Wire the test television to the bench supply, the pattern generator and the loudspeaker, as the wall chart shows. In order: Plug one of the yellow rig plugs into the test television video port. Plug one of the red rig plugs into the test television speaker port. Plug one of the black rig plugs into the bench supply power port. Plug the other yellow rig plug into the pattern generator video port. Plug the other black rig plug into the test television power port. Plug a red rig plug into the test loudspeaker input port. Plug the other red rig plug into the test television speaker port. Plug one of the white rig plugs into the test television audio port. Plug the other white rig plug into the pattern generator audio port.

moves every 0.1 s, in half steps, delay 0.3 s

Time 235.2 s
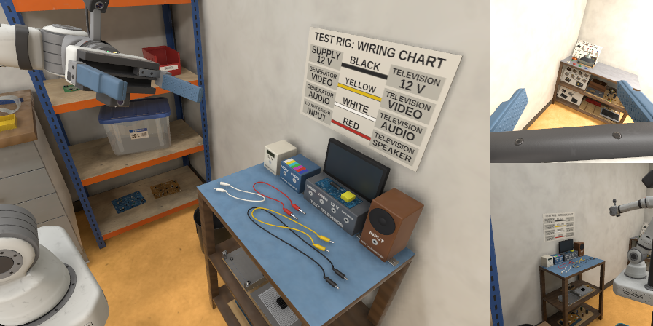C533 R479528333579507440445468423110e356511316

hold
B504500500
B515500500
B526500500
B532500501
B530500501
B521500501
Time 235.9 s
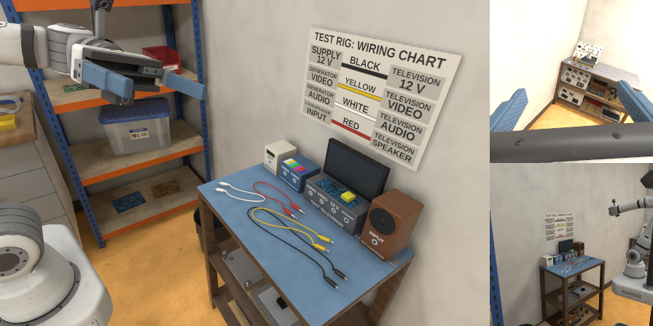C533 R482528336580507440445468423110e358511318

hold
hold
hold
hold
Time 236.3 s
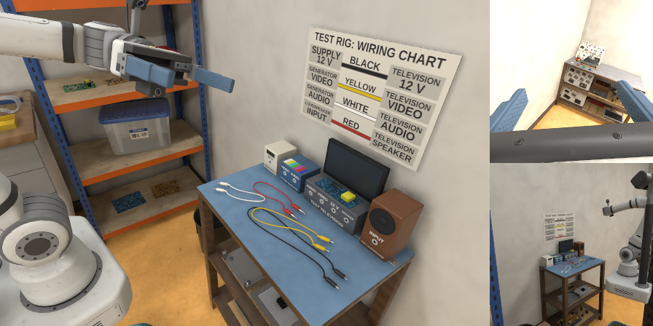C533 R490529343579507440445468423110e366511326

hold
hold
hold
hold
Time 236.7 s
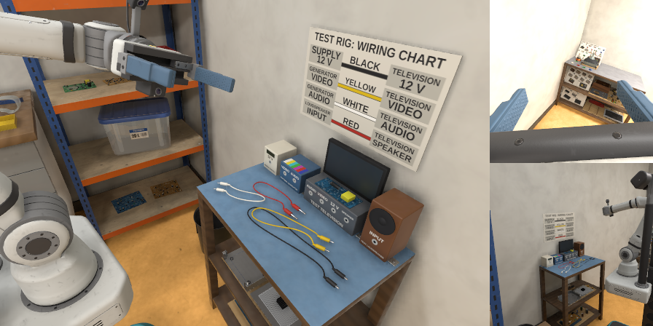C533 R490528343579507440445468423110e366511327

R500502500 B500500500
R500514500e500514500
R500530500e500532500
R500540500e500542500
R500538500e500542500
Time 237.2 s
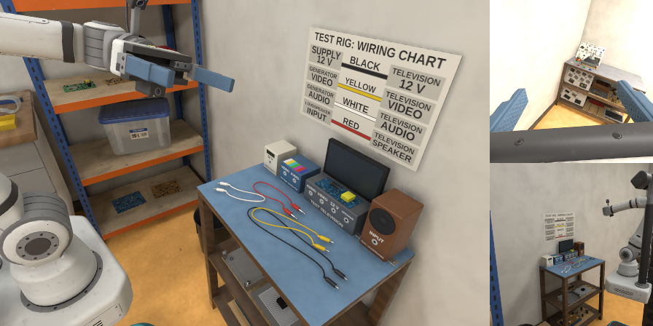C533 R490529343579507440445468423110e366511327

R500526500e500530500
R500510500
hold
hold
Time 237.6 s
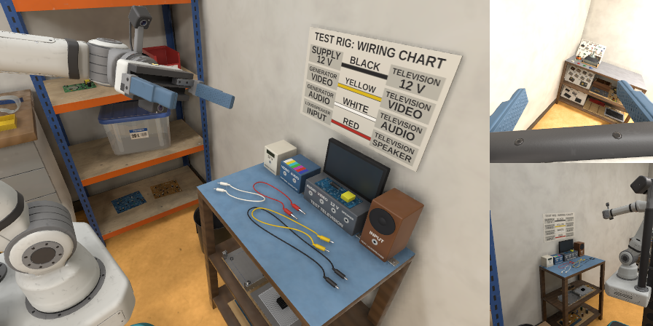C533 R490537343579507440445468423110e366520327

hold
R512508508511500496497
R526514517525502491492
R538522527538504488500
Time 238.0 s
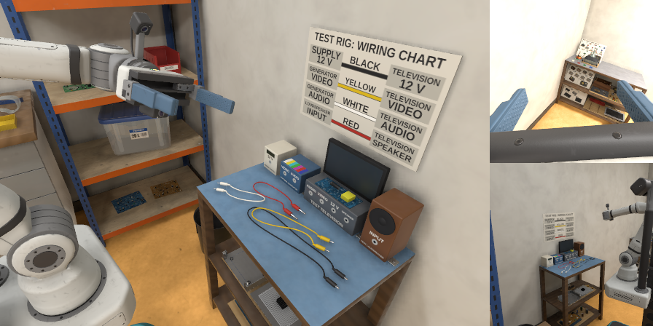C533 R490537343579507440445468423110e366520327

R545528531548504484494
R548534535552506483500
R551536538554508483494
R551538538554510483500
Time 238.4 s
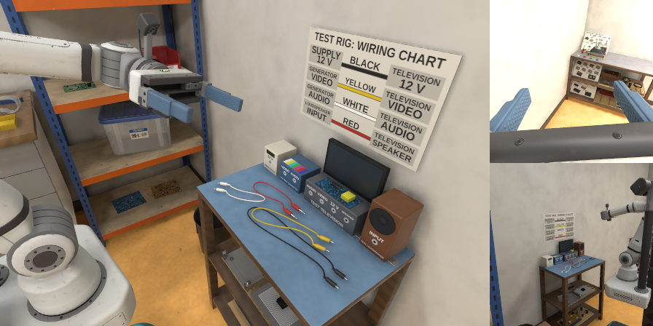C533 R495540347579513440442484420102e371517330

R549540537553512481495
R547540537551514481500
R547542539552516483494
R547544537552518485500
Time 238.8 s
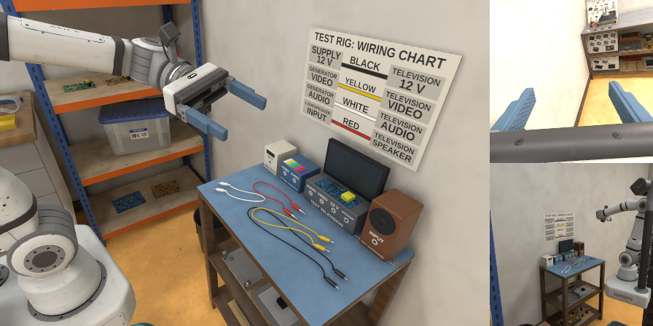C533 R505548354578525443438523425090e382513338

R547546537552518483494
R545548538552520483500
R542550536550522483494
R542550536550524485500
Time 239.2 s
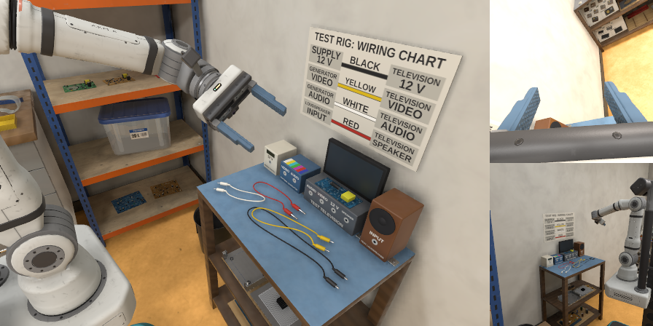C533 R516558363575539446435559452075e397511347

R542552536550524485494
R542552536548526484500
R540554536546528484494
R538556537546528486500
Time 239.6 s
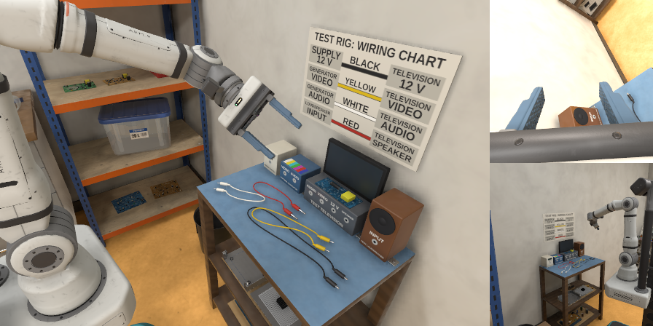C533 R526569371571550450438578490063e409512355

R538558535546530486494
R538558533546530486500
R536560533545532489493
R534562534545534489500
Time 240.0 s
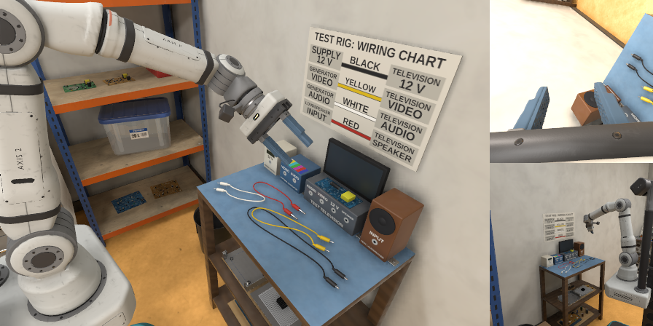C533 R533580378567558453447581524055e418514360

R534562534543536489493
R533564532543536489500
R531566532543536489492
R529568531541538489500
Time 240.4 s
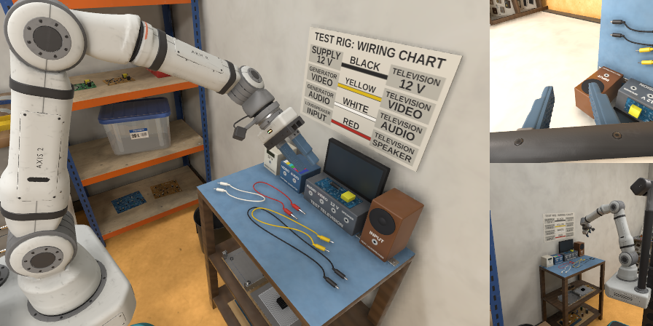C533 R541593385562566458465571561042e429517366

R529570531539538490500
R529572529537540492500
R526574527537540492500
R524576528537540492500
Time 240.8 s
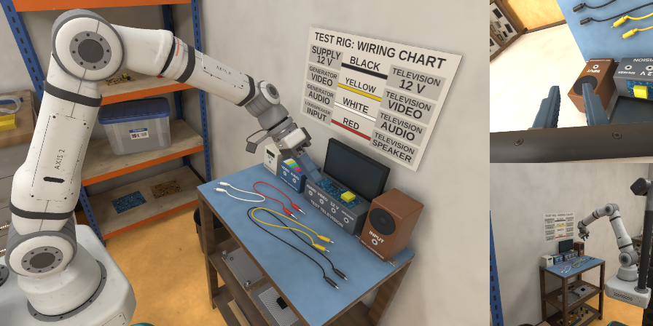C533 R547607392556574463491550586027e440523372

R522578526535540493500
R519580523531540493500
R516580519530538496500
R511574514524532497500
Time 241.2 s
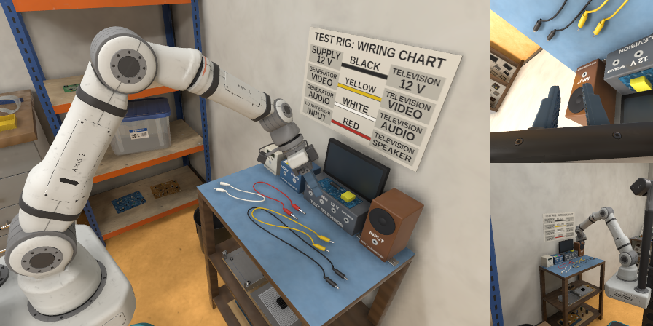C533 R553623398550580468521525595027e451530377

R506564511518524498500
R499552506510516500500
R496540503504508501500
R498520500
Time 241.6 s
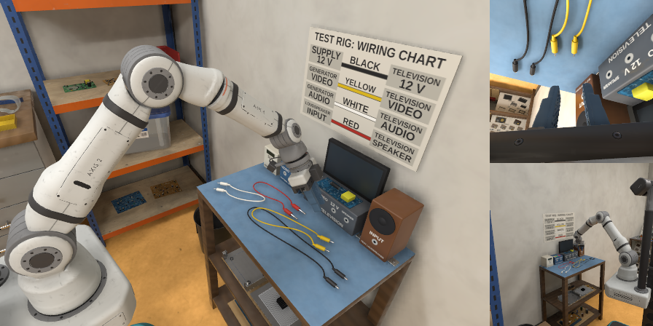C533 R556641402544585472549503587027e462540382

hold
hold
hold
R500500500
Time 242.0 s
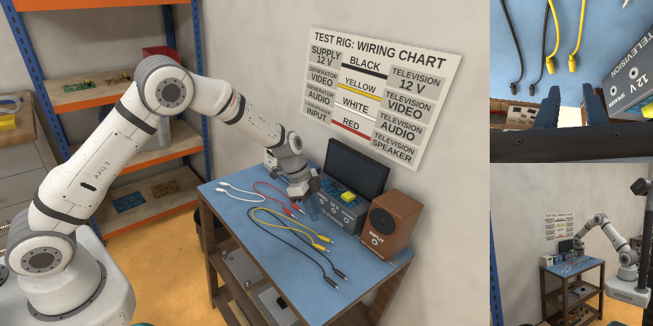C533 R556649403542586473554500584027e464543383

R504510497
R512524491500502500500
R522540487
R526554486
R524558487
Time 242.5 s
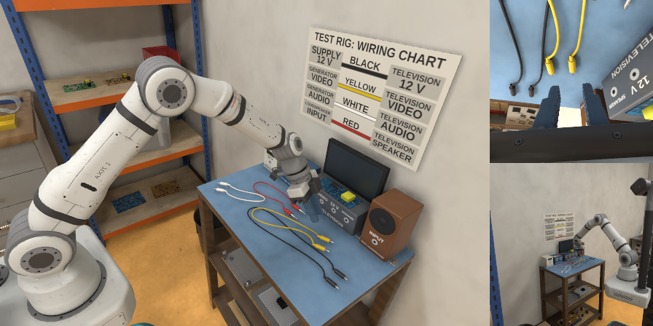C533 R557650402542586473554500584027e464543383

R518554488
R513544493
R505534497
R504522497
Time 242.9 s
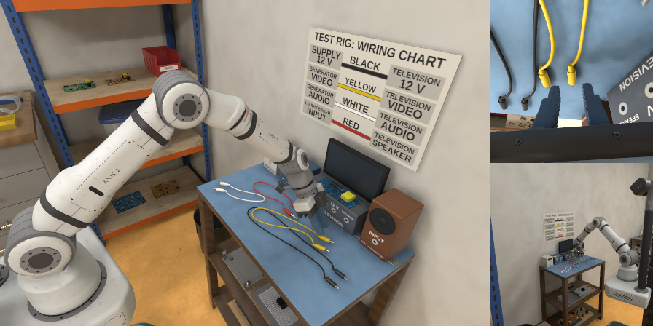C533 R562662399542586472555500584027e472552384

R500510500
R500504500
hold
hold
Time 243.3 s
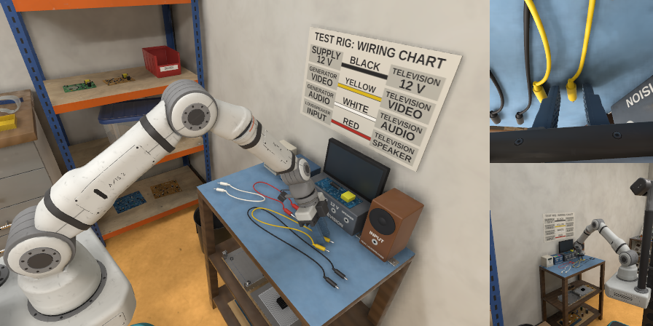C533 R563668399542586472555500584027e474555384

R500502500500502500473
hold
hold
hold
hold
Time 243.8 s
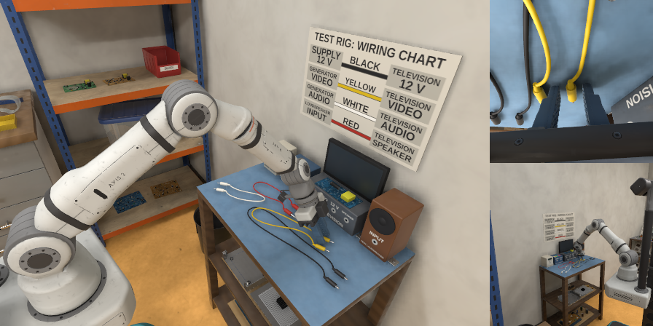C533 R563668399542586472555500583027e474555385

hold
hold
hold
R502478500502498502500
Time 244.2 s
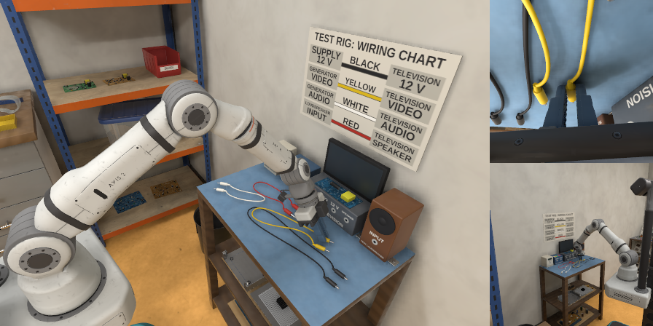C533 R563668399542586472555500583010e474555385

R502454500502494502500
R501438504500478500500
R499438513498460498500
R497440523500448500500
R491442533500444500500
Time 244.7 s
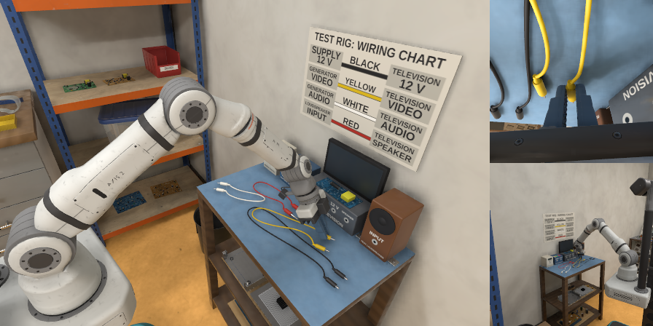C533 R563663399542587474554500584010e473552383

R483450544500444500500
R477464558500444500500
R477482564500442500500
R475500567500442500500
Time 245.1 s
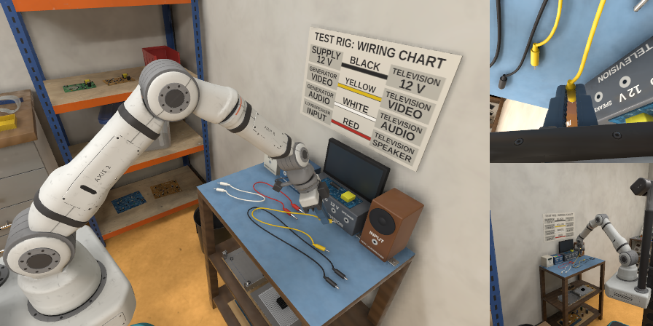C533 R562649405550586492517500599011e464540378

R479520557500446500500
R485538546500450502500
R494544530500456502500
R499542516500464500500
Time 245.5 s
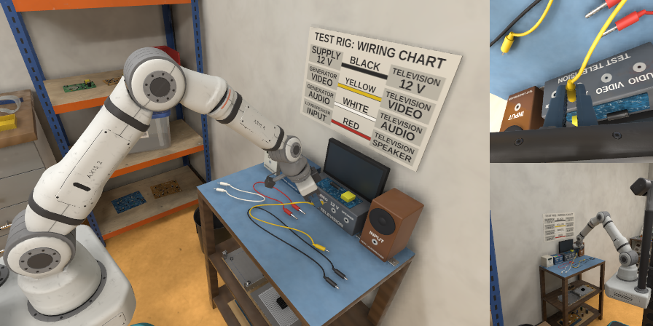C533 R558646417549586510480500598011e461538378

R500534508500476498500
R501530506500486500500
R501518504
hold
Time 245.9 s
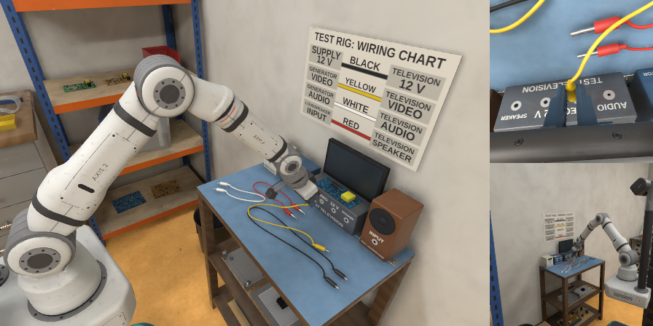C533 R556655424543587526449500586011e466543379

hold
hold
R511498506502500498500
R522496510503500495500
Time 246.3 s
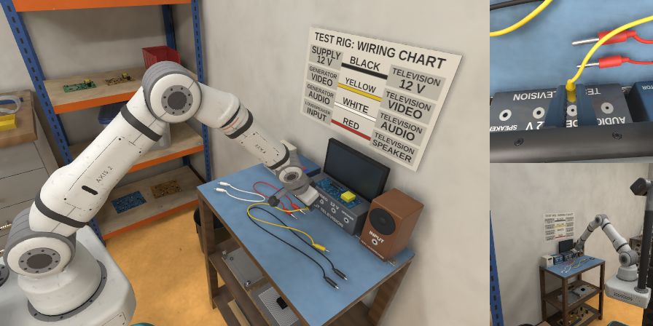C533 R556659424542587527445500584011e468545379

R520496510
R514498507
R509498506
R507500505
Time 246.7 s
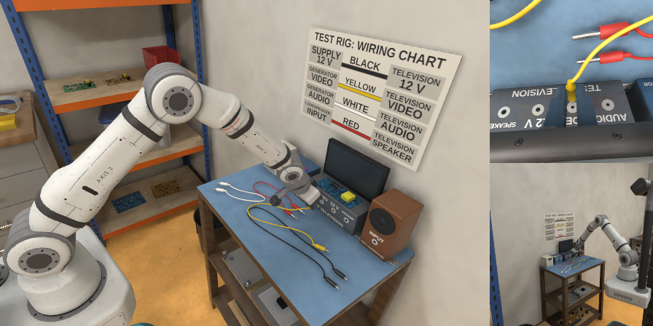C533 R559658426543586528446500584011e469546380

R508500507
R510498508
R514498509
R516500509
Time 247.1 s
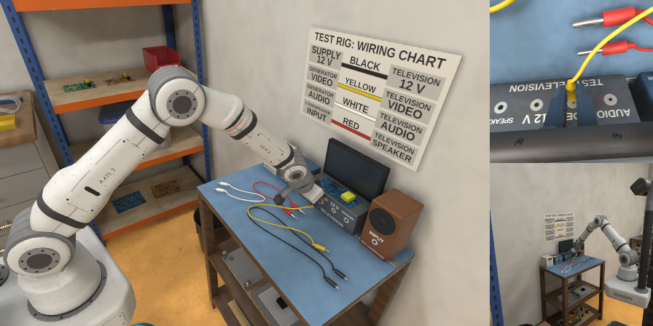C533 R561658427543586528445500584011e470547380

R516500509
R519500510
R517500511
hold
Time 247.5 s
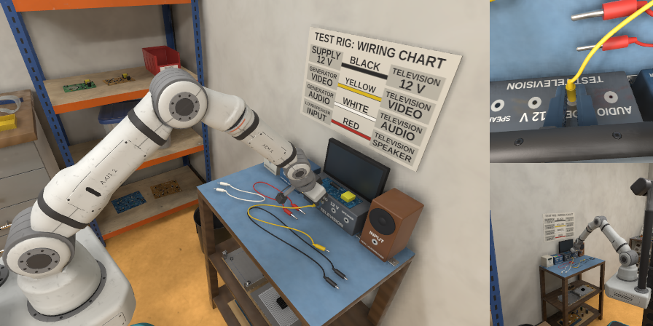C533 R562658428543586528445500584011e471548381

R511500506501500496500
hold
hold
R505500503
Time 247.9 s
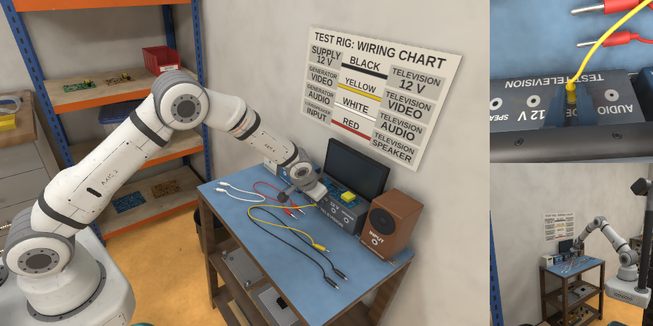C533 R563658429542586528445500584011e471549381

R500500500
hold
hold
R500498500500500500515
hold
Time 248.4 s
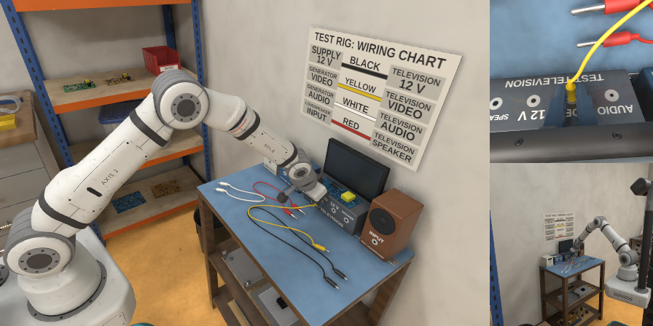C533 R563658429544586528445500584011e471549381

hold
hold
hold
hold
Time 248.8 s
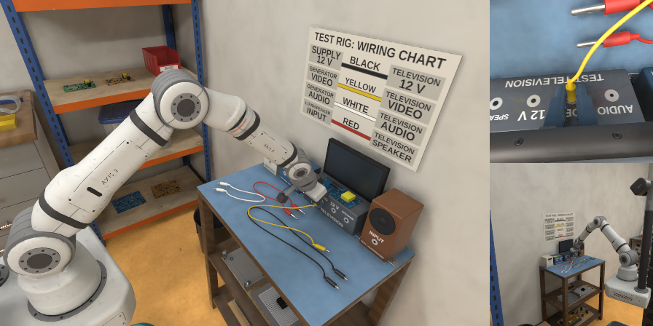C533 R563658429543586528446500584012e471549381

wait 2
R484486499500502500500
R467472501500504500500
R458470505502514498500
R457482507502524500500
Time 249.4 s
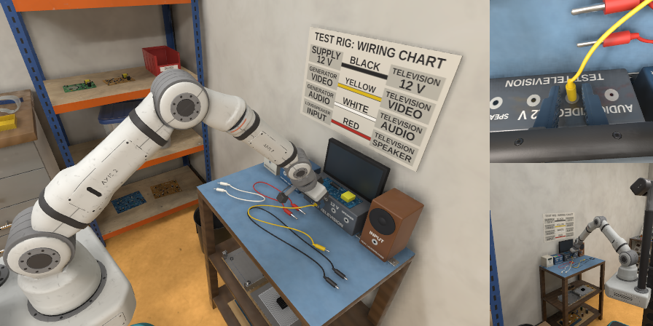C533 R563658429544586528446500584026e470548381

R455486509500526500494
R455488509500528498500
R453492510502528498500
R453498512502528500500
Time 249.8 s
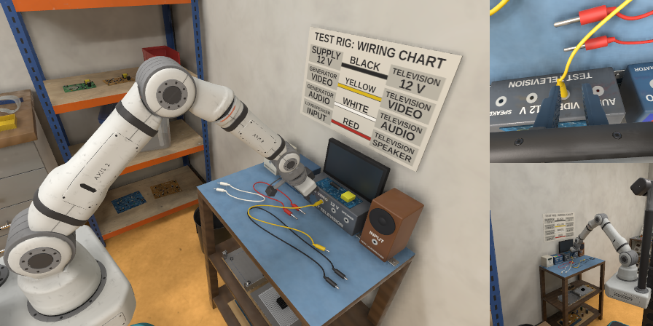C533 R555653429547585524454500589026e464542382

R453500512500530500500
R444506516500536498500
R433514520502542498500
R434528518502544498500
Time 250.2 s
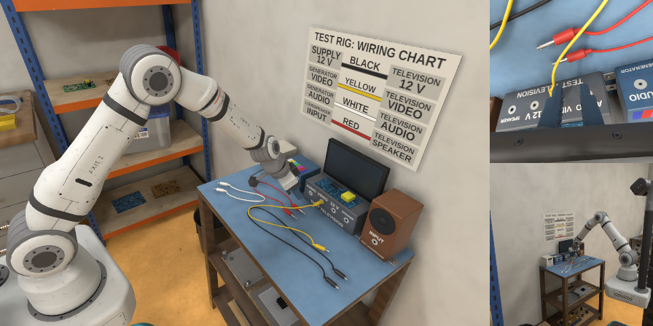C533 R545651432551584515472500596020e457538385

R448540513502542498500
R465552507500534498500
R480554504500522498500
R492546502500512500500
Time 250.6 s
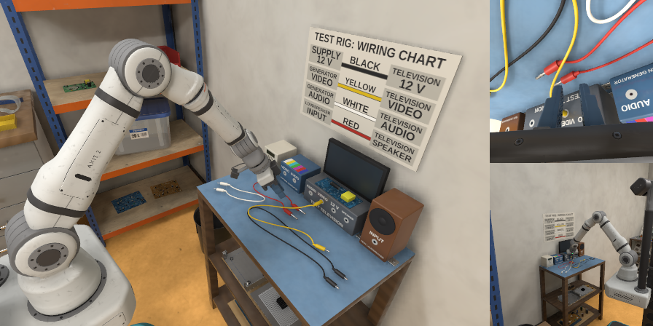C533 R532654435555583500500500600020e451537393

R498536500
R500522500
R500510500500500500480
R500504500
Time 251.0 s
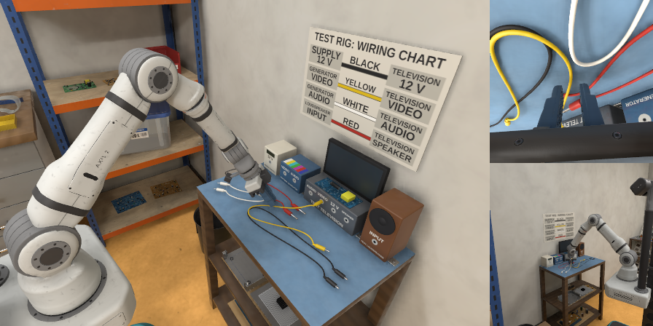C533 R527665436555583490518500598020e452543400

hold
hold
hold
hold
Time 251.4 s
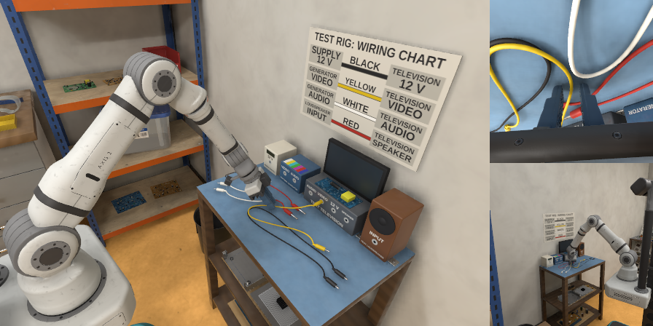C533 R527667436555583489519500598011e453545401

hold
hold
R500488490
R501474475500502500500
R504468452500508500500
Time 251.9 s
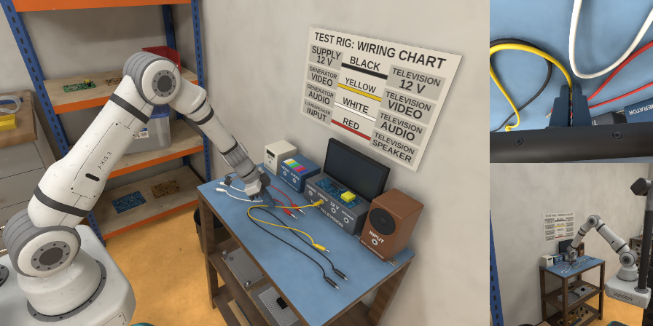C533 R527667436555583489519500598002e453545401

R510478439500510500500
R521490432500512500500
R529496435500512500500
R535504442500510500500
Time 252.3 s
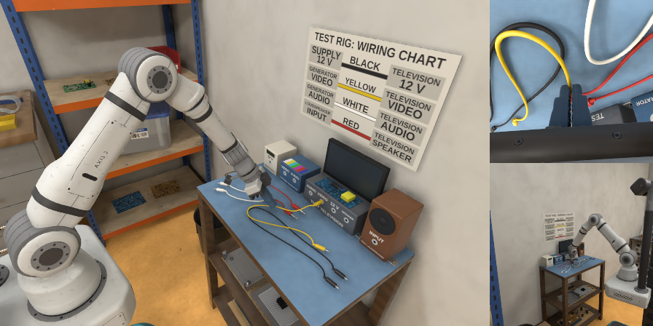C533 R528663429555583488522500598002e452540396

R537512451500508500500
R530516467500508500500
R519518482500506500518
R509510492
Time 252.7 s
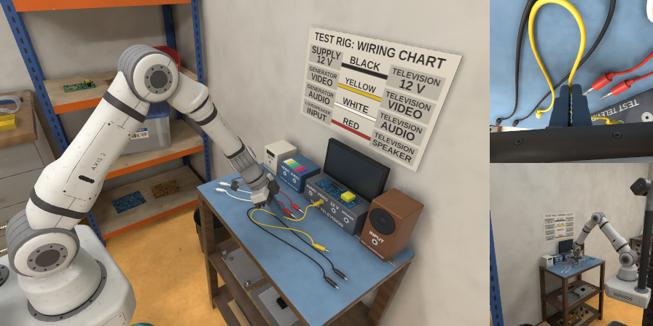C533 R533662418554583484529500596002e455540391

hold
hold
hold
hold
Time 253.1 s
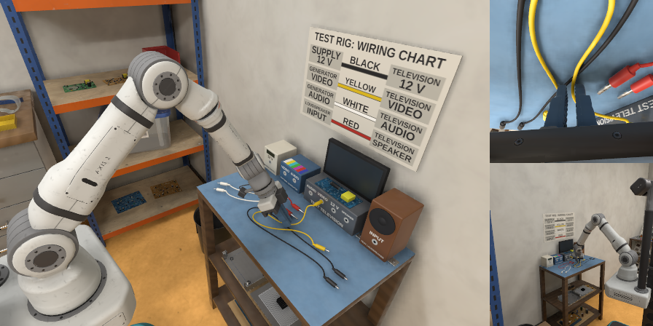C533 R538666413553583482532500595018e459542390

R501478504500504500500
R501456512500510498504
R503444536497520496500
R506450560497532496506
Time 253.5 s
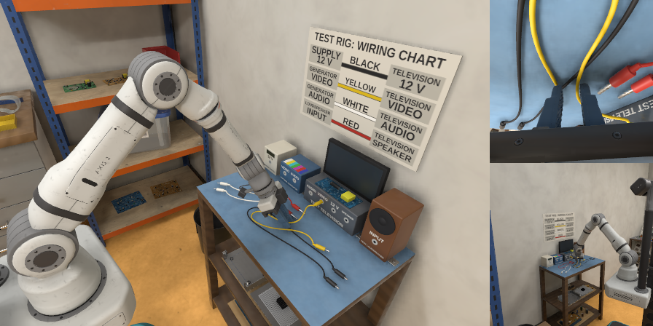C533 R538665413553583482533500594020e459542390

R509468580498538498500
R509486584500538498500
R508498576499534496500
R505502564497528496500
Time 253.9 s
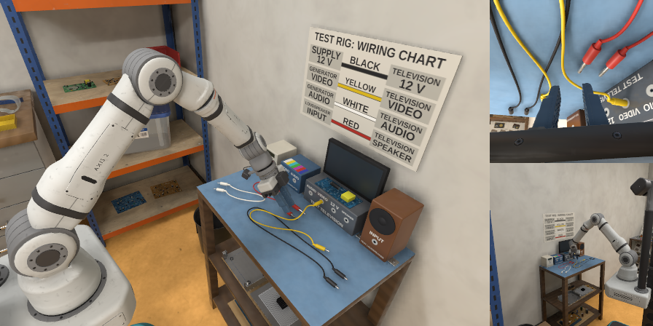C533 R539655422550582472549500587026e456542393

R504502546498520498500
R503504532500514498500
R501502516
R501500506500502500500
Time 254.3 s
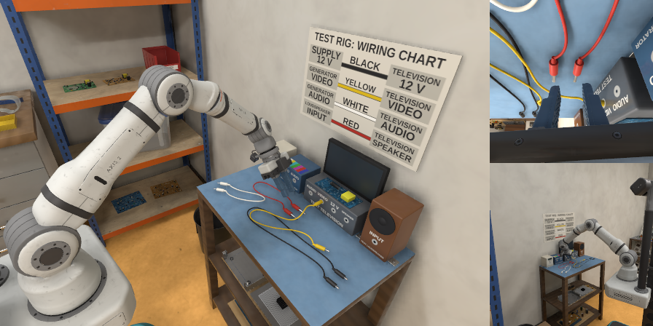C533 R540654438543580459569500572026e459555407

hold
hold
R512514487
R525528474
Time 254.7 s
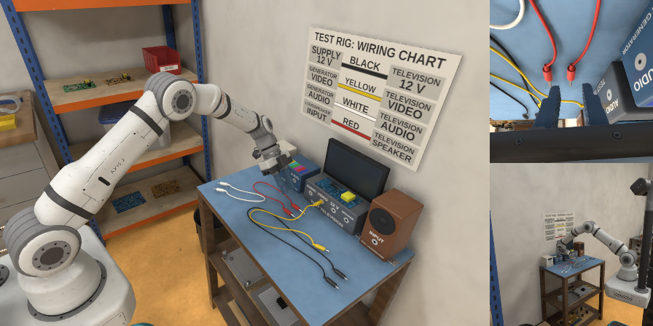C533 R540655440542580457571500570026e459558409

R530544469500498500500
R525548474
R515544483
R507534492
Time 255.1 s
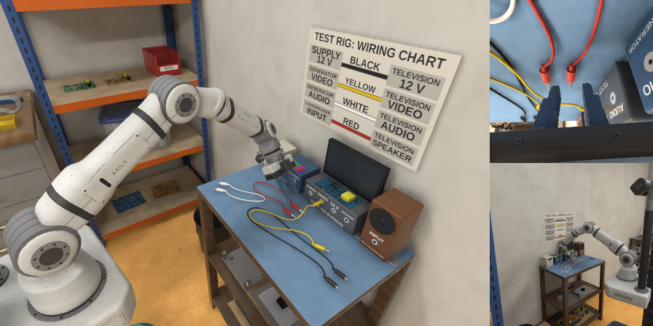C533 R545660436542580457571500570026e463560408

R502520498
R500508500
hold
R500502500500500500474
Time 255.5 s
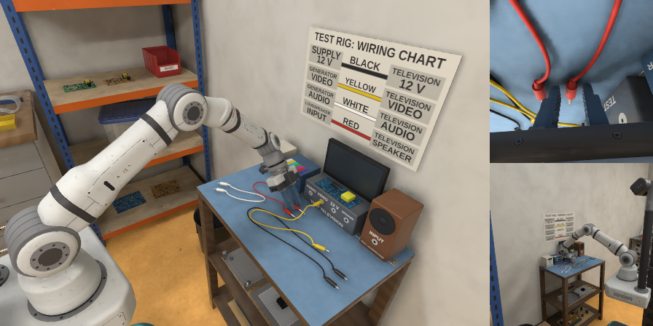C533 R546667434542580457571500571026e465564408

hold
hold
hold
hold
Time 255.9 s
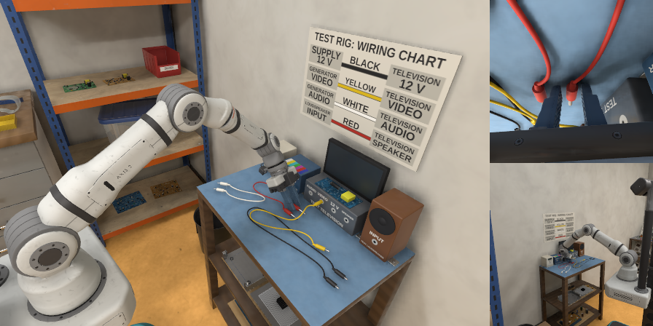C533 R546667434542580457571500571015e466564408

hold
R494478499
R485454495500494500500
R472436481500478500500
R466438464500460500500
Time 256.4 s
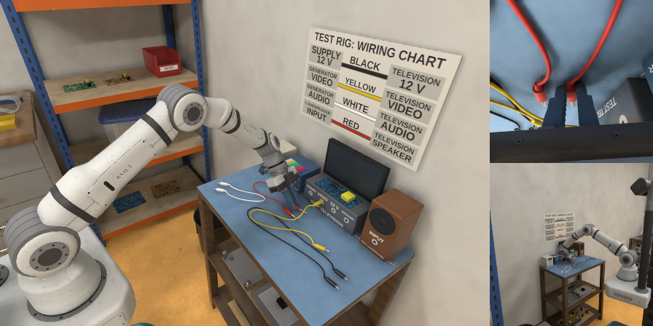C533 R546667434542580457571500571013e466564408

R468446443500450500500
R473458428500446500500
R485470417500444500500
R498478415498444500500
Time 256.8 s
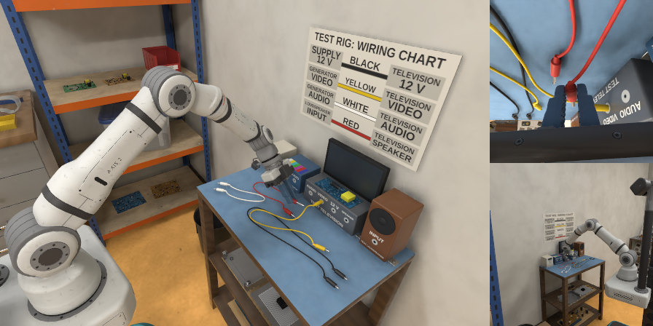C533 R541655429551580467555500584014e456545398

R520488418498446500500
R539494424500446500500
R559502439500446500500
R572508454500446500500
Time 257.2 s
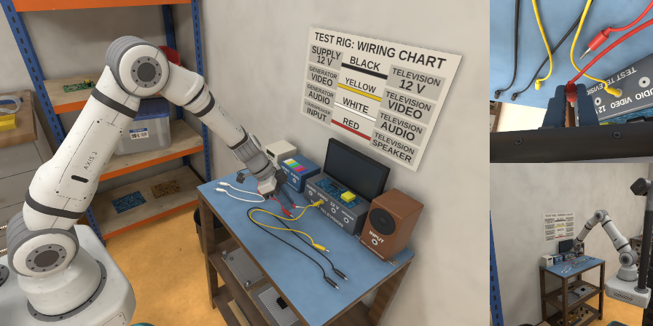C533 R539649412560580490516500599013e451532381

R581514475500446500500
R581518487500450500500
R571522497500456500500
R557526507500464500500
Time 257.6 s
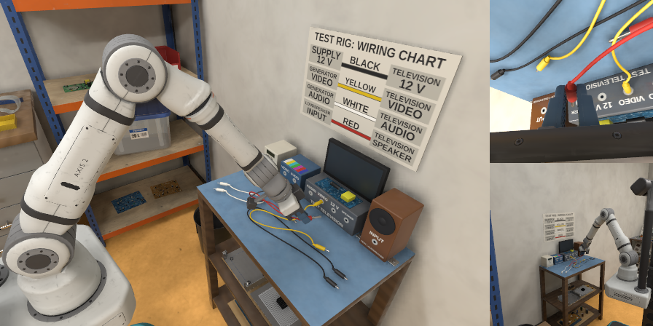C533 R552650400558580514476500597013e460534369

R539528508500476498500
R522526506500488498500
R509514504
hold
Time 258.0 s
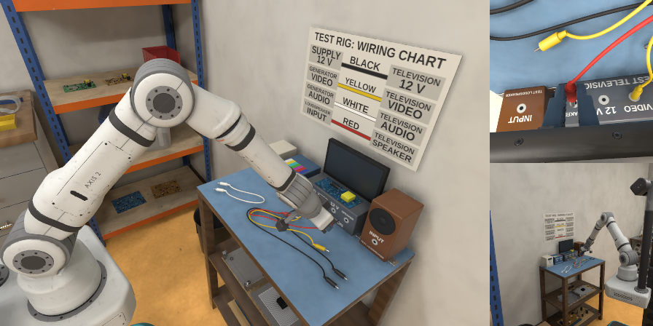C533 R565656400551580531448500586013e471543366

hold
hold
R500500500
R505498505500500502500
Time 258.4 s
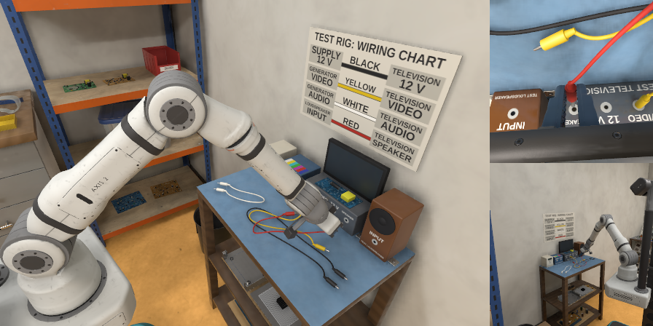C533 R567659400550580533446500584013e473545366

R512496510497500505500
R517496511495500507500
R514498507
R511500506
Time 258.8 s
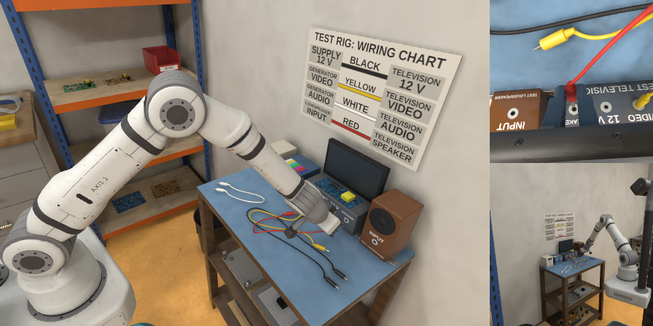C533 R568658401550580533446500584013e473545366

R509500504
R509500506
R514498507
R517498511
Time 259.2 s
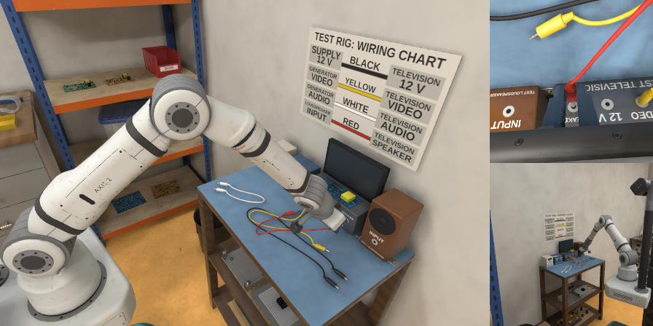C533 R571658403547582531446500584013e475548367

R519500510
R517500511500500498500
R521500512
R519498512
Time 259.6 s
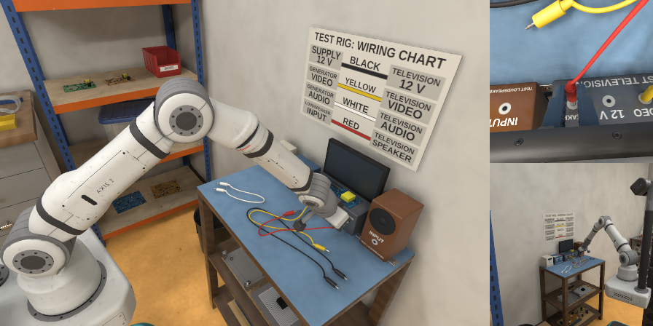C533 R573658404547583531446500584013e476549368

R524500515
R524500515
hold
R509500506
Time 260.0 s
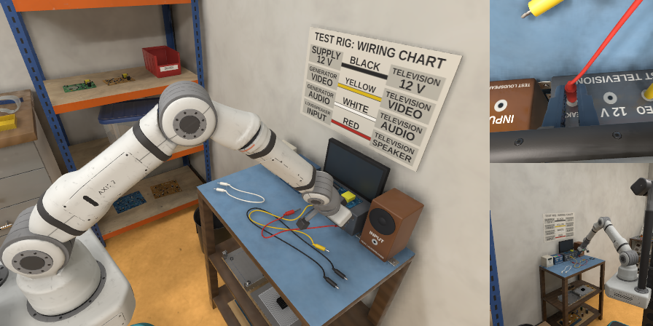C533 R575658406547583530445500584013e477551369

hold
hold
R505500503
R500500500
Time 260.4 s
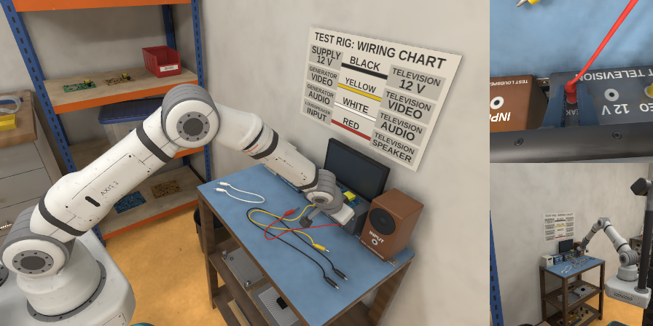C533 R577658407547583530446500584013e478552370

hold
hold
R500498500500500500513
hold
hold
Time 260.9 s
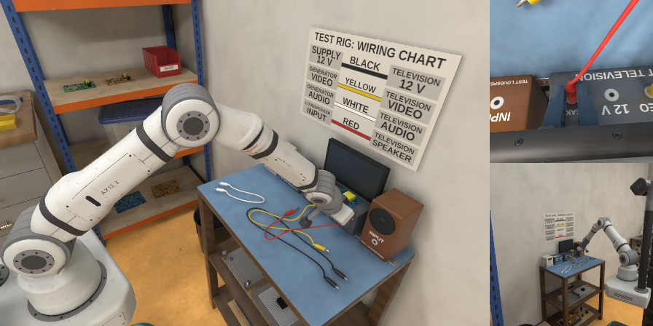C533 R577658407548582531446500584013e478552369

hold
hold
hold
hold
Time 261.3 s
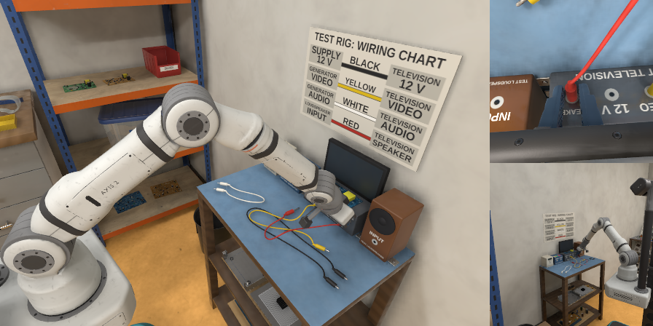C533 R577658407548582531446500584022e478552369

hold
R493482495500502500500
R487462488500508500500
R485458479502524500500
R486470474502536500500
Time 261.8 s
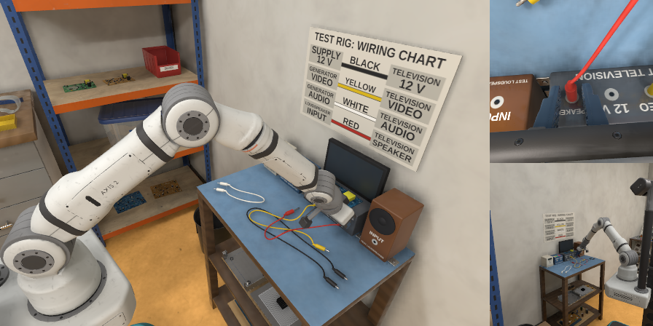C533 R577658407548582531446500584026e477552369

R492484481502528500500
R496492493502512500500
R499498496500504500500
hold
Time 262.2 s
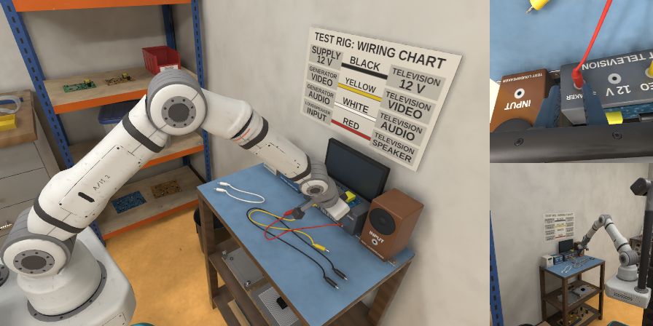C533 R574650402553582522463499593026e471545369

R500500500
hold
R498500498
R487498484
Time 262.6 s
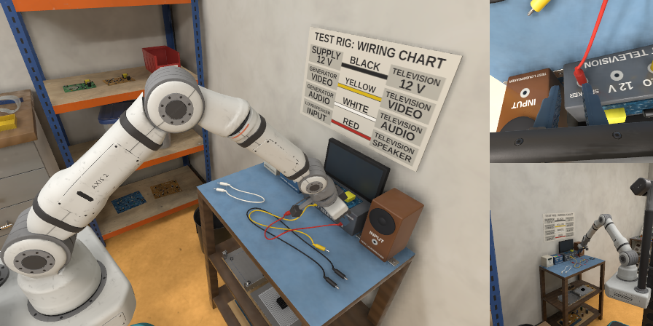C533 R574650402554582521464499593026e471544369

R473496467
R456492448
R446490438
R446492438
R454494446
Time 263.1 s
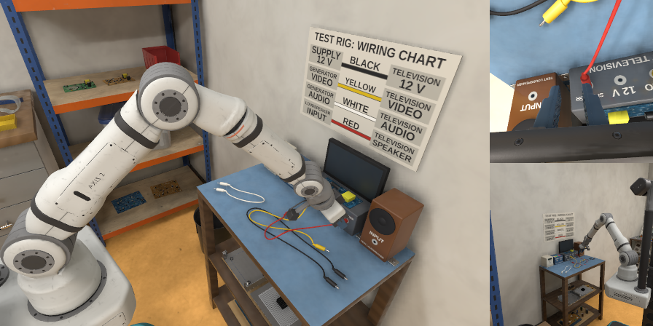C533 R570649397554582521464499593026e470542367

R465498458
R473498469
R484500483
hold
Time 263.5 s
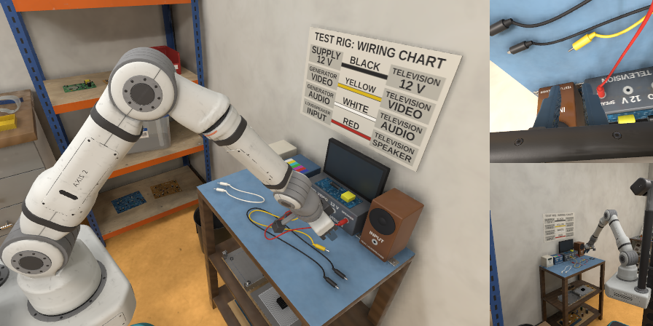C533 R560648385554582521465499593026e463535361

hold
R500500500
hold
R504498499500502498500
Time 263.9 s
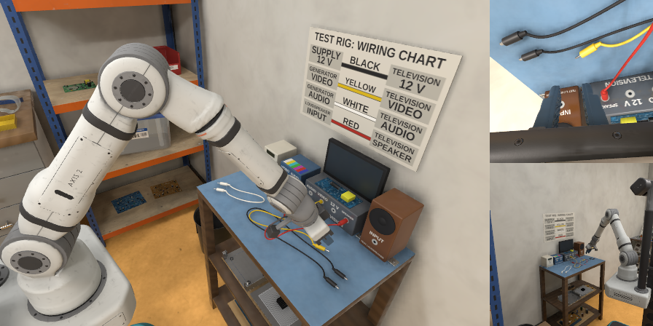C533 R557648382554582521464499593026e461533359

R514494499501508496500
R528492498502518491500
R540488498504528489500
R550484494505538487500
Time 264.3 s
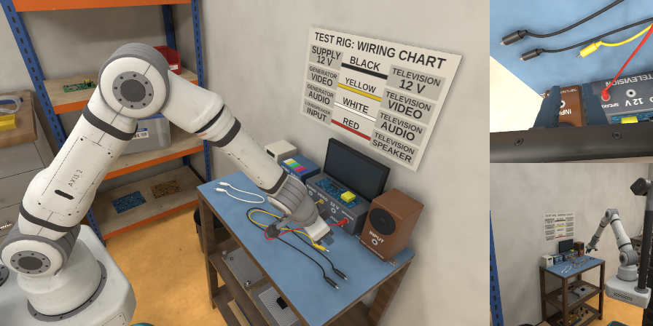C533 R558647382555581520466500594026e461533359

R550484485505546485500
R547486480505554487500
R534492477504558491500
R519498474503562495500
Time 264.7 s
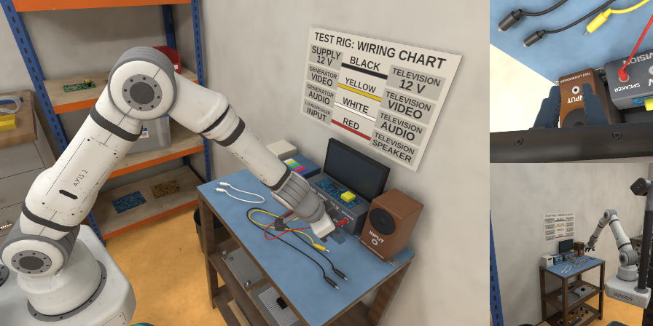C533 R567645381565576509488498599026e462534361

R501506475504562499500
R482516481505560503500
R468522486504556507500
R460524494502550512500
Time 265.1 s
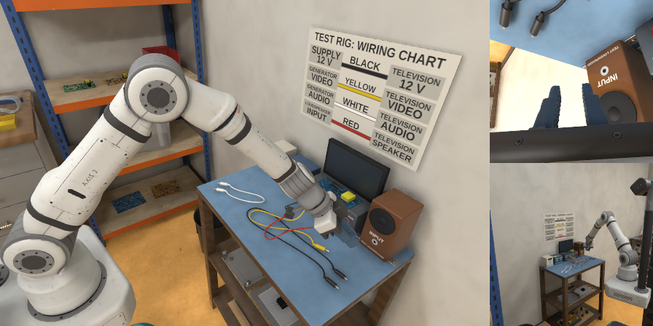C533 R573644376567572482531495595026e466538366

R457522501503542514500
R460520506503532514500
R469514507502522510500
R480508504501512506500
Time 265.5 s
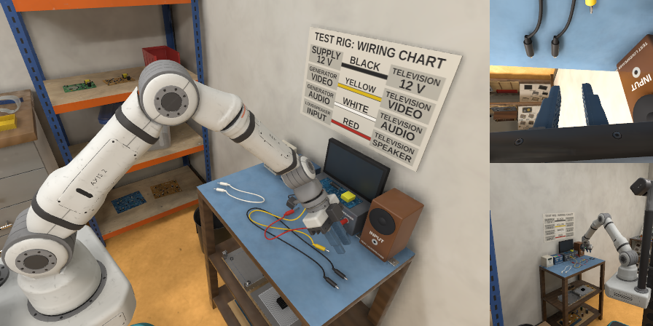C533 R566648373551576460565496576026e468542372

R492502502501506504500
hold
hold
hold
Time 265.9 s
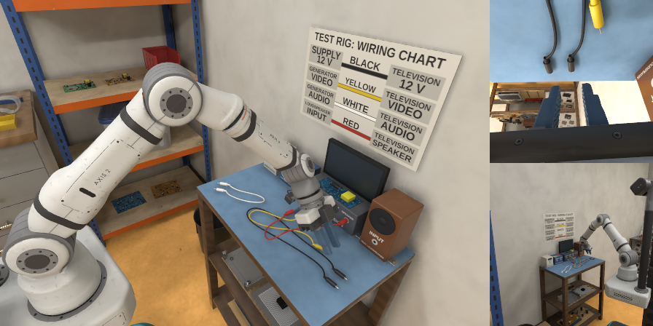C533 R560651375540580455575500566026e469544375

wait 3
Re496506499
Re491510498
R500498500e489512496
Re489510496
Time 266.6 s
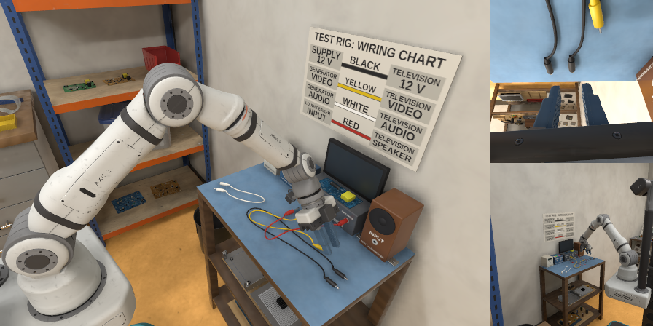C533 R561651375539580455575500566026e469545375

Re489512496
R500498500e487516497
Re485520495
Re485520495
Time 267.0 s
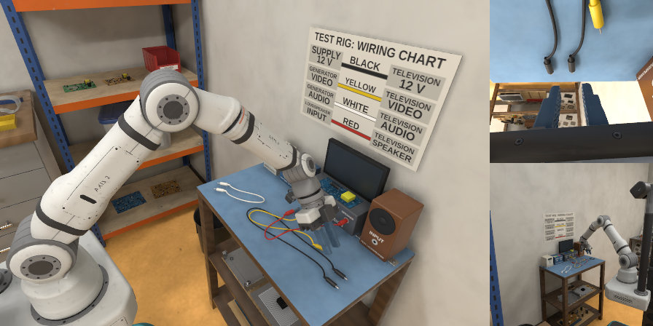C533 R561651375539580455575500566026e468547374

Re485522495
Re485524495
Re484526493
Re482526494
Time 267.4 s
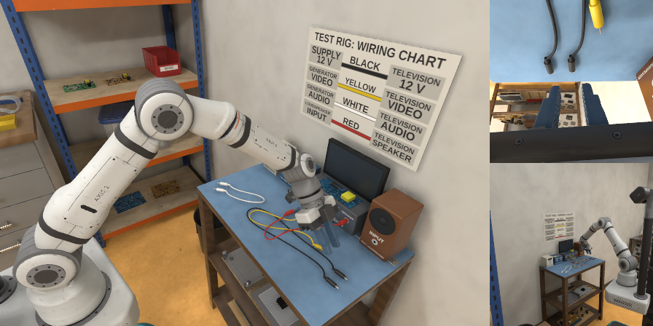C533 R561651375539580455575500566026e465551373

Re484528493
Re484528493
R498498500e485528495
R498500498e485528495
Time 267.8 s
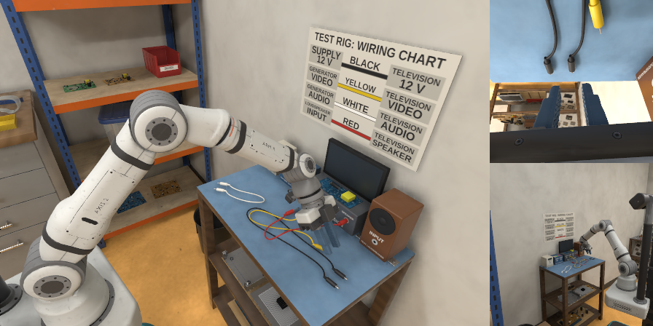C533 R561651375539580455575500566026e462556372

Re487530495
Re487532495
Re487532495
Re487532495
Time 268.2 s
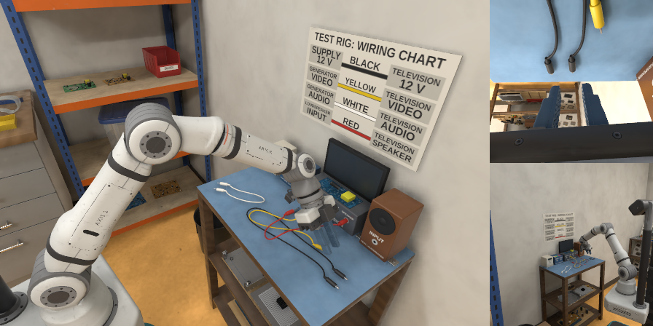C533 R560651375539580455575500566026e458562371

Re487532497
Re489534496
R500500500e489534496
Re489534496
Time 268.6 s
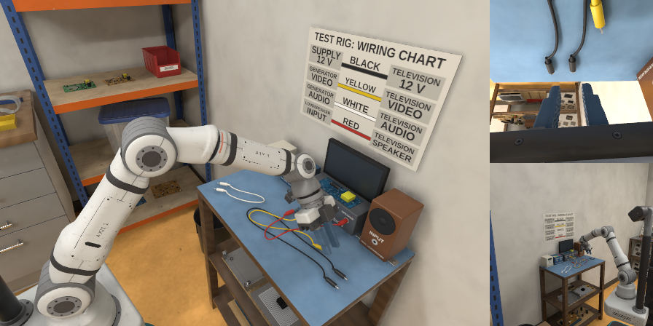C533 R560651375539580455575500566026e456569370

Re491528498
R500502500e493522497
Re496516499
Re496514499
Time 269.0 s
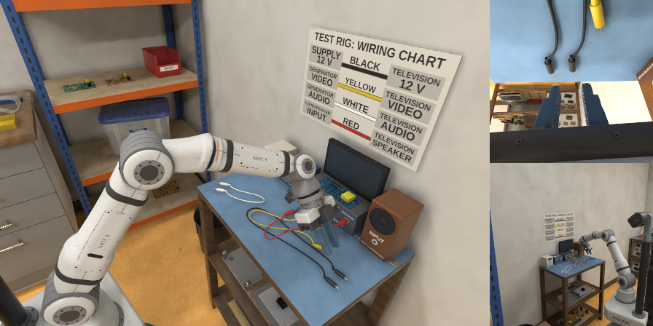C533 R561651375539580455575500566026e453578369

hold
Re498506498
hold
hold
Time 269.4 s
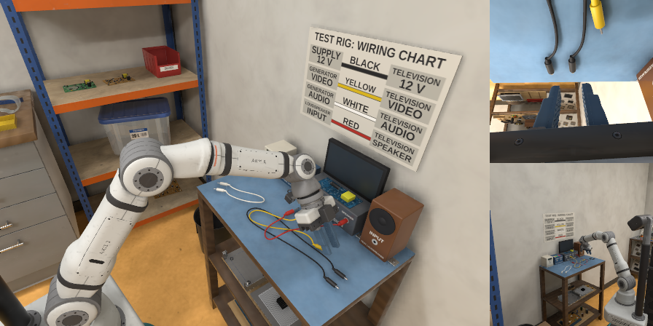C533 R561651375539580455575500566026e452580369

hold
R512520487
R523542475
R528560470500502500500
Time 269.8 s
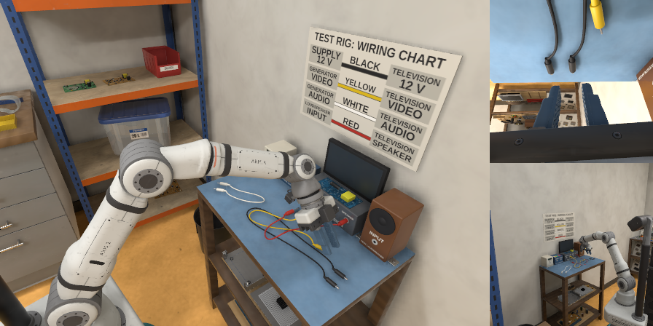C533 R561651375539580455575500566026e452581369

R523562475
R515552483
R509540492
R502522498
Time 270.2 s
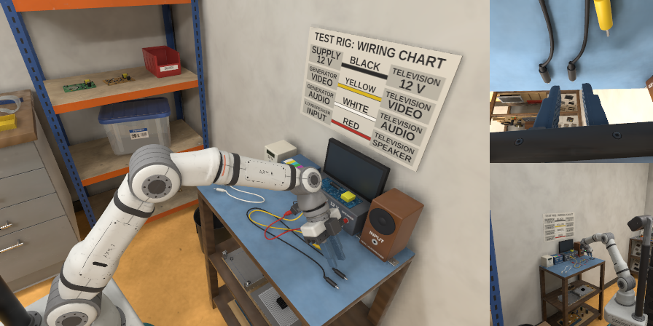C533 R566662369539580454576500565026e458585368

R500512500
hold
hold
R500502498500500500475
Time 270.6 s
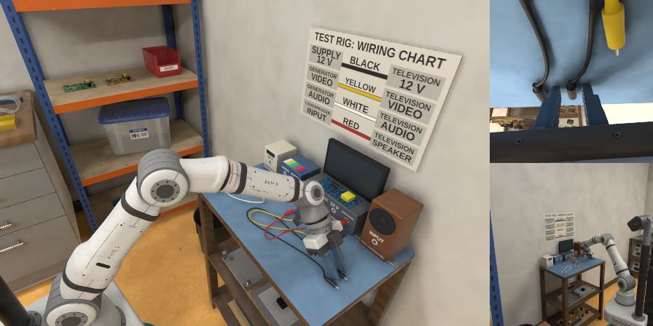C533 R567667368539580454576500565025e460586368

hold
hold
hold
hold
hold
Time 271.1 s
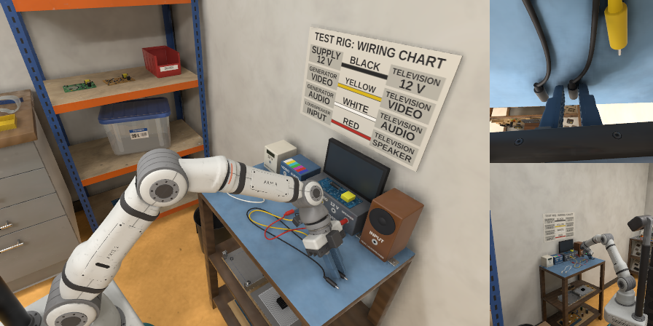C533 R566667368539580454576500565012e460586368

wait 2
R488484502500498500500
R470464504500494500500
R439452509500484500500
R415456514500474500500
R397462524500470500500
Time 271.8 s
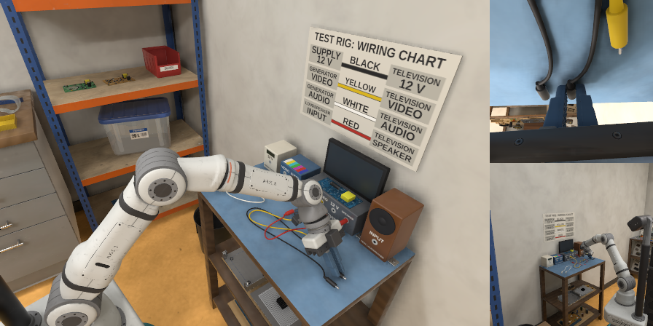C533 R564664369540580455575500567011e456583367

R390470531500468502500
R392478541500468502500
R394482549500466502500
R399484562500466502500
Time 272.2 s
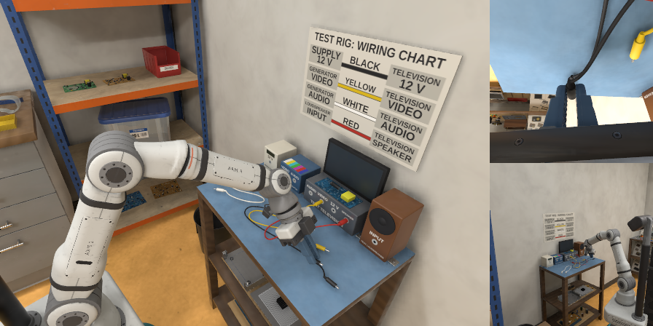C533 R546656372548579463562500579011e441574364

R405486571500468502500
R416488585500468502500
R426490595500466500500
R439492607500466500500
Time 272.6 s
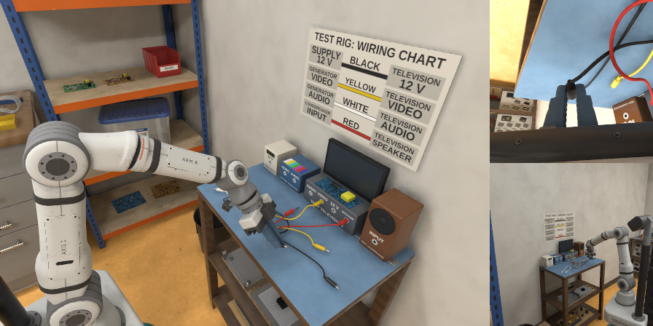C533 R522652385556580477538500593011e415565357

R452494614500466502500
R468496621502466502500
R479498625502466502500
R490500627500466502500
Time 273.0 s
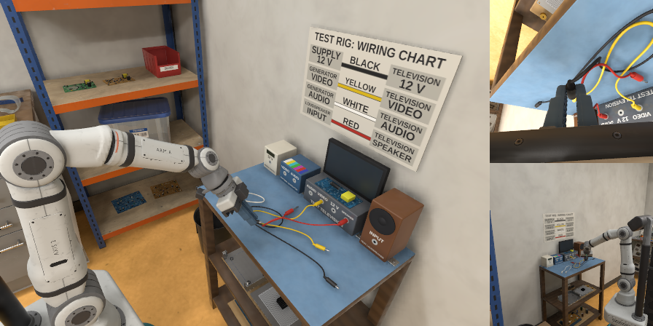C533 R509650404560579489517501598011e408564356

R500500629500466500500
R511502629502466500500
R517502627502466500500
R523506628502466500500
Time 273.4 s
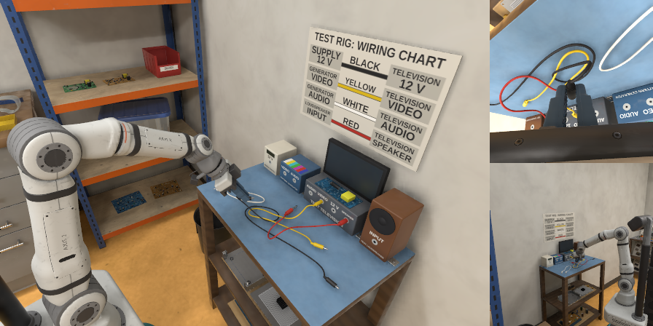C533 R505650429560580504493501600011e411565362

R526508625500466500500
R531512620500466500500
R534514611502468500500
R530518594502474500500
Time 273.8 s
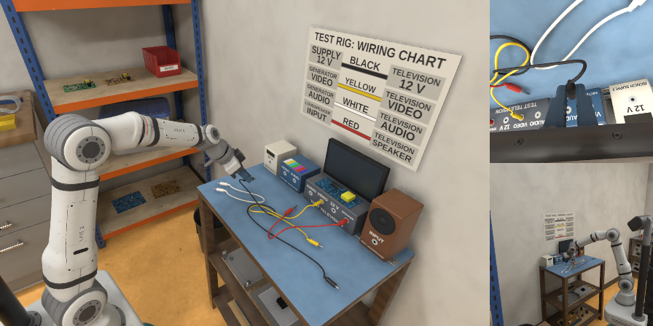C533 R508651456557580518469500595011e419569374

R526520576502478500500
R521524553502486500500
R515524532502492500500
R507514515
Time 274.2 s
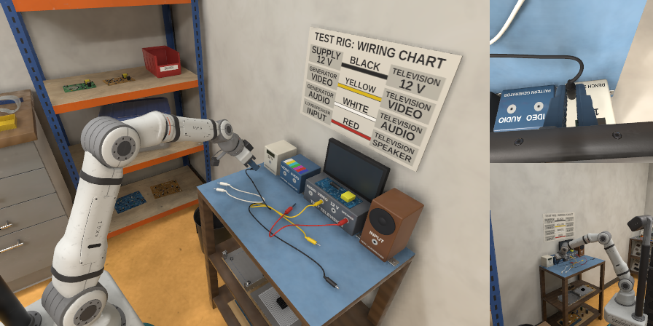C533 R514655479551580531448500586011e430578390

R503504504
hold
hold
hold
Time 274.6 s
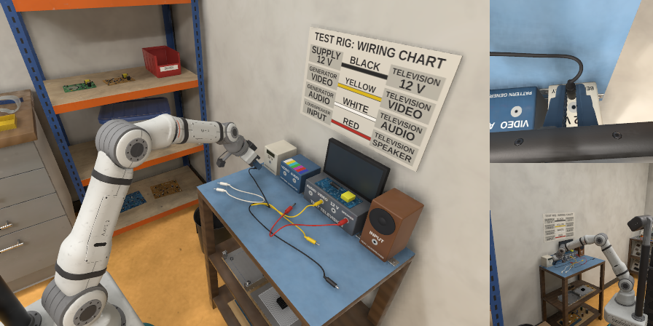C533 R516658483550580533445500584011e433580393

hold
hold
hold
hold
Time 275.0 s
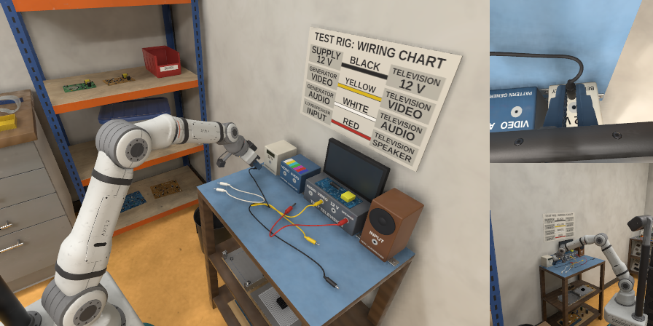C533 R516658483550580533445500584011e433580393

hold
hold
hold
hold
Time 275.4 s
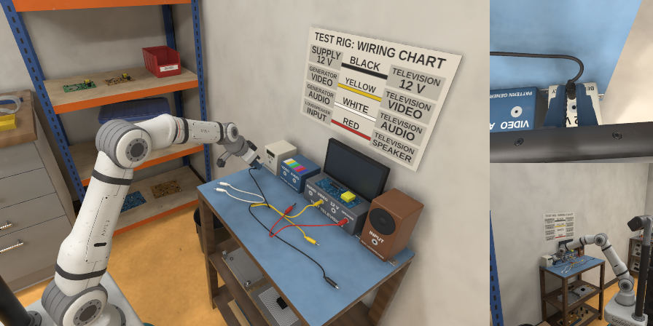C533 R516658483550580533445500584011e433580393

R512496508
R524494515
R526498517
R521498514
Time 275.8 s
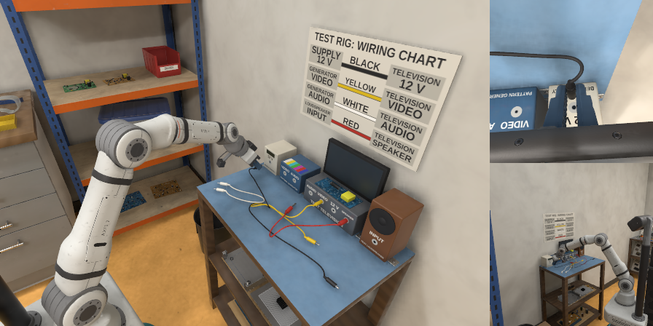C533 R517658483550580533445500584011e433580393

R516498509
R512498508
R509500506
R509500506
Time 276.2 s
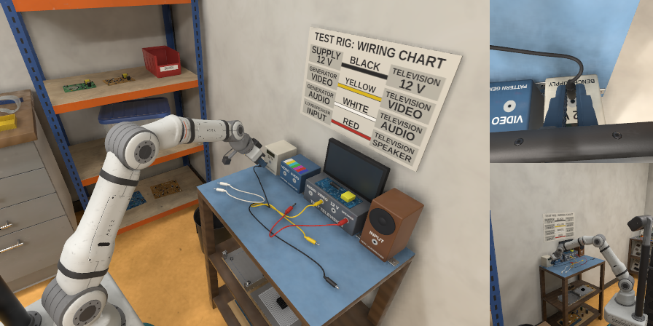C533 R522658487550580533445500584011e437584396

R509500506
R512498508
R516498509
R519498510
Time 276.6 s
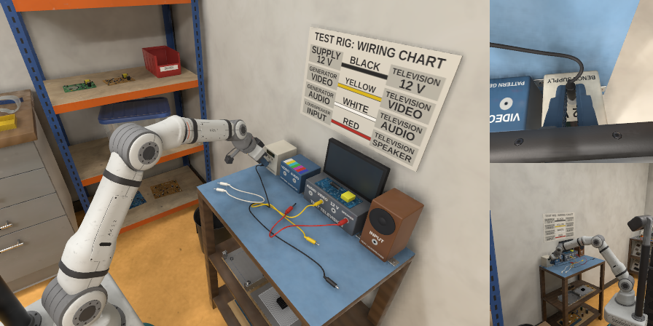C533 R524658488550580533445500584011e438585397

R517500511
hold
hold
R504500501
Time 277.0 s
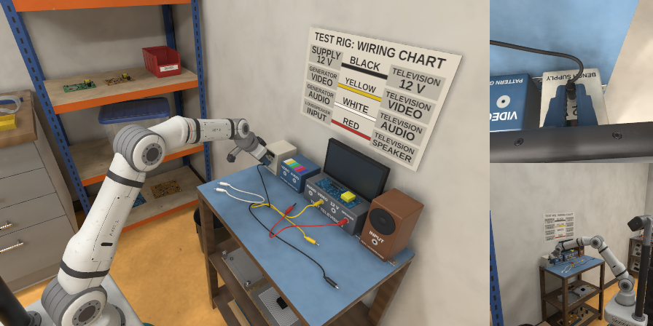C533 R525658489549581533445500584011e439586399

R500500498
R498500498
hold
hold
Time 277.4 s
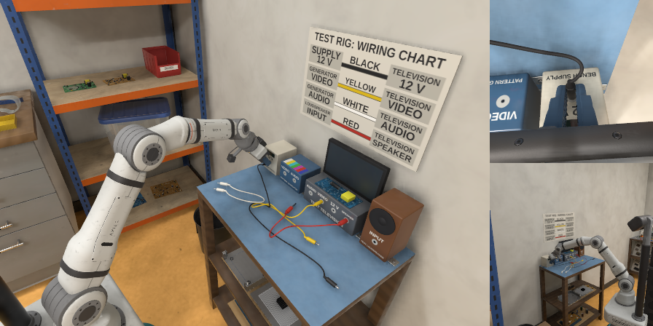C533 R525658489550580533445500584011e440586399

R498498498498500500515
hold
hold
hold
R500500500
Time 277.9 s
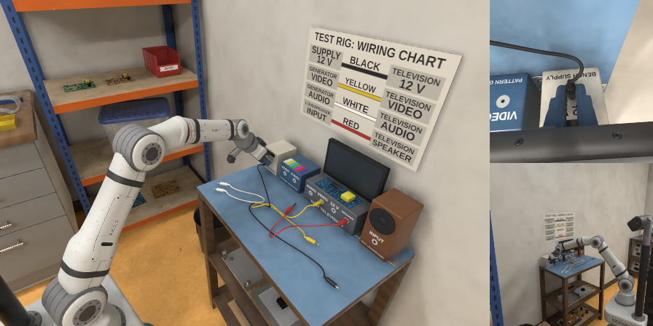C533 R525658489550580533445500584011e439586398

hold
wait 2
R499478486500504500500
R499458467500508500500
R507454435502522500500
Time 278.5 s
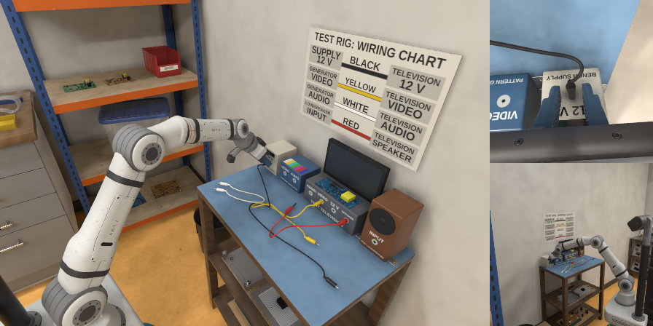C533 R525658489550580533445500584026e439586398

R516466411500538500500
R524480393500548500500
R529488384500550500500
R532498381500550502500
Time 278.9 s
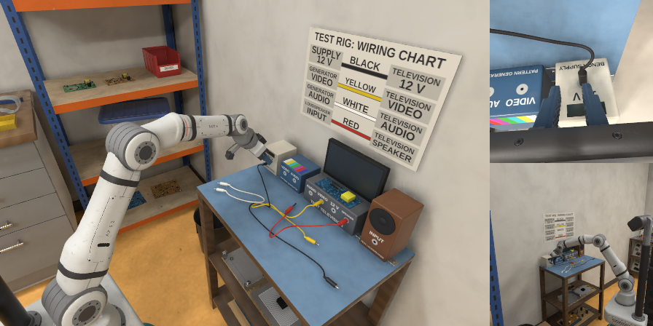C533 R525651482553580529452500588026e437582394

R532500381498550502500
R530504381498552500500
R530506381498552500500
R531508383500550500500
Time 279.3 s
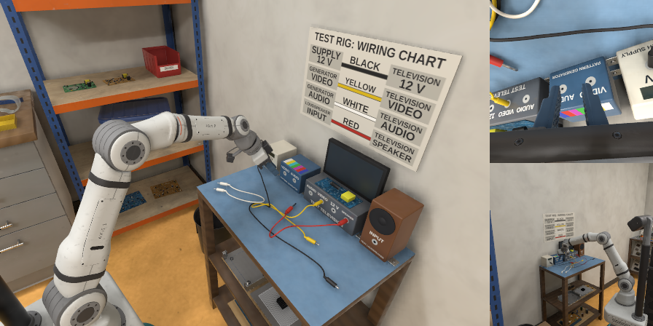C533 R531648458559580510485499599026e434577386

R531508383500550500500
R528510388500550500500
R525512395498546500500
R521514408498540500500
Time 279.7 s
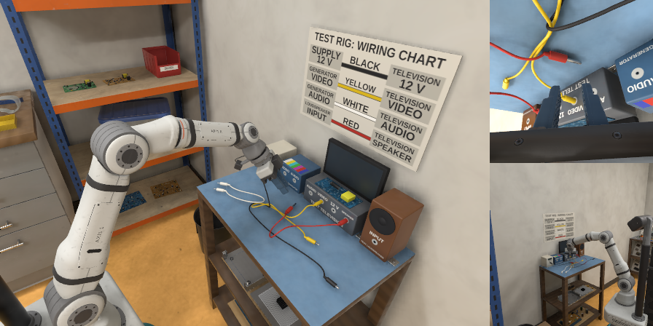C533 R538649433558580488522499598026e436576381

R517514425500534500500
R513516446500526500500
R509516465498518500500
R505510483
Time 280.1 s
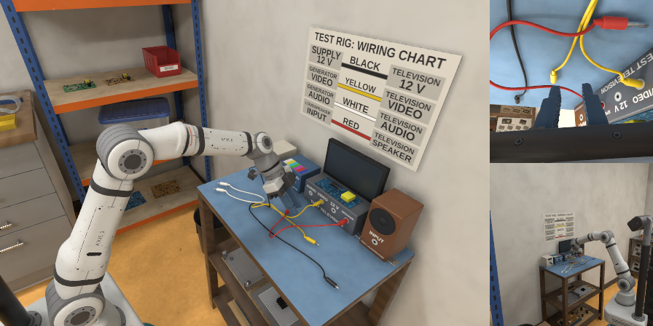C533 R544652409550580467555499583026e441577377

R501504494500502500500
hold
hold
R514512491500502500500
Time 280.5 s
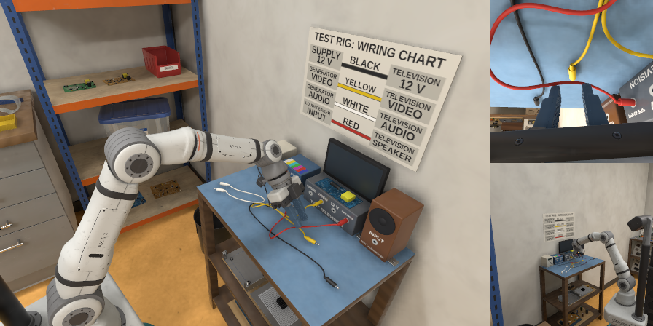C533 R546655403546580462564500577026e443578377

R528526480
R533542475
R528546478500502500500
R518544486
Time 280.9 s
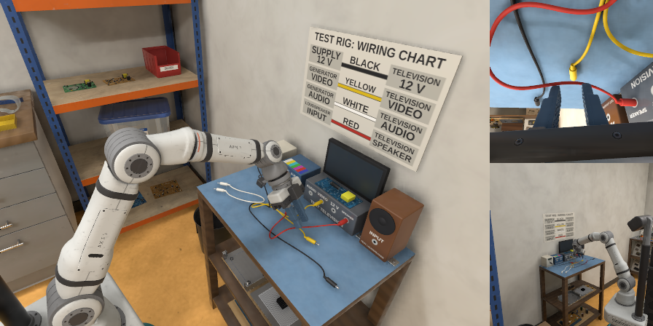C533 R548656401546580462565500576026e446579377

R509534494
R502520498
R500510498
hold
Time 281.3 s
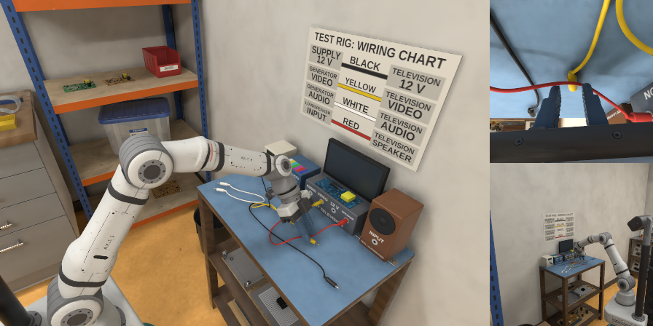C533 R553665397545581461566500576026e450582377

R498506500500500502474
hold
hold
hold
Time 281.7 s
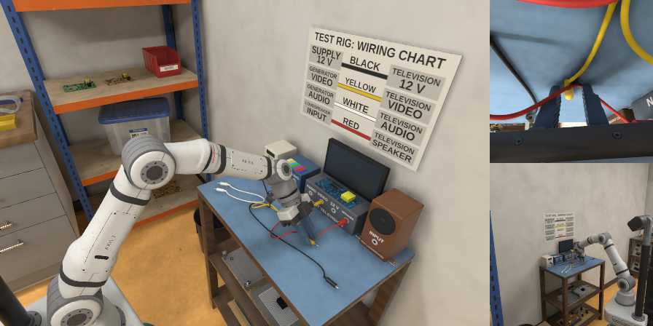C533 R553667397546580462565499576026e451583377

R495506495498500502500
hold
hold
hold
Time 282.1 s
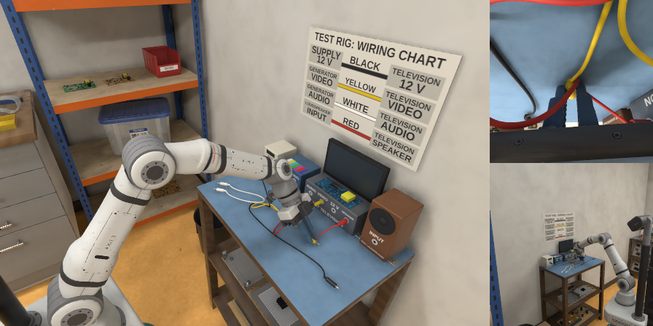C533 R554667398546580462565499576011e451583378

hold
R484486493498498502500
R469468490498494502500
R442458488498482502500
R417462485499472504500
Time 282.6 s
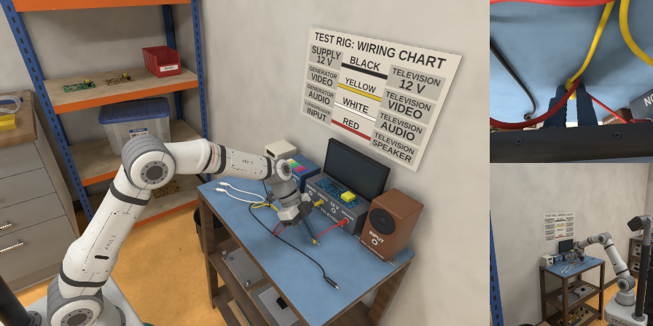C533 R554667398546580462565499576011e451583377

R397464485499464504500
R395462497500460502500
R399470517498460502500
R405474536498460502500
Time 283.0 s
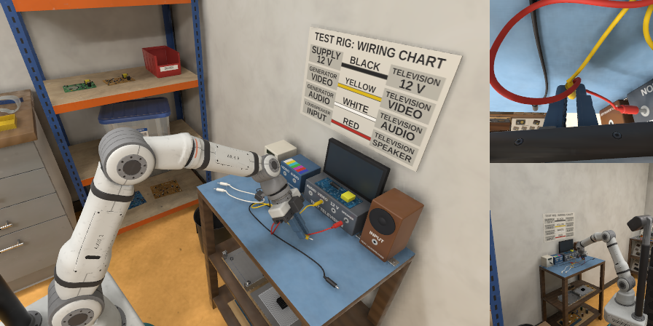C533 R544660395551580468555499584011e439575371

R432480567500460502500
R461484594500460502500
R490490610500458500500
R510492614502458500500
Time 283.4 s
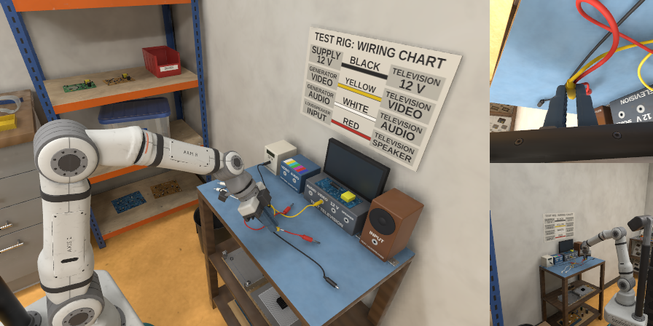C533 R523653398557580483528500596011e418566361

R524496614502460500500
R530500614500460500500
R532502614500458500500
R531504610502458500500
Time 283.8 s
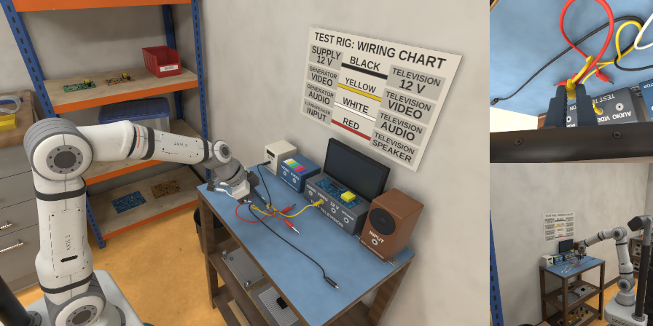C533 R519650420560580501499500600011e417566364

R528508604502460500500
R524512597502464500500
R522518583502470500500
R516522566502474500500
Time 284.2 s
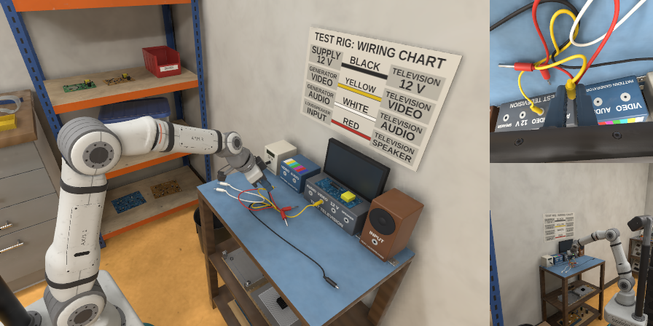C533 R525651446556581520466500594011e429572376

R511524543500484500500
R507524523500492500500
R502516512
R501506504
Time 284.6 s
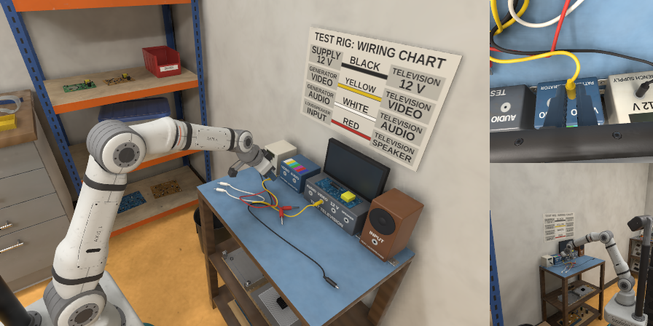C533 R529656462550581531447500585011e436577383

hold
hold
R514496507
R528494515
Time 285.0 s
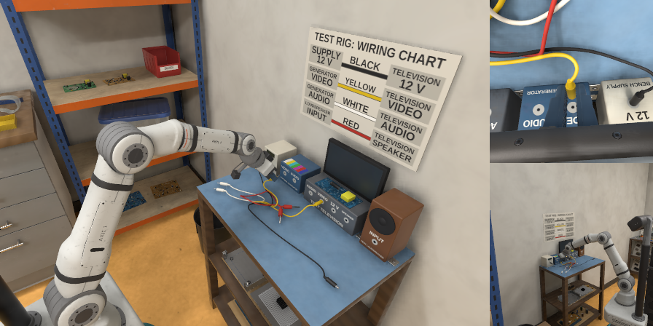C533 R530658464550581532446500584011e437578385

R528496515
R516496509
R509498506
R509500506
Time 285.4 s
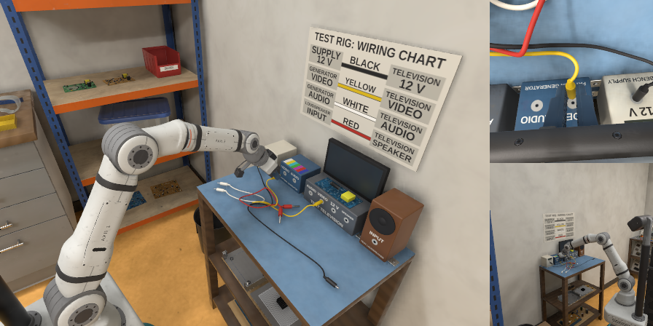C533 R534658466549581532446500584011e439579386

R509500506
R512498508
R514500507
R514500509502500498500
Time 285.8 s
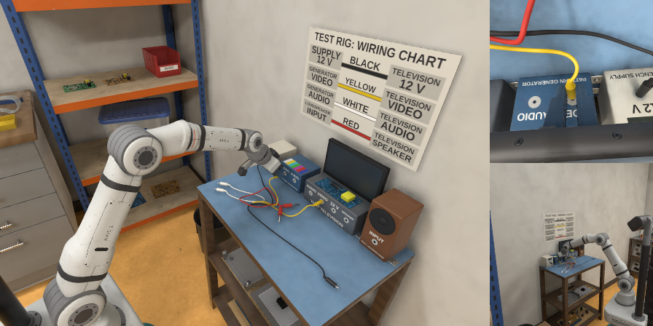C533 R536657468549581532446500584011e441581388

R514500509
R519500510
R517500511
hold
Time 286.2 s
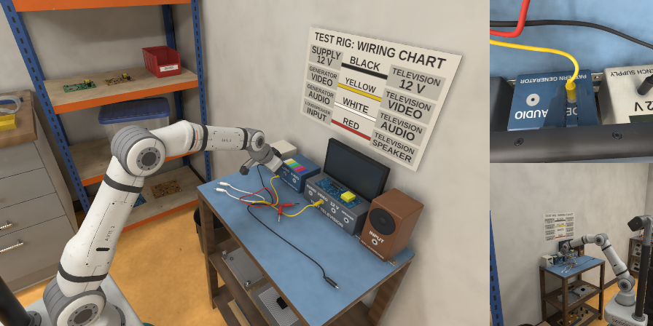C533 R537657469549581532446500584011e443583389

hold
R505500503
R500500498
R498500498
hold
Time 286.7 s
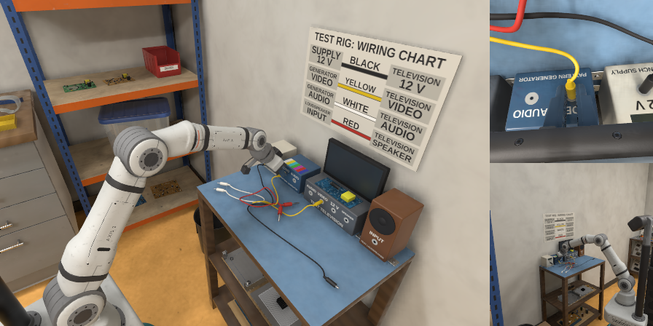C533 R538657469549581532446500584011e443583389

hold
hold
R498498498500500500515
hold
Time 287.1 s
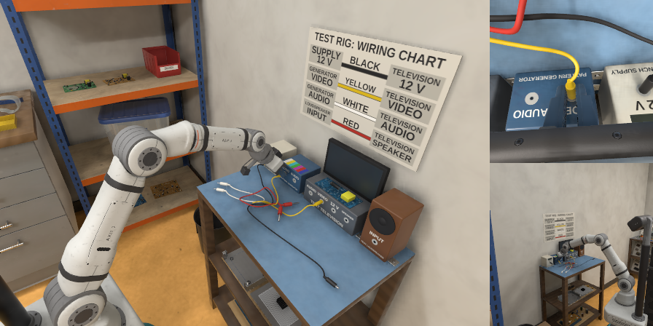C533 R538658469550580533446500584011e443583389

hold
hold
hold
R500500500
hold
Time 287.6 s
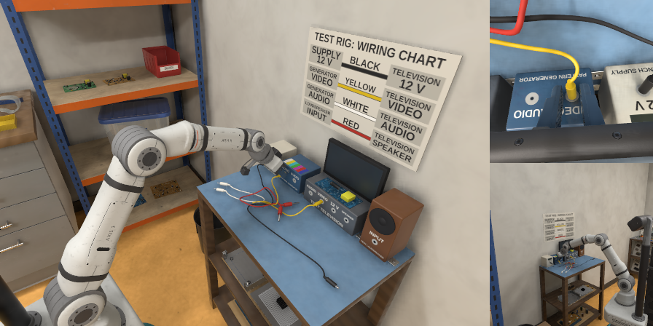C533 R538657469550580533446500584026e442582389

hold
R499478486500502500500
R497460466500508500500
R503456434500524500500
R509468408500538502500
R516480390500546502500
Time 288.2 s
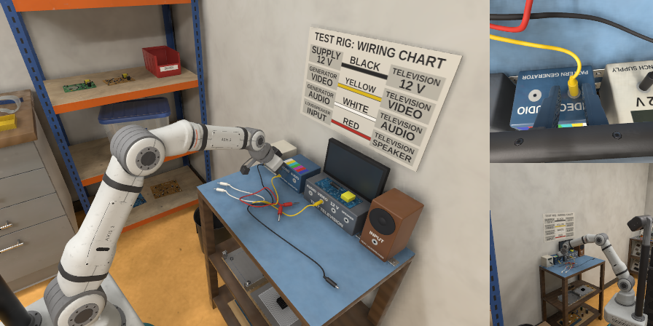C533 R538655467551580532447500585026e442582388

R520488381498548500500
R522496381498550500500
R522498379500550500500
R520502379500550500500
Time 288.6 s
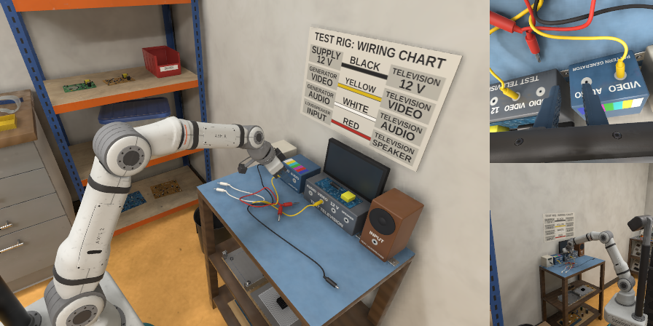C533 R540648447557580517472499596026e437576380

R520504379498550500500
R522506381498550500500
R520508381498550500500
R518508382500550500500
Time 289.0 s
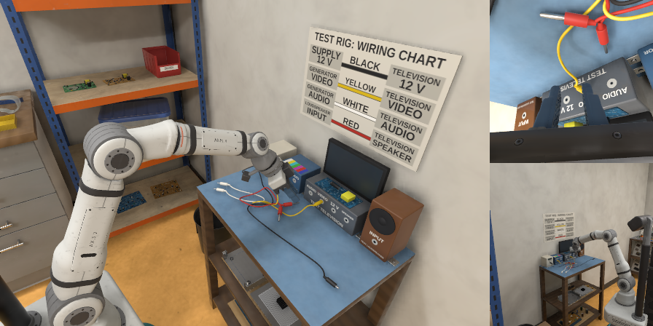C533 R545648422559580496508499600026e435574374

R518510382500550500500
R518510384498550500500
R516512392498546500500
R513514407500540500500
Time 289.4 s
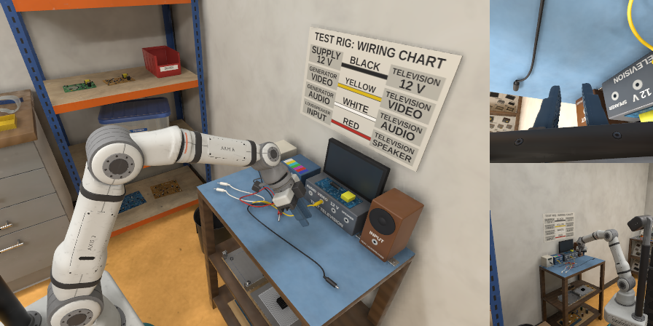C533 R549650397554581475543499590026e438574370

R511512424500534500500
R509514447498524500500
R505516464498516500500
R500510482500510500500
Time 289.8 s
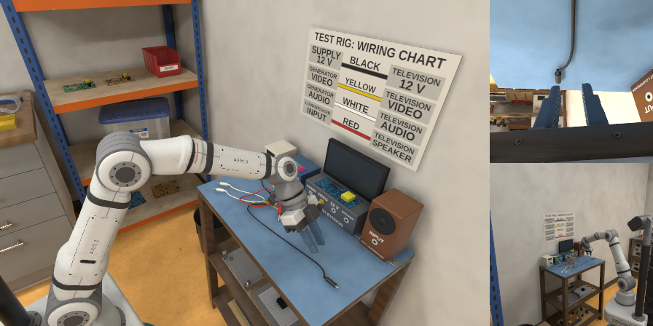C533 R553653373542581458571499570026e444576366

hold
hold
hold
R512512487
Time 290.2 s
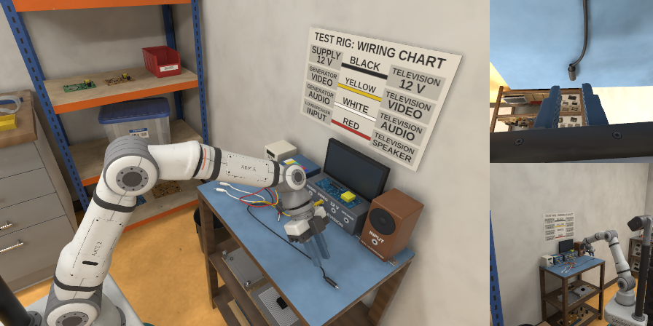C533 R553655369538581455577500564026e447577365

R523528473500498500500
R528542468
R523546473500498500500
R513542485
R507532492
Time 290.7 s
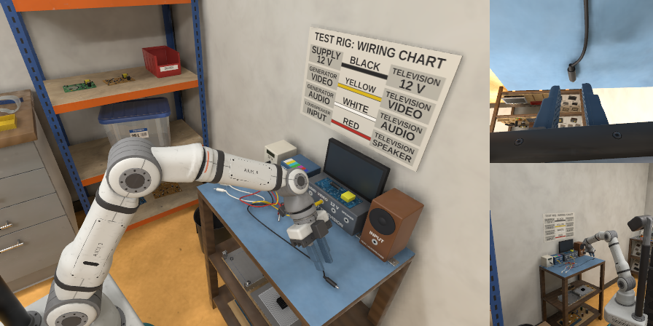C533 R557659365539581455576500565026e450579364

R502520498
R500510498
hold
hold
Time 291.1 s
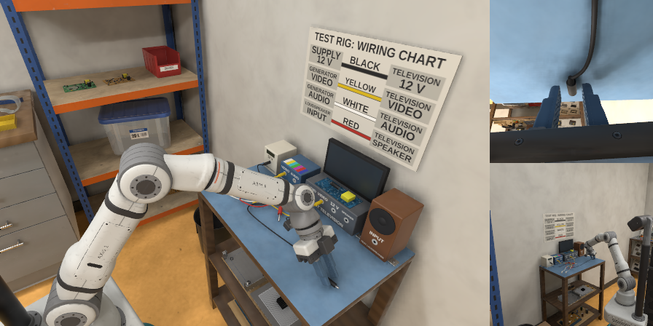C533 R559666362539581455576500565026e454581364

R500504500500500500475
hold
hold
hold
hold
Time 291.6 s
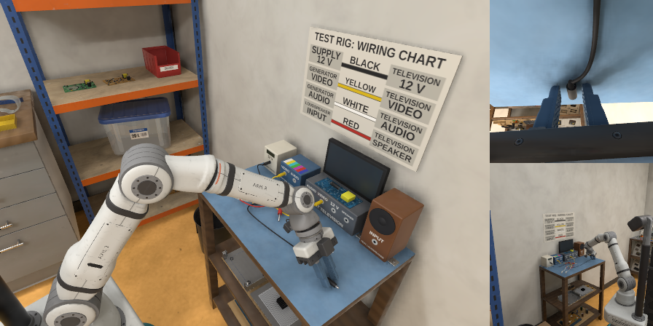C533 R559667362539580455576500565025e454581364

hold
hold
hold
R499480504500496500500
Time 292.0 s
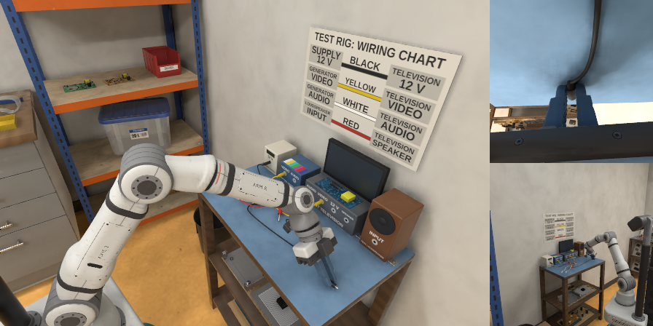C533 R559667362539580455576500565011e454581364

R496458509500490500500
R486438521500474500500
R477438537500456500500
R470444553500446500500
R467456566500444500500
R471468578500442500500
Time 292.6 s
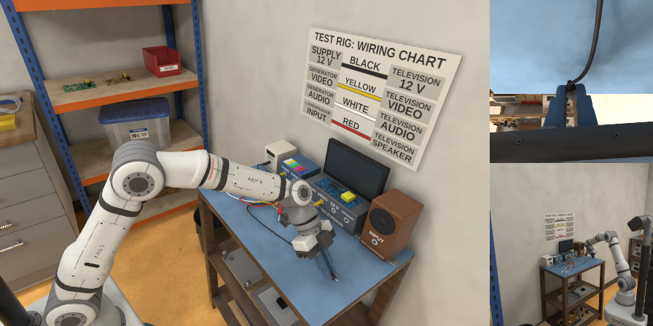C533 R557658365545580461566500575011e445576363

R477474585502442500500
R488482588502442502500
R500490590500442502500
R519498590500442500500
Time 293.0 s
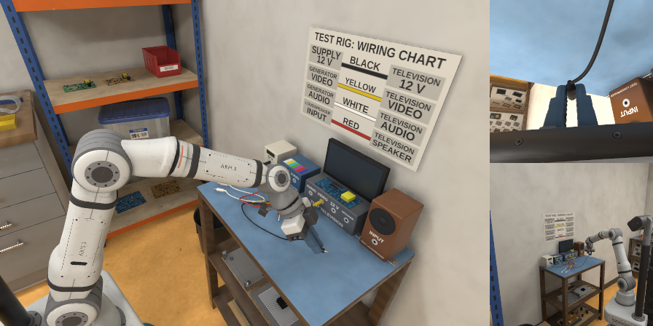C533 R552650378556580479535500594011e435571361

R532506585500442500500
R542516575500444500500
R546524564502446500500
R541530549502454500500
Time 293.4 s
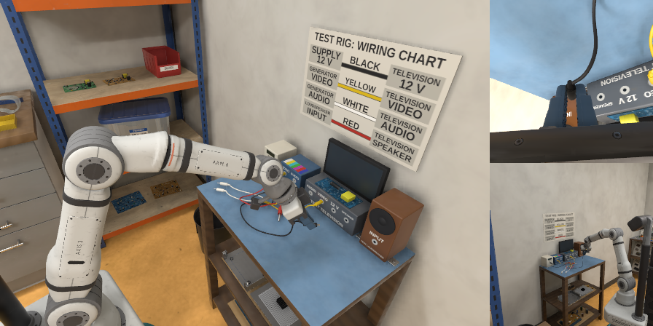C533 R552648399559581507488500599010e435571363

R533534532502462500500
R520536518500476500500
R512532510500488500500
R505518505500494500500
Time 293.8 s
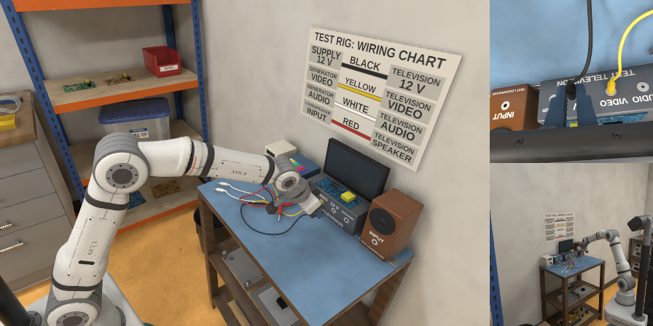C533 R561653411552581528453500588010e447577365

hold
hold
hold
R511498506
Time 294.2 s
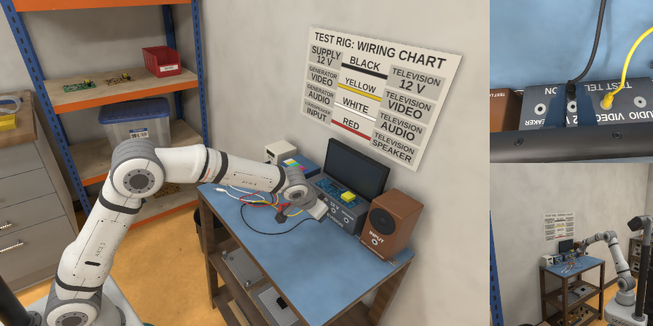C533 R563658413550581532446500584010e450579366

R523494512
R523496514
R517498511
R512500510
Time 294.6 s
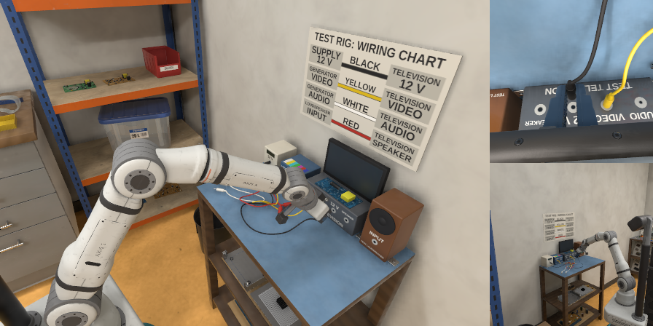C533 R564658413549581533445500584010e451579366

R512500508
R509498506
R509498504
R509498506
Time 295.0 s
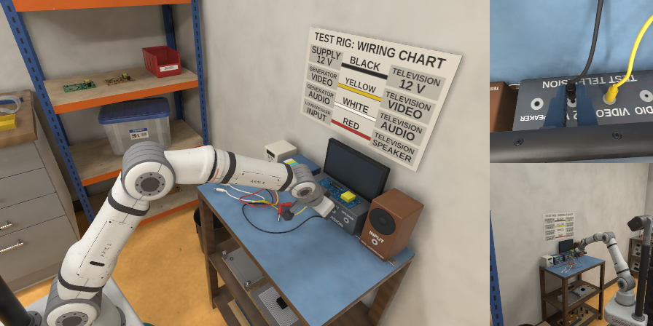C533 R568658416549581532445500584010e455582368

R514500507
R516500509
R519500510
R517500511
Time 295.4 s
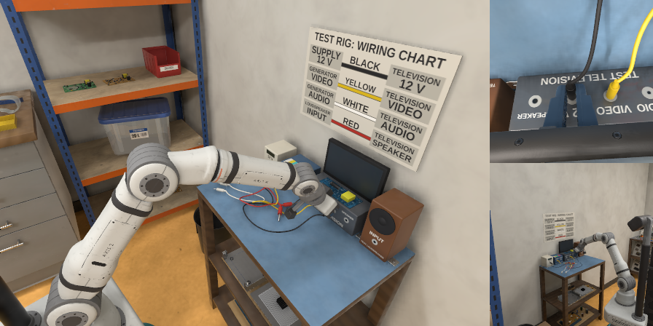C533 R569658417549581532445500584011e456583368

R511500506
hold
hold
R504500501
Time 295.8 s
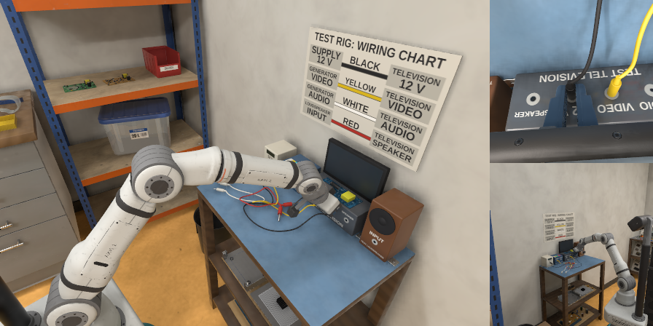C533 R571658418548582532445500584011e458585369

R500500498
hold
R498500498
hold
hold
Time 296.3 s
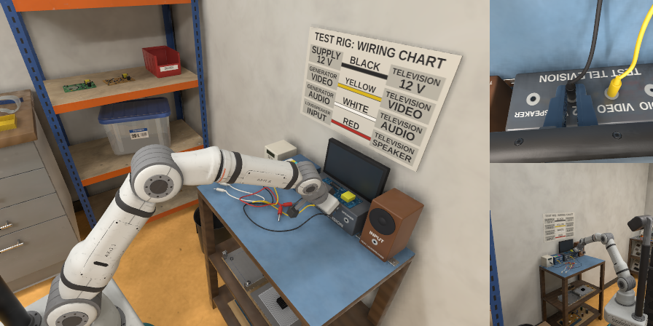C533 R571658418549581533445500584011e457584369

R498500498500500500515
hold
hold
hold
hold
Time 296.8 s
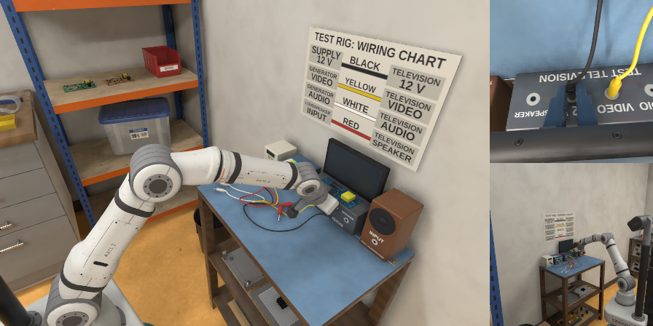C533 R571658418550580533445500584011e457584369

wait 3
R494480499500502500500
R487462499500508500500
R481460498498526502500
R482472500497544505500
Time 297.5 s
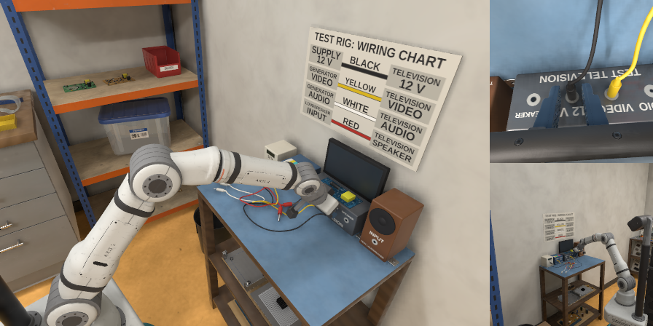C533 R571658418549581532445500584026e456583369

R478480505497554507500
R475482505499558506500
R473486506499560506500
R471492508499562506500
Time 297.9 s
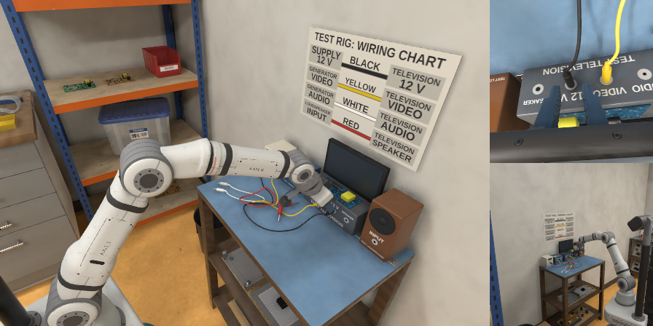C533 R567651418553582523461500592026e452581370

R470494510501560506500
R468496513501560506500
R466498513502560508500
R466502513504560507500
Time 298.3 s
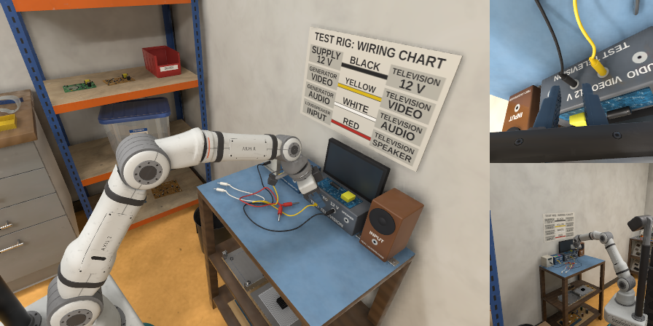C533 R562648419554584498503500600026e449581376

R466500513503560505500
R466500515503558505500
R467504517505558505500
R464504516505560505500
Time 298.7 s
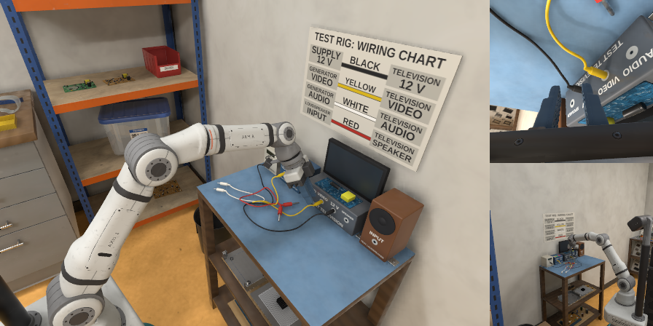C533 R555648422544587478545500589026e451585383

R465504518505560505500
R465504520505558505500
R463504520507558503500
R465506520507558503500
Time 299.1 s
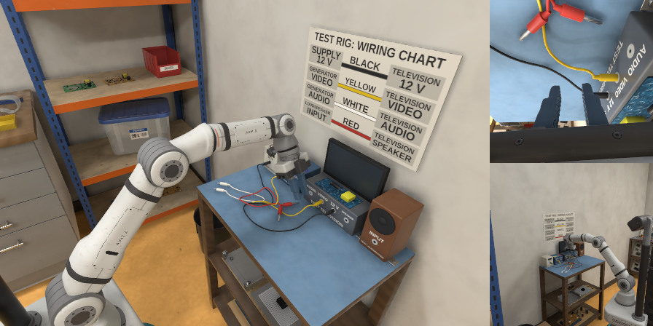C533 R546648426526589463582500557026e457593392

R467508519506556501500
R471510518504552501500
R474508514504546501500
R482512512504538501500
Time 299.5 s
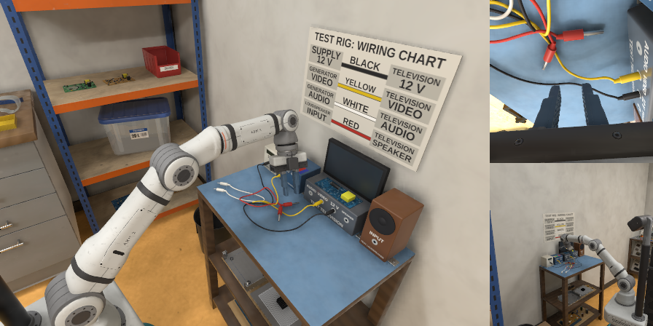C533 R539649430507591460598500517026e461600396

R487510507504528499500
R493510504502520500500
hold
hold
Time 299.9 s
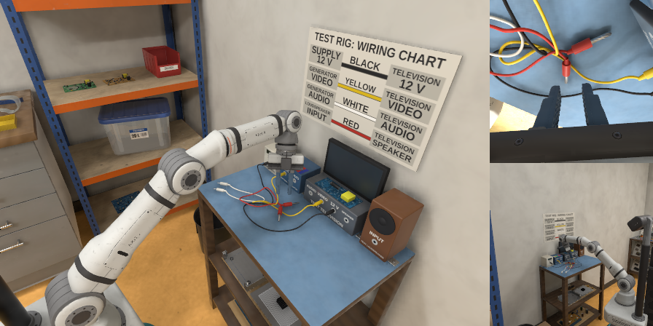C533 R534651433495592462599500486026e463603398

hold
R496518491504500499500
R494540483
R494550479506500499500
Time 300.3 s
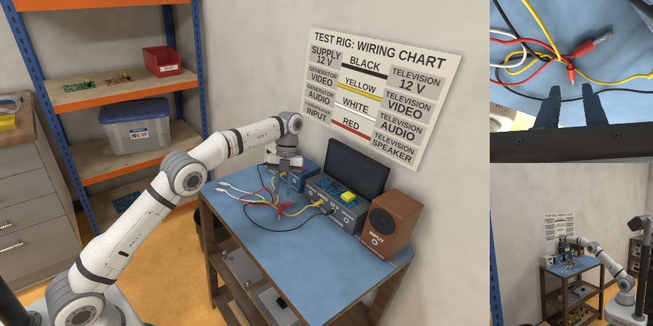C533 R533652433493593463598500480026e464604398

R497552486
R498542490
R499534496
R500520498
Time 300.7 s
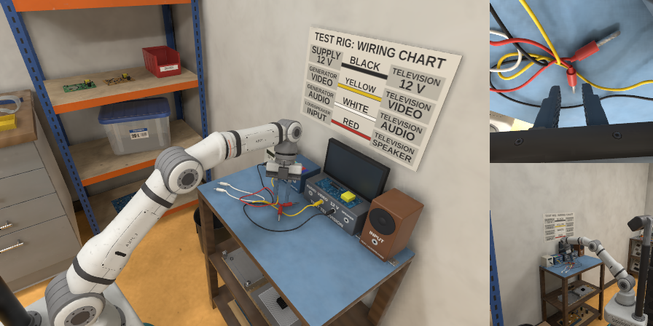C533 R532661430493594466598500479026e461599394

R500508500
R500502500
R500500500502500500474
hold
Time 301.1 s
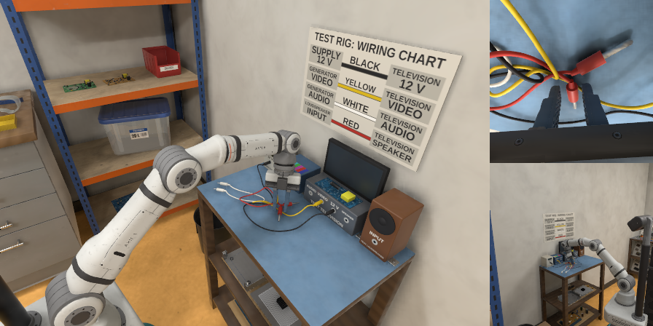C533 R532667429493594466598500480026e461599394

hold
hold
hold
hold
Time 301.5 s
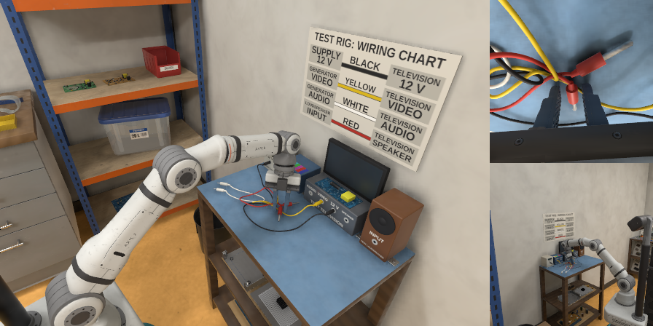C533 R532667429493594467598500479018e461598393

hold
hold
R499480494498494500500
R501460485498486500500
R502450471498470500500
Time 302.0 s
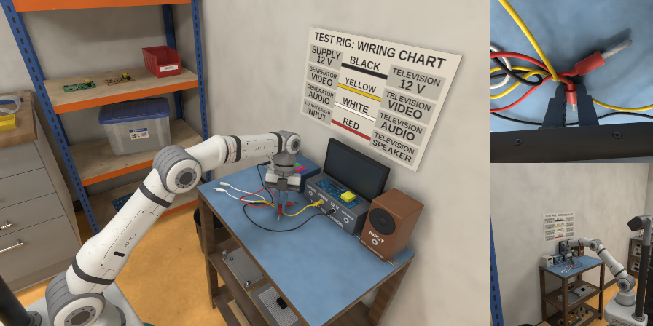C533 R532667429493594467598500479012e461598393

R507454458496456501500
R511462447496446499500
R514468440496442499500
R517474437496440499500
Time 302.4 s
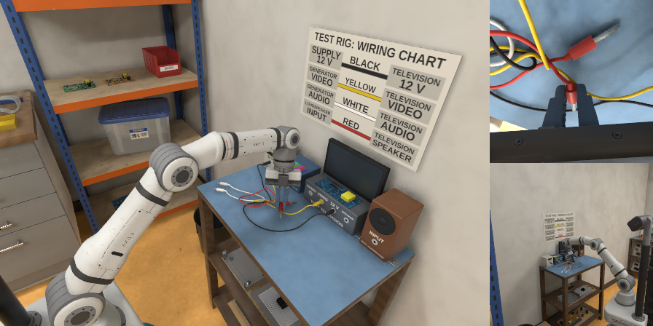C533 R533661426497594466600500491012e459595391

R523480436496440499500
R530484437495442497500
R532486438495442497500
R537490443495442497500
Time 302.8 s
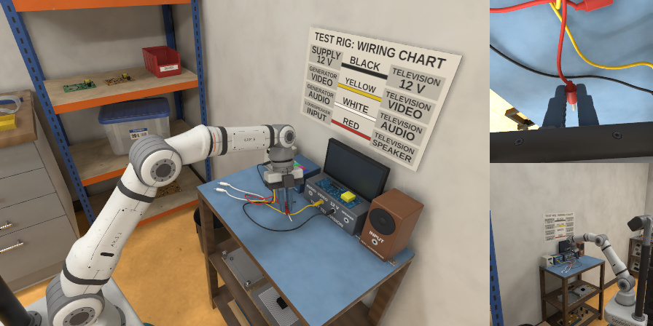C533 R536654414512593465595500532012e451585383

R541492444495440497500
R546492447497440495500
R547494451497442495500
R550498455497442495500
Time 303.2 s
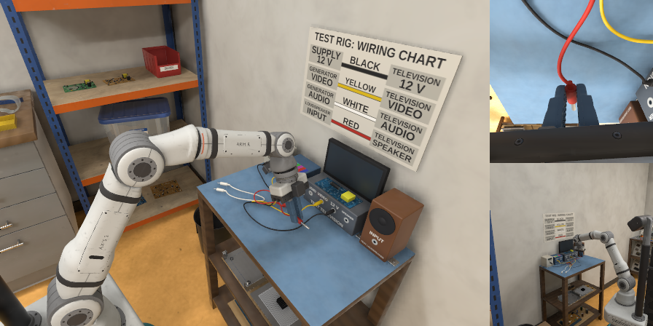C533 R543651401528592471572500569012e446578374

R555500460497440496500
R557500461499440496500
R558502465499440494500
R559504469499442494500
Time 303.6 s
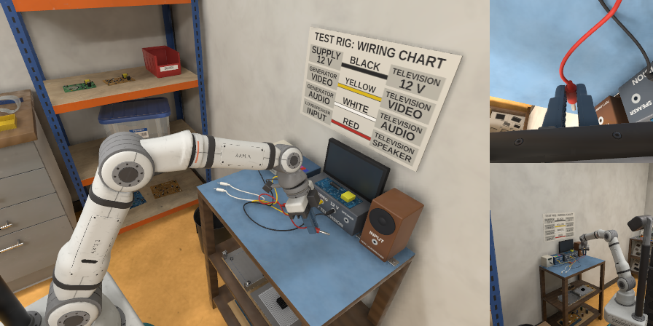C533 R555650389542590486531500595012e445576365

R560508473501442494500
R559514479501442496500
R556516482501444496500
R547520488501452496500
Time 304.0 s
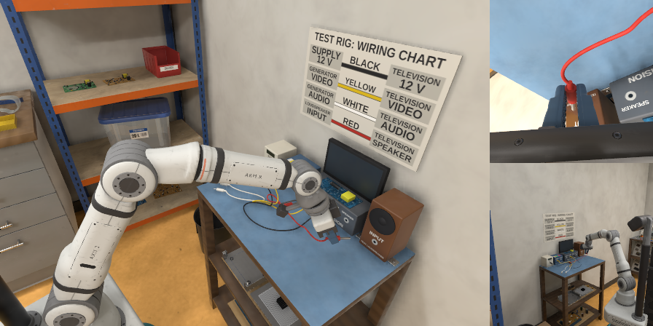C533 R567651382546588505489500599012e452579359

R535522493501462496500
R524522497499476496500
R514524499500488498500
R506516501
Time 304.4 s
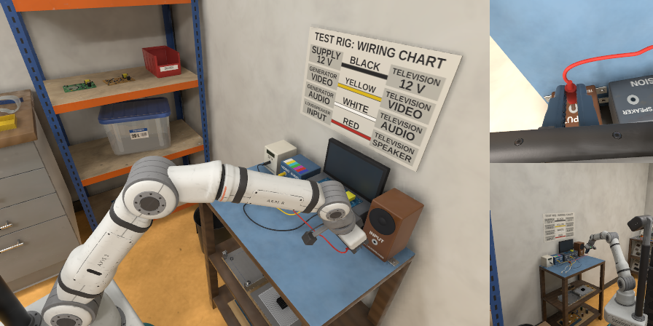C533 R578655379543587524453499588012e462586355

R502506500500498500500
hold
hold
R511500506
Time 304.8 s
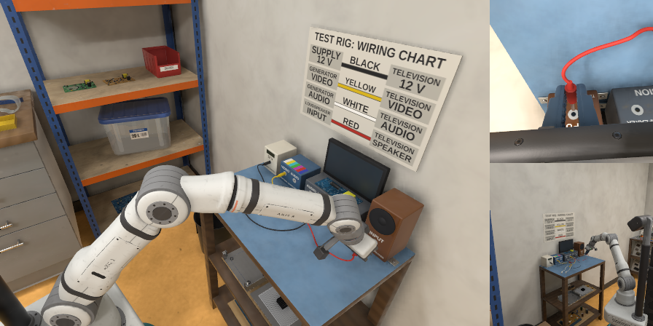C533 R581659379542586527446500584012e464588355

R525500511
R525500513
R514498509
R508496507
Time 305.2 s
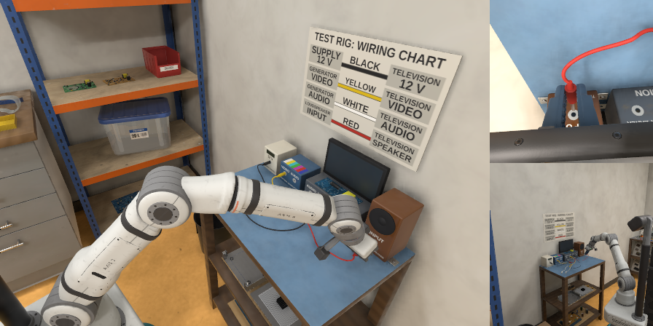C533 R582659380542587527446500584012e467590355

R509498506
R512500508
R514500509
R517500511
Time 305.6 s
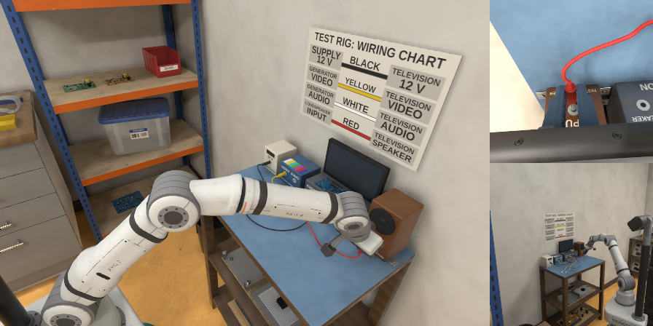C533 R586659382542587527446500584012e469592356

R519500510
R521500512
R521500514
R526500517
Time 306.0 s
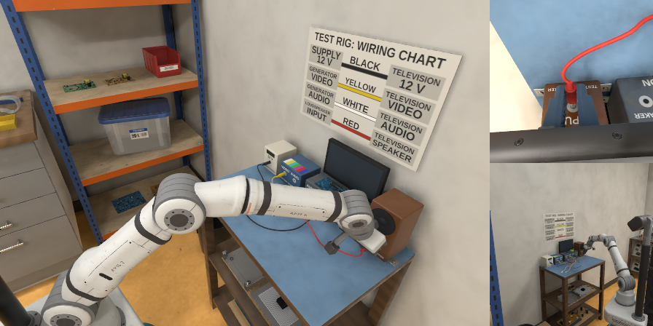C533 R588659383541587527445500584012e472595357

R528500517
R519500512
hold
hold
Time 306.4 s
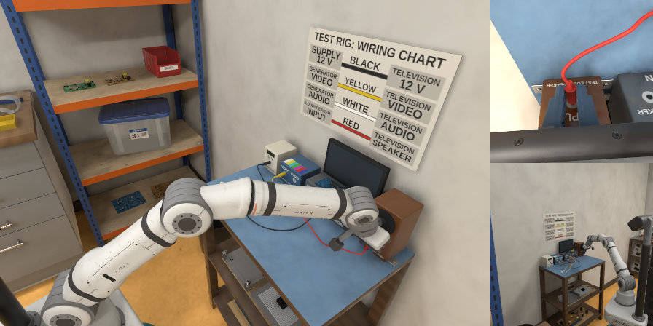C533 R591659385541587527445500584012e475598358

R505500503
R500500500
R498500498
hold
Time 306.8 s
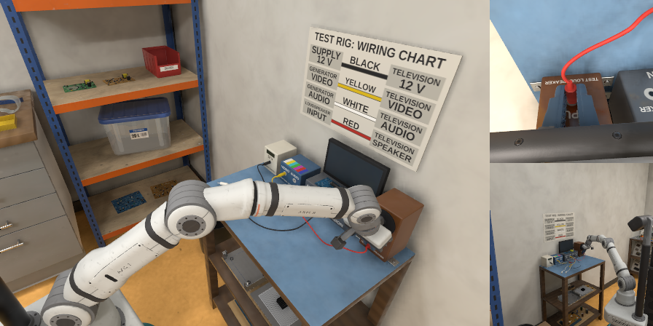C533 R592659386540588527445500584012e475599358

hold
R498500498500500500514
hold
hold
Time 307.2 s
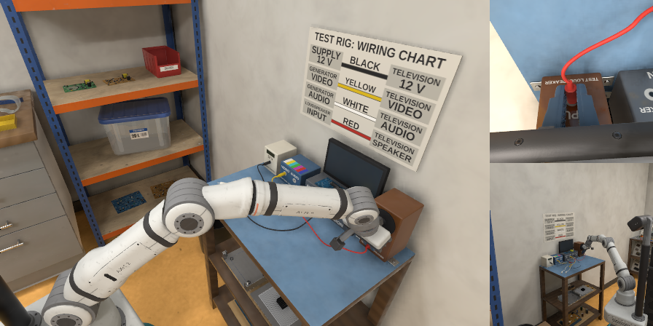C533 R592659386542587527446500584012e474598358

hold
hold
hold
R490478502
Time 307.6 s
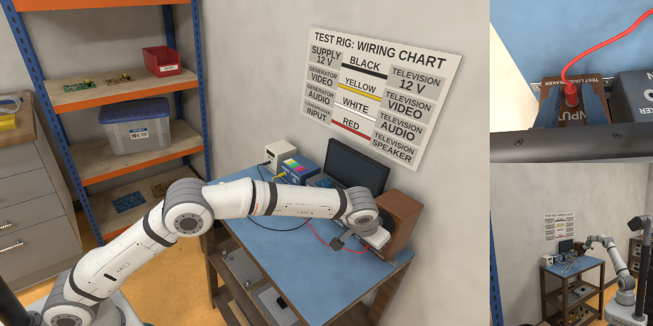C533 R591659385542587527446500584026e474598358

R477458507502500500500
R454450526502498498500
R436460546503498495500
R419470564503498495500
R412480569503498495500
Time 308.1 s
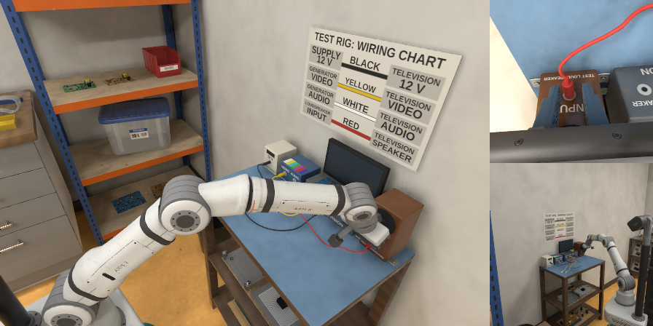C533 R589655386542586527446500584026e472595358

R412490576504498497500
R412494576504498497500
R414498575503498495500
R414500577503498495500
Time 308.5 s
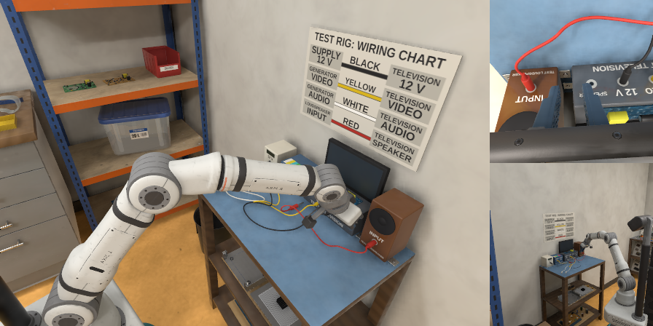C533 R574648398545584530445500583026e457582361

R420504574504498497500
R426506567504498497500
R436506556
R446508546502498498500
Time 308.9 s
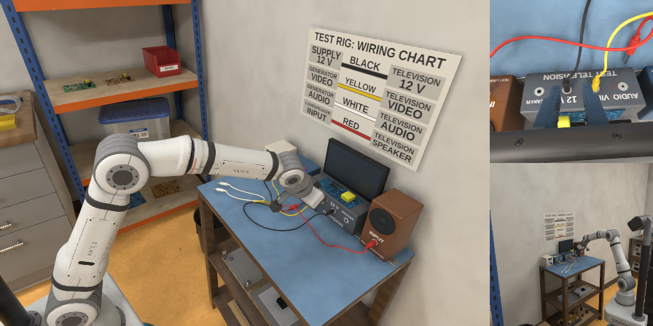C533 R553647416548582533444500583026e439573365

R462514534
R476516521502500500500
R488510511
R496502503
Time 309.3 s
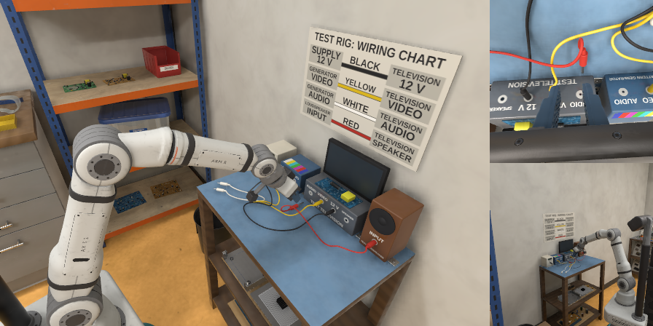C533 R541649427549580534443500582026e433571366

hold
hold
R516520509500502500500
R530540516500504500500
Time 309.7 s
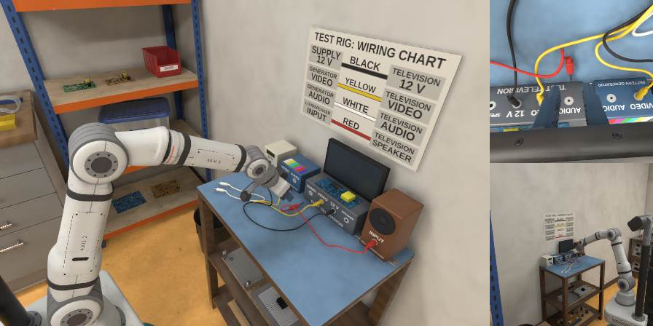C533 R538651430549580535443500582026e432571367

R535560521500504500500
R528560519500506498500
R519554514
R510540508
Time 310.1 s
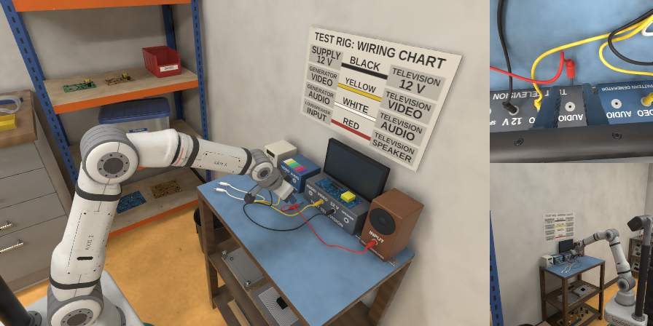C533 R542657432550580534444500583026e436572369

R502522502
R500510500
hold
hold
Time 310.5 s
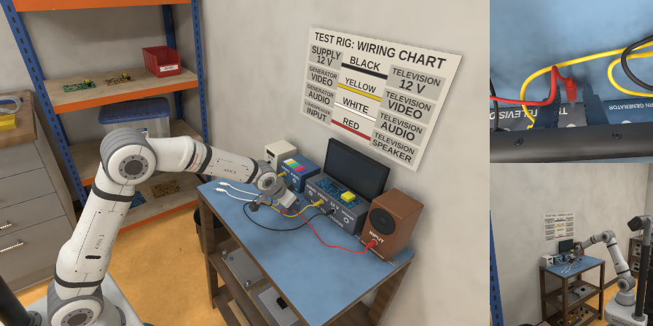C533 R545667435551580532446500584026e443577374

R500504500500500502474
hold
hold
hold
hold
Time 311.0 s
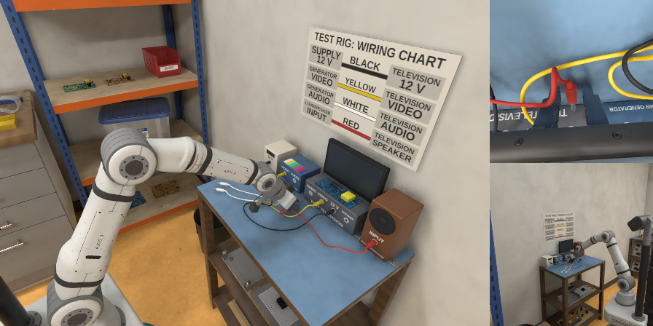C533 R545667435551580533446500584025e443577374

hold
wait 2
R502480500
R503454495
R504426479
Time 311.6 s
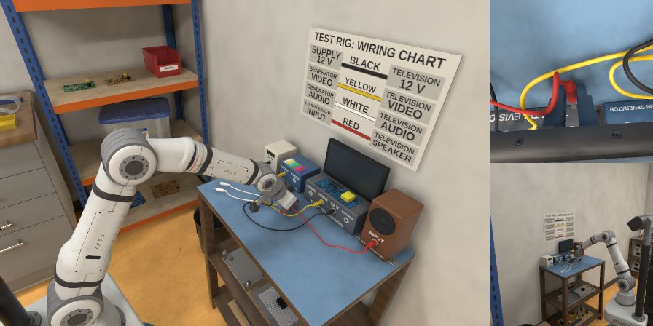C533 R545667434551580533446500584013e443577374

R506416460
R517424435
R529442412
R543464401
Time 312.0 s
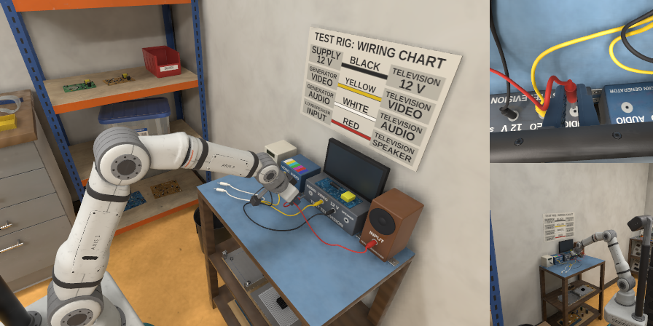C533 R546654430551580533446500584013e439574370

R553484403
R562508415
R563526432500498498500
R552542456
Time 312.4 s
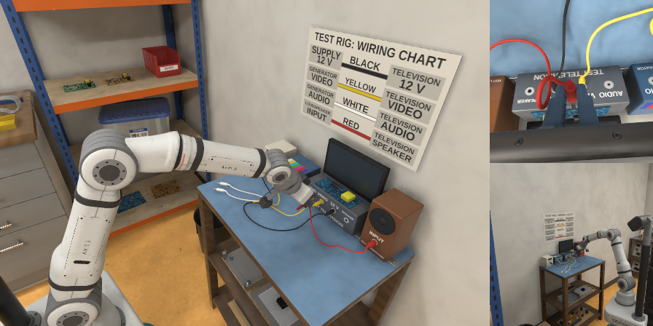C533 R553645413550580533446499584013e438572364

R536552478
R519548494
R510536500
R504518501
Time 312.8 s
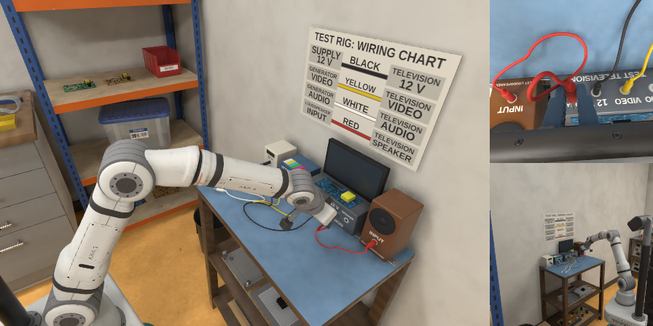C533 R565652401550580534445499584013e447576360

hold
R498500500
hold
R502500502498500502500
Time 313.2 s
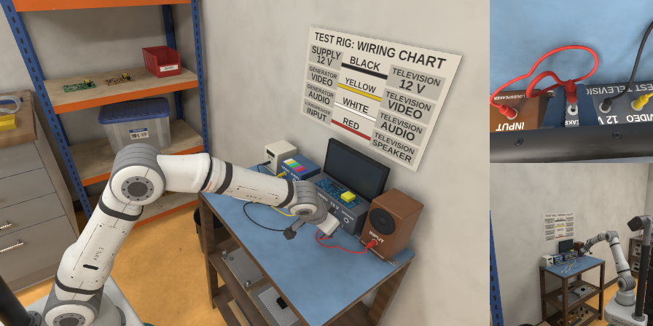C533 R567659401551579533445500584013e452579361

R513496505492500512500
R522496510486500521500
R520498510489500517500
R514500507
R509498504
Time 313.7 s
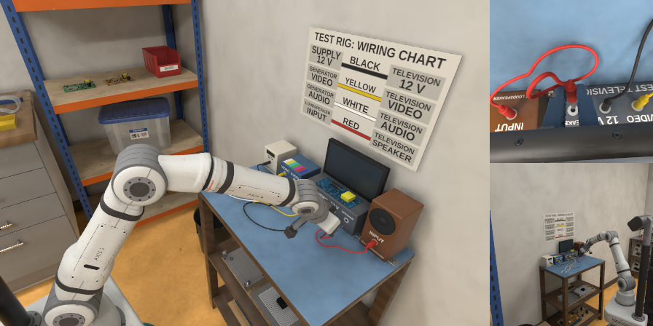C533 R568658401548582532445500584013e453580362

R509500504
R512500508
R514498509
R517500511
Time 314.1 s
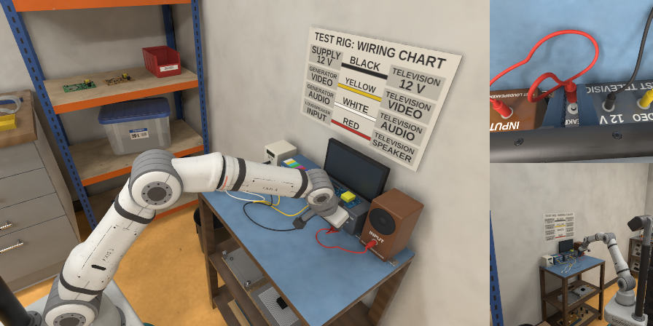C533 R572658403542587528445500584013e459584364

R517500511
R519500512
R519500512
R521500512
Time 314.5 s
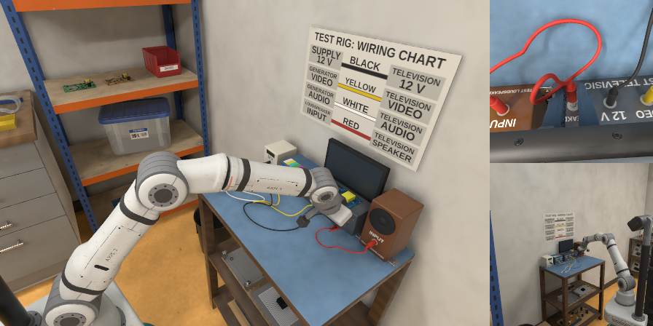C533 R575658405541587528445500584013e462587365

R526500515
R524500515
hold
hold
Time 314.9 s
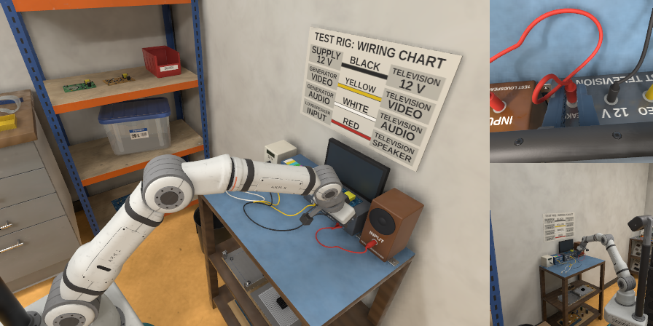C533 R577658406540587527445499584013e465590366

hold
R504498501
R500498498
R498498498
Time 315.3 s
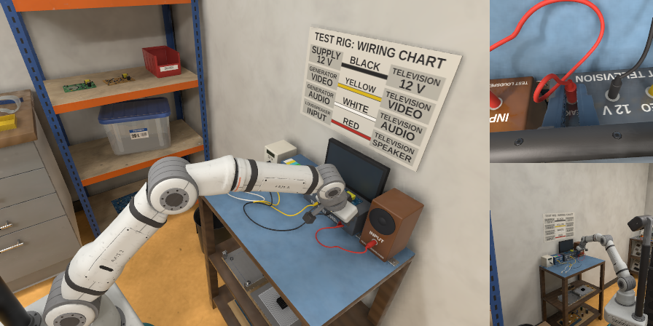C533 R578658407541587527445500584013e465590367

hold
R498498498
hold
R498498498500500500513
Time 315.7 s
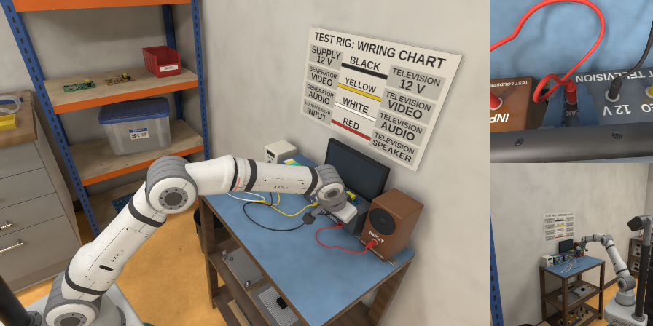C533 R578658407542587528445500584013e465590366

hold
hold
hold
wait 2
R488480502500498500500
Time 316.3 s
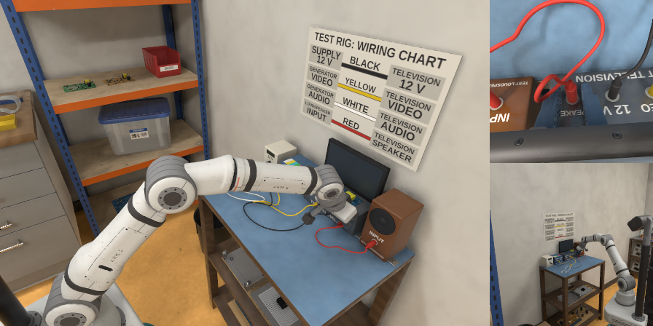C533 R578658407542587528445500584026e464589366

R473462510500492500500
R454458524500474500500
R440470537500458500500
R432478547502448498500
R425484552502444498500
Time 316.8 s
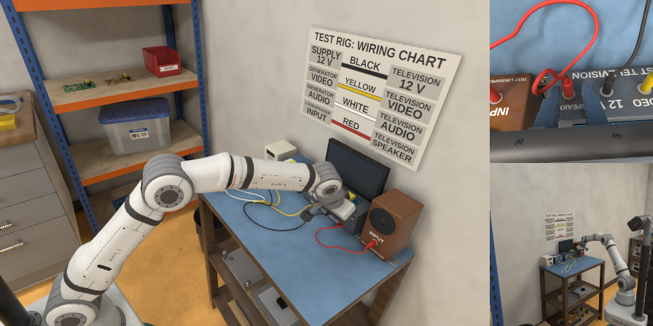C533 R575654408541586529443500582026e462587366

R426492554502442500500
R426496556502442500500
R424498555502442500500
R424498555502442502500
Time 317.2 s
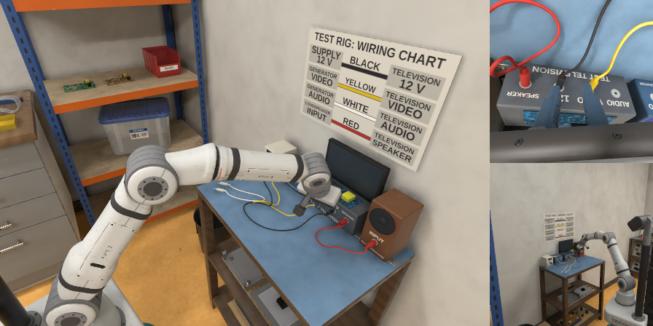C533 R561649417530586542418500558026e455582366

R423500553502444502500
R423504553502444502500
R423502553502442502500
R425504551502442502500
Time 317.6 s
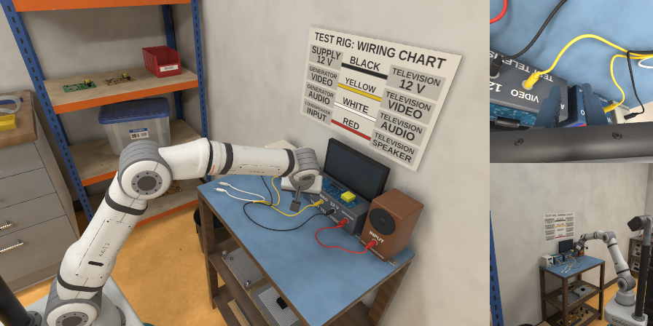C533 R543648430507585552401500514026e452581368

R425504551502444502500
R425502551502444502500
R425504551502442502500
R424506549502442502500
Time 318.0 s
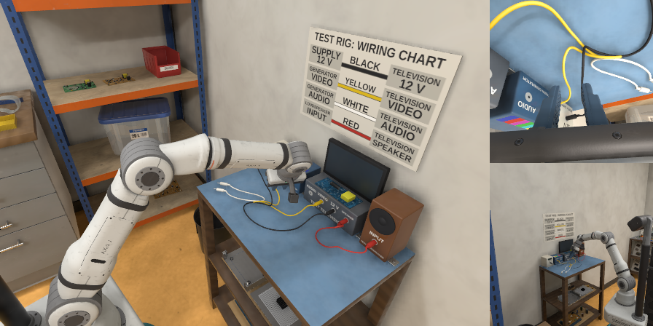C533 R529649440487584552403500477026e452581372

R426506546502444502500
R428508546502444502500
R431508543500446502500
R435508540501450504500
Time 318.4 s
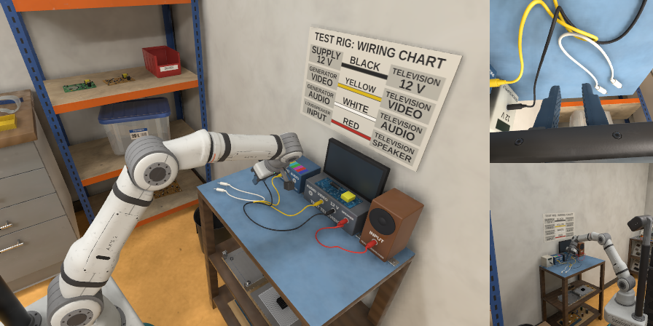C533 R511650452464583542424500435026e452585381

R444510534501456504500
R455512528500462502500
R468510521500472500500
R480512512500482502500
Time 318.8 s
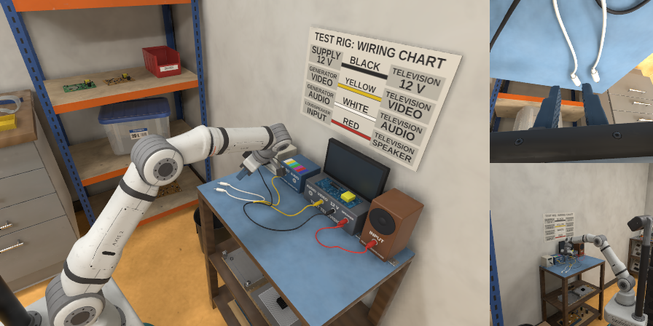C533 R498652460450582528451500413026e452588388

R491508504500490502500
hold
hold
hold
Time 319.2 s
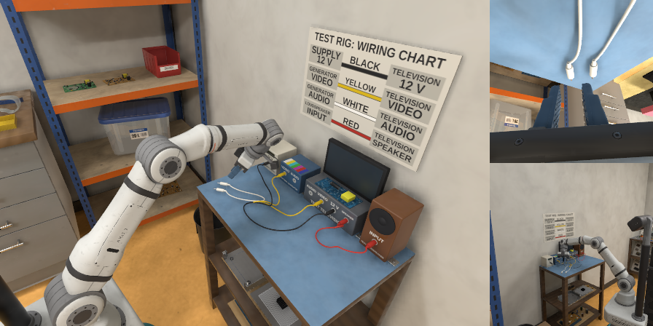C533 R490654464444581516471499404026e453592394

R485514507
R470530512
R466542513
R473546510502502500500
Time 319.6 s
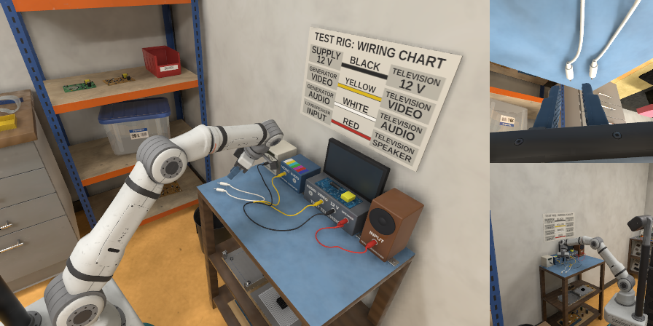C533 R490655464444581516472499404026e453592394

R483542508
R491532504
R498520500
hold
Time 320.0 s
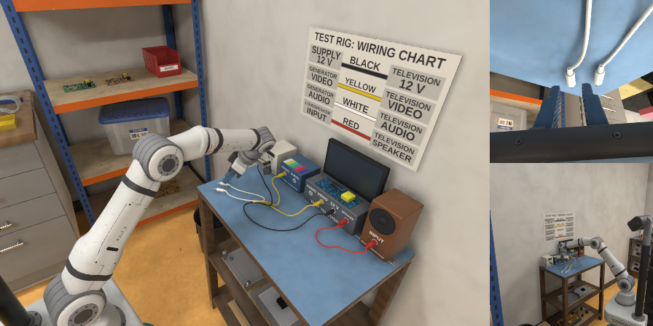C533 R484663467444581516472500404026e450591395

R500504500500500498475
hold
R500504500500500500500
hold
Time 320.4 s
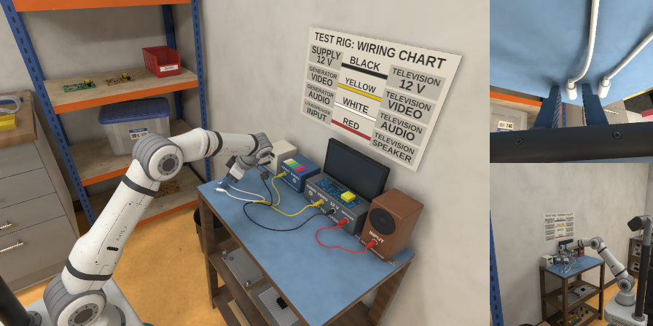C533 R483667467444581517471500404025e450591396

hold
hold
hold
hold
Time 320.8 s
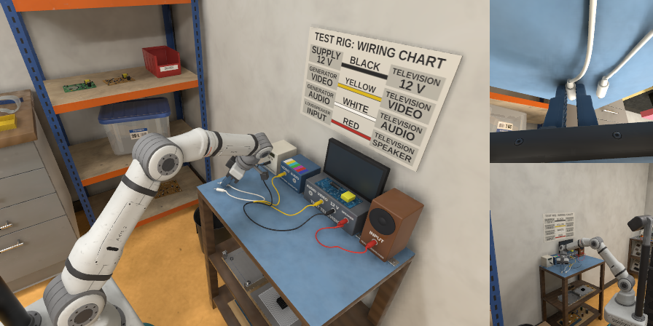C533 R483667467444581516472500404011e450591396

R500478502
R502454502500504500500
R509436496500522500500
R519436492500542500500
R532440487500554500500
R543448483500556500500
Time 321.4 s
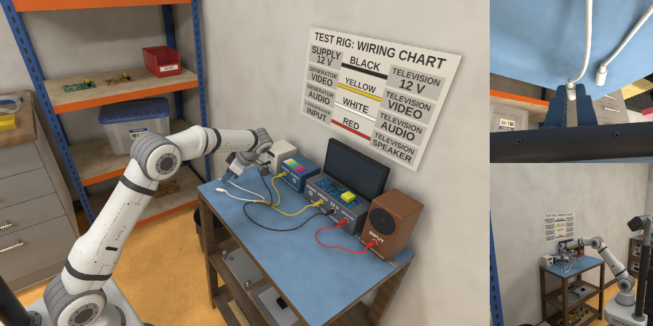C533 R484660467446582520465500406011e448588394

R554460476500558500500
R558468474502558500500
R561476469500558500500
R565480468500558500500
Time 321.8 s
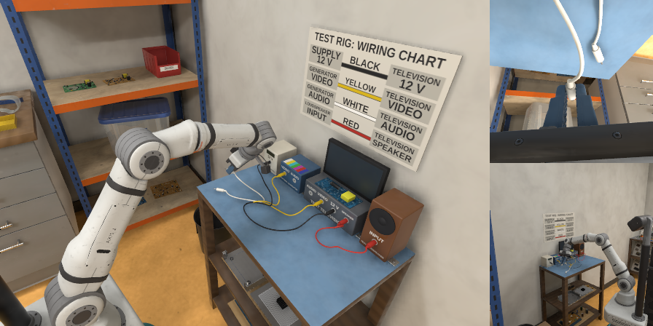C533 R491649464456582537435500424011e445583386

R569484467500558500500
R569488467500558500500
R568492465500558498500
R568494465500558498500
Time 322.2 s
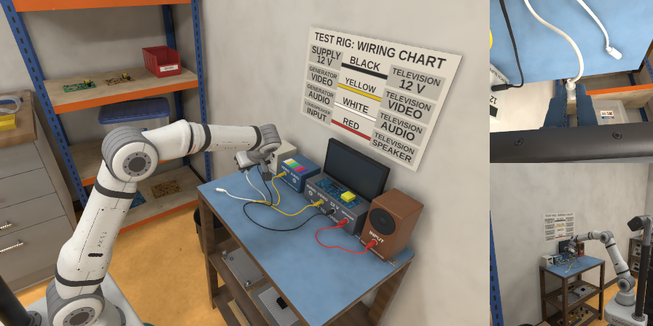C533 R504644458475581553409499458011e442578377

R570496463500558500500
R572500462500558500500
R570504463500560498500
R567508461500560498500
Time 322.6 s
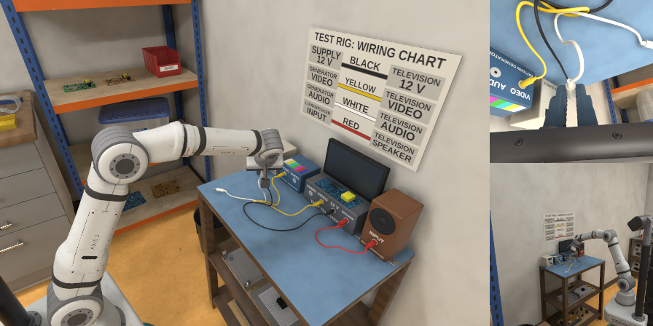C533 R519643451500581558400500500011e440575372

R567514461500558500500
R566520464500558500500
R560530467500556500500
R550538473500552500500
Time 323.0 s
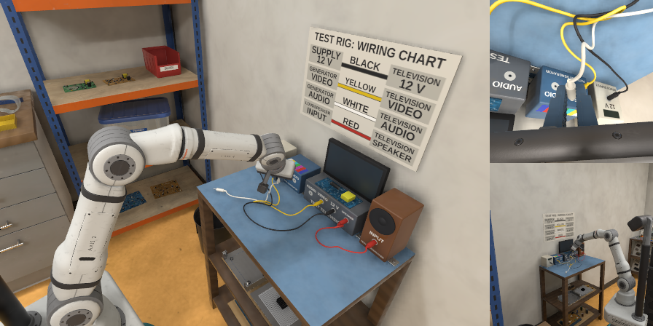C533 R536644441527581552412499547011e439574369

R537542480498546500500
R522540489498538498500
R513536495500524498500
R508530498500512500500
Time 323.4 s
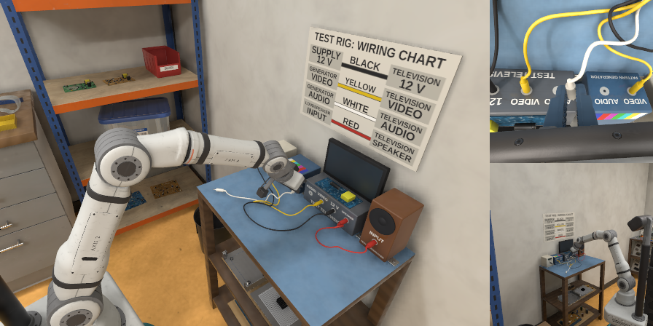C533 R547652436544582538436499576011e442576371

R504518499500506500500
R500506500500502500500
hold
hold
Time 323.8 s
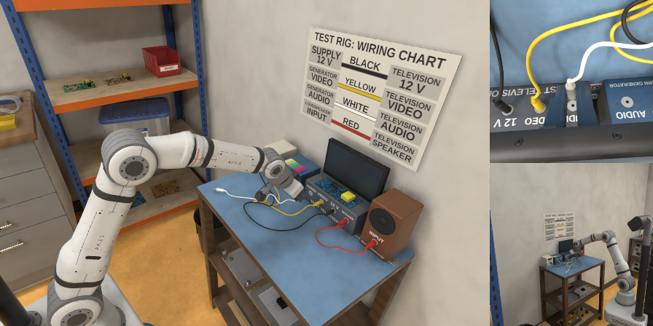C533 R549658435549581532445500584011e443577373

R514498509
R528496517
R528498515
R516498509
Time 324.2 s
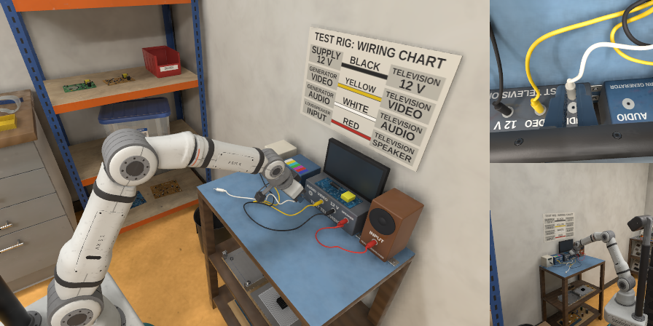C533 R550658436549581532445500584011e444578374

R509498506
R508500507
R509500506
R511498506
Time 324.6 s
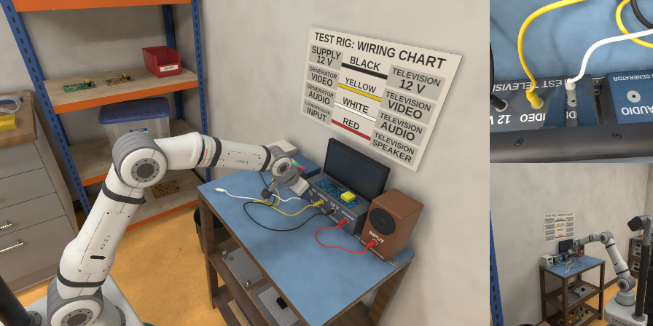C533 R554658438548582532445500584011e448580376

R514500507
R514500509
R514500509
R517500511
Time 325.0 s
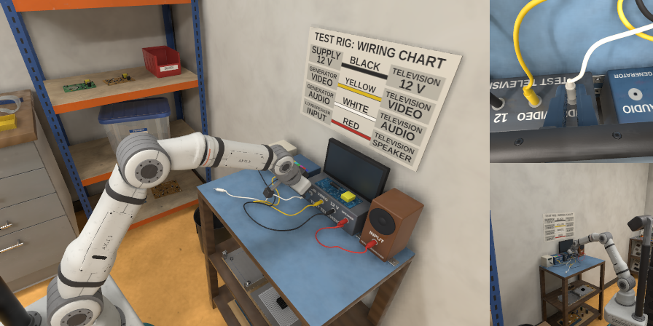C533 R556658439548582532445500584011e449581376

R517500511
hold
hold
R504500501
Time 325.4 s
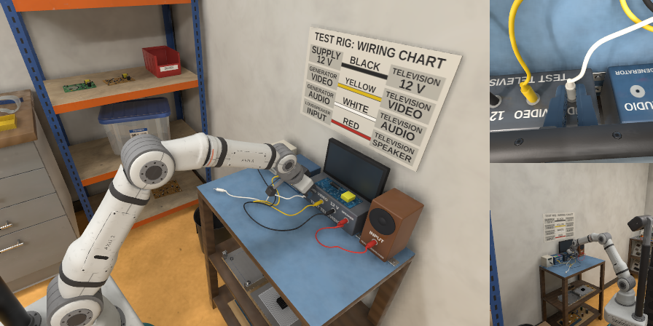C533 R557658440547582531445500584011e451583378

R500500498
R498500498
hold
hold
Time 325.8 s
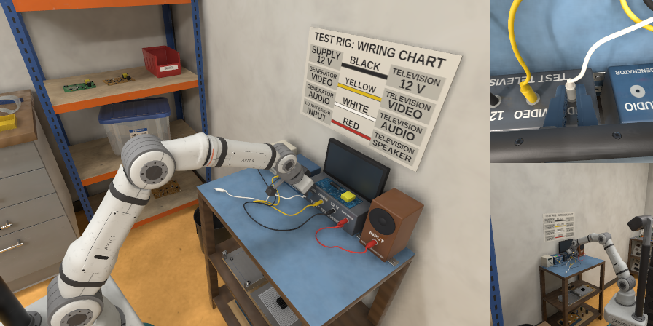C533 R557658440548582532445500584011e450582377

R498500498500500500515
hold
hold
hold
hold
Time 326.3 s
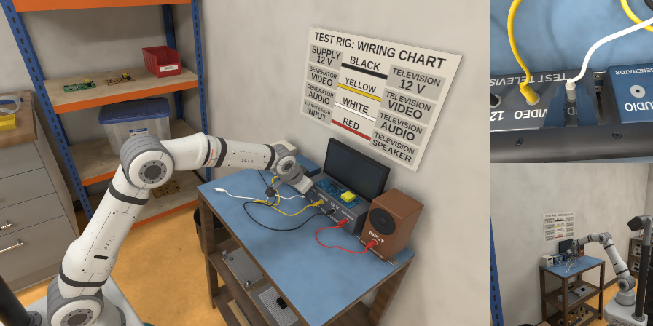C533 R557658440549581532445500584017e450582377

hold
R490480500500496500500
R478460501500490500500
R460456506500472500500
R451470512500452500500
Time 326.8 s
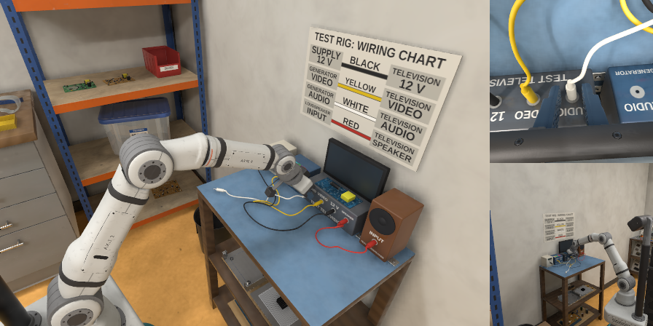C533 R557658440549581532445500584026e450582377

R442480516500442500500
R437486519500438500500
R433492522500438500500
R435496522500438502500
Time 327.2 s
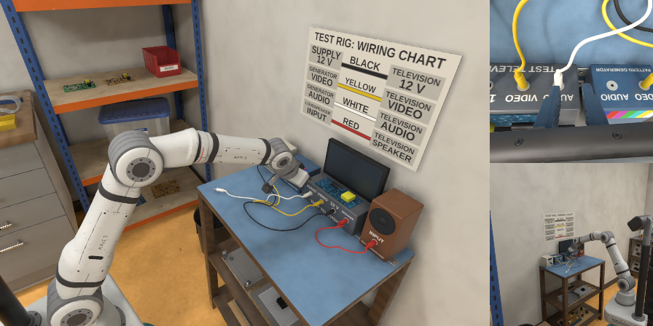C533 R550651441541581541430500571026e445578374

R433498520498436502500
R432500518498436500500
R432502518500438500500
R432502518500438500500
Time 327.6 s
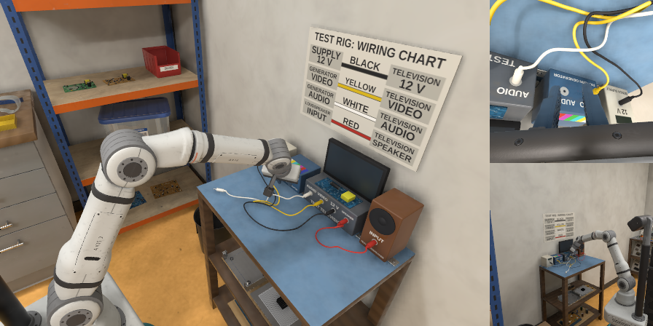C533 R536648445520581555406500534026e443577372

R434504516500438500500
R434504516500438500500
R433506514498438502500
R433508514498436502500
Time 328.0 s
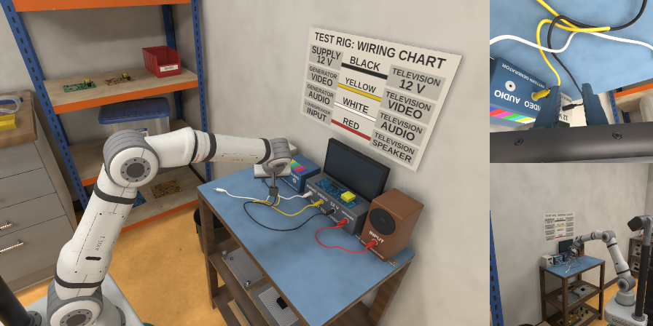C533 R521648449494582557401500489026e445577373

R435508514500438500500
R437508511500438500500
R439508511498440500500
R445510510500444500500
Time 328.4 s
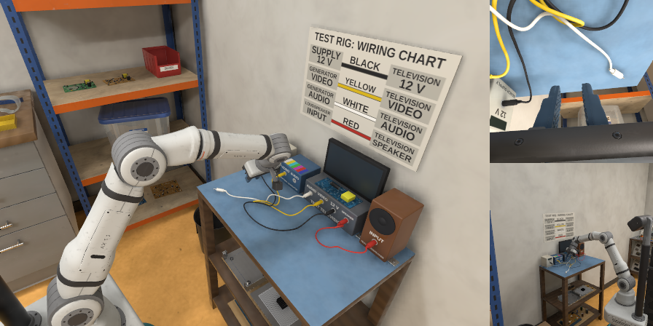C533 R507650452468582548416500445026e447580377

R451512508500450500500
R460510506500458500500
R474512503498470500500
R486512501500480500500
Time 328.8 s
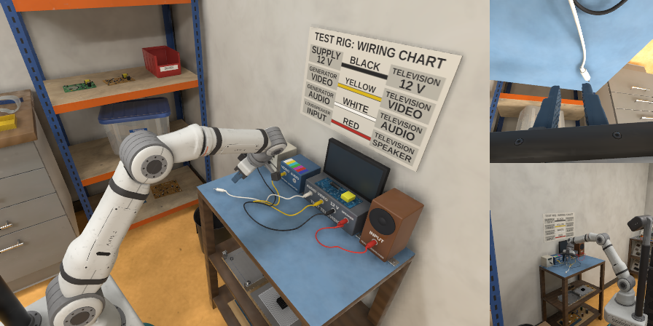C533 R494652455451582530447500415026e448583383

R494508499500488500500
hold
hold
R482514504
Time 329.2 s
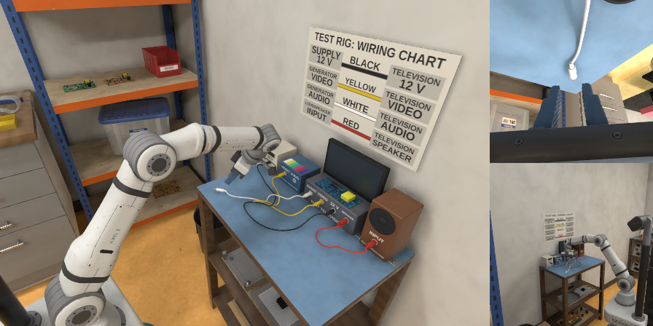C533 R488654456446582517469500405026e448585388

R467530509
R464542512
R471546508500498500500
R481542506
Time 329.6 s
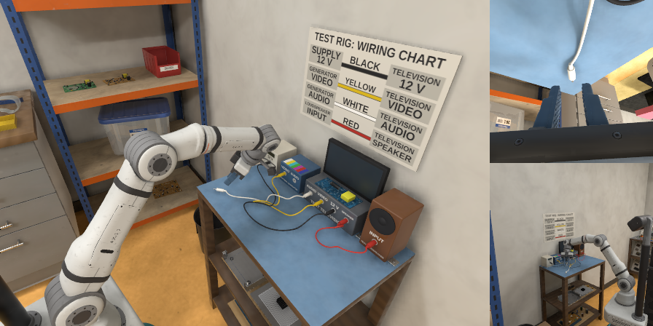C533 R487656456445582516472500404026e448585388

R491532504
R498520500
R500510500
hold
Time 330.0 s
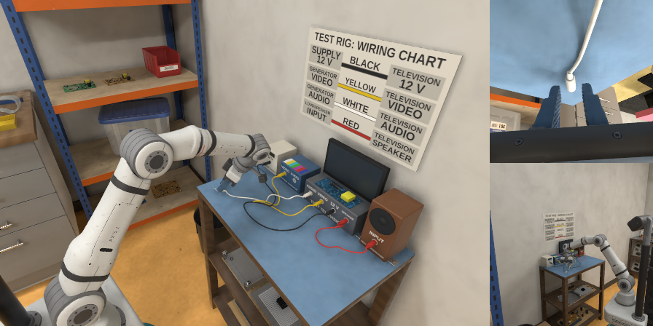C533 R480665458445582515473500404026e446585390

R500504500500500500475
hold
hold
hold
hold
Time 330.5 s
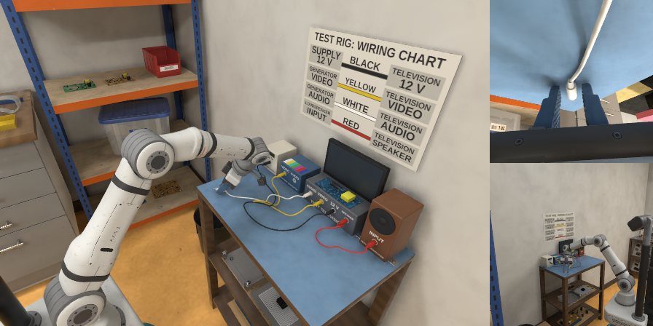C533 R480667458445582515472500404026e447586390

hold
hold
hold
R500478502
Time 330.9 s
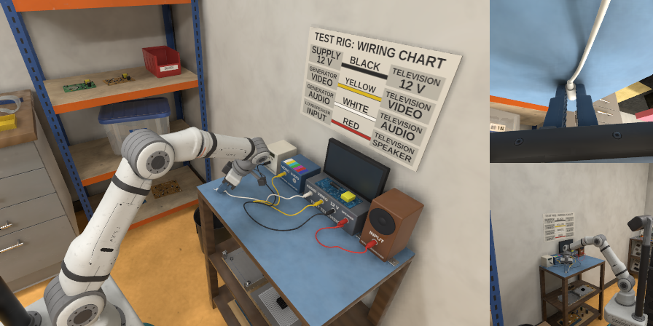C533 R480667457445582515473499404011e447586390

R500454502502504500500
R502438502502522500500
R511440504500540500500
R521444504500552502500
R531448504500556502500
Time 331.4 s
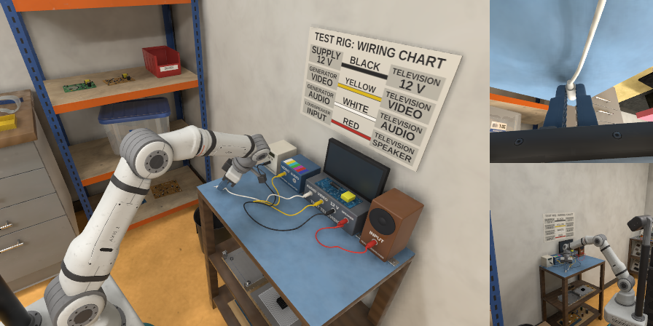C533 R480661458446582517470500405011e444583388

R541454500500558500500
R549460500500560500500
R557468498500560500500
R560476495500558500500
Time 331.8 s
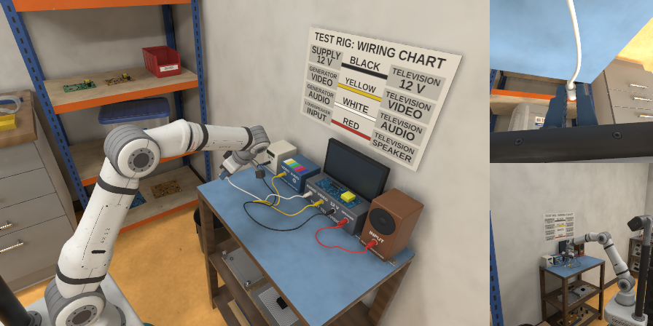C533 R484651459453582534440500420011e441579382

R564482495500558498500
R566486494500560498500
R566490494502560500500
R566494492502558500500
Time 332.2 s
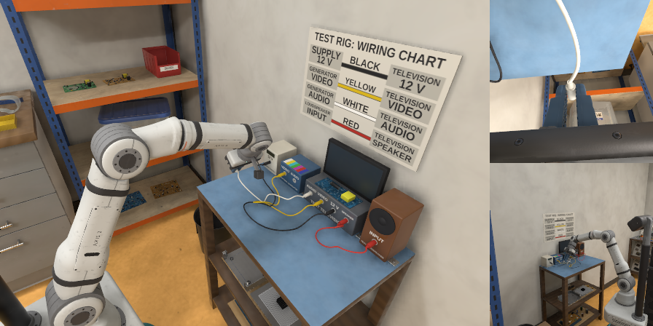C533 R496644458472582550412499452011e437575376

R567498490500558500500
R567500490500558500500
R567506490500560498500
R565512490500560498500
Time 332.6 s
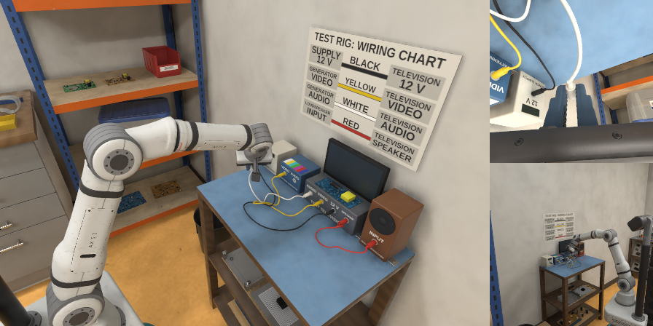C533 R512642457499582558400499499011e436573372

R561520491500558500500
R557528490500558500500
R549538492500558500500
R537542492500554500500
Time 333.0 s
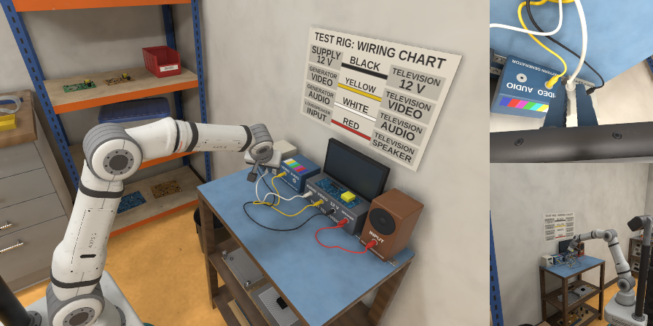C533 R526643455524582552409500542011e436574374

R525540495500546500500
R515536495500538500500
R510532498500524500500
R504528501500512500500
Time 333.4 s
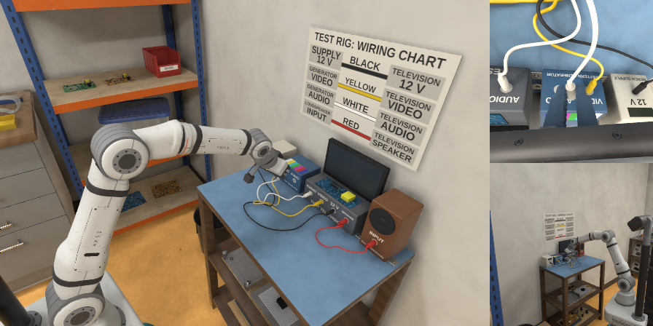C533 R535650453540582541430499571011e438576377

R502520500
R500506500500502500500
hold
hold
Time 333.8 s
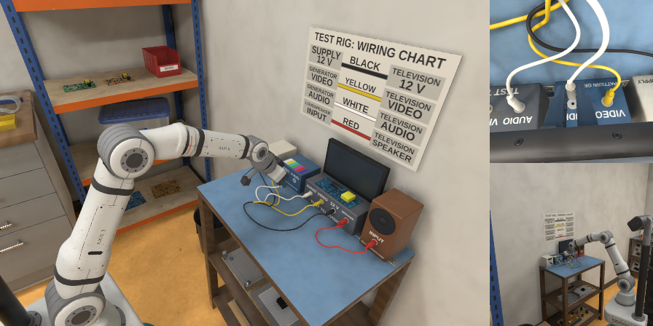C533 R538658453548582532445499584011e440577380

R514496507502500498500
R523494514501500496500
R523496514
R514498509502500498500
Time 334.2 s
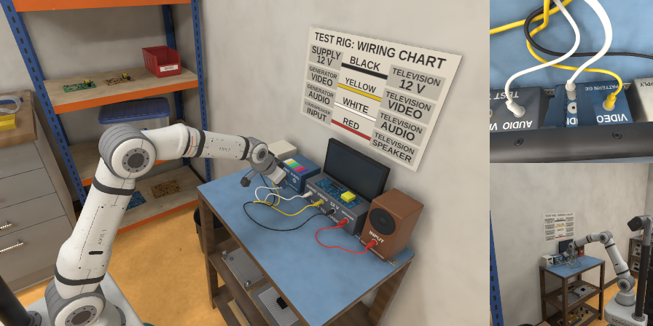C533 R538658453548582532445499584011e440577380

R509498506
R507498505
R509500506
R511500506
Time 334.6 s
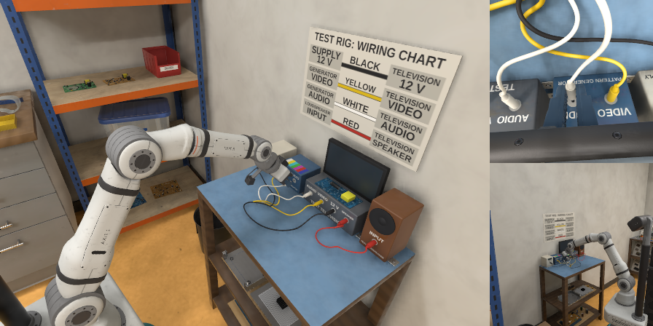C533 R542658456549581532445500584011e442579382

R514498507
R514498509
R514498509
R517498511
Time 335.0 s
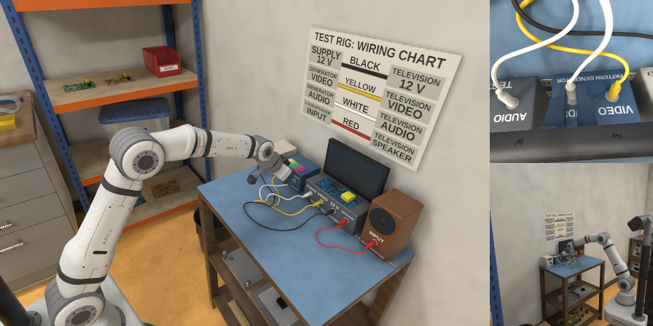C533 R543658457549581532445500584011e444581383

R516498509
hold
hold
R504498501
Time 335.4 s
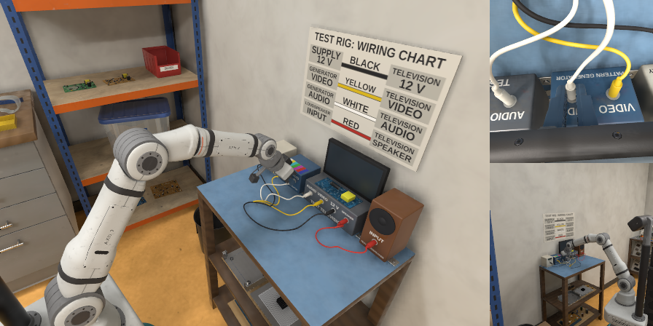C533 R545658458549581532445500584011e446582384

R500498498
R498498498
hold
hold
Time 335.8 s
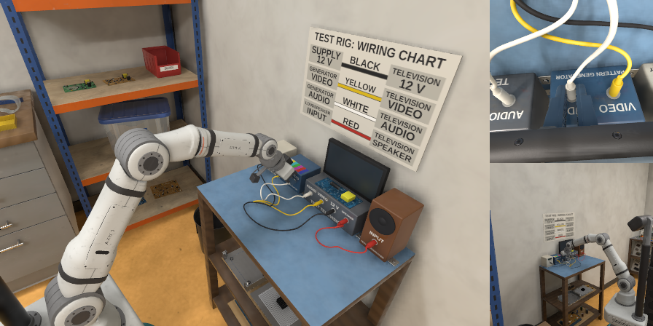C533 R545658458549581532445500584011e446582384

R498498498500500500515
hold
hold
hold
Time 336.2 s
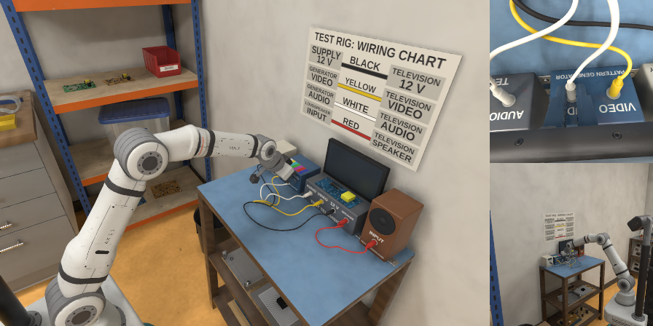C533 R545658458550580532445500584011e445582384

hold
hold
hold
hold
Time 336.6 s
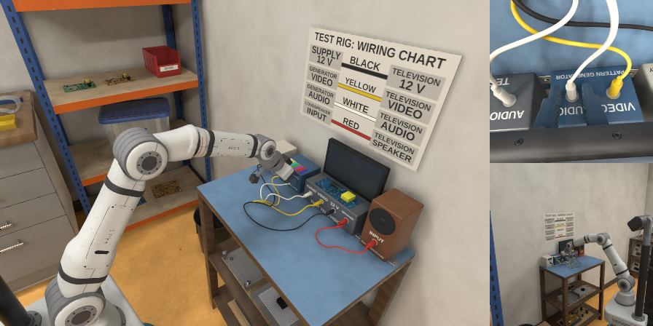C533 R545658458550580532445500584026e445582384

R492474493
R481448488500500500527
R462422475
R444418465500500500534
R434422457
R431438455
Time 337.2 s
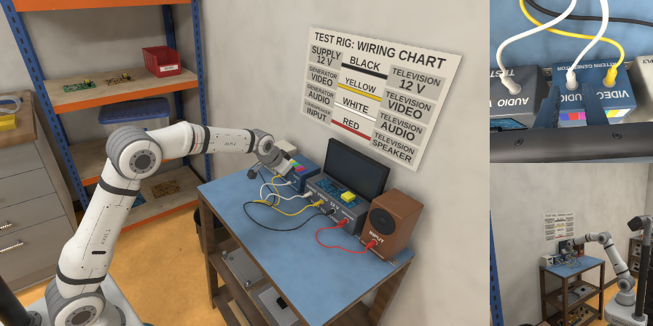C533 R541648455550580533445500584035e440577380

R441458461
R453470469
R474486483
R491496496
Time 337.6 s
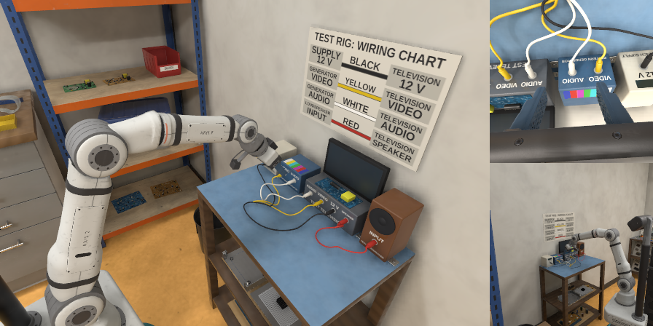C533 R529635447550580533445500584060e429571372

hold
hold
hold
hold
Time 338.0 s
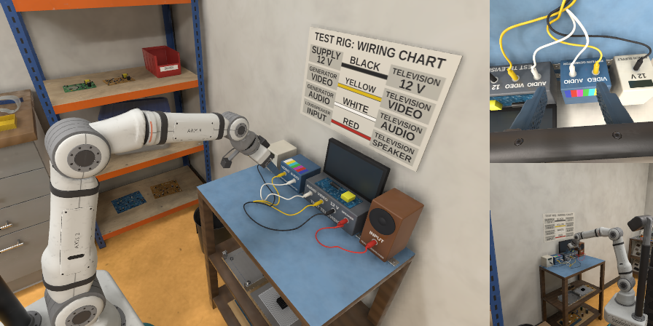C533 R524633444550580533445500584060e422568367

hold
hold
hold
hold
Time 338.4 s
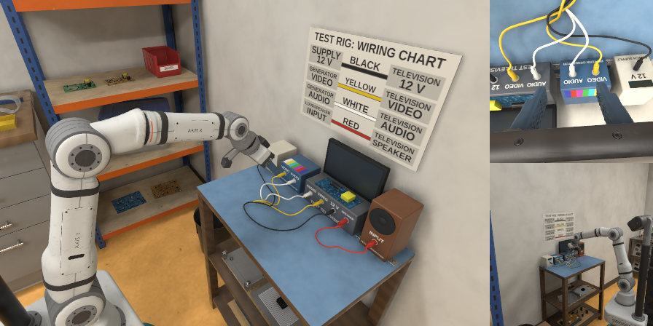C533 R524633444550580533445500584060e423568367

hold
hold
hold
hold
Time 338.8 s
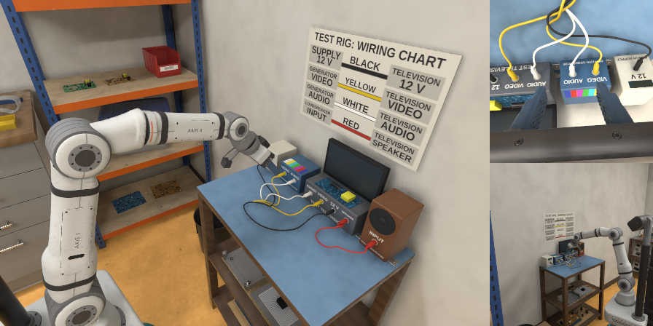C533 R524633444550580533445500584060e423568367

done
